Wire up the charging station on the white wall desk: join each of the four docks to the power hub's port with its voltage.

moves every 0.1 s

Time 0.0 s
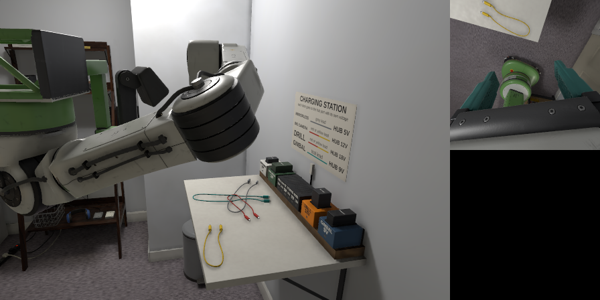C517 R487562424500600501561500421094e496524344

hold
R500497500
R500490500e500491500
R500482500e500482500
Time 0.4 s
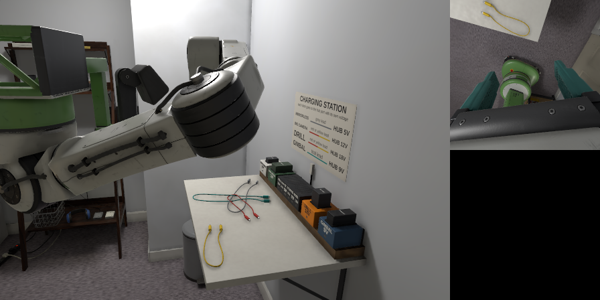C517 R487560424500600501561500421094e496522344

R499476500e500477500
R499474500e499476500
R500477500e499478500
R500480500e500480500
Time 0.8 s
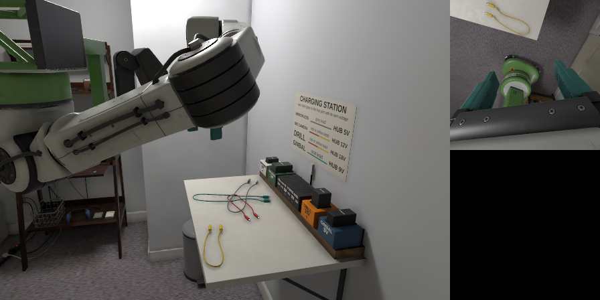C517 R487549424500600501561500421094e496512344

R500483500e501482500
R500489500e502486500
hold
hold
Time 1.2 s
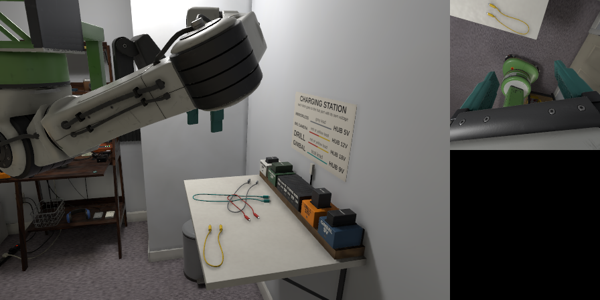C517 R487545424500600500561500421094e497507344

hold
R499498500
hold
B500501500
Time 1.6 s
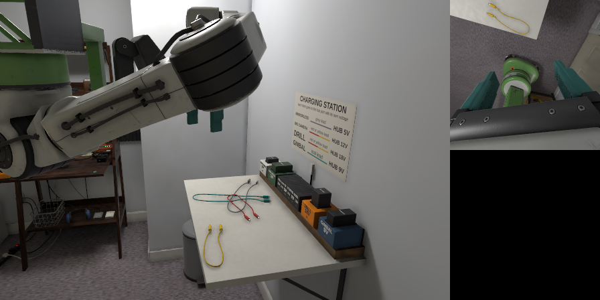C517 R487545424500600501561500421094e496507344

B500506501
B500512502
B501517503
B501523504
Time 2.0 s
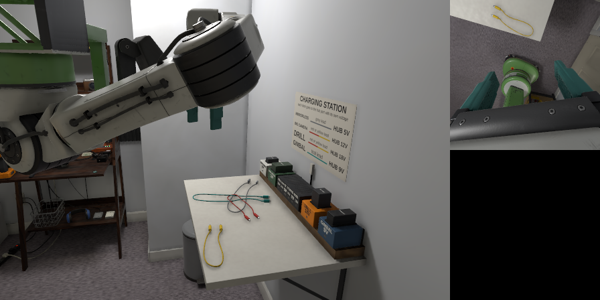C517 R486545430500600501562500421094e497507350

B501528505
B501534506
B501539507
B501544508
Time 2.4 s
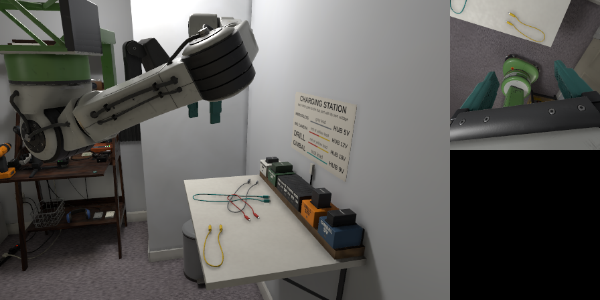C517 R485545451500600501564500423094e497507368

B501548509
B502551509
B502555510
B501557510
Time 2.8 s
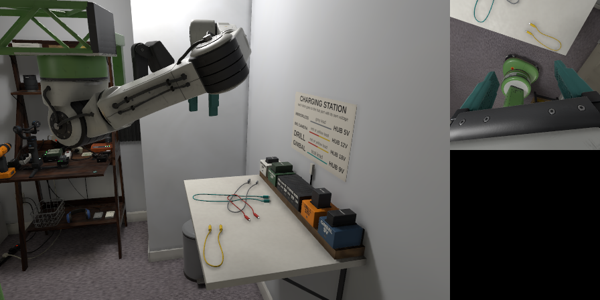C517 R482545479500600501566500425094e497507396

B501559511
B502561511
B502562511
B501562511
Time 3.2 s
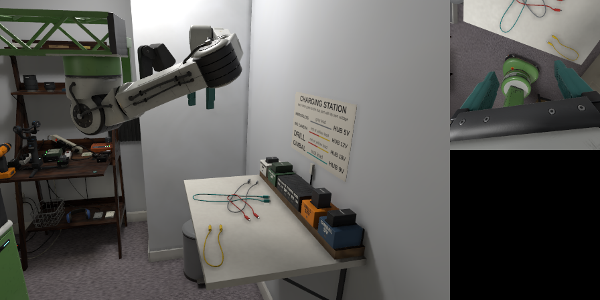C517 R478545511500600501568500427094e495507429

B501561511
B502560511
B502558510
B501556510
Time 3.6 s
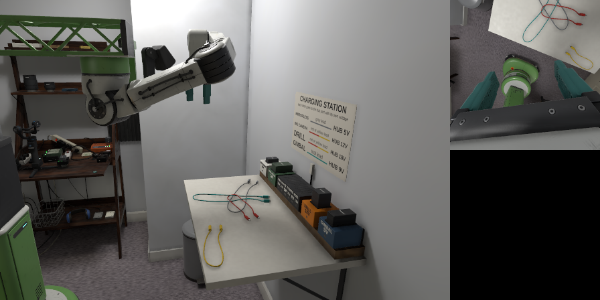C517 R473545543500600500571500429094e493507461

B501553510
B502550509
B502547508
B501542508
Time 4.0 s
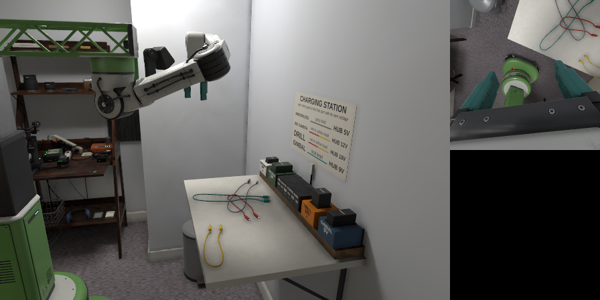C517 R468545568500600500573500431094e490507488

B501537507
B501532505
B501527505
B501521504
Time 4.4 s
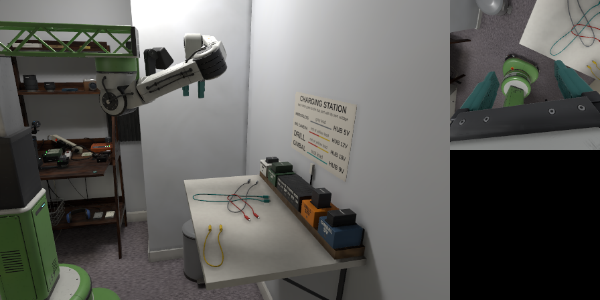C517 R464545584500600500574500433094e487507506

B500515503
B500509502
hold
hold
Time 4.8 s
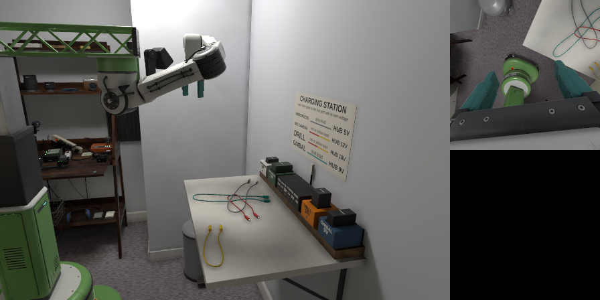C517 R463545588500600500574500433094e487507511

hold
hold
hold
hold
hold
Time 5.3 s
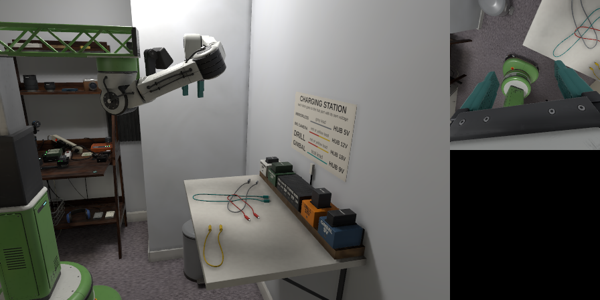C517 R463545588500600501574500433094e487507511

R500500498
R501501495500499501500
R503502492500499503500e498500490
R504502490500499504500e497499485
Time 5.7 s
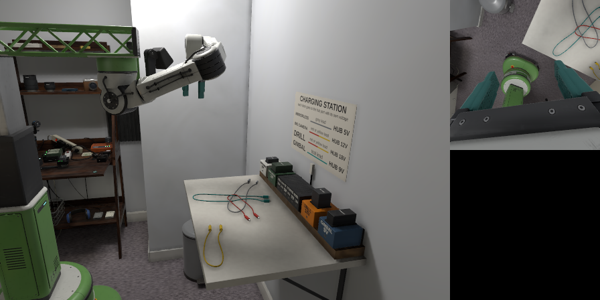C517 R464546585497600500575502434094e486507508

R504502487500499504500e496499482
R504504484500498505500e495501479
R505504481500497506500e494501476
R505504479501497507500e492502472
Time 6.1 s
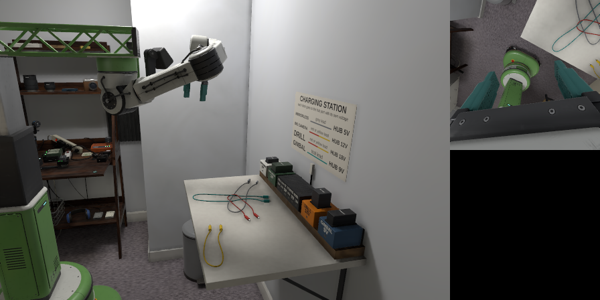C517 R466547578489599501577509436094e484507499

R504504477502498508500e490502469
R504504475503498509500e487502466
R504504473503498509500e485502464
R503504472505498509500e482502462
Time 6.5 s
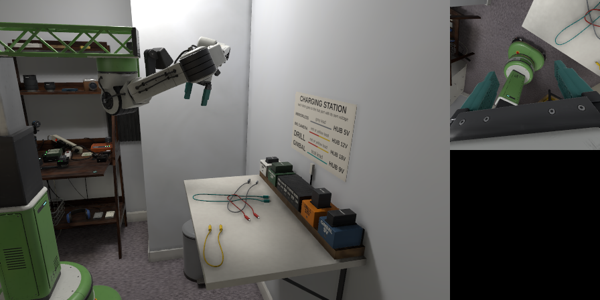C517 R468549567476597505577522439094e479508485

R501503471507498510500e478502460
R500502471508499510500e475502461
R500501471509500510500e471502460
R500500471512500509500e467503460
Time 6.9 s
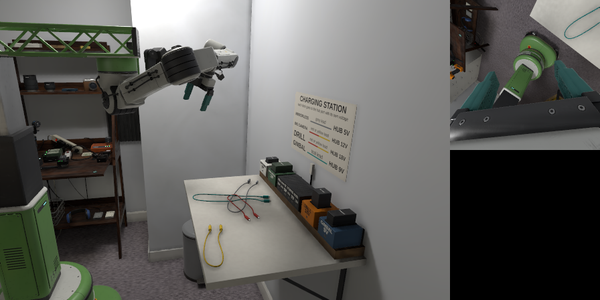C517 R468550554463591517573540445094e468509468

R499499471513501508500e463502460
R498498471514502507500e460503462
R498497472516503505500e457504464
R499496473517504504500e454503467
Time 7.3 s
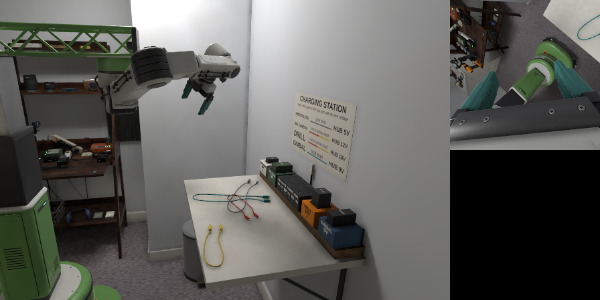C517 R467549542456581539567558454094e450510452

R499495473518505502500e451503471
R499494474518507501500e449503474
R499493474518508499500e447503477
R500493474518509497500e446503481
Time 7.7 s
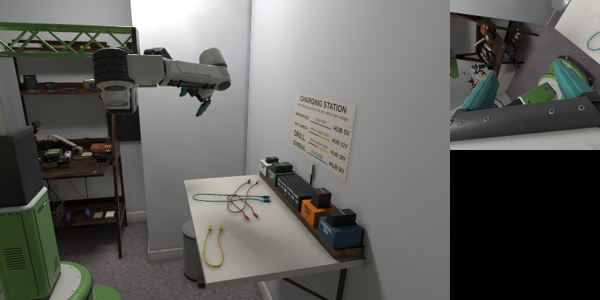C517 R467547531462567563563569465094e428512440

R501493474517509495500e447503485
R501493474516510494500e448503489
R501493474515511493500e449503493
R501493473514512492500e448503496
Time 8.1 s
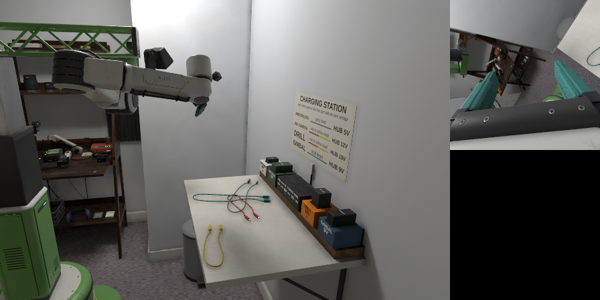C517 R467544521477555581565570471094e405513436

R501493473513512491500e450503499
R500493473512512490500e453502502
R500494474510512490500e456503504
R499495475508512491500e459502506
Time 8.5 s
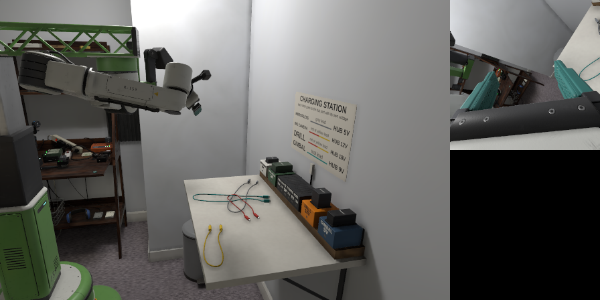C517 R467541508503540592570565470094e385514437

R499495476507512491500e463502508
R498496478506511491500e466501509
R498497480505510492500e470501509
R498497481504509494500e475501508
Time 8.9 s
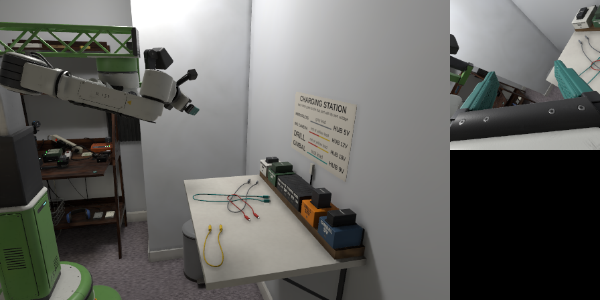C517 R466539498522530593572559463094e370515441

R498497483503508494500e478503507
R498498486502507495500e482501507
R498499490502506496500e486499507
R498499493501504497500
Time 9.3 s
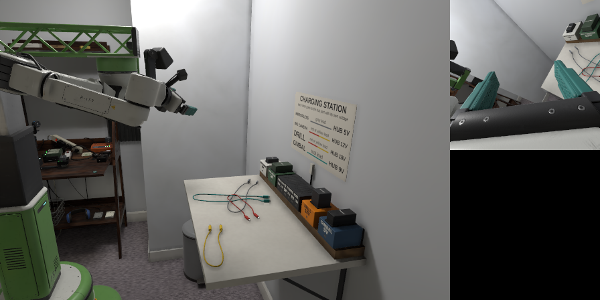C517 R465539493533525591572555458094e362515444

R499499496
R500499498
hold
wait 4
R500500501
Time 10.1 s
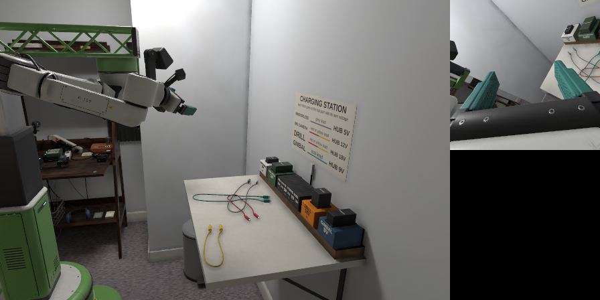C517 R465538492534525591573554458094e361515444

hold
hold
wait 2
R500499501501500500500
R501497502501499499500
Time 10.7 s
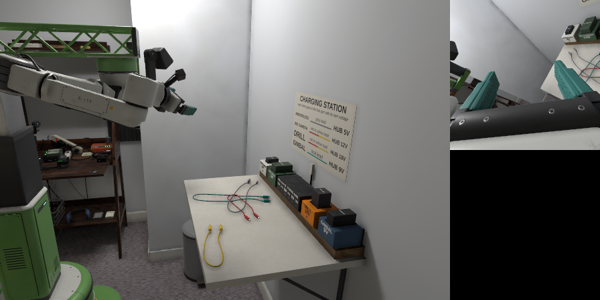C517 R465538492534525591573554458094e361516444

R502495504501498498500
R503493505501497498500
R503491507502497498500
R504489509503496497500e510510493
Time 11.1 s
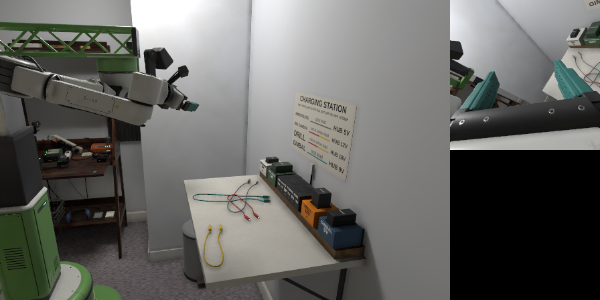C517 R466535495531521593576553462094e364517443

R504487510503494496500e513513491
R505485511503493495500e516514490
R504482513504493495500e516516490
R503480514505492494500e519517490
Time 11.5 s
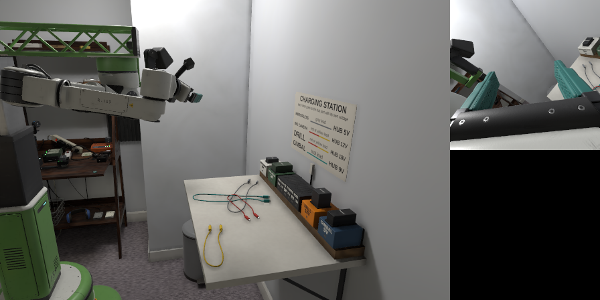C517 R468528500522515596583549473094e370523438

R503479514505491494500e523517490
R502477515506490494500e526519490
R500475516507490493500e527521491
R499474515508489493500e531523492
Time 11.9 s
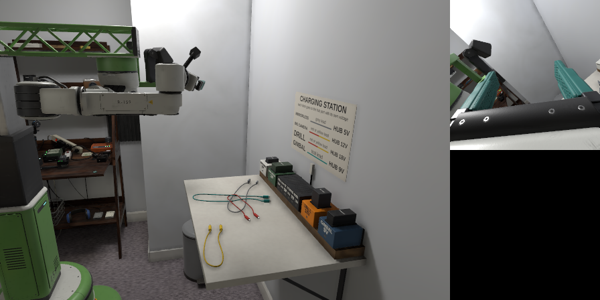C517 R469518506509504600591541490094e381531434

R498473514508488493500e535524493
R496472513509487492500e537526494
R493471511510487492500e537527497
R492471509511487493500e540529499
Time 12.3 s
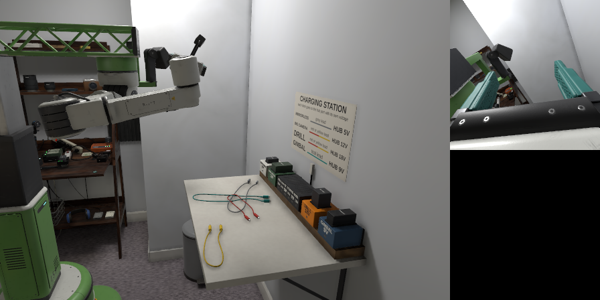C517 R467505512489491599594530513094e396541432

R490472506512486493500e541531502
R489473502513485493500e545533506
R489474499513485493500e546533510
R489477495514485493500e546535514
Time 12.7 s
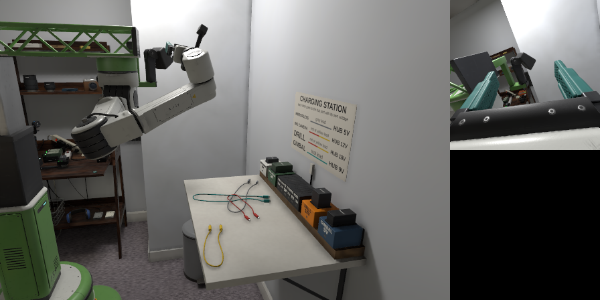C517 R462494512466476591591516538094e415555434

R489479491515484494500e546535518
R490482486515484494500e544535522
R492487482516484495500e542536526
R495492479517484496500e541537531
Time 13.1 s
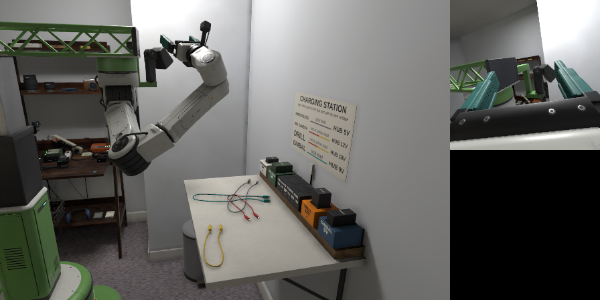C517 R459488507446463576582499557094e434569442

R498497476517484497500e539537535
R501501474517484497500e536536539
R504506472518484498500e532535543
R507510471518483499500e528533545
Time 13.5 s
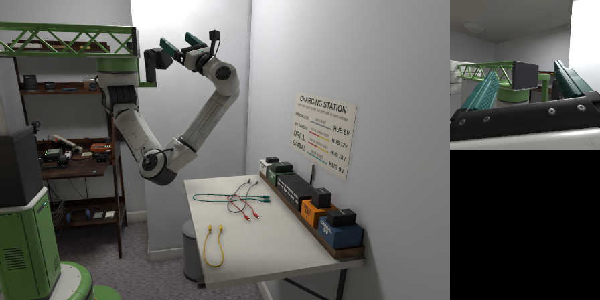C517 R459488496429450550566479572094e449585458

R508513471516482499500e526529546
R508513471515481499500e523525545
R507512470514480499500e520520544
R507511468513479498500e519514542
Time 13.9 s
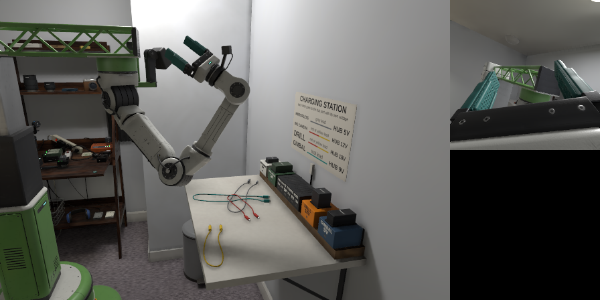C517 R463495481419443512541459581094e459596477

R507511467512477496500e519509541
R507511466511476495500e519505540
R508512465510475493500e518503540
R511515465510474491500e517500540
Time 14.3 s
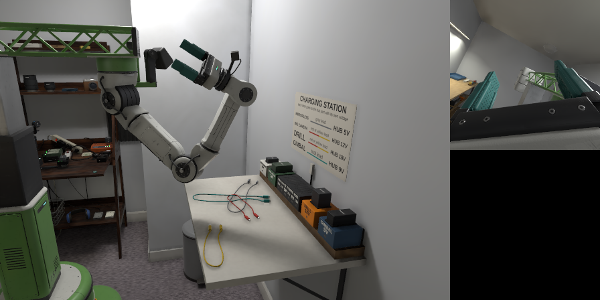C517 R466500466417451474508444582094e467599494

R514520467510474490500e515500540
R518525470509474489500e512500541
R522530474509475489500e509500542
R526535478510476488500e506500542
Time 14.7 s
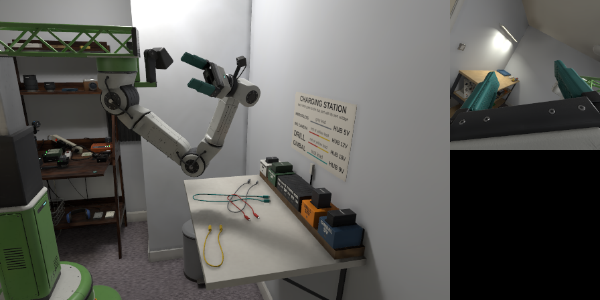C517 R473510455425467443474436572094e472599512

R529540483511477487500e504500541
R531543488511478486500e501500541
R532545493511479486500e498501541
R533548499511480487500e496502540
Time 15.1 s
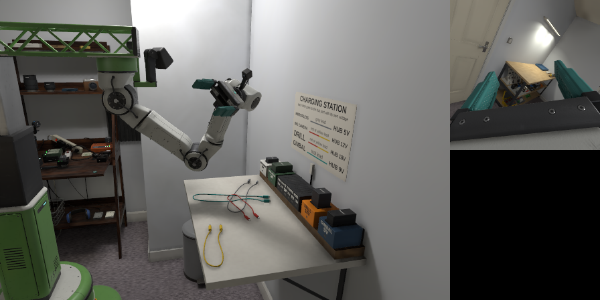C517 R488532449446493416439435545094e473599529

R533550504512482487500e493502539
R533551509512483486500e491501538
R531551514512485486500e489501537
R529552519512486487500e487502535
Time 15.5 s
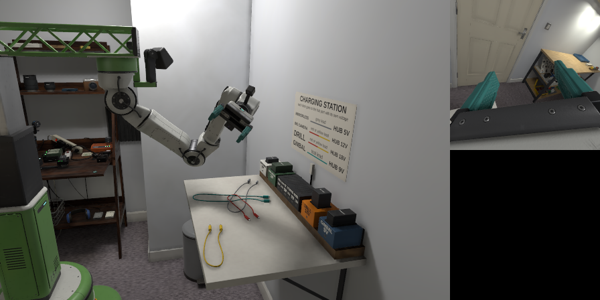C517 R502554454468517407419444517094e469601545

R527552522513487488500e485502533
R524551525513489489500e484502531
R521550528513490489500e483502529
R519548530513491490500e482503528
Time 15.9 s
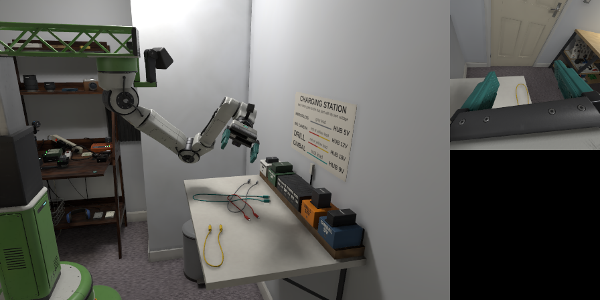C517 R512577465488538408410458494094e462602559

R516546531513492491500e481502526
R512544531512493491500e480502524
R509542532512494492500e479502522
R507540532512495493500e480502519
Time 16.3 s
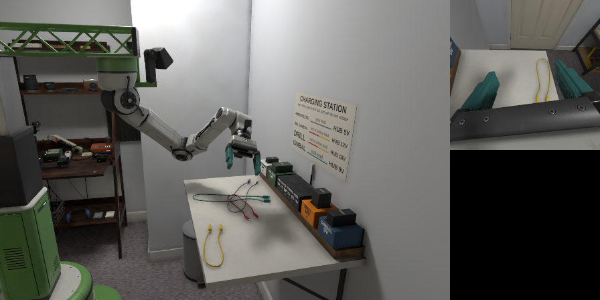C517 R518596479503554416406472479094e453604569

R505538531511496494500e480502518
R502536529510497494500e480503516
R500533528510498495500e481502515
R498530527509498495500e482502513
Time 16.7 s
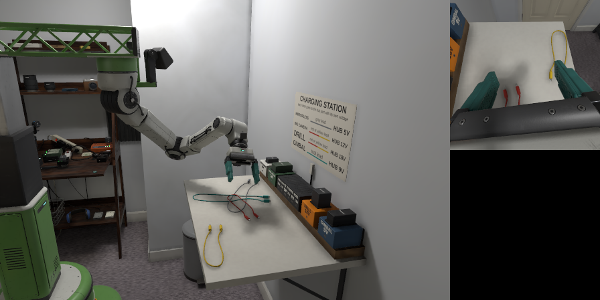C517 R519611491512564424406484472094e444605576

R497528525509498496500e482502512
R496525523508498497500e483501510
R496522521507499497500e485501508
R496521519507500497500e486501507
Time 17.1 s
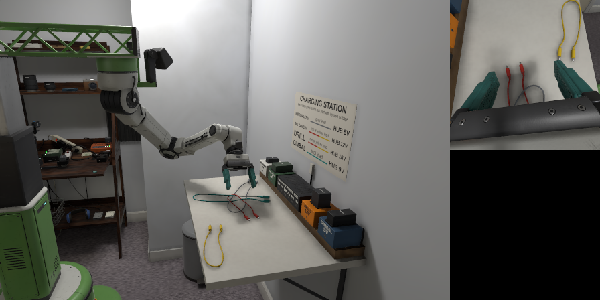C517 R517621500517571431406491468094e437606581

R495519517506500498500e487501506
R495516515505500498500e488501506
R495514513505500498500
R496511511504499499500
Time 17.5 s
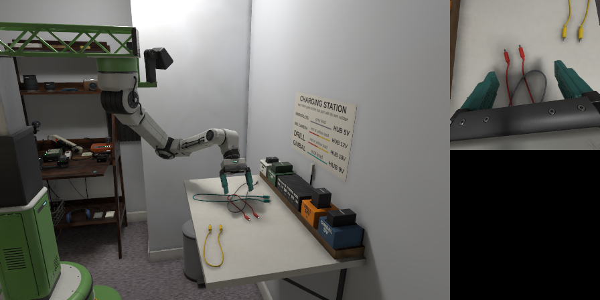C517 R515629507520576438405498468094e431607583

R496509509503500499500
R497507507503500499500
R498505504
R498503503501500500500
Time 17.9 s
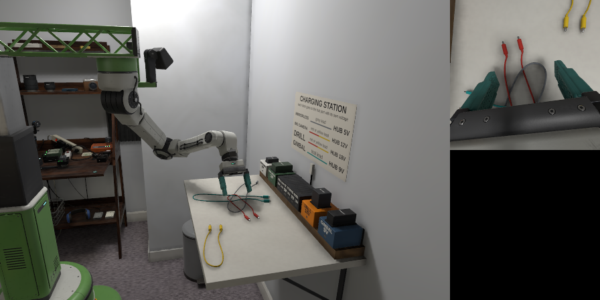C517 R514631510520577440405500467094e429607584

hold
hold
R500500500500500500460
R500500500500500500460
R500500500500500500460
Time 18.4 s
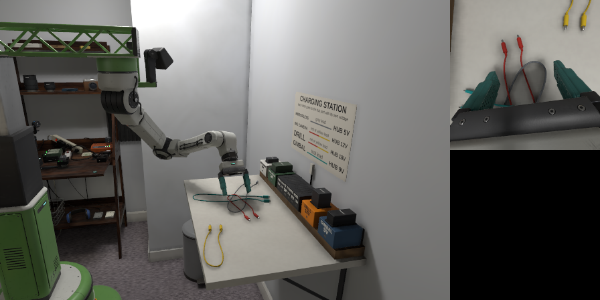C517 R514632510520578440405500467087e428607584

R500499500500500500460
R500499500500500500460
R500500499500500500460
R500500499500500500460
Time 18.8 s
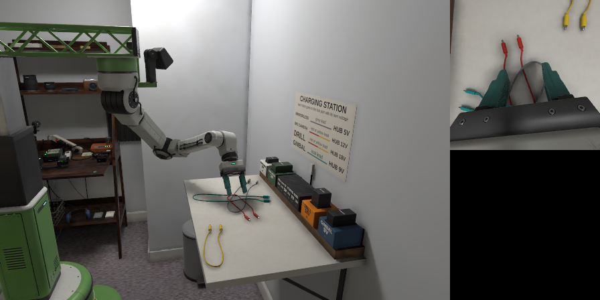C517 R514632510520578440405500467051e428607584

R500500500500500500465
hold
hold
hold
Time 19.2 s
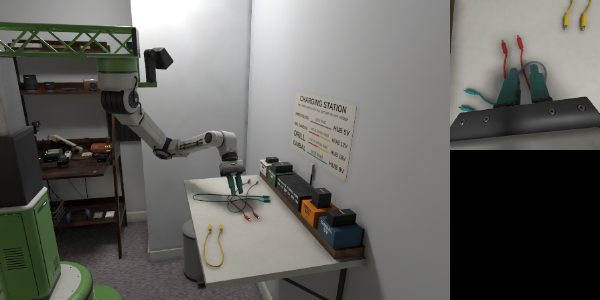C517 R514632510520578440405500467021e428607584

hold
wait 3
R500500499e501497503
R502500497e504493506
R504501495500499500500e508488509
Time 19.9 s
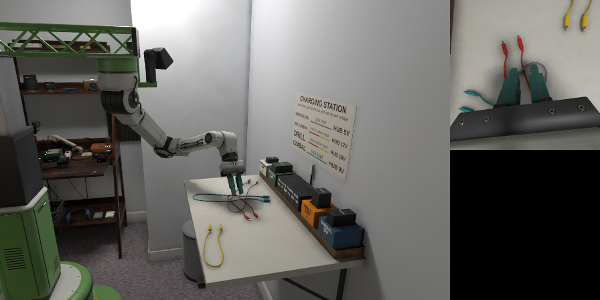C517 R515632509521578440406500467021e429606585

R506502494e511483512
R507503493501498500500e514477515
R507504492e517472517
R507505493500498500500e518468517
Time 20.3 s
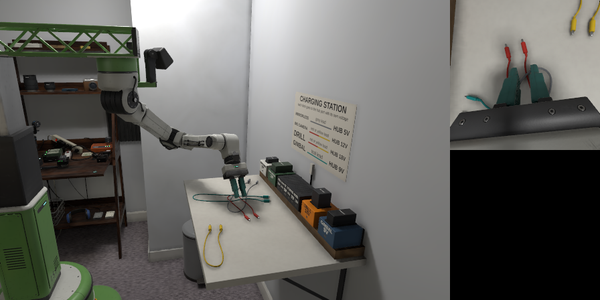C517 R517634507522578442406500465021e435596591

R508505495500497500500e520463517
R508504497500497500500e521460515
R508504499500497500500e521459512
R508503501499497500500e520460509
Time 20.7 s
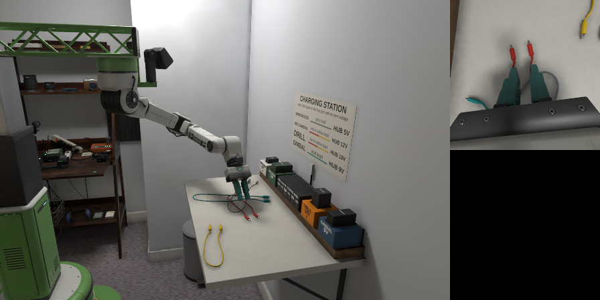C517 R521636505524578443408500461021e445579597

R508502503499497500500e518461507
R508500505500497499500e517464504
R507499505500498499500e514469502
R506498505499498500500e510476501
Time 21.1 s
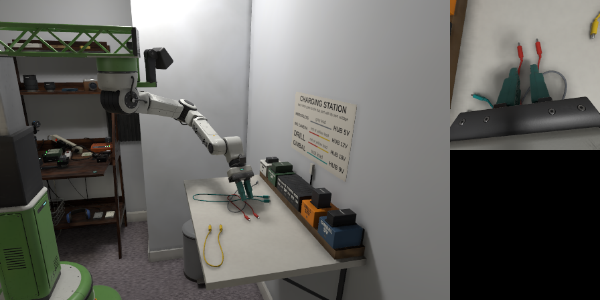C517 R524636507527578443409500458021e452564599

R504498504e507483500
R502499503e504490500
Re501497500
hold
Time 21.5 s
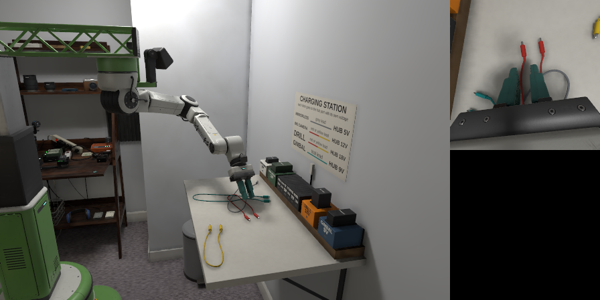C517 R526636508527578443410500457021e454559599

hold
R501500499
R503502493
R507505486
R511511478
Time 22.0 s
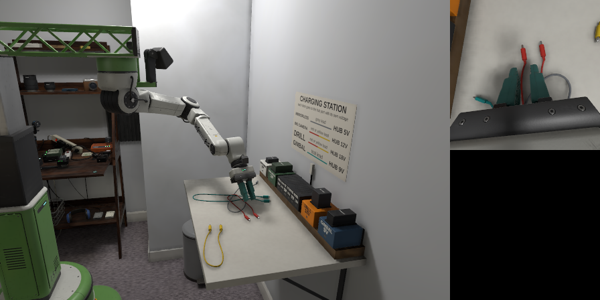C517 R527637505527578443410500457021e456561597

R513516474501499499500
R511518477
R508517484
R505512492
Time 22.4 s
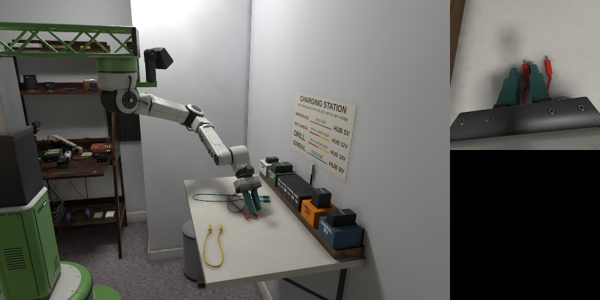C517 R532644496528578444410500456021e461570589

R502507497
R500503499
hold
hold
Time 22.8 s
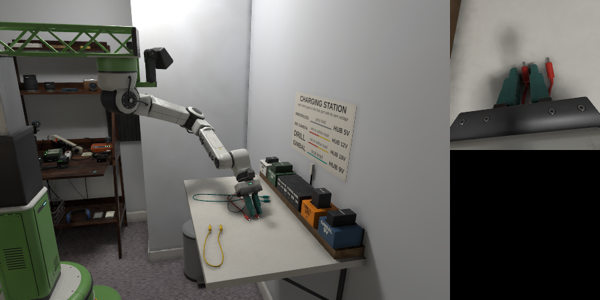C517 R532646495528578444410501456021e462572588

R500499500500500500480
hold
hold
hold
hold
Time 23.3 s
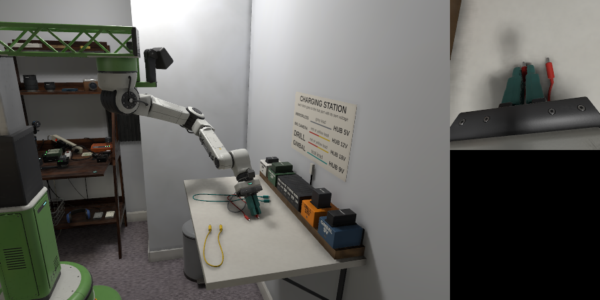C517 R532646495528578444410501456010e462572588

hold
hold
hold
R500493500502500501500
R500486501505500503500e510481499
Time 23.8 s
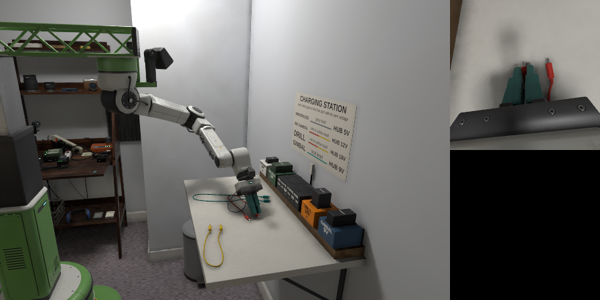C517 R532644495527579445410501456009e462571588

R501482501511499506500e522466492
R502481501518497510500e532458481
R503482501522496512500e537456470
R503485502523494513500
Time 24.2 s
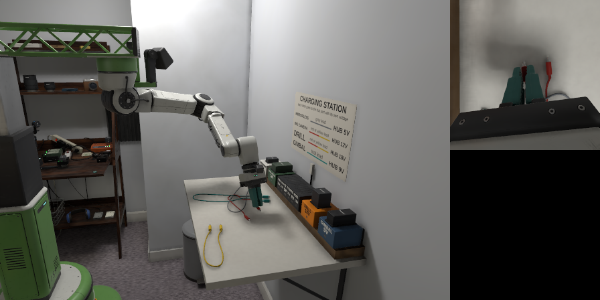C517 R533637496517594469412500452010e474555581

R505486501522490514500
R506487499520486514500
R508488497515480511500
R510490496509476507500
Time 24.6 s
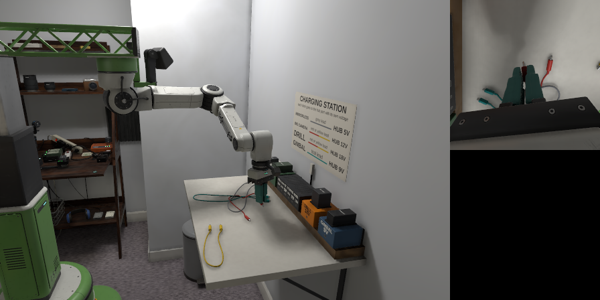C517 R536632495504600496427500432010e486543563

R512493495502474502500
R513495495498473497500
R513497495495474492500
R513499495494476488500
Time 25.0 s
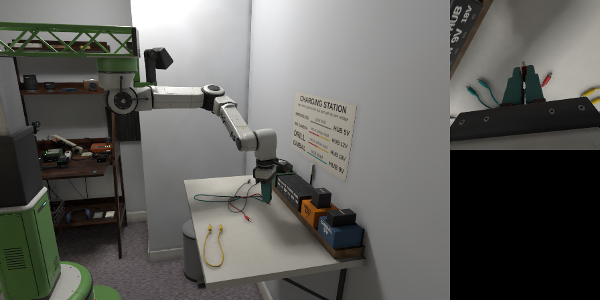C517 R542630493511599495458500409010e487543560

R513501497494477485500
R514501498495477483500
R514502498497478482500
R514502499498479482500
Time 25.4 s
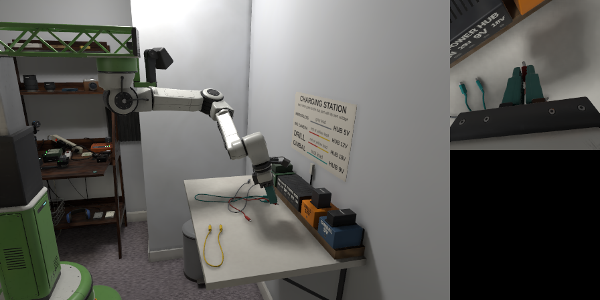C517 R548631492537593497491501400010e485548564

R515504501499479481500
R516505502500480480500
R517509502502483483500
R518511503502488487500
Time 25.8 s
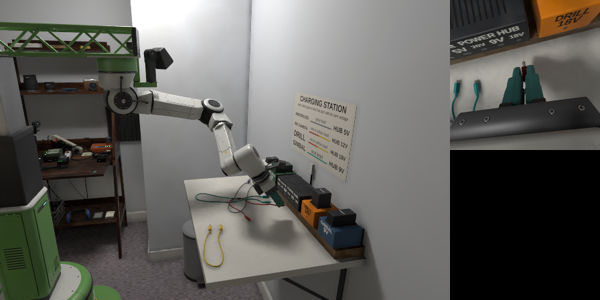C517 R555634492558581510518500402010e485558560

R517507504501494493500
R515503504
R511500503
R506500502
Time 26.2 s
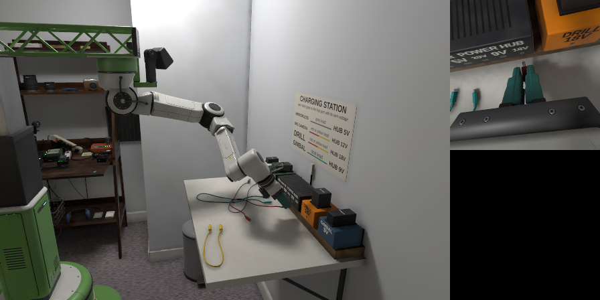C517 R561635494561578513521500402010e486562557

R503499501
hold
hold
hold
R501500500501499499500
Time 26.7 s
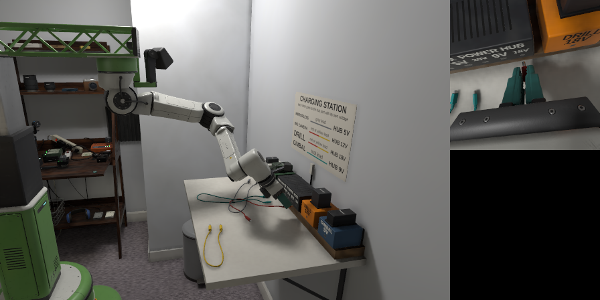C517 R561635494561578513521500402010e486562557

R503500500
R505500501
R506499502
R507499501
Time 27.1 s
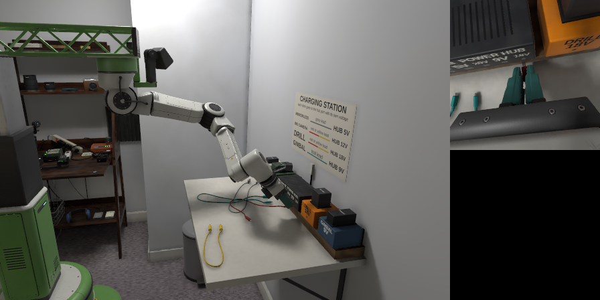C517 R563635495562578514522500402010e486562556

R508499501
R508499502
R509499502
R510499502e501497498
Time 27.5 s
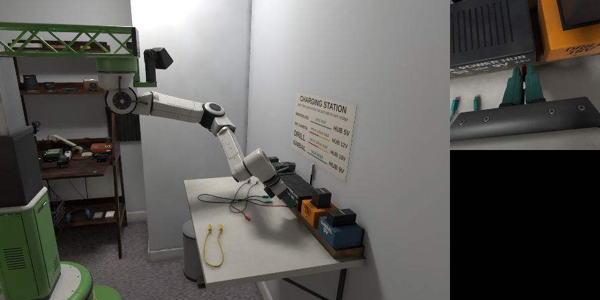C517 R566635495561578514522501402010e487562555

R511499503e502497497
R511499503
hold
hold
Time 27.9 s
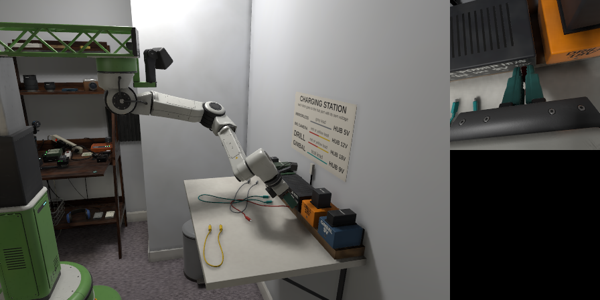C517 R567635495560579514522501402010e487561554

R504499501
R501499501
R499499500
R498499500
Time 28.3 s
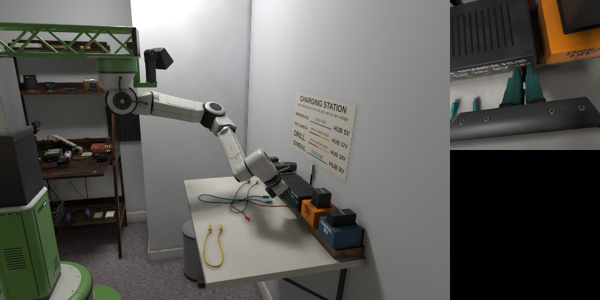C517 R567635495561578514522500402010e487561554

hold
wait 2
R500500500500500500511
hold
hold
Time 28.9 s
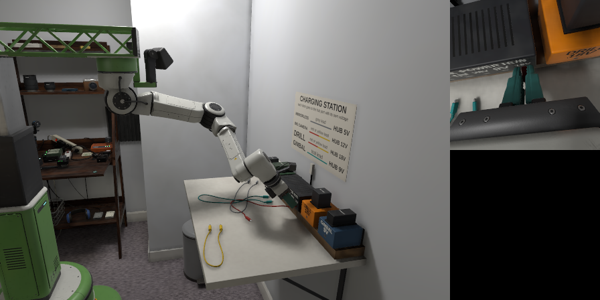C517 R567635495562577514522500402010e487561555

hold
hold
hold
R499499500
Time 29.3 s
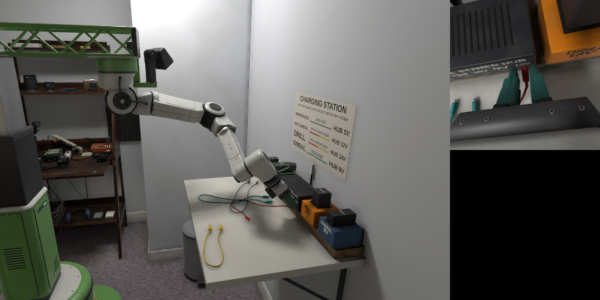C517 R567636495562577514521500402021e487561555

R498495500
R495489499
R491478497
R488468496
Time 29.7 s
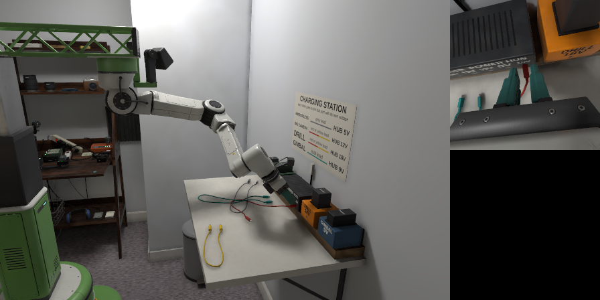C517 R565631495562577514521500402021e487559556

R486462497e501475509
R487461498e501472508
R491469498e501480504
R495481498
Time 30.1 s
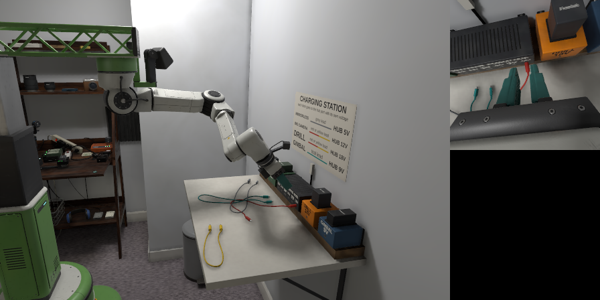C517 R559615493562577514521500402021e487549560

R498491499
hold
hold
hold
R497501501499502503500
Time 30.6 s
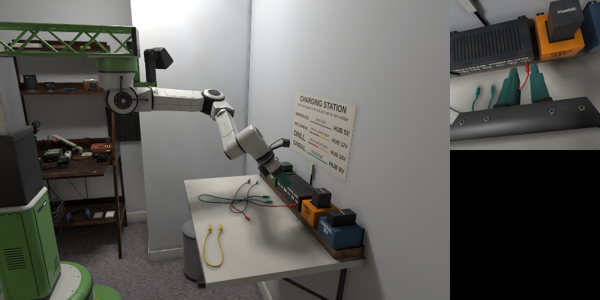C517 R559613493562577514521500402021e487548560

R493501502499505505500
R487502504499510509500
R480504505498515513500
R476505508499519515500
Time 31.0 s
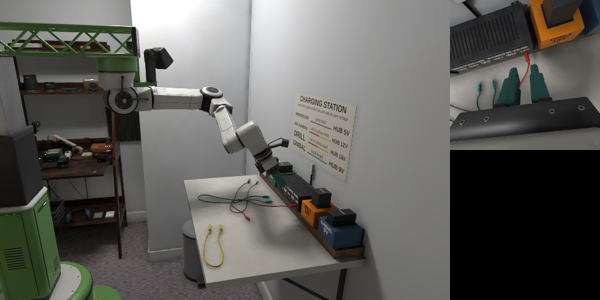C517 R554615495552585504508500400021e484545566

R473506509500521515500
R471507510501523513500
R470507511501524510500
R469507511501525507500e485488522
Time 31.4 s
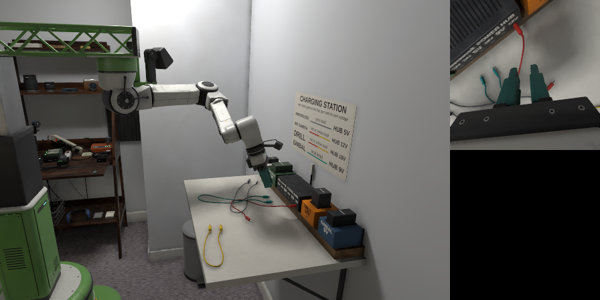C517 R541617499535593491474500403021e479540576

R469508511501526503500e484490521
R470509510499526499500
R472511509497526497500
R474512508495525494500
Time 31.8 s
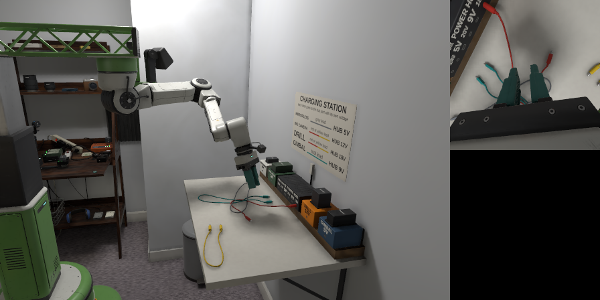C517 R530621503529594480443500418021e470538587

R476513506492524492500
R477515503489523491500
R480516500488521491500e468529524
R484519497488516492500e472535517
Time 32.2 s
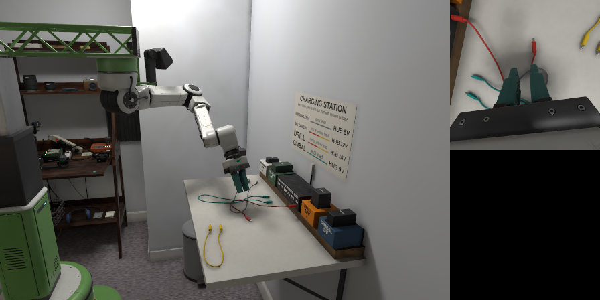C517 R519628506529585455416500446021e457548598

R490520495490512494500e483528508
R496517494494507497500
R499512496498503499500
R500506498
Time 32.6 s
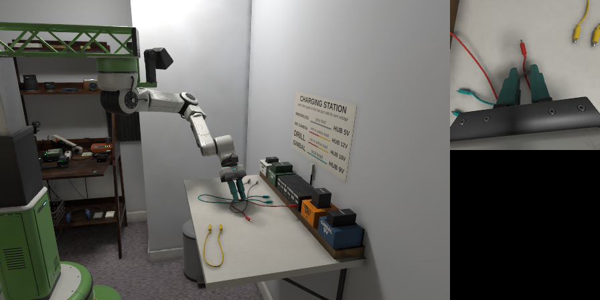C517 R516635503527578444410500456021e453557600

hold
hold
R502501494
R505503488500499500500
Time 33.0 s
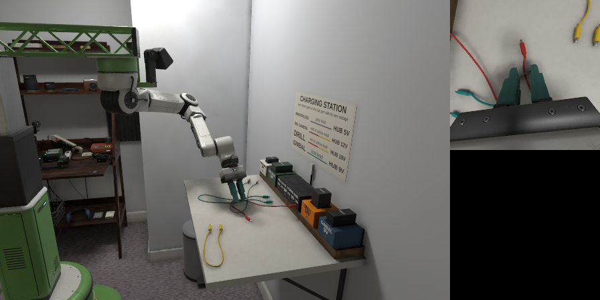C517 R517636503527578444410500456021e454557600

R510507481499498500500
R513511477500496500500
R512513476500495500500
R510514480500495500500
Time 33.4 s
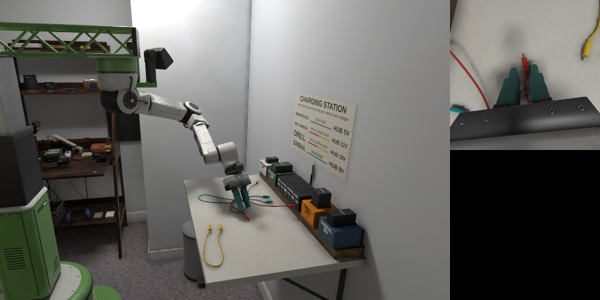C517 R521639494529578445412499453021e458568593

R508514487
R505513492
R502509496
R501505498e500503498
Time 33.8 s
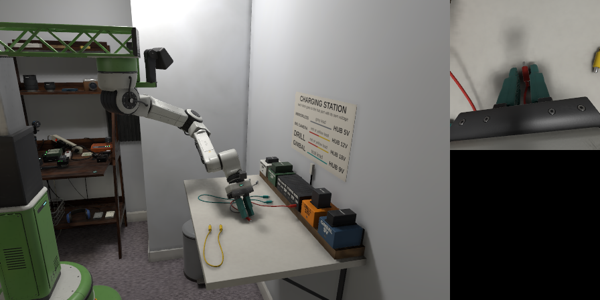C517 R524646489531578445414499450021e459575589

Re500500500
hold
R499500500500500499479
hold
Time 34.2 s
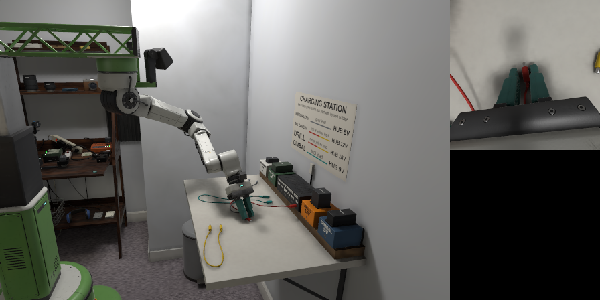C517 R524646489532578445414500450021e459576589

hold
R500499500
hold
hold
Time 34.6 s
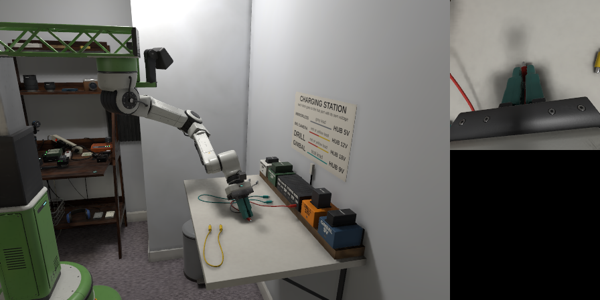C517 R524646489532578445414500450010e459576589

hold
hold
R501493499501500501500
R502485498503499502500
R507477495509497506500e528466489
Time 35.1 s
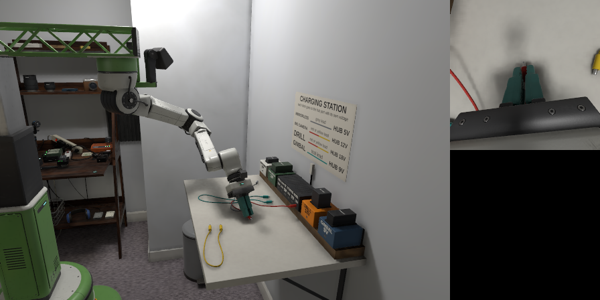C517 R524643489531579447414500449009e461573588

R513473491515494510500
R520474485517489512500
R523479483515483511500
R525484482510477508500
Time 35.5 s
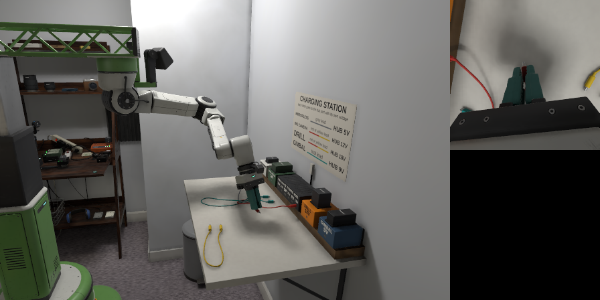C517 R532633483524592470423499436009e479556574

R525489483504474504500
R524494485500473499500e513504473
R523496487498473496500
R522498489497473493500
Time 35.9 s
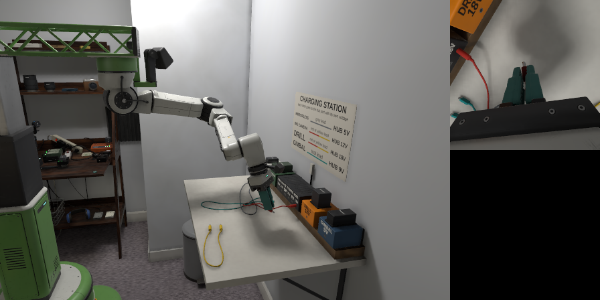C517 R542630476532593483454500411009e485557561

R522500491497473491500
R521501492498474489500
R521502493499475488500
R521505495500475487500
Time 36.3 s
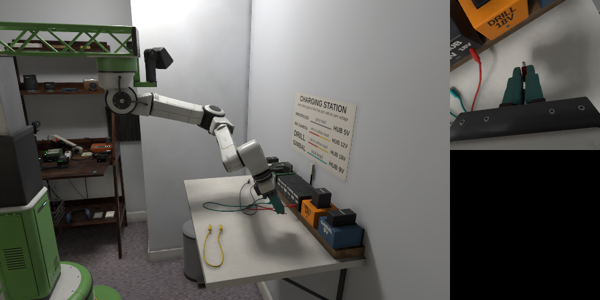C517 R552630473549587496492500400009e487565551

R522508497500476487500
R521511499501482489500
R519512501502488492500
R517508502501494496500
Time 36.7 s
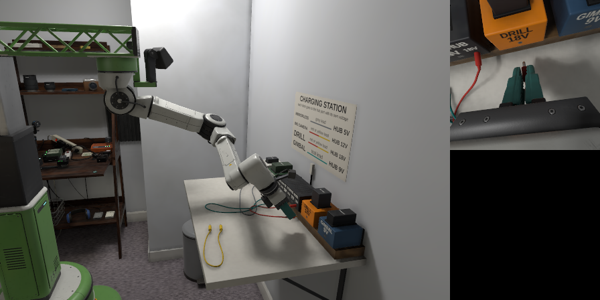C517 R561634472561579512520500402009e487571539

R515503503
R511500503
R506499502
R503499501
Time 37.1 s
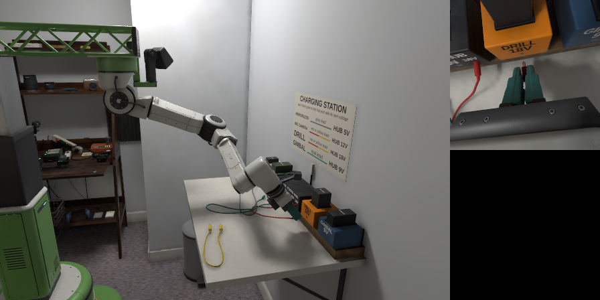C517 R566635473561578513521500402009e488572537

hold
R500500499
hold
hold
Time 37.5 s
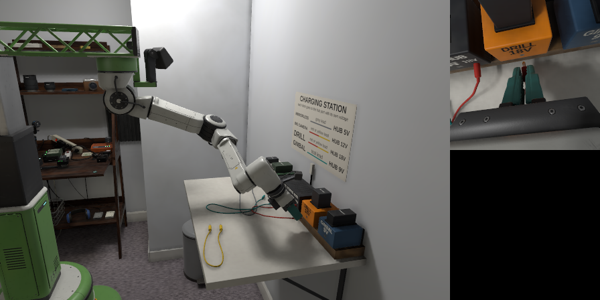C517 R566635473561578513521500402010e488572537

hold
R501499501500499499500
R503499502
R505499502
R506499501
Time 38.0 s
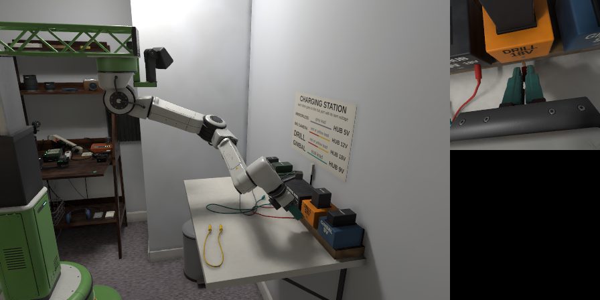C517 R567635474562577514522500402010e488572537

R507499501
R507500502e502496498
R507500502
R508499502
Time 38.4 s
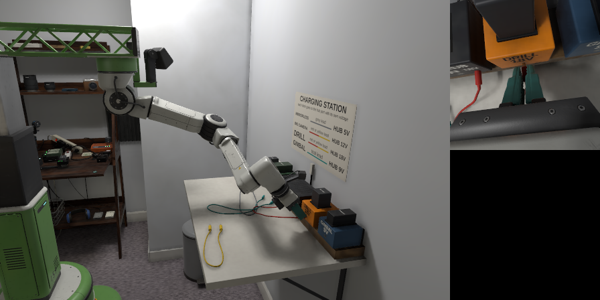C517 R570635474561578514522500402010e488570536

R510499503
R511499503
R510499503
hold
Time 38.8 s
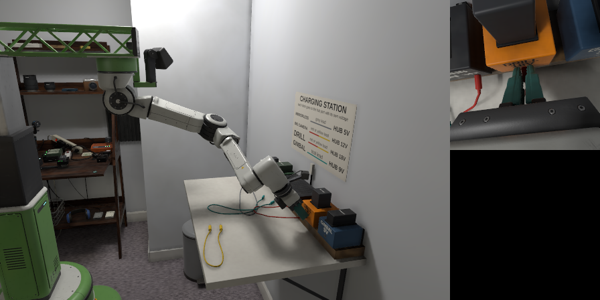C517 R571635474560579514522500402010e489570535

hold
R503499501
R500499501
R499499500
R498499500
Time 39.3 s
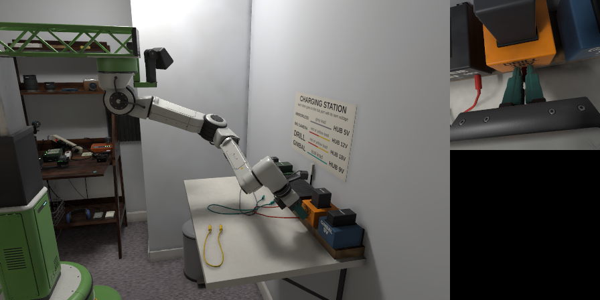C517 R571635474562578514522500402010e489571535

hold
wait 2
R500500501500500500511
hold
hold
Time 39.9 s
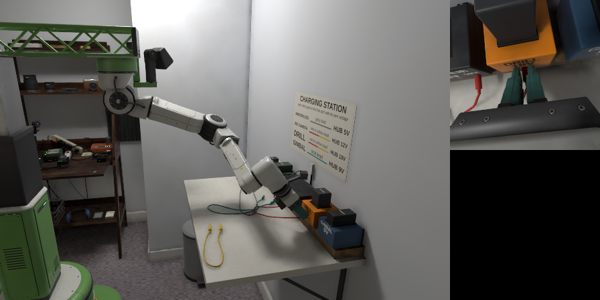C517 R571635475562577513522500402017e488571535

hold
R499499499
R497495499
R495489499
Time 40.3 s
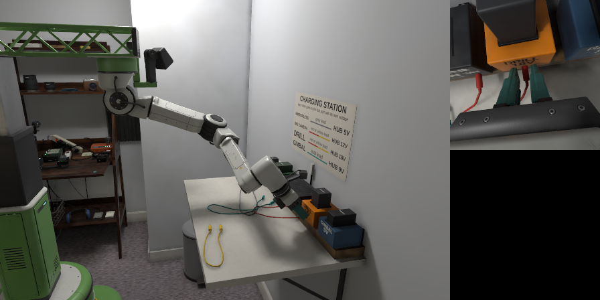C517 R571635474562577514522500402021e488570536

R491478498
R488469497
R487462497
R487461497
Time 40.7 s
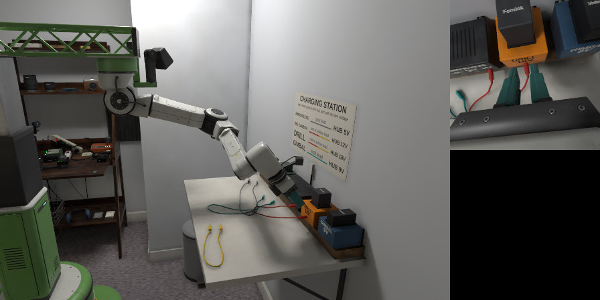C517 R566623473562577513522500402021e489565540

R491469498e503482506
R495481499
R498491499
hold
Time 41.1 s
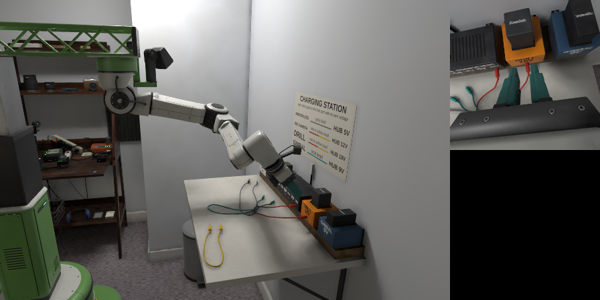C517 R564613473562577514522500402021e490560542

hold
hold
R499500500
R498502499500501501500
R497504498499503503500
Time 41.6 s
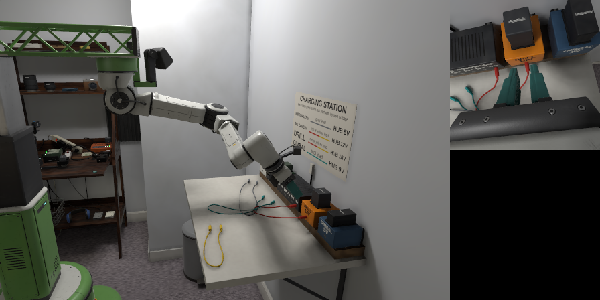C517 R563614472561578513521500402021e490560542

R495506497498505505500
R492508495496506507500e499496508
R489511493495508509500e500496507
R486511490494510511500e498497510
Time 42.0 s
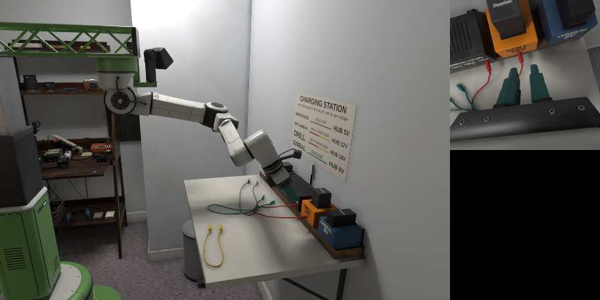C517 R560617471554584504512497401021e490559544

R482511488492512512500e497497513
R479510486489513512500e497497514
R476508484487514513500e496499515
R474504481485515513500e496498515
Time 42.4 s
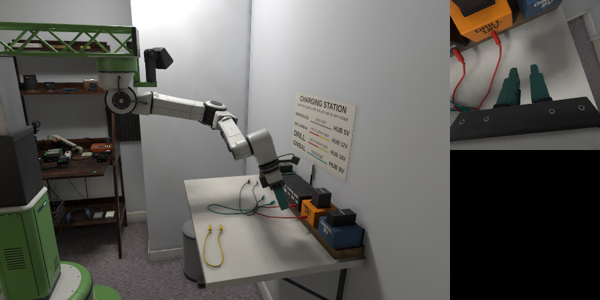C517 R551622465537591482495483402021e489558550

R471499479482515512500e495496518
R470492479480515511500e495496518
R470485478477514510500e494496519
R471478477475512508500e492496521
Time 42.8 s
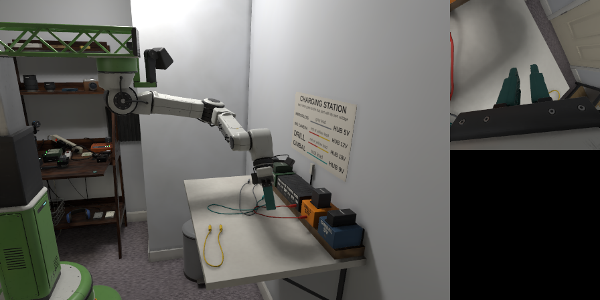C517 R539619455515586451480454414021e487557558

R473471479473510506500e491497522
R477464481471508504500e490498522
R482458485470505502500e489496523
R487453490471501500500e489495522
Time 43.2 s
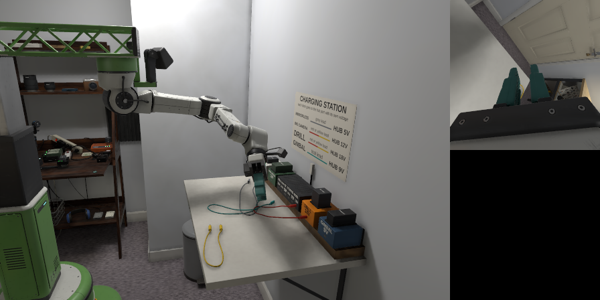C517 R529605447502559419475422443021e483555567

R493451495472497499500e488497522
R500450501473493498500e487497522
R506451508474489497500e486500521
R510455514477486497500e485501521
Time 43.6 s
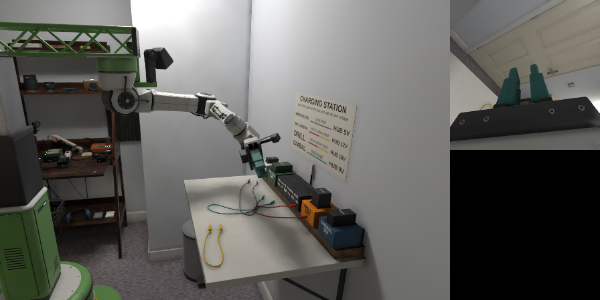C517 R529581449515518403477405478021e478552576

R514460520481483498500e485500520
R516466525484481498500e485499519
R517473529488480499500e485498519
R518480532491479500500e485499518
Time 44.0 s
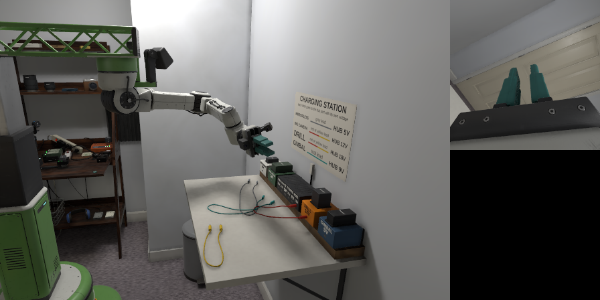C517 R535569458539499408479403492021e471551585

R516487534494479501500e485499517
R513493535497480503500e486496515
R511499535500481504500e487496513
R508503533502482505500e487499513
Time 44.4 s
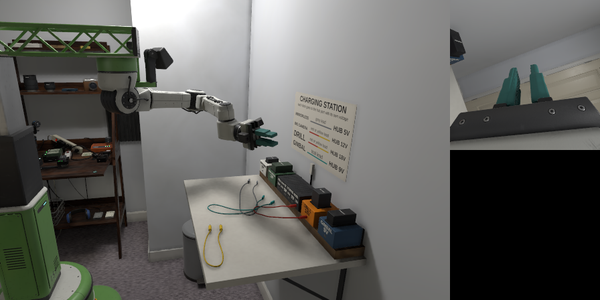C517 R541566473565497424484402491021e465550591

R505507531504484506500e488498512
R501508529505486506500e489496510
R500509526505488505500e491497507
R498509522505490505500e492497507
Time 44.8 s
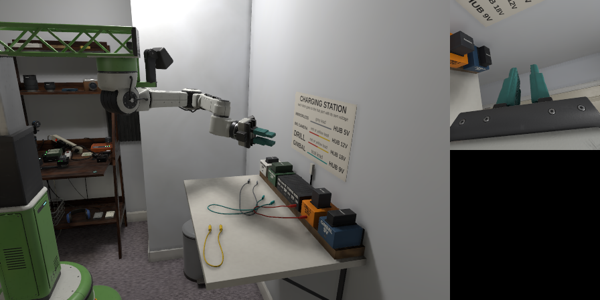C517 R543569486580507440496402482021e460549596

R497509519505492505500e493498505
R497507515504493505500e494499506
R497506511503495504500e496500503
R498505507502497502500
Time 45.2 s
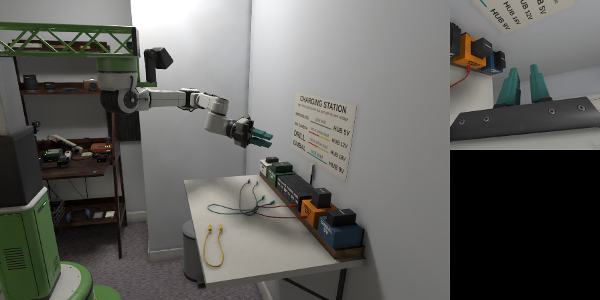C517 R541573493585517450505403476021e458548598

R499502504
hold
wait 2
R502502500501499501500
R507510502503497503500
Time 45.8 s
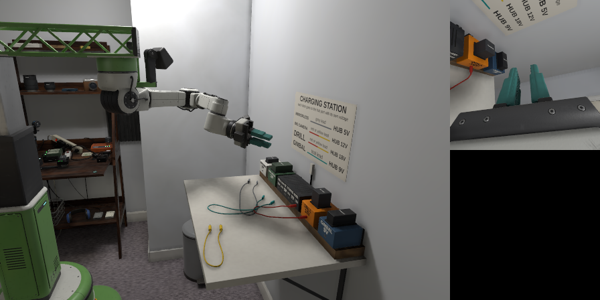C517 R541573494585518451506403475021e458548598

R514522504506493505500e513504489
R521535506510490507500e519508484
R524548508515487510500e526508476
R522558511520485513500e531506469
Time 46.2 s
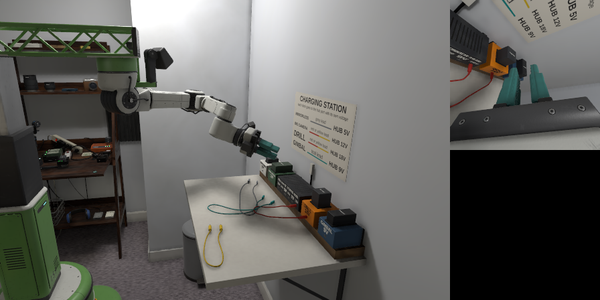C517 R550588496588533467520409463021e466550591

R516565513524484516500e533508463
R509567515527484518500e533510458
R500564517530485519500e531510455
R490557518532487519500e528509453
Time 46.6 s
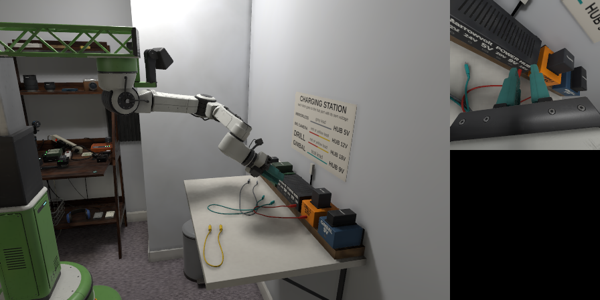C517 R554616503580560505550438440021e479554574

R483547517532488519500e524510453
R480536515530490518500
R480526513526492517500
R481516510521493514500
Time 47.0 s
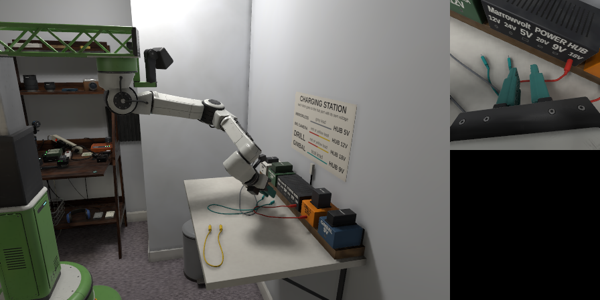C517 R547633510560567544570482431021e487558556

R485509506516495510500
R491504503509497505500
R496501501504498502500
hold
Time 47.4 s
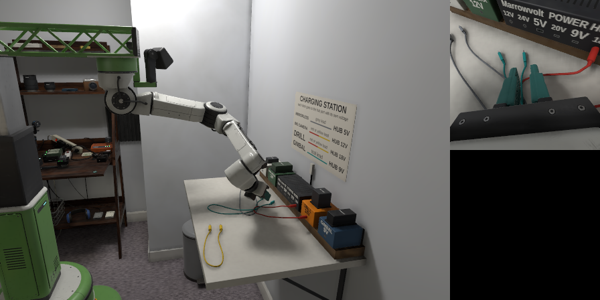C517 R542635511551564557574500433021e489560548

R500500500500500500500
hold
hold
R504501505
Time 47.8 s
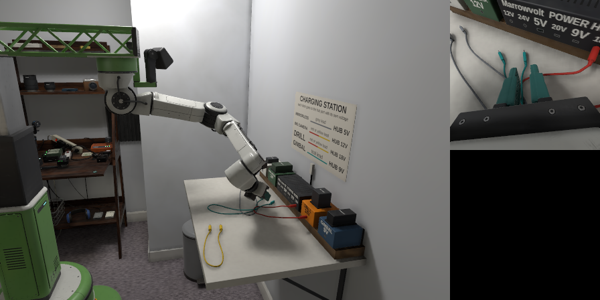C517 R543635511551564557574500433021e489560548

R509504511
R515510518500501500500
R519516522
R517518519500501500500
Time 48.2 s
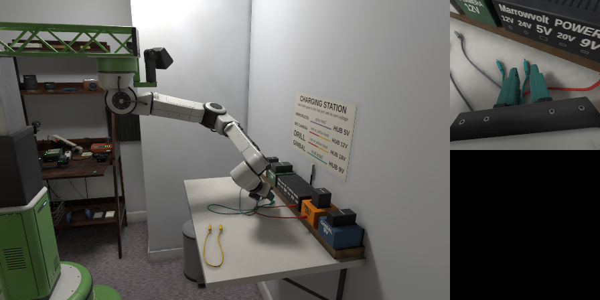C517 R547639517552564557574500433021e488561551

R512518513
R506513507499501500500
R502507503
R500503501
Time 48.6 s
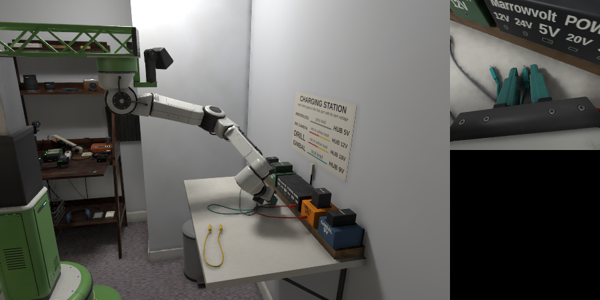C517 R552645522552565556573500432021e487564552

R500501500
hold
R500499500500500500479
hold
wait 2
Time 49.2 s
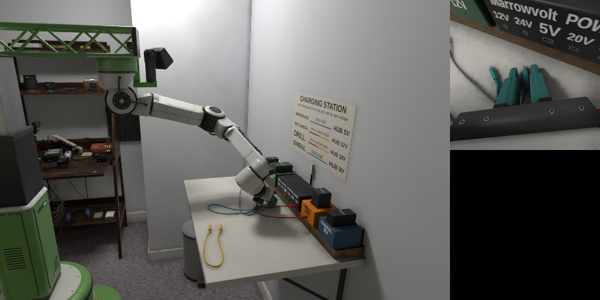C517 R552646522552565556573500432021e487565552

hold
hold
hold
hold
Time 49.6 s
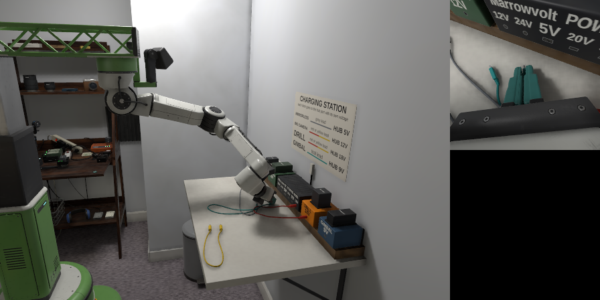C517 R552646522552565556573500432006e487565552

R495495497500500499500
R490489492498501498500
R487482479493504493500
R486479465488506488500
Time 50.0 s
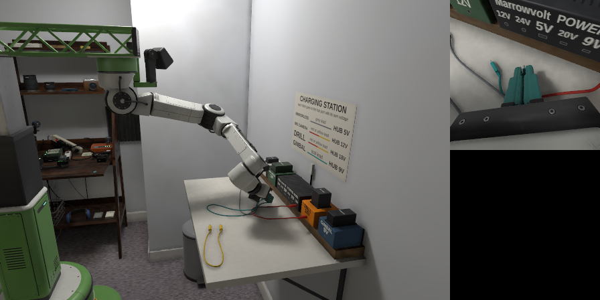C517 R548640516559564549570489429006e486563554

R489480455484508485500
R494484451481509483500e499501502
R498488450480509483500
R501490450479510484500
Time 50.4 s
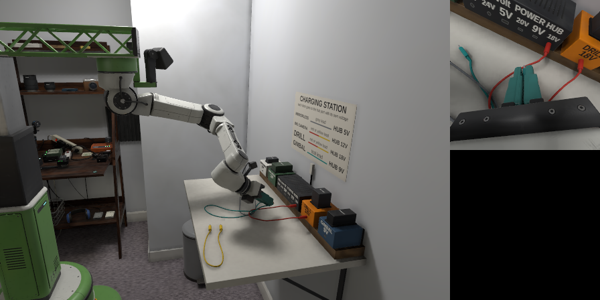C517 R545634495578558522554454430006e486563556

R504491450478510485500
R506492451477510485500
R507494451476511486500
R508496453476511487500e492524496
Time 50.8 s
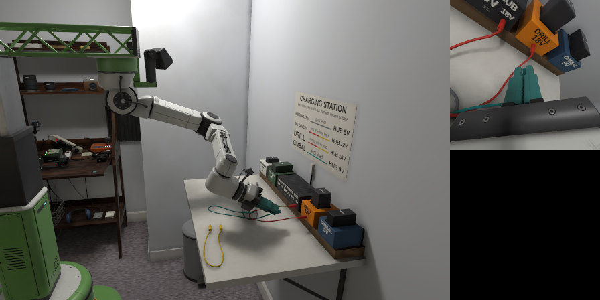C517 R548631474590543492532423445006e483572555

R511497454475511488500e492525493
R514499454475511489500
R518501455475511491500
R521503458475510492500
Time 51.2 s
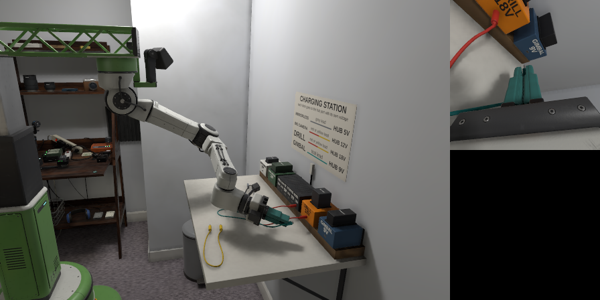C517 R554631454591522466513404474006e479584551

R527507465477509493500
R532511474481508495500e491526471
R530513487489506497500e495515475
R524512497495503498500e498508482
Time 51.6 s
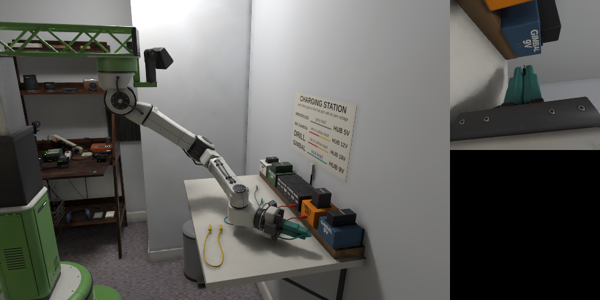C517 R567635444588507453506400497006e475594539

R519508503
R516503504
R512500504
R507500503
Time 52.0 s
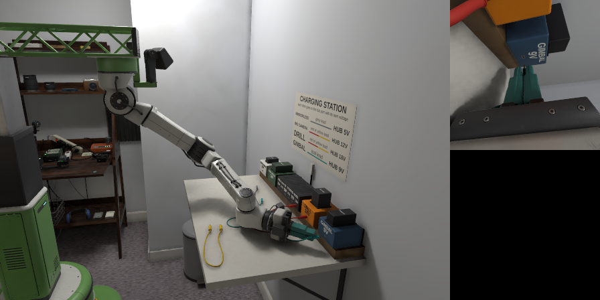C517 R573636445588506453505400497006e476595535

R504500502
hold
hold
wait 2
R501499500499500501500
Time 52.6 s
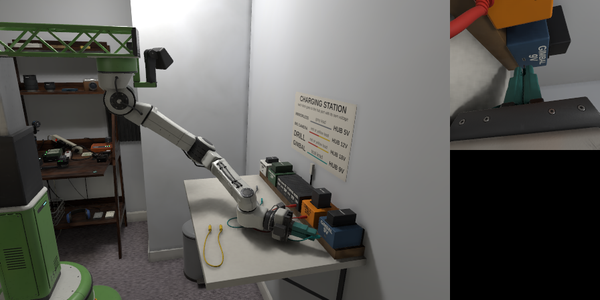C517 R573636446588506453505400497006e476595535

R502499501
R505499502
R506500502
R507500501
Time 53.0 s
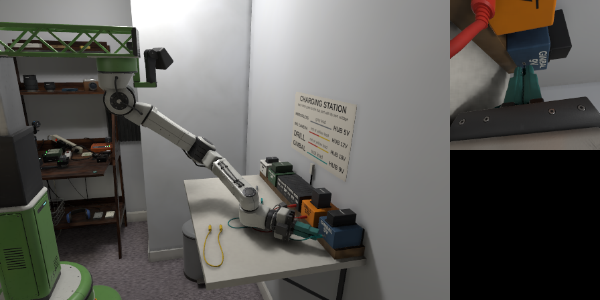C517 R576636446588506453506400498006e477594535

R507500501
R507499501
R508499503
R510499504
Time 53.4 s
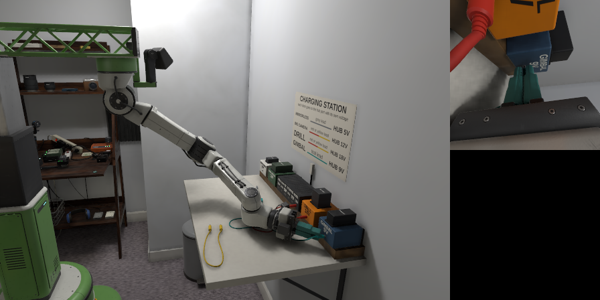C517 R577636446587506452506400498006e477594533

R512499504
R511499504
hold
hold
R504499502
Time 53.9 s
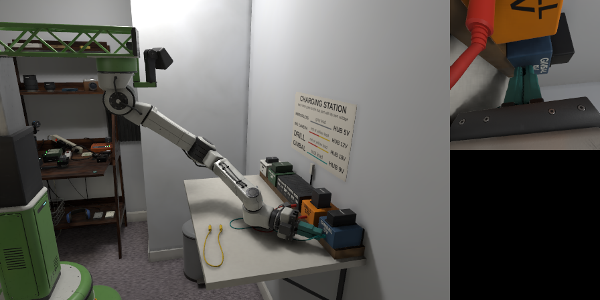C517 R578636446587506451506400498006e477594533

R501499502
R499499501
R497499501
hold
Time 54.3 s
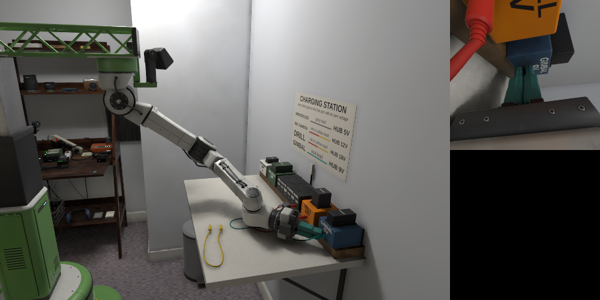C517 R578636446588507453506400498006e477594533

hold
R499499500
R500499500500499500515
hold
hold
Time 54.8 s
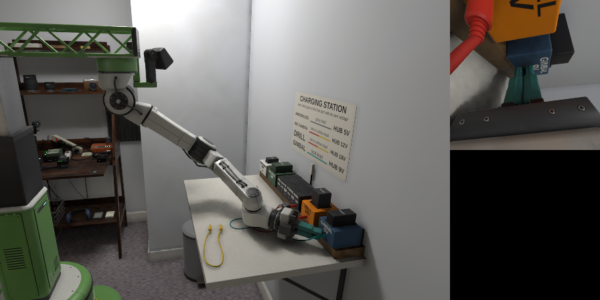C517 R578636446588507454507400498006e477594533

hold
hold
hold
R499500500
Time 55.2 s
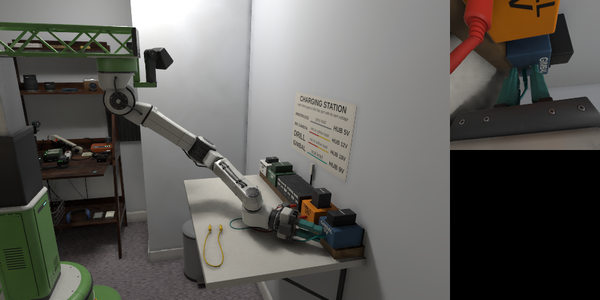C517 R578636446588507454506400498021e477594533

R496500503
R491499507
R482496513
R474492517e492500535
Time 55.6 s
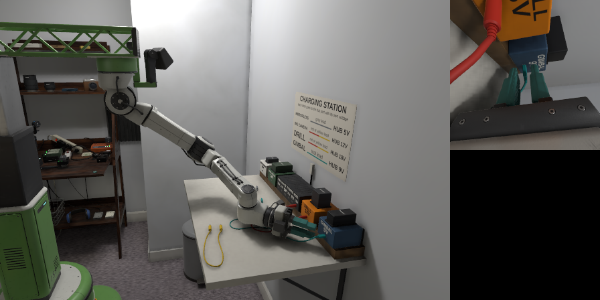C517 R572635451588507454507400498021e476595539

R470484520e492495541
R470475520e492491542
R476467515e497485535
R484464509e503480525
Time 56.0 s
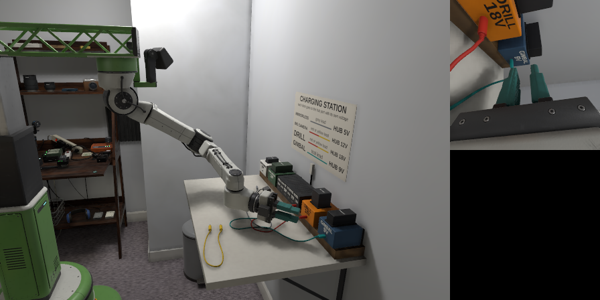C517 R561624458588507454507400498021e473591555

R492471504
R497480501
R500490500
R500496500
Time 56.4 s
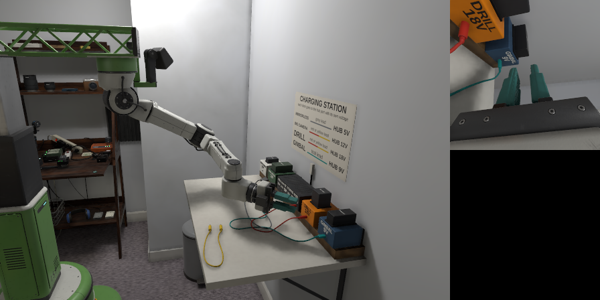C517 R560617459588507454507400498021e475585559

hold
hold
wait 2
R496498506501500500500
R492497513504500500500
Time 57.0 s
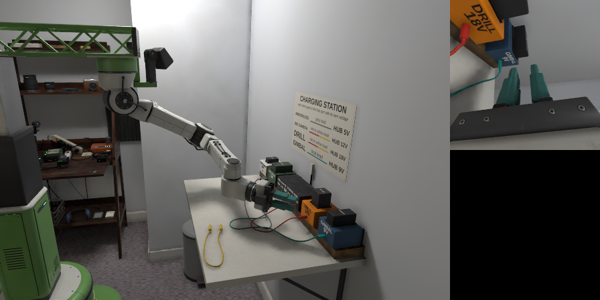C517 R559616461588507454506400497021e474585561

R486496525510498501500
R480497533517495503500
R480499535522493506500e511454518
R482501531525492508500
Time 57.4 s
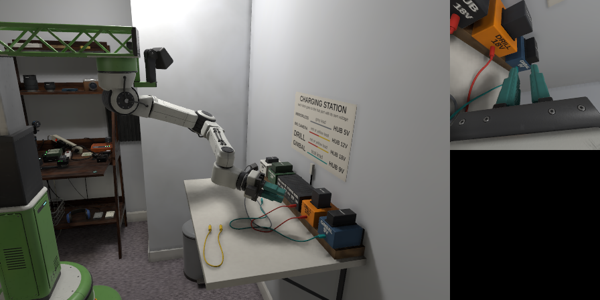C517 R551616474591523464513405472021e476572570

R485501527526491510500
R486502525525491511500
R487502523525491512500
R488502522524490513500
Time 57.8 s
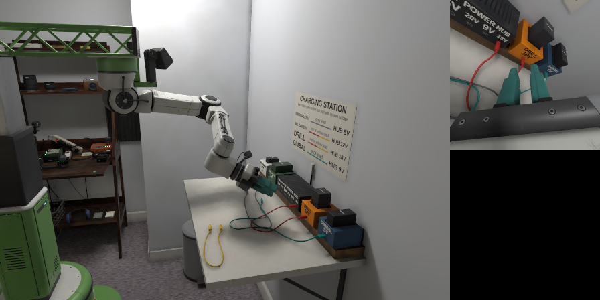C517 R545616485588546489532425443021e482555567

R489502520523490514500
R488503519523490516500
R488502518522490517500e513477472
R488502517522490517500e512483472
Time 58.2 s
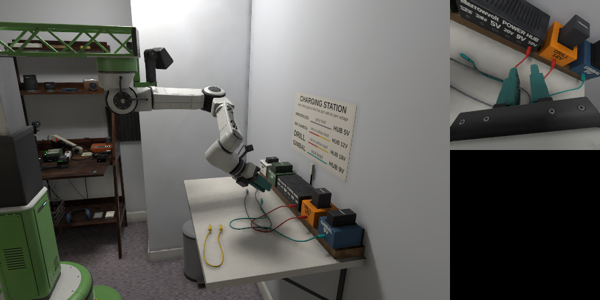C517 R540618493575563519555456429021e488544558

R489502517521490518500e510490474
R489503516519490518500e508496476
R490502513516491516500e507498479
R491503510512493513500e505499483
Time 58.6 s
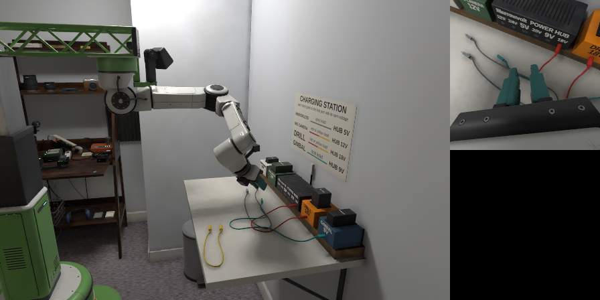C517 R536619500555570545571490430021e491542548

R494504507508495509500e503502488
R497503504505497505500
R498502501
R499501500501500501500
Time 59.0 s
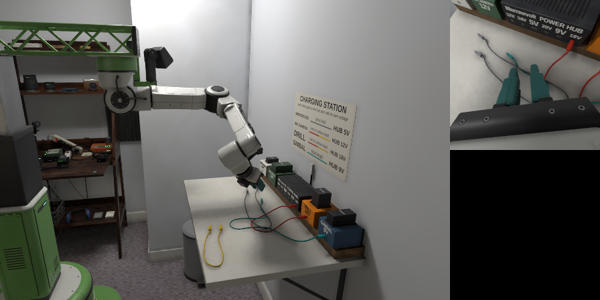C517 R535620501548571552573500432021e492542544

R500500500
hold
hold
R500501500500499500500
R501503502500496500500
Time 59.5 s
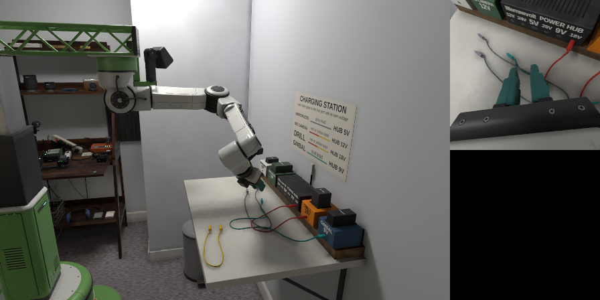C517 R535620501548571552574500432021e492543544

R503507504501493501500e502502492
R504511507502490501500e503503488
R505513508502488501500e502507484
R505514509503485502500e502510483
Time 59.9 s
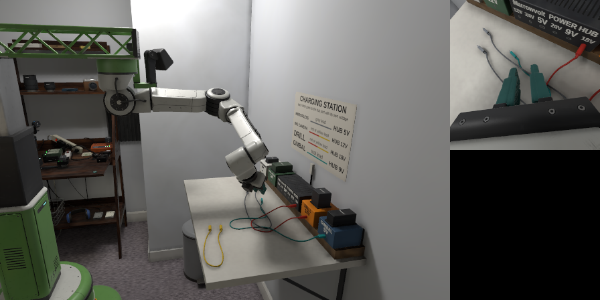C517 R536625504539570560582503443021e493545539

R505515510503483501500e502511479
R505517511504482500500e502513477
R505513510504482499500e501510477
R504511508503483498500e501510476
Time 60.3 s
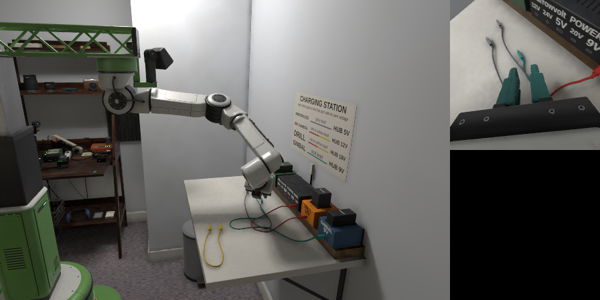C517 R539632508521567572594506467021e493550529

R504508508503483497500e500508477
R503507507503485497500e499508480
R503505505503487497500e498509483
R503502504502490497500e499507486
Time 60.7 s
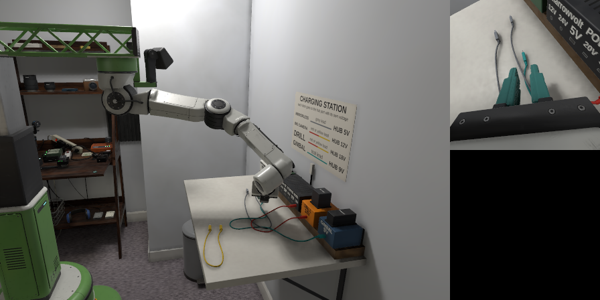C517 R540635511508563577599503487021e493554520

R502502502501493498500e499505490
R501501501501496498500
hold
hold
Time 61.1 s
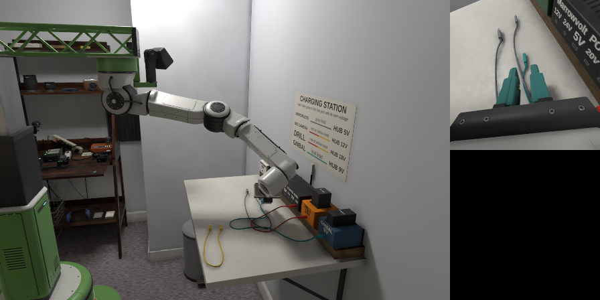C517 R541635512502561579600500497021e493555518

R500500507500500500493
R500501516
R501503527499499500500
R501507533
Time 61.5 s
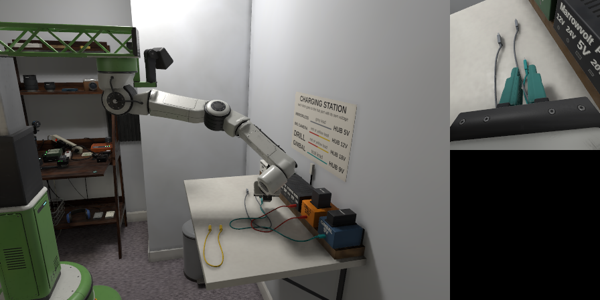C517 R541636518502562579600500498014e493555523

R500513529500499500500
R500519519500499500500
R500519510
R500515503e499511494
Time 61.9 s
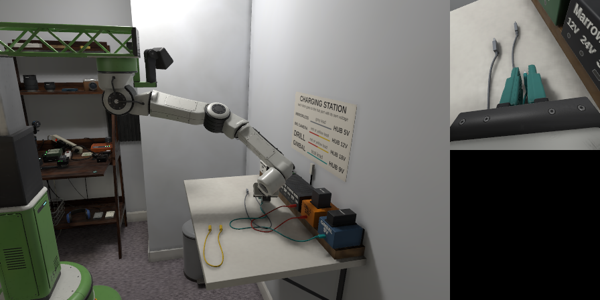C517 R542642527501562579600500499014e492559528

R499509498500500500500e499504493
R498503495
hold
hold
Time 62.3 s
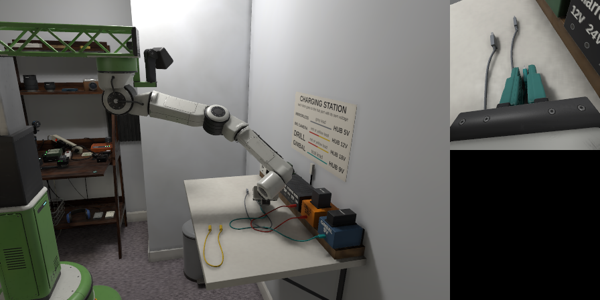C517 R541646527501562579600500499014e492560526

R500500500500500500486
hold
hold
hold
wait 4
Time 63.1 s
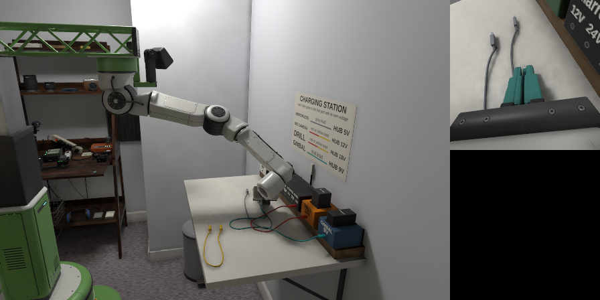C517 R541646527501562579600500499007e492560526

hold
hold
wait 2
R500494499499501499500
R501488498498502497500
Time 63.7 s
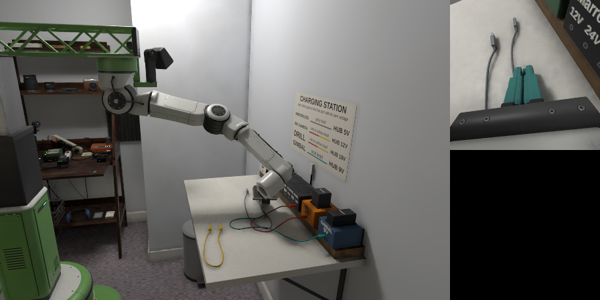C517 R541644526502563578600499498006e492559527

R502484496494505493500
R503483493490509489500
R504484491488512485500
R505487489486513483500
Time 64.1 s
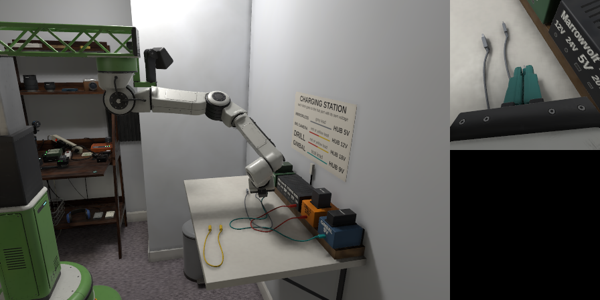C517 R543638523525571566597479485006e493548539

R505490488485514483500
R505492488485514483500e494478528
R505494488486514483500
R505494488486514483500
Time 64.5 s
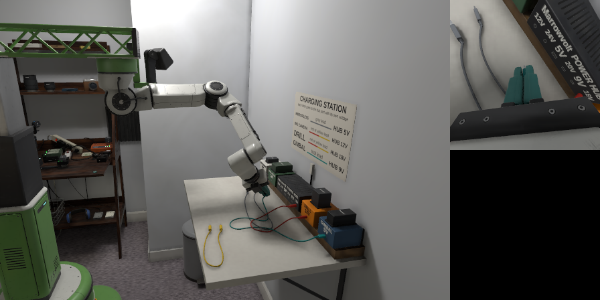C517 R545634518555573541584452474006e490539551

R505494488485514483500
R505495488485515483500
R505496488486515482500
R505496487486514482500
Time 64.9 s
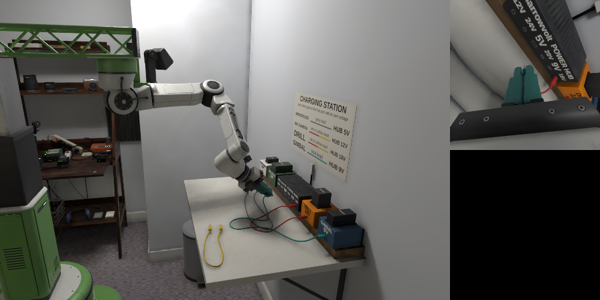C517 R547632512578561512562427471006e486539563

R505497487485514482500
R505497488485514483500
R505498489486513483500e483528524
R505498490487513484500e481532522
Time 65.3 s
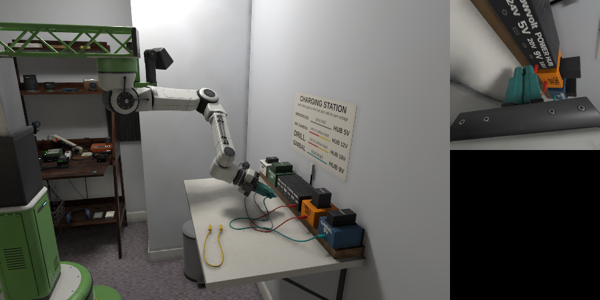C517 R550631507590540484537409480006e479549575

R505500491488512484500e479536521
R506502493488512485500
R508504493489511486500
R509507495490510487500
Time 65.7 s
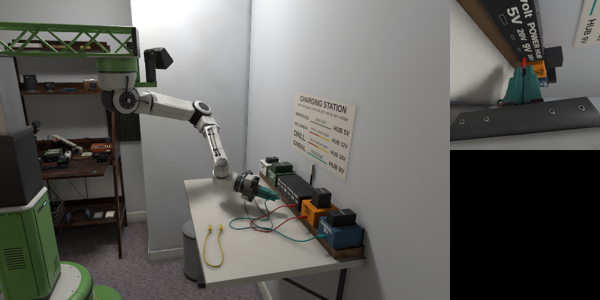C517 R552632503591516463514401492006e470564582

R511511498493507490500
R513513501496504494500
R514509503498502497500
R514503503
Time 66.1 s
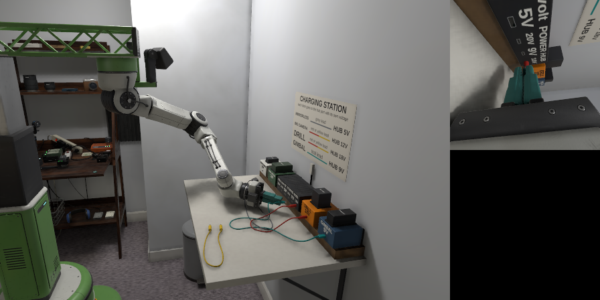C517 R558636503590506456506400498006e466576581

R511500503
R506500502
R503500501
hold
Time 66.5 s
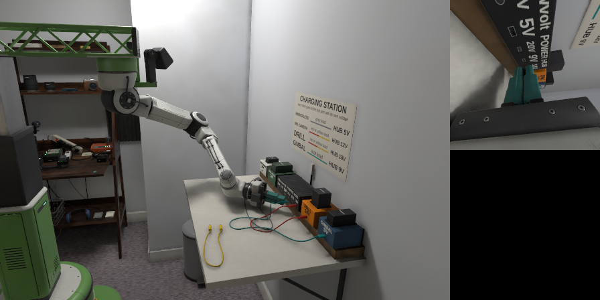C517 R561636504590507457506400497006e467576580

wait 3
R501500501
R503500502
R505499502e503499498
R506499501e503499497
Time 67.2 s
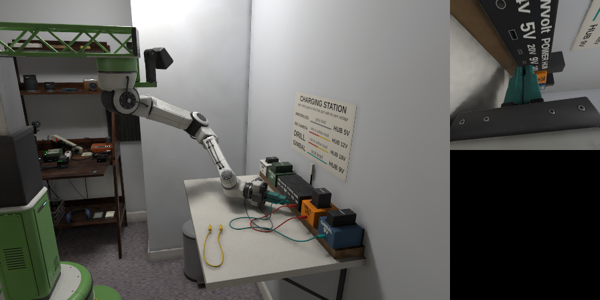C517 R561636505590507457506400498006e467576580

R507500501e503500496
R507500502e503500497
R507499502e502500498
R508499503e503500497
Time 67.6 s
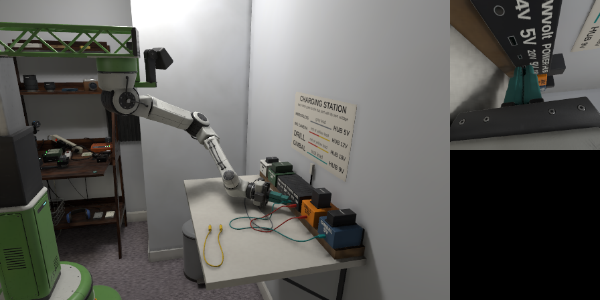C517 R564636505590506456506400498006e468576579

R511500504e504500495
R512499504e504500495
R511499504e504500495
R509499504500498499500e503501496
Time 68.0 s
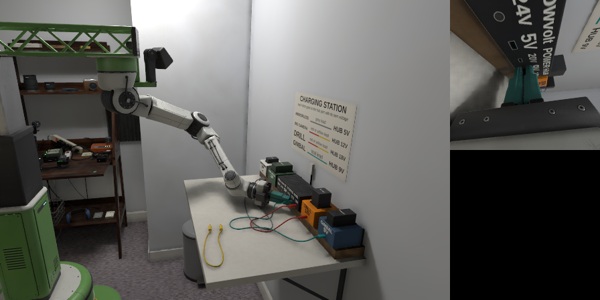C517 R565636505589507455506400498006e468576578

hold
hold
R505499502
R501499502
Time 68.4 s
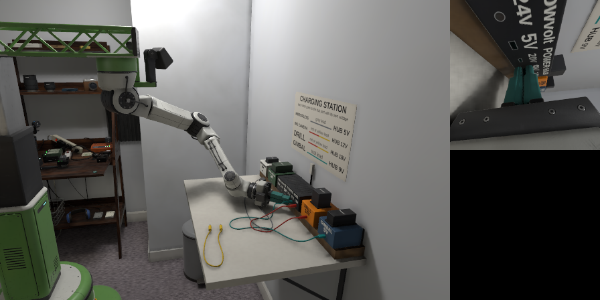C517 R565636505589506455505400498006e468576578

R499499501
R498499501
hold
R498499501
hold
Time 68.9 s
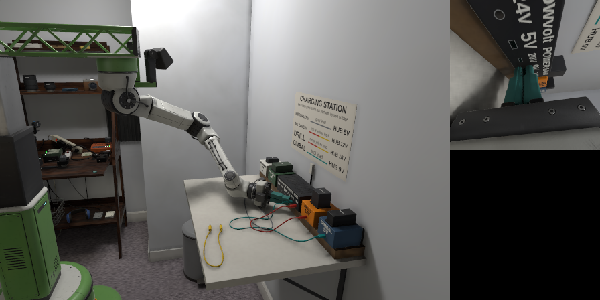C517 R565636505590506456506400498006e468576578

hold
R499499501
R500499500499500500515
hold
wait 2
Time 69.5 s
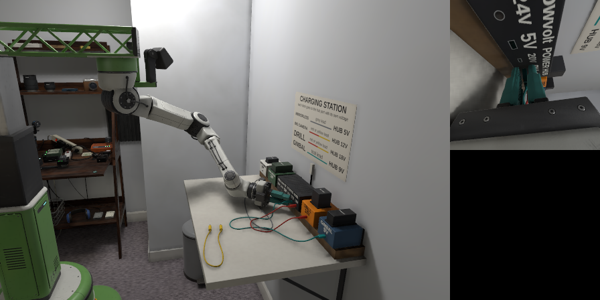C517 R565636505590506456506400498014e468577578

hold
hold
R499500500
R496500503
R491499506
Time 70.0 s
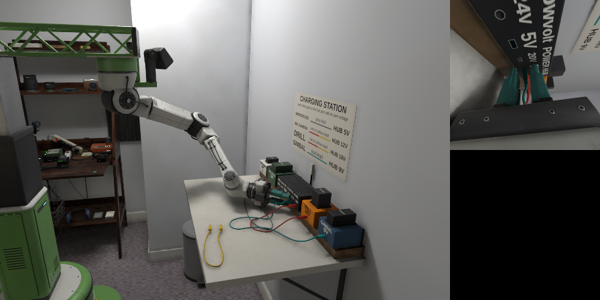C517 R565636505590506456506400498021e468577579

R482496512
R474492517e485489523
R469484520
R469476518
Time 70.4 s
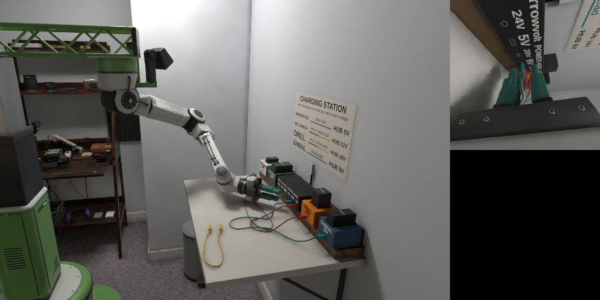C517 R554633512590506457506400498021e462572588

R475467514
R484463509
R492470504e497475510
R497481501
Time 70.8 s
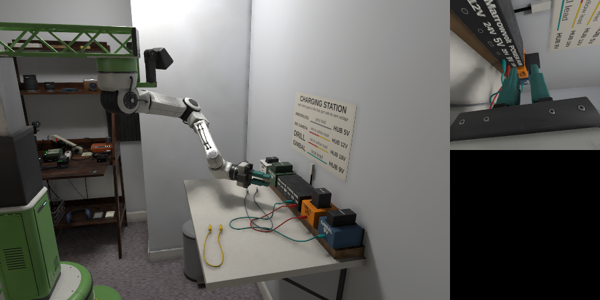C517 R547619517590506457506400498021e457561597

R499491499
hold
hold
hold
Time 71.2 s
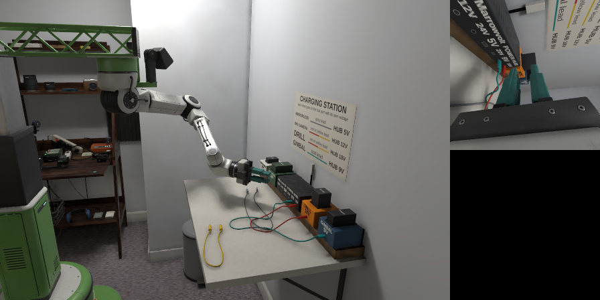C517 R546617517590506456506400498021e457559597

R497501502503499500500
R494503504507497501500
R493505505511493503500
R493507506516489505500
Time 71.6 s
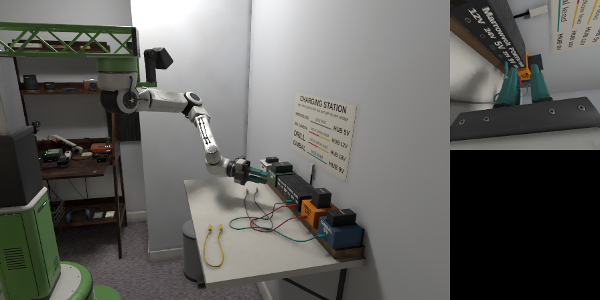C517 R544619518593513464509401487021e459555596

R493507506518486507500e527474481
R494508508519484509500
R494508508518483511500
R494507508517483513500
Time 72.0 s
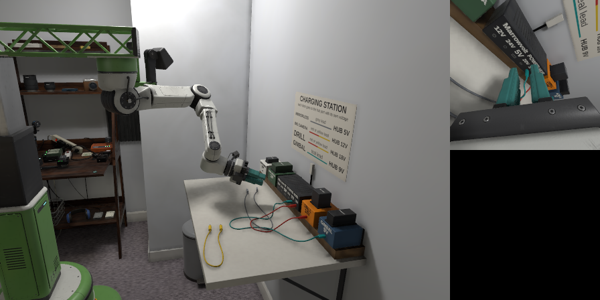C517 R541622522594532492528410465021e470546587

R494507508516482514500
R494507508515482515500
R493507507514482517500e522491469
R493506507513482517500
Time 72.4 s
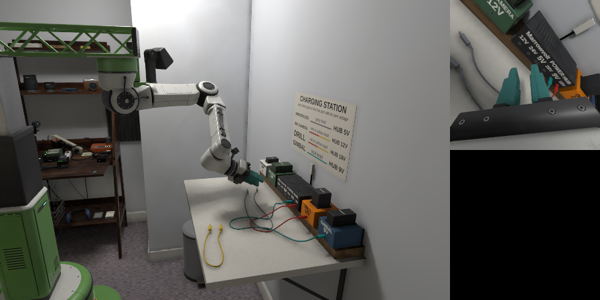C517 R539625525585549520553426458021e479541575

R493506507511482518500
R492507507509482519500
R492507506508482519500
R491507506507482519500
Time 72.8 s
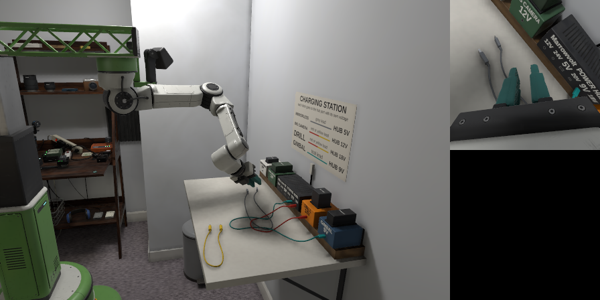C517 R535628528557565551582453468021e485542565

R491506506505482520500
R491507506503482520500e507509483
R490507504502482520500
R490508504501483519500
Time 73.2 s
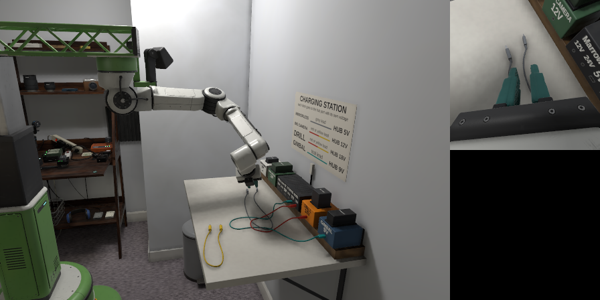C517 R531631531520573565598482490021e488546558

R492508504500486516500
R493508504499488513500
R495507504499492509500
R498507504500496505500
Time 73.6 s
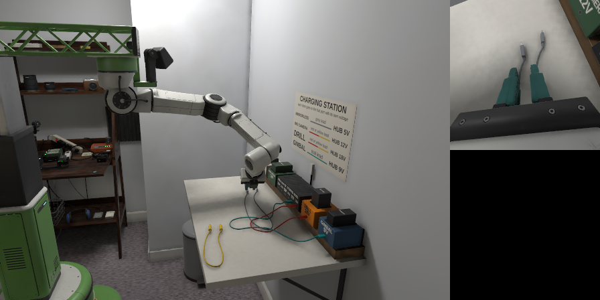C517 R528634532498575566600498505021e488552554

R499504502
hold
hold
hold
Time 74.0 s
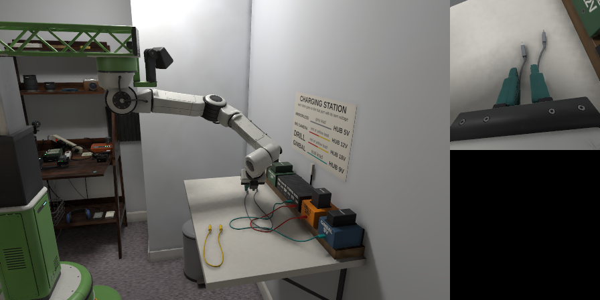C517 R528636533496575566600500506021e488553554

R500502507
R499505516500499500500
R498511525
R497516530499499500500
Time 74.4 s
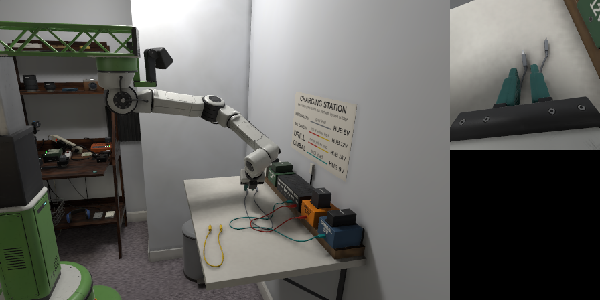C517 R528638539495575566600500507021e487554558

R498519526e494506513
R498518518
R499512508
R499507504
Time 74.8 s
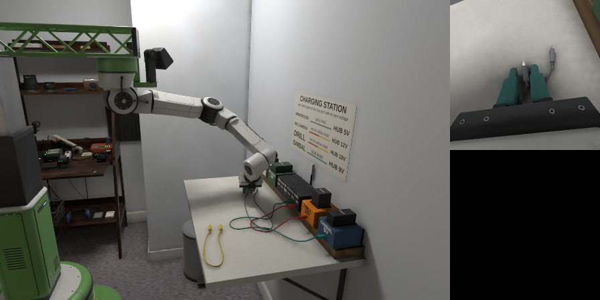C517 R527646547495576565600500507021e485557562

hold
hold
R500499500500499499479
hold
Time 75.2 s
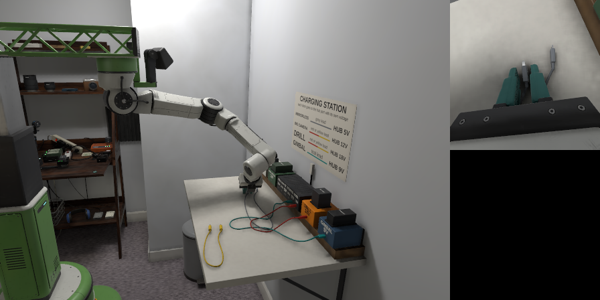C517 R527646548495576565600499508021e485557562

R500499500500500500500
hold
hold
R500500500
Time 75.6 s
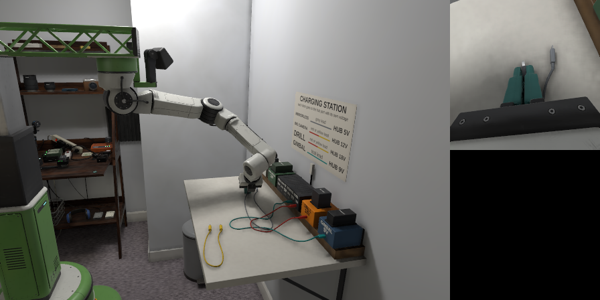C517 R527646548495576565600500508007e485557562

hold
hold
R501493499499501499500
R502487497497503496500
R505483494494507491500
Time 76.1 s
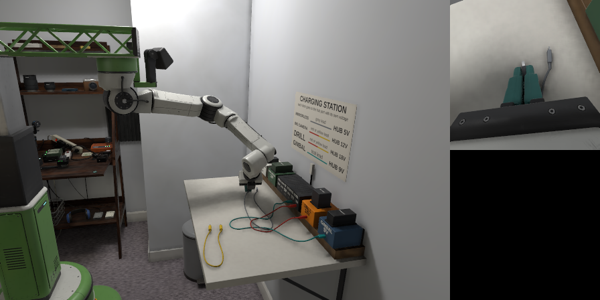C517 R528643547498577564600497506007e484555564

R507483490490511487500
R509485487487514484500
R510488486486515482500
R510491485485516481500
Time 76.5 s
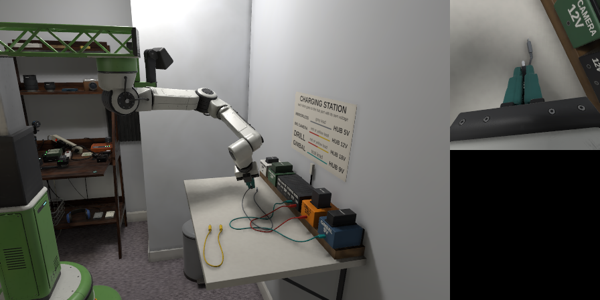C517 R532637541532584544595471487007e478548577

R510492484485516481500e478494529
R510493484485516481500e477498527
R510494484486516481500
R510494485486516481500
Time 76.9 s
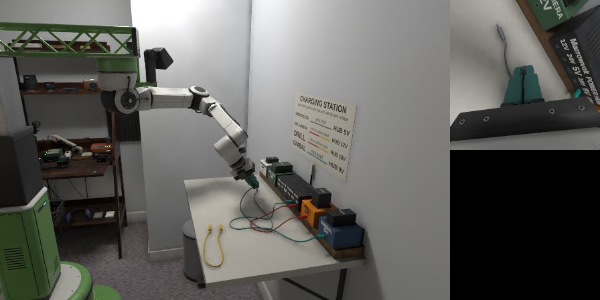C517 R536634535559579518581445477007e468547589

R510495484485516481500
R510496484485516481500
R510496484485516481500
R510497485485516481500
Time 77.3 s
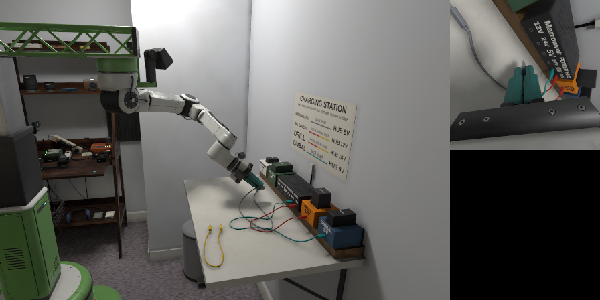C517 R540632528579560486556421476007e455557599

R510498486486516481500
R511499486486516481500
R511500486485515481500
R512503488486514482500
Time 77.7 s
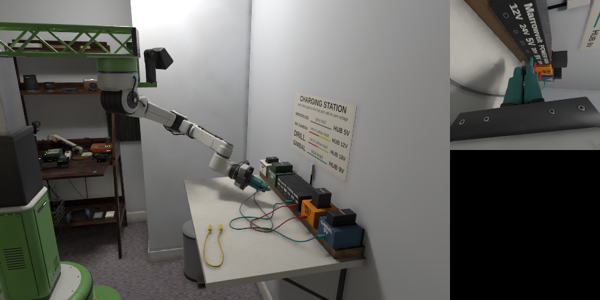C517 R545631521585531457527405485007e440578601

R513506491488513483500
R515512495490510487500
R515515498493507492500
R515511501497503496500
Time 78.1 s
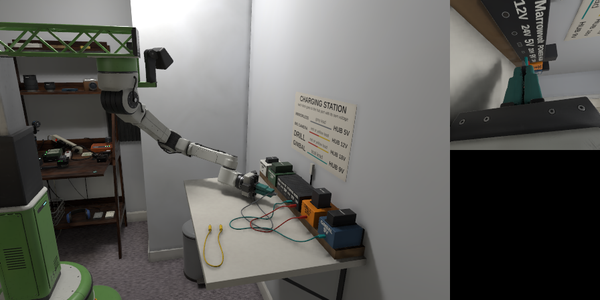C517 R551635518580508440507400497007e434599589

R514504503
R511501503
R507500502
hold
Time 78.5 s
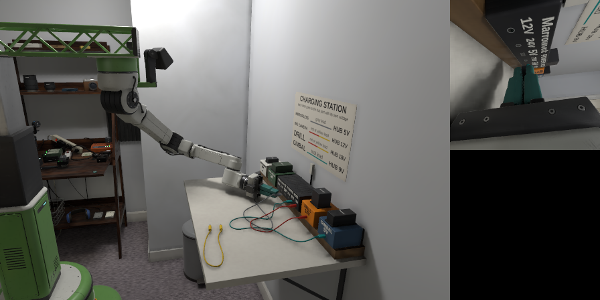C517 R556636519580506440506400497007e437601586

hold
R500500500
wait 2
R501500500
R503500501499501500500
R505499502
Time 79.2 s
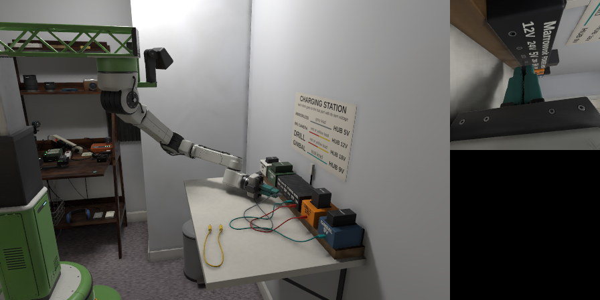C517 R557636520579506440506400498007e437601586

R506499501500500500500
R506499501
R506500502
R506500502
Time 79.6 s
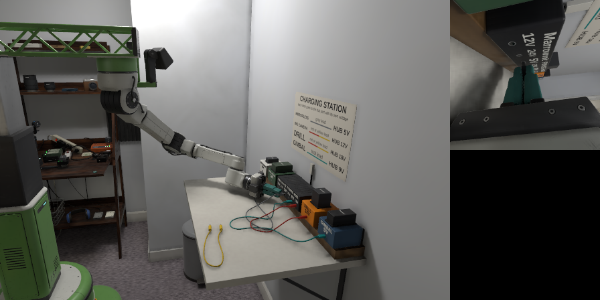C517 R559636520579506439506400498007e440600585

R506500502
R508500502
R510500503
R511500503
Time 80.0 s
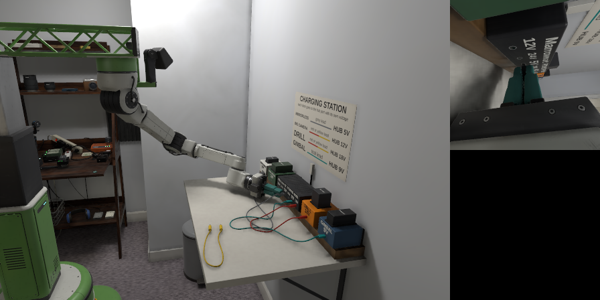C517 R560636520578506438506400498007e441600585

R513500504
hold
hold
hold
R505499502
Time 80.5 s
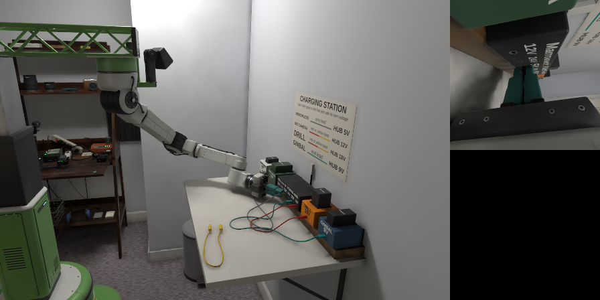C517 R561636521578506438506400498007e442600584

R502499501
R500499501
R499499500
hold
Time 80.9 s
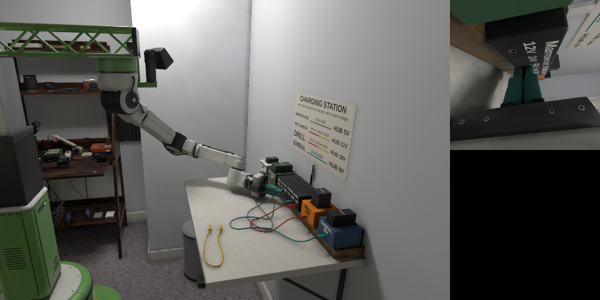C517 R561636521579506440506400498007e441600584

hold
hold
R500500500500500500513
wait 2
R500500500
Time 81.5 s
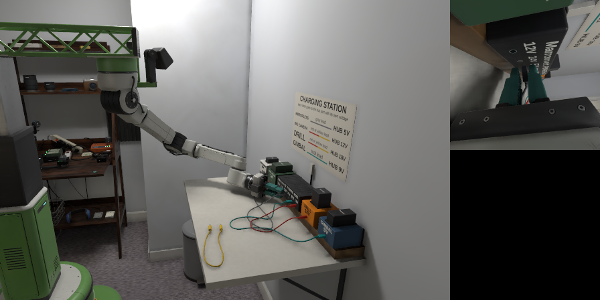C517 R561636521579506440506400498020e441600584

hold
hold
hold
R497499503
R492498508
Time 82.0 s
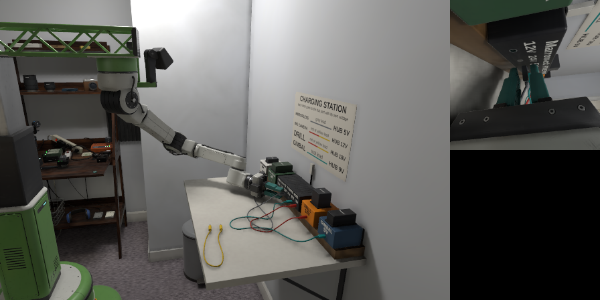C517 R561636521579506440506400498020e441600585

R484496516
R477492522
R472485525
R471476524
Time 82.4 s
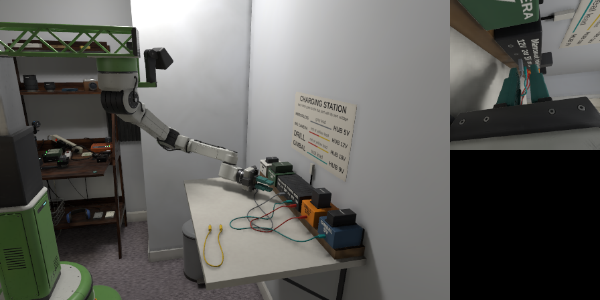C517 R550631531580506440506400498020e432597593

R478467518
R486464511
R493471505
R496481502
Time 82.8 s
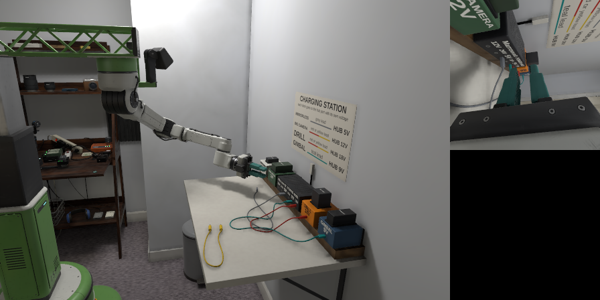C517 R545619536580507440506400498020e425586602

R499491500
hold
hold
hold
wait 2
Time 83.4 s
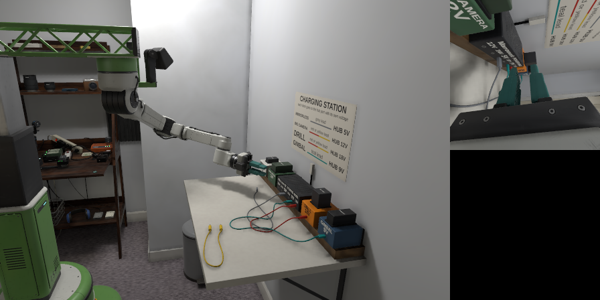C517 R545617536580506440506400498020e425584603

Re502498500
hold
R500500500502499500500
R500500500505497501500
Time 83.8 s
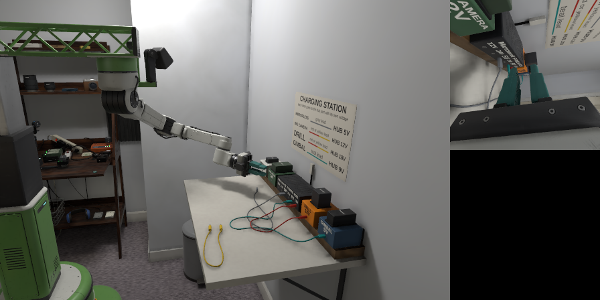C517 R545617536580508441506400496020e426584604

R501502500511494502500
R501504500517491504500
R500505501520489506500e522459510
R500505502522487507500e529456505
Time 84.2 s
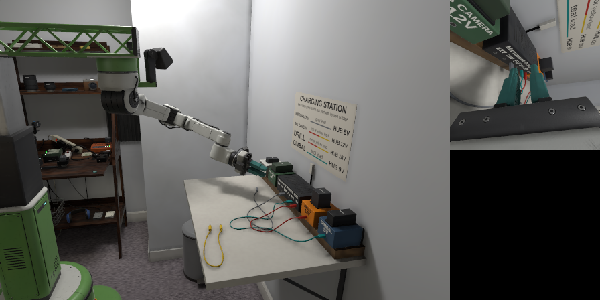C517 R545619536586526457515405473020e432571607

R500506502524486509500e536457498
R500505501523485510500e542458491
R499506502522485510500e546461484
R499505502522485511500e548468476
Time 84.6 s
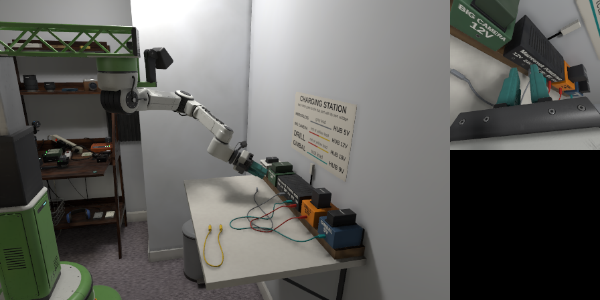C517 R545621537588545484533420450020e448554604

R498505503522484512500
R498505502521483513500
R498505502519483514500
R497505502518482514500
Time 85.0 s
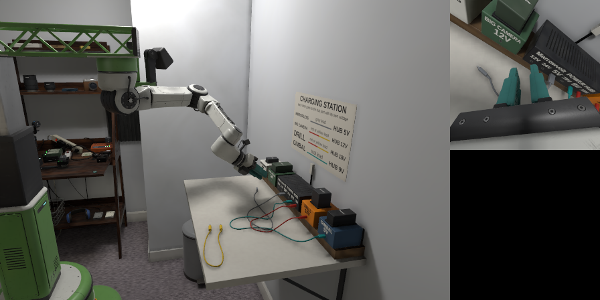C517 R544624538577560520558445440020e467545590

R496505502517481514500
R496505500516481515500
R495506500514480515500e531503454
R494507500512478515500e527505455
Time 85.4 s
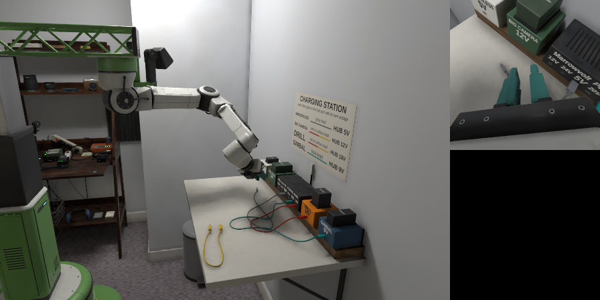C517 R541626539549565558585478453020e481546572

R494508499510477514500e522514456
R493510499508476513500e517521459
R493512499507478510500e512523464
R495513500505481506500e507521472
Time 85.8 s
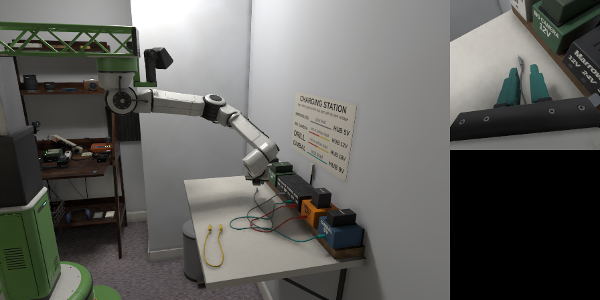C517 R539631539515563576598498482020e488553555

R497513501503487503500e503516482
R498511503501493501500e501511491
R499507502500497500500e501506495
R500503501
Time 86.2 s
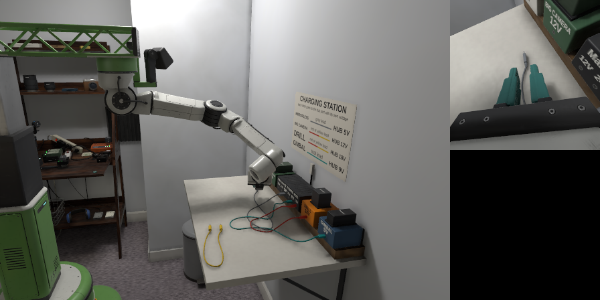C517 R538635540506562578600500492020e489558550

R500501500500500500500
hold
hold
R500501505
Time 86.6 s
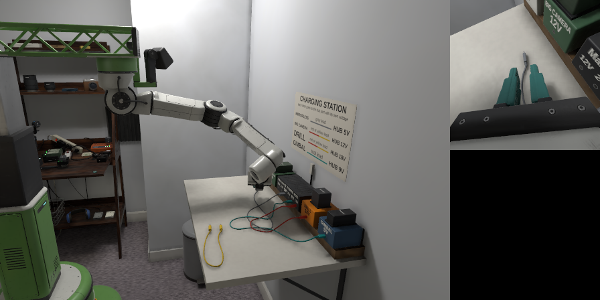C517 R538635540506562578600500492020e489558550

R500503513
R501509522
R502515530
R501518529
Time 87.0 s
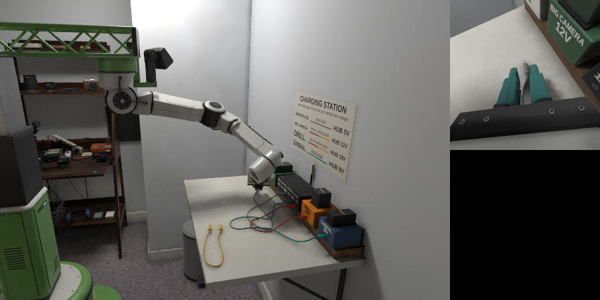C517 R539640550506562578600500492020e487560555

R501518521
R501514511
R500508505
R500503501
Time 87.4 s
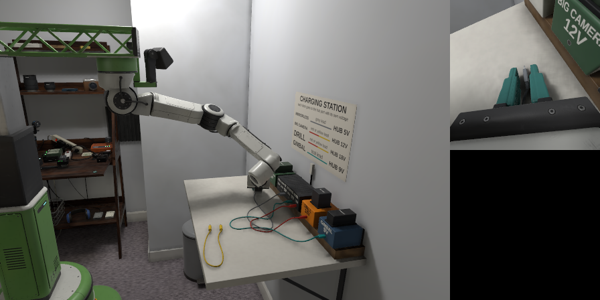C517 R539645555506562578600500492020e485563556

R500501500
hold
R500499500500500500480
hold
hold
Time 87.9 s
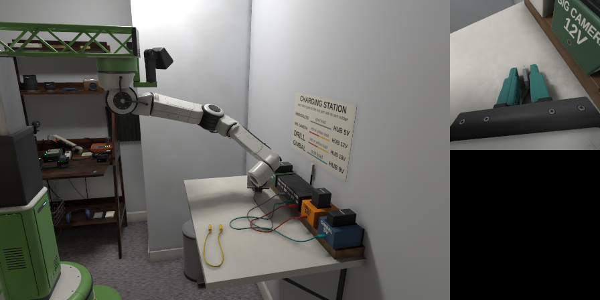C517 R539646555506562578600500492019e485564556

hold
hold
hold
hold
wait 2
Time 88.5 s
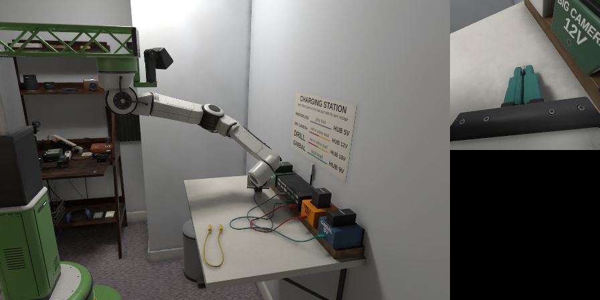C517 R539646555506562578600500492006e485564556

Re498504502
Re496509504
Re495510505
R499495501500501499500
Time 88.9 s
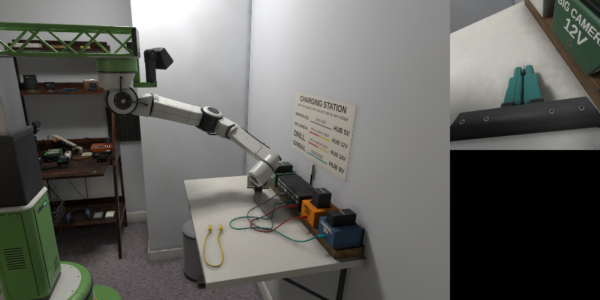C517 R539645555506562578600500492006e484566558

R499488502498502497500e497488514
R499483507493506493500
R498482512489510488500
R496484516486513484500
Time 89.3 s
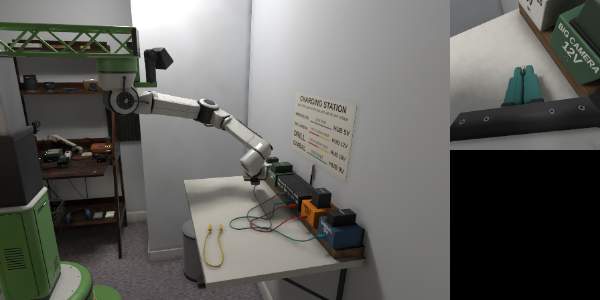C517 R539639558524569569597485482006e480560571

R496488516484514483500
R496491516483514482500
R497492516483515482500
R497493515483515482500
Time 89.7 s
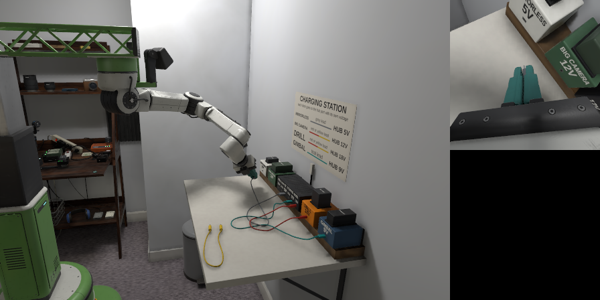C517 R537635565554572542584455470006e461554595

R496494515484515482500
R496495516484515481500
R497495516483515481500
R497496515483515482500
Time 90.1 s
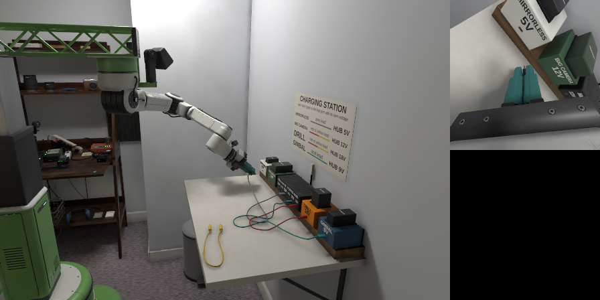C517 R536632572579561511561427469006e435557610

R497496515484515482500
R497497516485514482500
R497499516485513483500
R498500515485513484500
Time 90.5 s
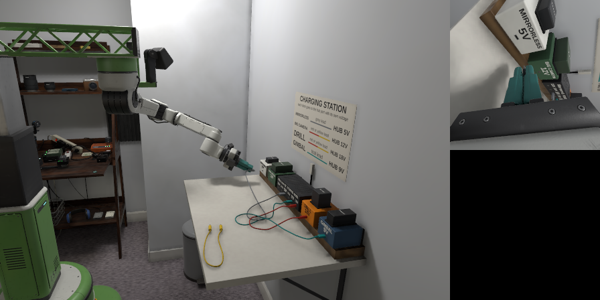C517 R535631577590542486538410477006e414565614

R499501515486513484500
R500504516487512485500
R502507516488511486500
R506510513490509489500
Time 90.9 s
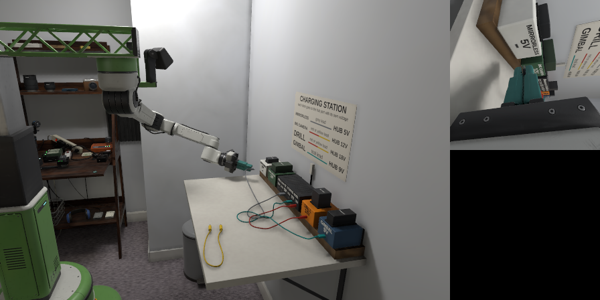C517 R535633585591514461512401493006e409579609

R509513510492506492500
R512509507496503495500
R514504504499501498500
R512500502
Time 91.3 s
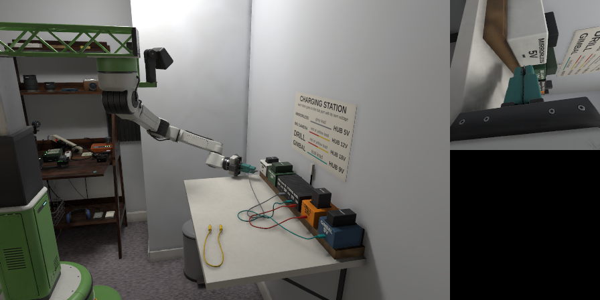C517 R541636587590506457506400498006e417586604

R507499502
R503500501
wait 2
R500499500
hold
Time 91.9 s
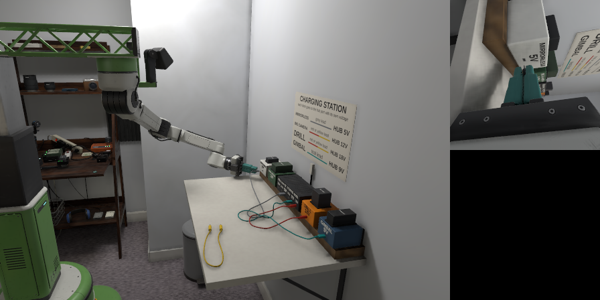C517 R542636587590506457506400497006e419586604

R501499501
R502499501
R505499501
R507500502
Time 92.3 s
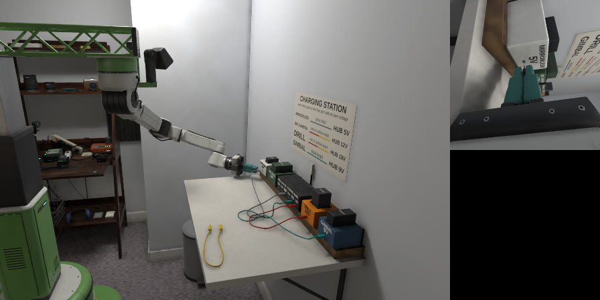C517 R543636588590506457506400497006e420586604

R507500502
R507499502
R507499502
R508499502500500500500
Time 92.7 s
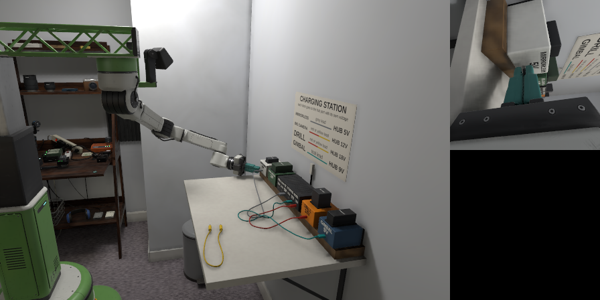C517 R545636588590506456506400498006e423586603

R510499503
R511499504
R511499503
hold
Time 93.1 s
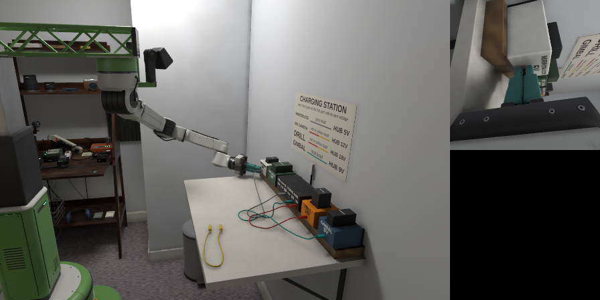C517 R547636588589506454506400498006e426586602

hold
R508499503
R507499503
R504499502
R501499501
R499499500
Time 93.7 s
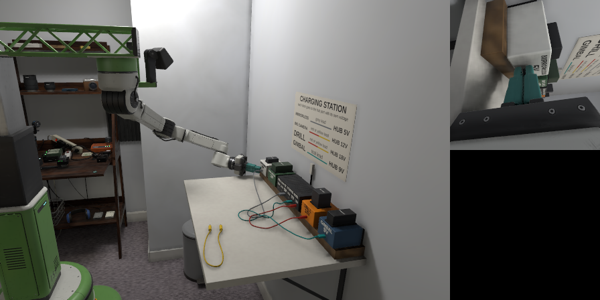C517 R547636588590507456506400497006e425586603

R498499500
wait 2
R499499500
R500499500500500500515
hold
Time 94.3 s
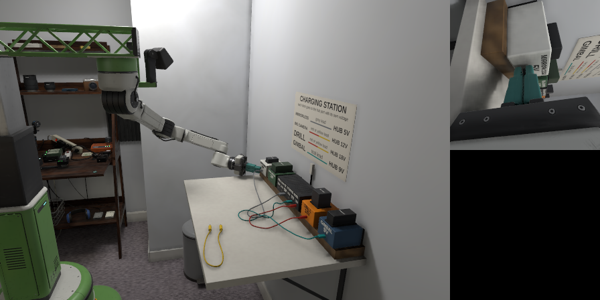C517 R547636588590507457506400497006e424586603

hold
hold
hold
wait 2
R496499503
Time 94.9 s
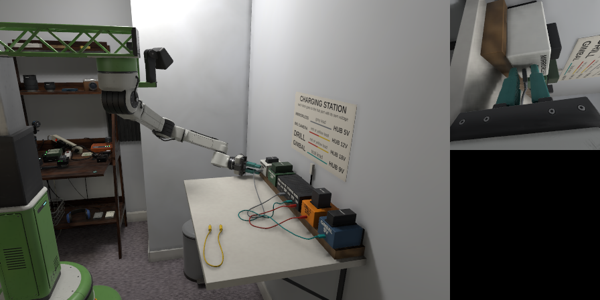C517 R547636589590507457506400497021e424586603

R491498506
R482496512
R474493516
R469484520
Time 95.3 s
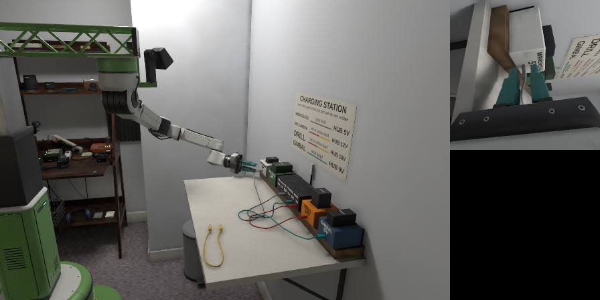C517 R539634594590507457506400497021e417584605

R469475518
R475467514
R484465508
R492472504
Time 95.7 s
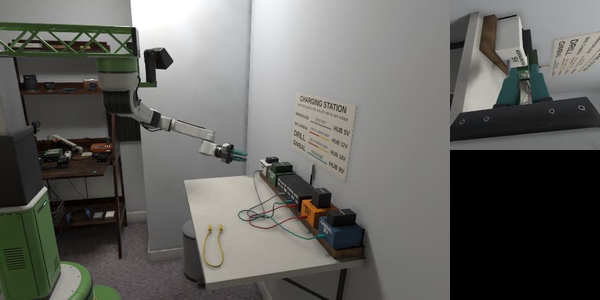C517 R529624599590507457506400497021e405575611

R497481501
R499491500
hold
R500499500
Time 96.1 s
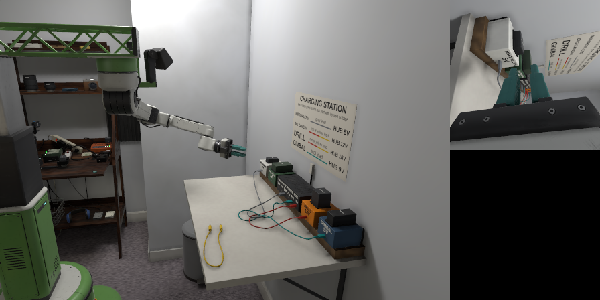C517 R528617600590507457506400497021e403571613

hold
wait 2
B498498500
B492491500
B484482501
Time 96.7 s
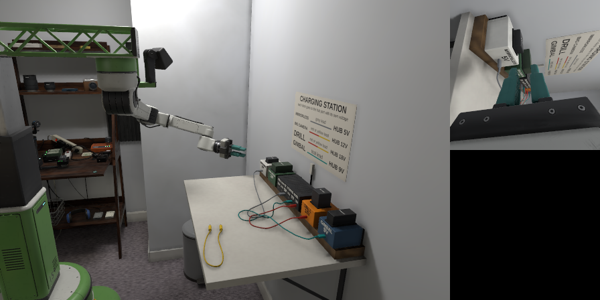C517 R527617598590507457506400498021e402571611

B476474501
B471468501
B468465501
B467465501
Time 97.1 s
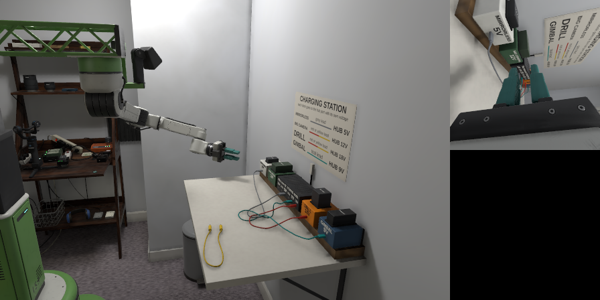C517 R517617583590507457506400498021e392571595

B470467501
B475471500
B481479500
B489488501
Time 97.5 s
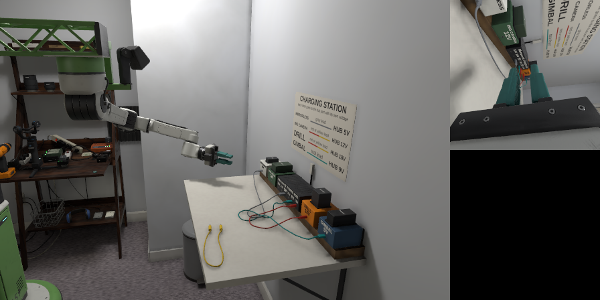C517 R510617569590507457506400497021e384572581

hold
hold
hold
hold
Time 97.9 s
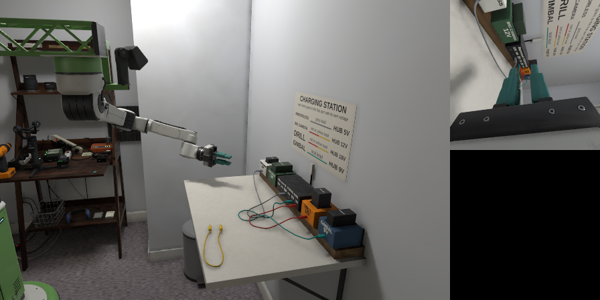C517 R508617568590507457506400498021e383571580

hold
hold
hold
Re506491503
Re508487504
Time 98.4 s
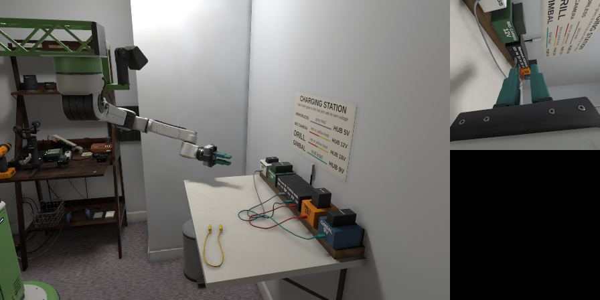C517 R508617568590507457506400498021e384570580

Re509486504
R500500498e510486504
R500500495501499502500
R500500489502498504500
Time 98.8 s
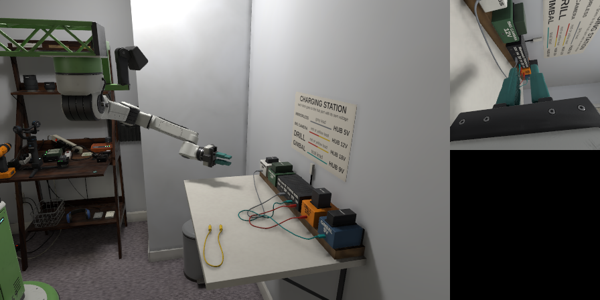C517 R508617568590507458507400497021e387564582

R500502477503496507500
R500503466505494511500
R499504458507493515500
R498505455508492517500
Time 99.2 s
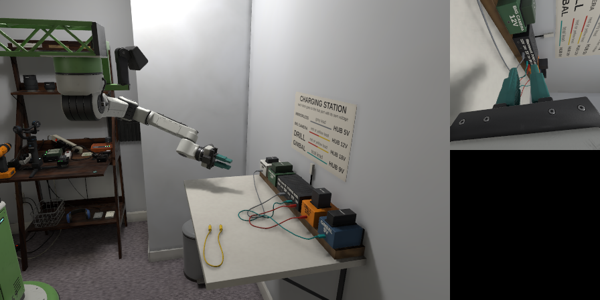C517 R508618554591525466523403491021e385558583

R499506452508492517500
R499506451508491517500
R498506451508491517500
R497506450508491518500e537507494
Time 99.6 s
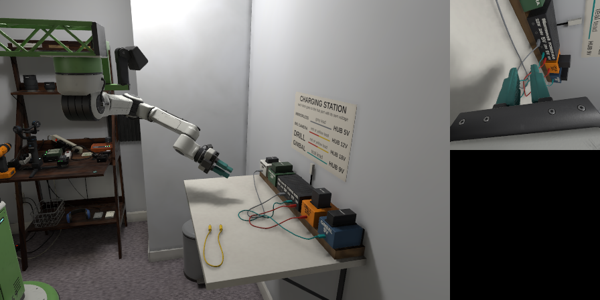C517 R507621533585550482548413485021e393556583

R496506449508490519500
R496506447509490520500
R496507445510490520500
R496507444510489520500
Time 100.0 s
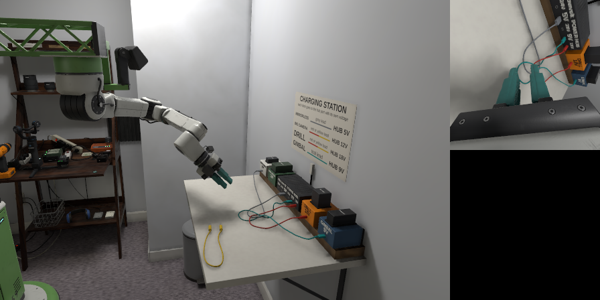C517 R505624510568573501572433483021e419559575

R495507444510488521500e584501449
R495507444510489521500e579500439
R495508444510489521500e570504431
R495509443510488521500e560508425
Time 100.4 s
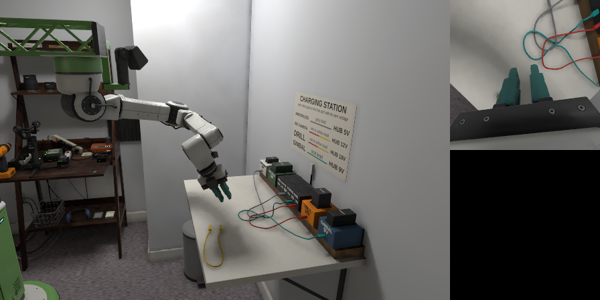C517 R503626489545587520589456487021e451560550

R494510443510488522500e549510421
R493511445510489522500e540500421
R493513454508491519500e529495430
R494514466507493514500e519495442
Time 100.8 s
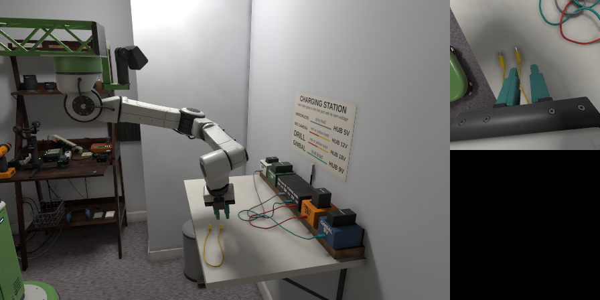C517 R499632463508591540600491500021e469561517

R497513482504495509500e509499465
R499510494502497504500
R499507500
R500503500500500500500
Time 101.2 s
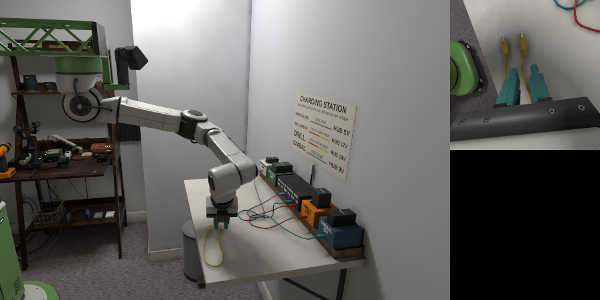C517 R498636458498590544600500505021e471561507

hold
R500499500
hold
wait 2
R500499499
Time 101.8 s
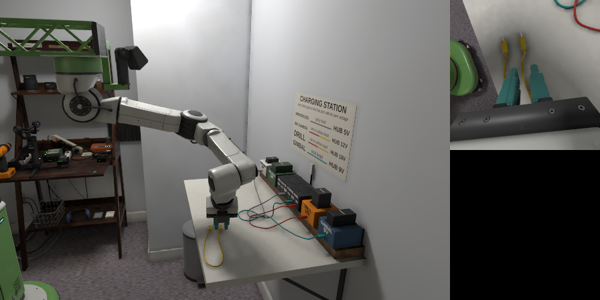C517 R498636458498590544600500505021e471561507

hold
hold
hold
R500502507
R499505516
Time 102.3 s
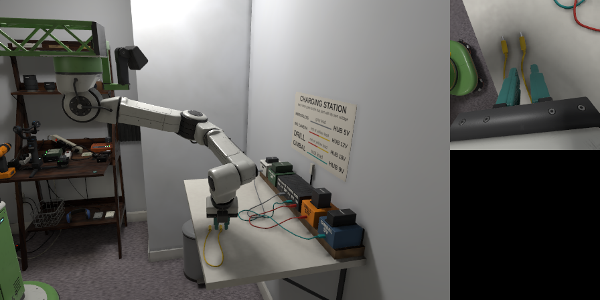C517 R498637459498590544600500505021e471562508

R499511525
R499517529
R499520526
R499518518
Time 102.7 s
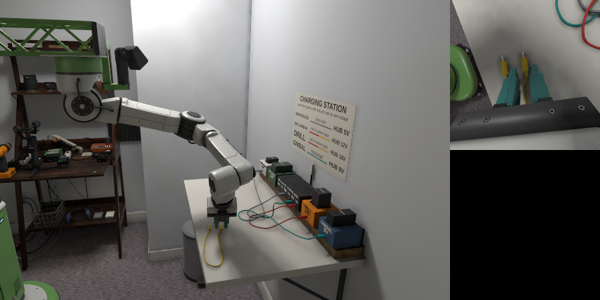C517 R498642469498590544600500505021e468565517

R499512509
R499507504
hold
hold
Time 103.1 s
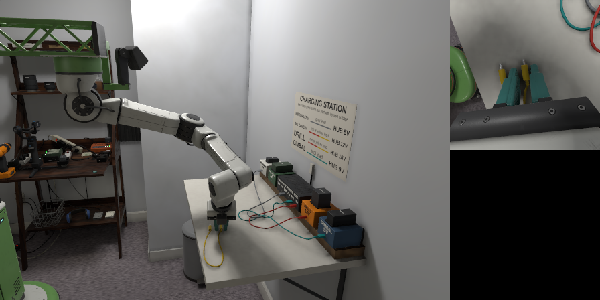C517 R498647473498590544600500505021e467567518

R500500499500499500479
hold
hold
R500499500
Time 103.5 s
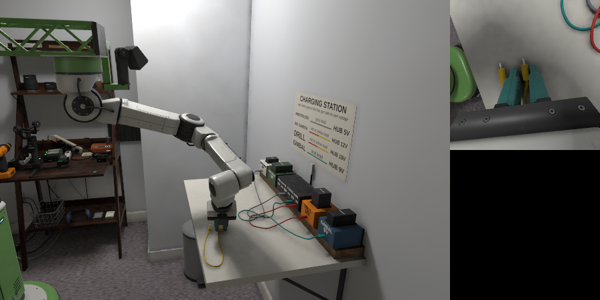C517 R498647473498590544600500505014e467567518

hold
hold
hold
hold
hold
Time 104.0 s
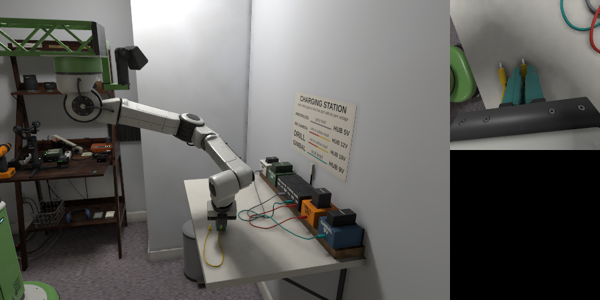C517 R498647473498590544600500505010e467567518

R501493502500501500500e501492503
R503486505500504500500
R510478515499510500500
R517473526500517501500
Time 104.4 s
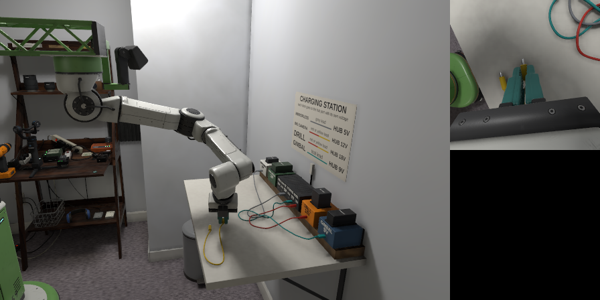C517 R501640477502590543600500495010e467562521

R522475535500522501500
R525480539500525500500
R527485541500527499500e487474534
R528488541500527499500
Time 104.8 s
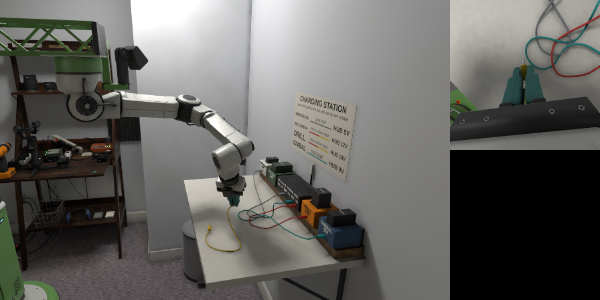C517 R511633492516590541593500463010e463551535

R528491540500527500500
R528493540500527500500
R529495539500526500500
R528498538500525500500
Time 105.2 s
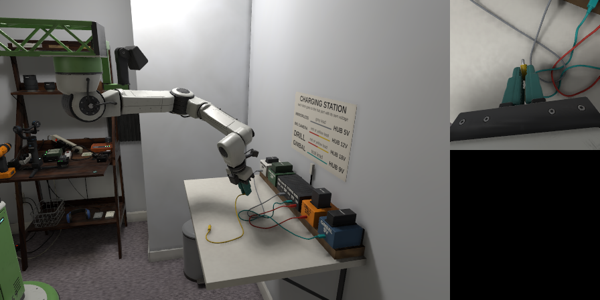C517 R523630509530590531571500430010e455546548

R527500536500524499500
R526501534499523499500e484500518
R526502531499521500500
R525504528500520500500
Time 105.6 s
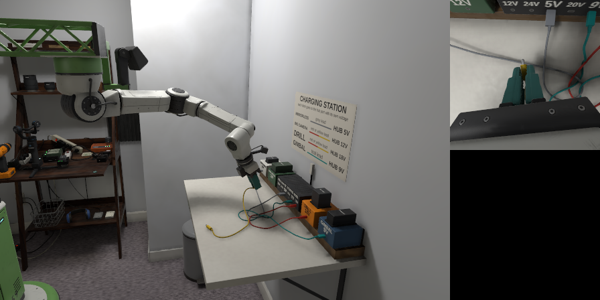C517 R537630525539590518540500409010e449546556

R525508525500517499500
R524511523500515499500
R521512517500510500500
R517512510500506500500
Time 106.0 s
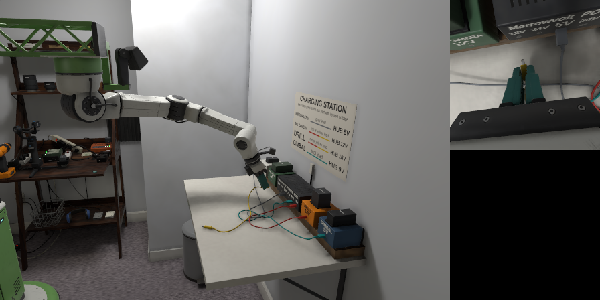C517 R546635534542590510523500403010e448553555

R515507504
R513502503
R510500502
R507500501
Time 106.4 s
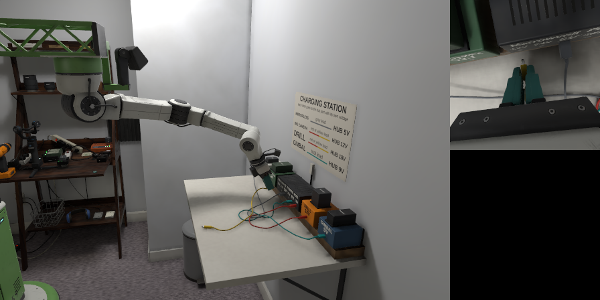C517 R551636535543590509521500402010e451557551

hold
hold
hold
hold
R501498500
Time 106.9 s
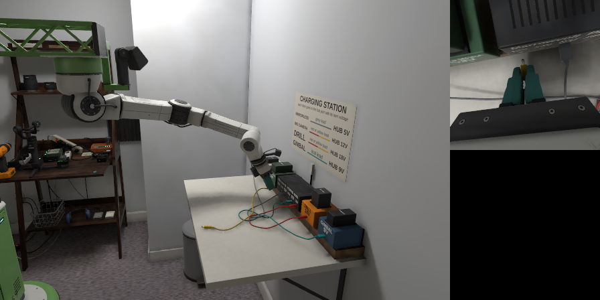C517 R552637535543590509521500402010e451557551

R503497501
R505498501
R506500501
R507500501
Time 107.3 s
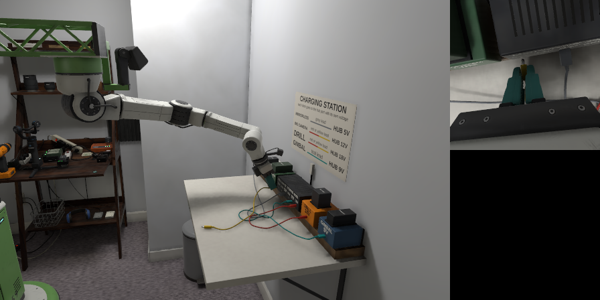C517 R554636536542590509521500402010e453558549

R507499502
R507499502
R509499502500500499500
R510499502
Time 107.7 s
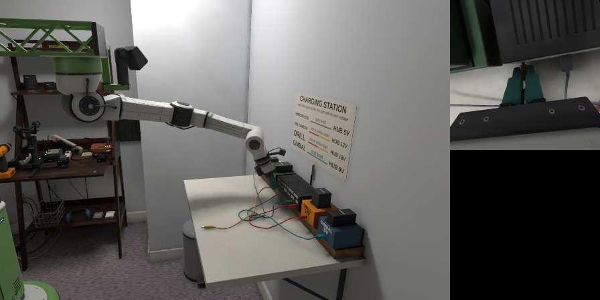C517 R556636536541591509521500402010e454559547

R511499503
hold
hold
R504499501e500496501
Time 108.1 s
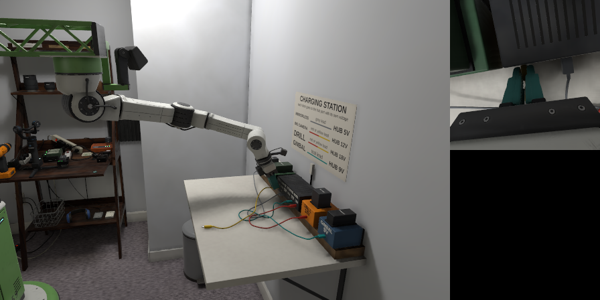C517 R557636536541591509521500402010e455559545

R501499500
R499498500
R498498499
hold
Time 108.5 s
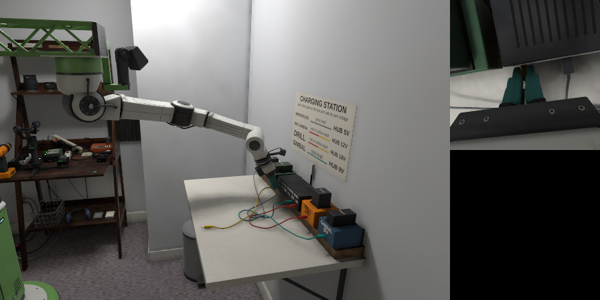C517 R557636536543590509521500402010e455558547

hold
R499499499
R500499500500500500511
hold
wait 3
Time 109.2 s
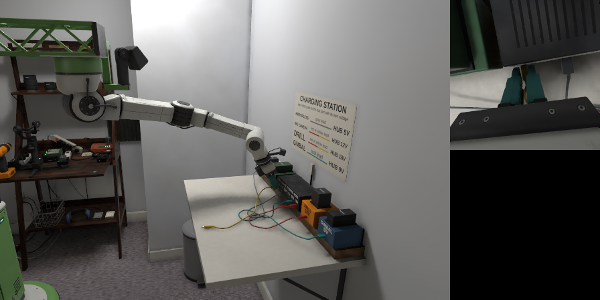C517 R557636536543590509521500402017e455558546

hold
hold
R498495499
R496489499
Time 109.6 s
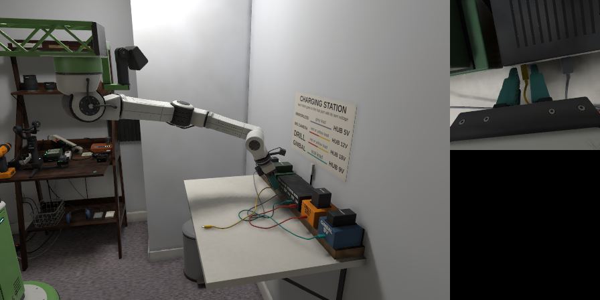C517 R557635536543590509521500402021e454558547

R494477499
R492466498
R491458498
R491458498e493473512
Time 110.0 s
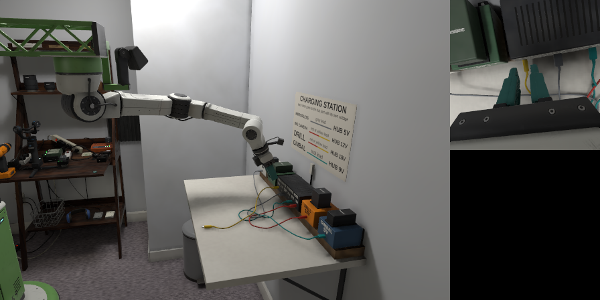C517 R554625536543590509521500402021e451549553

R493468499e495478508
R496480499e497485504
R499491499
hold
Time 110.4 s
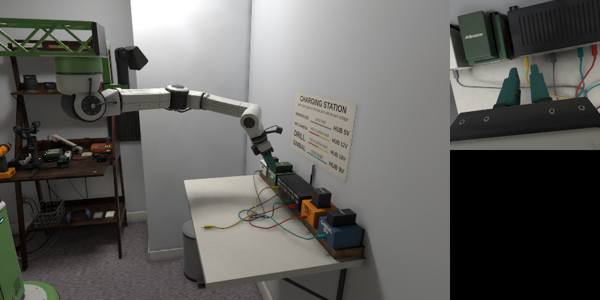C517 R552613535543590509521500402021e450542555

hold
hold
hold
R499500500499499500500
R498501499499498501500
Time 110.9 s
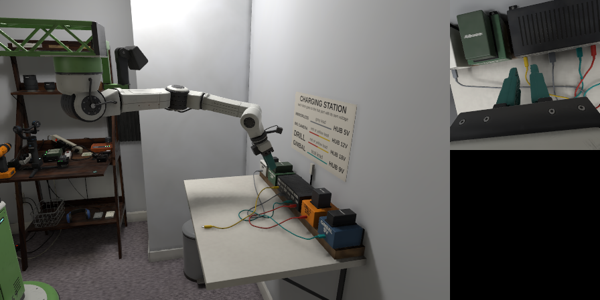C517 R552613535543590509522499403021e450542555

R498503497498496501500
R497505494496493502500
R495506493495491503500
R494507491494489503500
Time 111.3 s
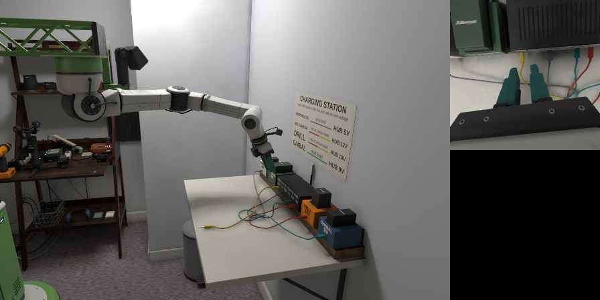C517 R550615533538592508533494406021e451544554

R493509489493486504500e504502495
R492510487492484505500e506500493
R491511486492482506500e507503492
R490512485492480506500e508504491
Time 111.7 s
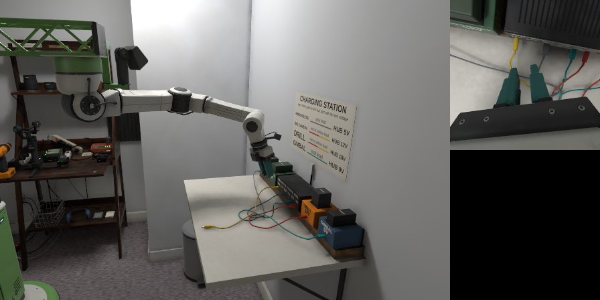C517 R546620527529595506556487418021e453545551

R488513483492478507500e507503491
R487512482491476508500e508504490
R486514481492474509500e508507489
R485513479493473509500e508506489
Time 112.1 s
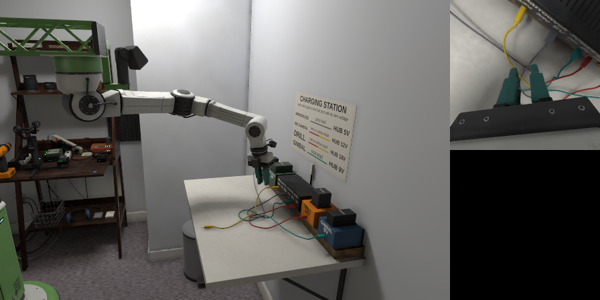C517 R541626519516599502583488446021e456547547

R483513478494471510500e508505488
R482511478495470511500e507505488
R482511478496470511500e509508487
R481511478497469512500e508507487
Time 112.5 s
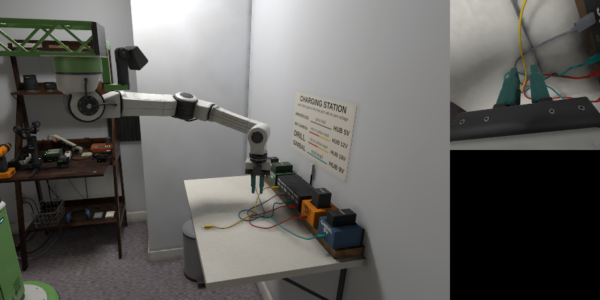C517 R533631510500600499599500489021e459549542

R480510477498468513500e508507486
R480509477500468513500e507506486
R480508478502468513500e507506486
R480506478504469513500e506506486
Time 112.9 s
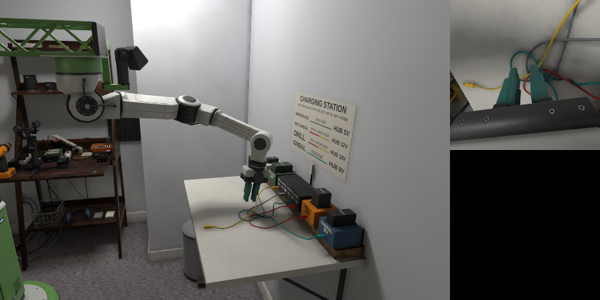C517 R524635500482598496592519536021e463552536

R479505478505470513500e507507486
R480504479506470513500e507507486
R481503480507471513500e506507486
R481502481508473513500e506506486
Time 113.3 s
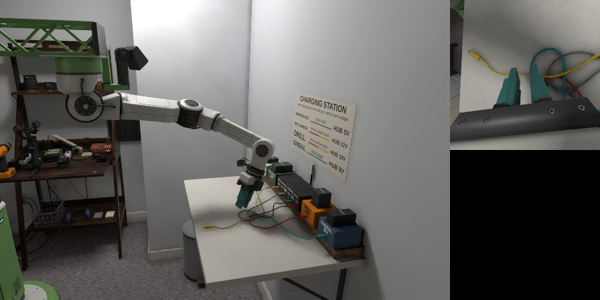C517 R516636491466594494563528573021e465555530

R482501482509475513500
R483501483510476512500
R484500484511478511500
R485499486511480511500
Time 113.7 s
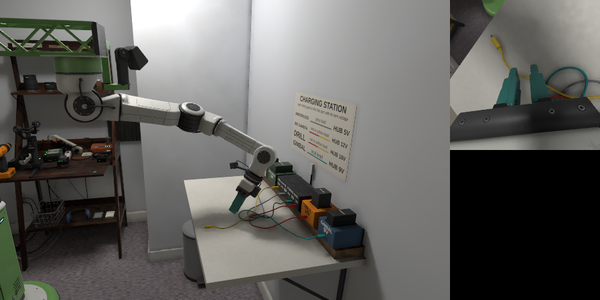C517 R509637485454588493533524591021e467558525

R487499487510482510500
R488499488509483509500e502502491
R489498489509485508500
R490498491509488507500
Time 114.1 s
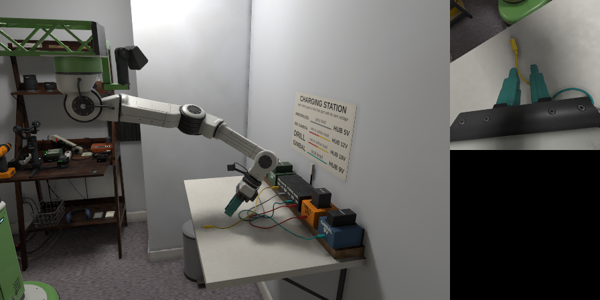C517 R504636480444582493506513599021e468559520

R491499492508490506500
R493498494506491505500
R495498495505493504500
R497499496504495503500
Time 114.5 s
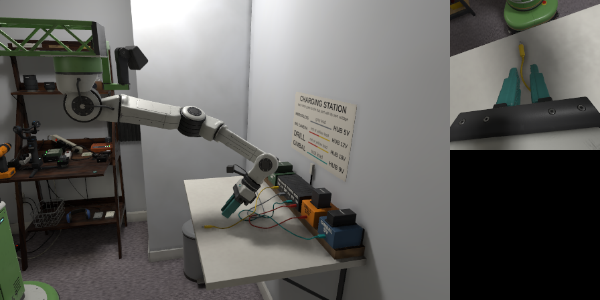C517 R501636477438578493491501600021e469560518

R498499497502497502500
hold
hold
R498500500
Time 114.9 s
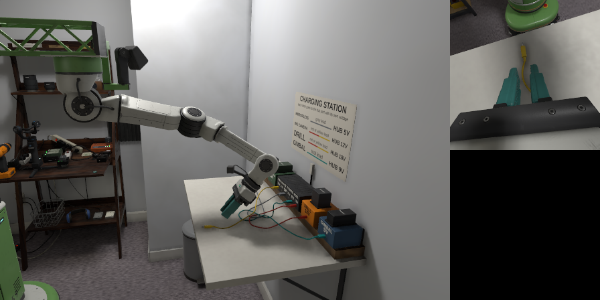C517 R500636476437578493489500599021e469561517

R492502499
R485505498
R477511497501501500500e494500515
R472517496e494502515
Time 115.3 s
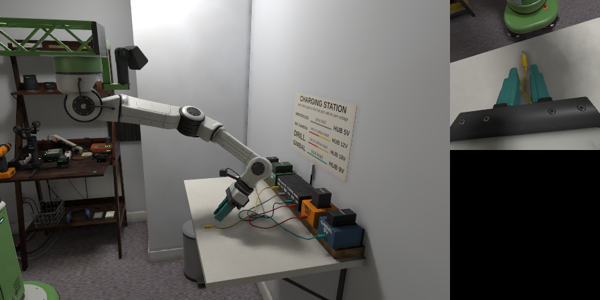C517 R494638476437578494490500599021e467561522

R475519496
R483517498
R491512499
R496507500
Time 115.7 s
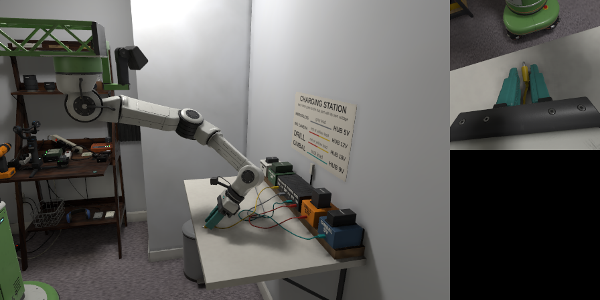C517 R486646475437578494490499599021e465564525

hold
hold
R500500500500501500479
hold
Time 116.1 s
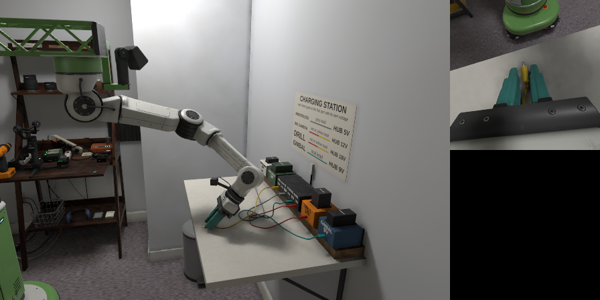C517 R486646475437578494491500600021e465564525

R500500499500500500500
hold
hold
hold
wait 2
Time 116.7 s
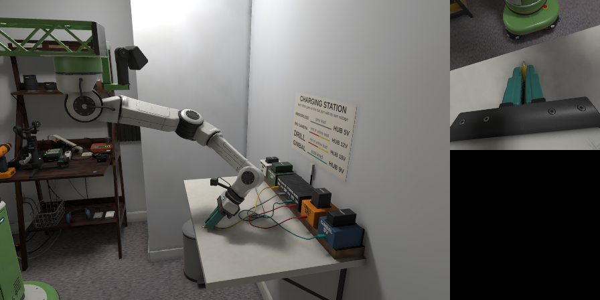C517 R486646475437578494490500600009e465565525

R500494502500502499500
R501489504500506497500
R504487509500513494500
R506487512500520491500
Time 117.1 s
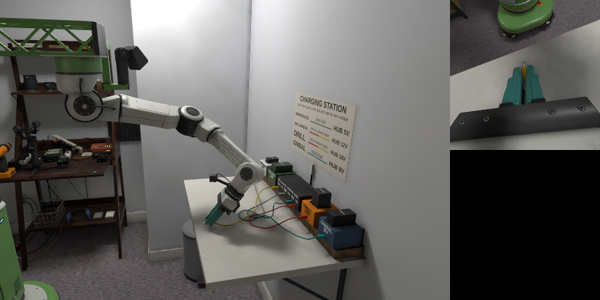C517 R487643477441581500500500600009e466561526

R508488514499524490500e503474504
R509490515498525489500e503474504
R510492516497526489500
R510493516496526490500
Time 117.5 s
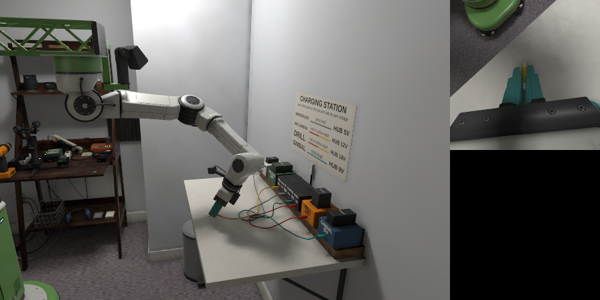C517 R491639483458589517537500593009e466550529

R510494515495526491500
R510494515495526491500e493482516
R510495515494526492500e493483515
R510495515493527493500
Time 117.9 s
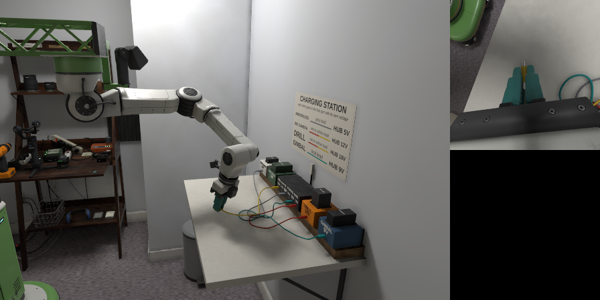C517 R495637489476595522566500575009e464543535

R511494514493527494500
R510496515493527495500
R510495515492527496500
R510495515492527496500e485495522
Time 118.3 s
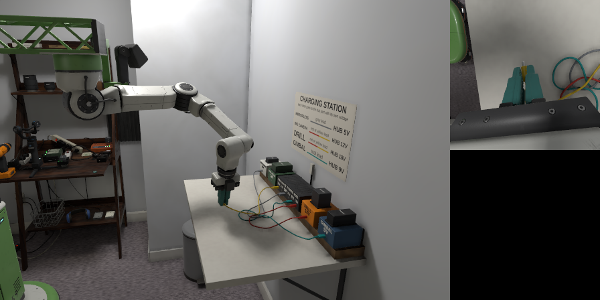C517 R500634496493598516592500538009e458540544

R510495516493527497500e485495519
R510496517493527499500e485500519
R510496518494527500500e485503518
R510496519494528500500e487502515
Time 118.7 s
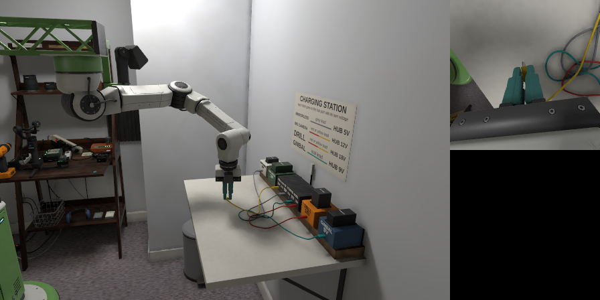C517 R504633502500600508600500504009e452539553

R510498519495528500500
R511496521497528500500
R512496522498528500500
R513497523499528500500
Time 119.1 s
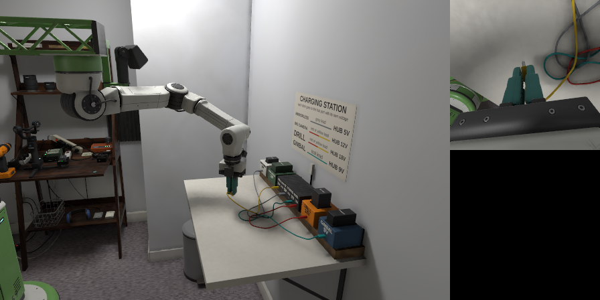C517 R509631512502600501591499458009e447542557

R514497527501528499500e497500504
R515498529503528498500
R518497531505528496500
R520498533506527493500
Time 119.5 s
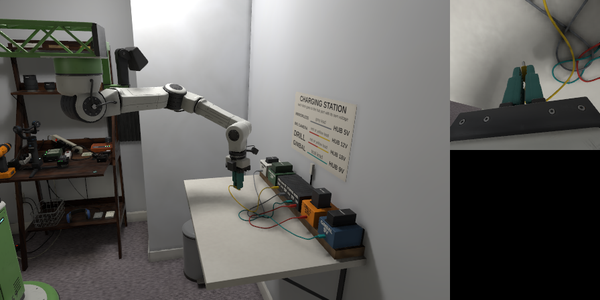C517 R515630523504600503569499428009e446542559

R522500536507525489500
R524500537508523486500e487498511
R527500537509520482500
R530502537509516478500e480514515
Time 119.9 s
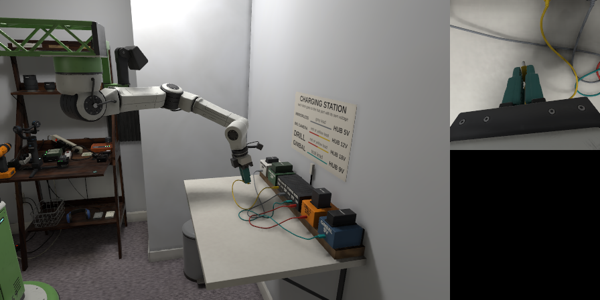C517 R527630540527596510536499407009e441543563

R531505536508512476500e480523514
R531506533507508476500
R526508524505505481500
R520510515503503488500
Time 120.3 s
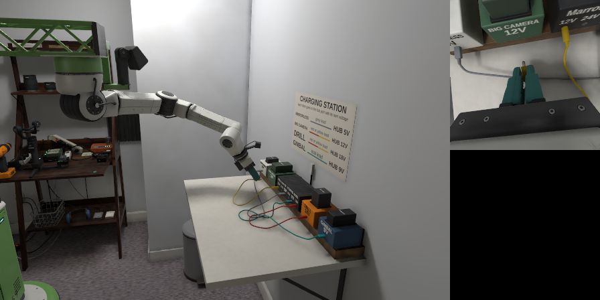C517 R540634553557581513523500403009e434552568

R518507509502501494500e508506493
R516503505e512501491
R512499502
R506500501
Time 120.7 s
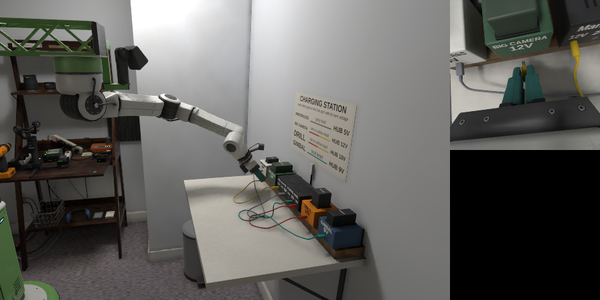C517 R547636556561578514522500402009e438554565

R503499500
hold
hold
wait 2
R501499500
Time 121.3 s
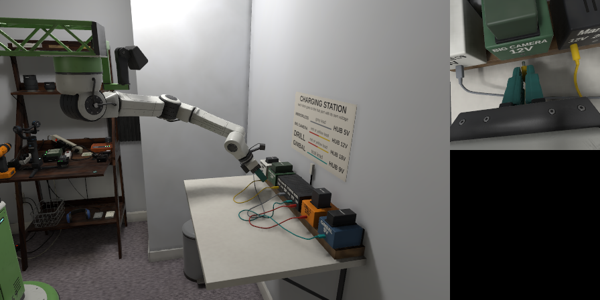C517 R547635556561578514522500402009e438554564

R503499500
R505500501
R507500502
R508500501
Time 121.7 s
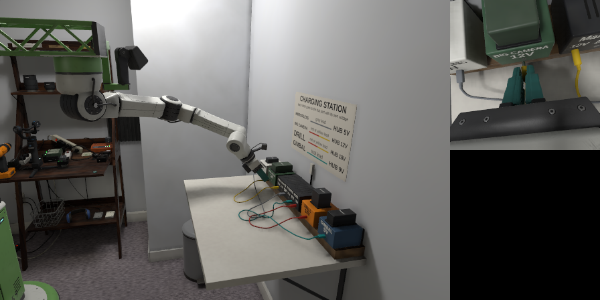C517 R550635557561578514522500402009e440555563

R507499501
R507499501
R509499503500500499500
R510499503
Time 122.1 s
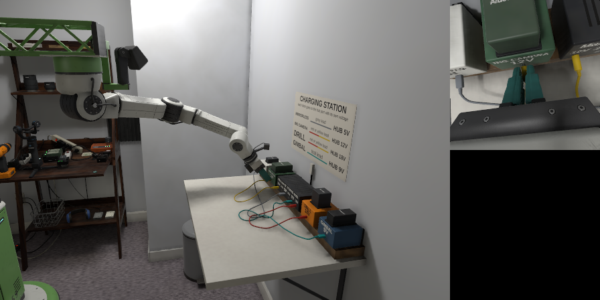C517 R552635557561578513521500402009e441557561

R511499503
hold
R507499502
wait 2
R504499501
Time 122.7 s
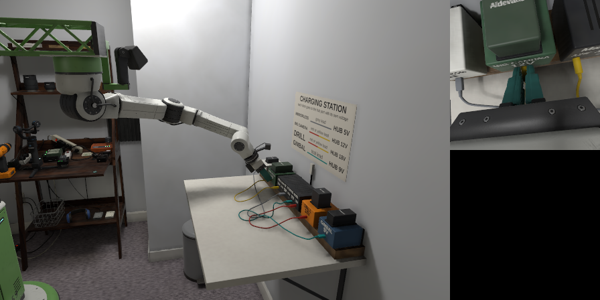C517 R553636557560579513521500402009e442557560

R501499501
R499499500
R498499500
hold
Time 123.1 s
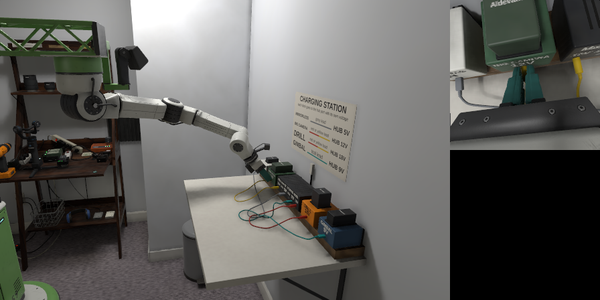C517 R553636557562577513522500402009e442557561

hold
R499499500
R500499500500500500511
hold
hold
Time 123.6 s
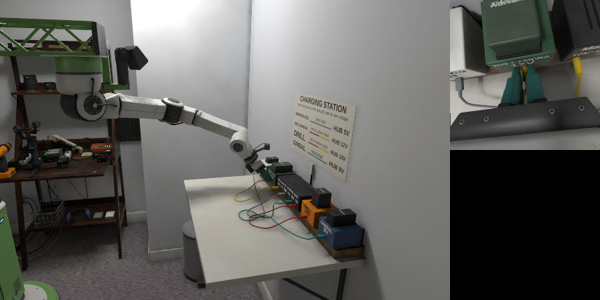C517 R553636557562577513522500402016e442557561

hold
hold
R498496499
R495490499
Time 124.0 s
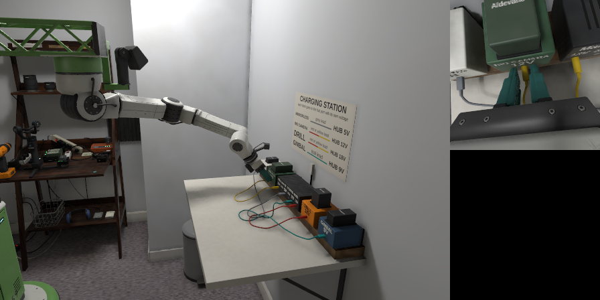C517 R553635557562577513522500402020e441557561

R491479498e492481510
R489473497500500499500e490475512
R493480497e492488508
Re493506504
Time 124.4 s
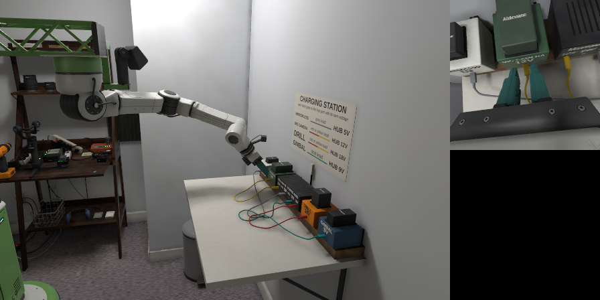C517 R549626556563577514522500402020e438550565

Re494515502
R496490496501500498536
R490471488502500494500e485489512
R487461479502500491500e478494515
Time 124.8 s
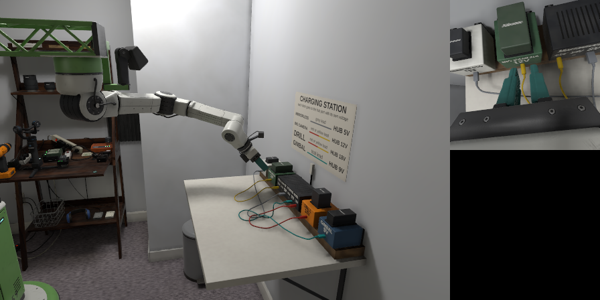C517 R546618553567573515521500402023e434550568

R485466470502500491500e478510512
R485473463502500493500e486515506
R485480458501500494500
R486487457501500496500
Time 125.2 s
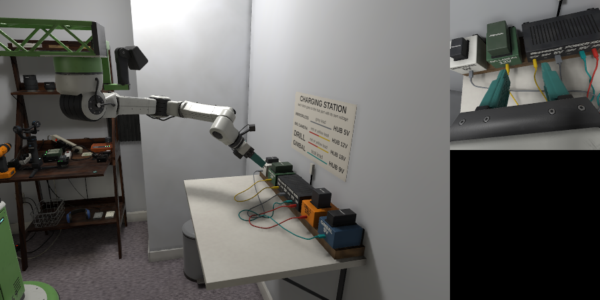C517 R539608537574565516521500402056e427554572

R486492458
R489495465500500499500
R492498476
R496499487
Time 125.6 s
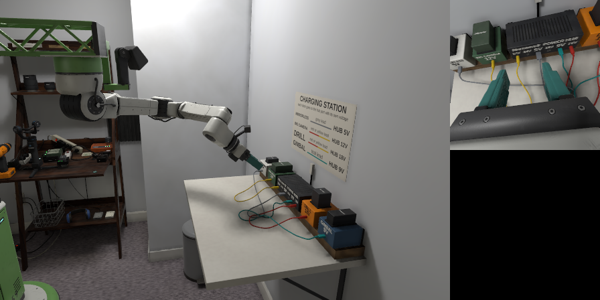C517 R535606524575564516521500402056e430556570

R498500495
hold
hold
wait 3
R500500499
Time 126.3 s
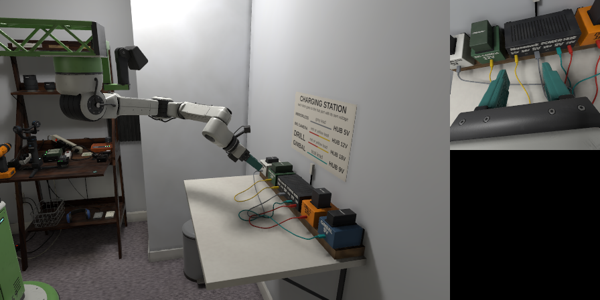C517 R535606523575564516521500402056e430556570

hold
hold
hold
hold
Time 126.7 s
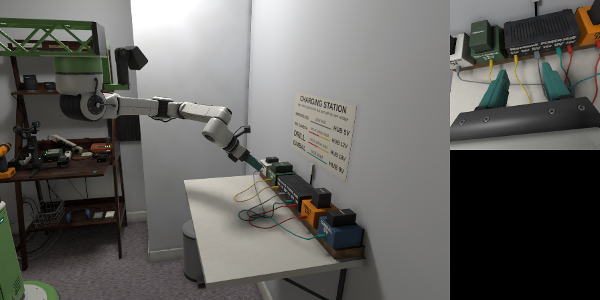C517 R535606523575564516521500402056e430556569

hold
hold
hold
hold
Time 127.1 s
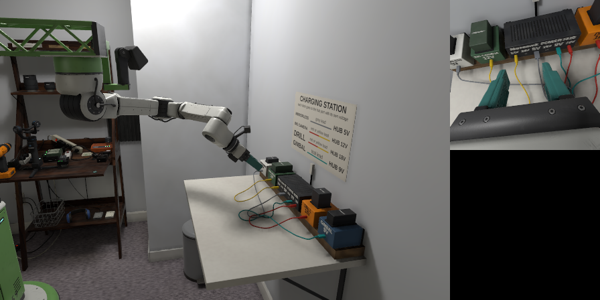C517 R535606523575564516521500402056e430556569

done
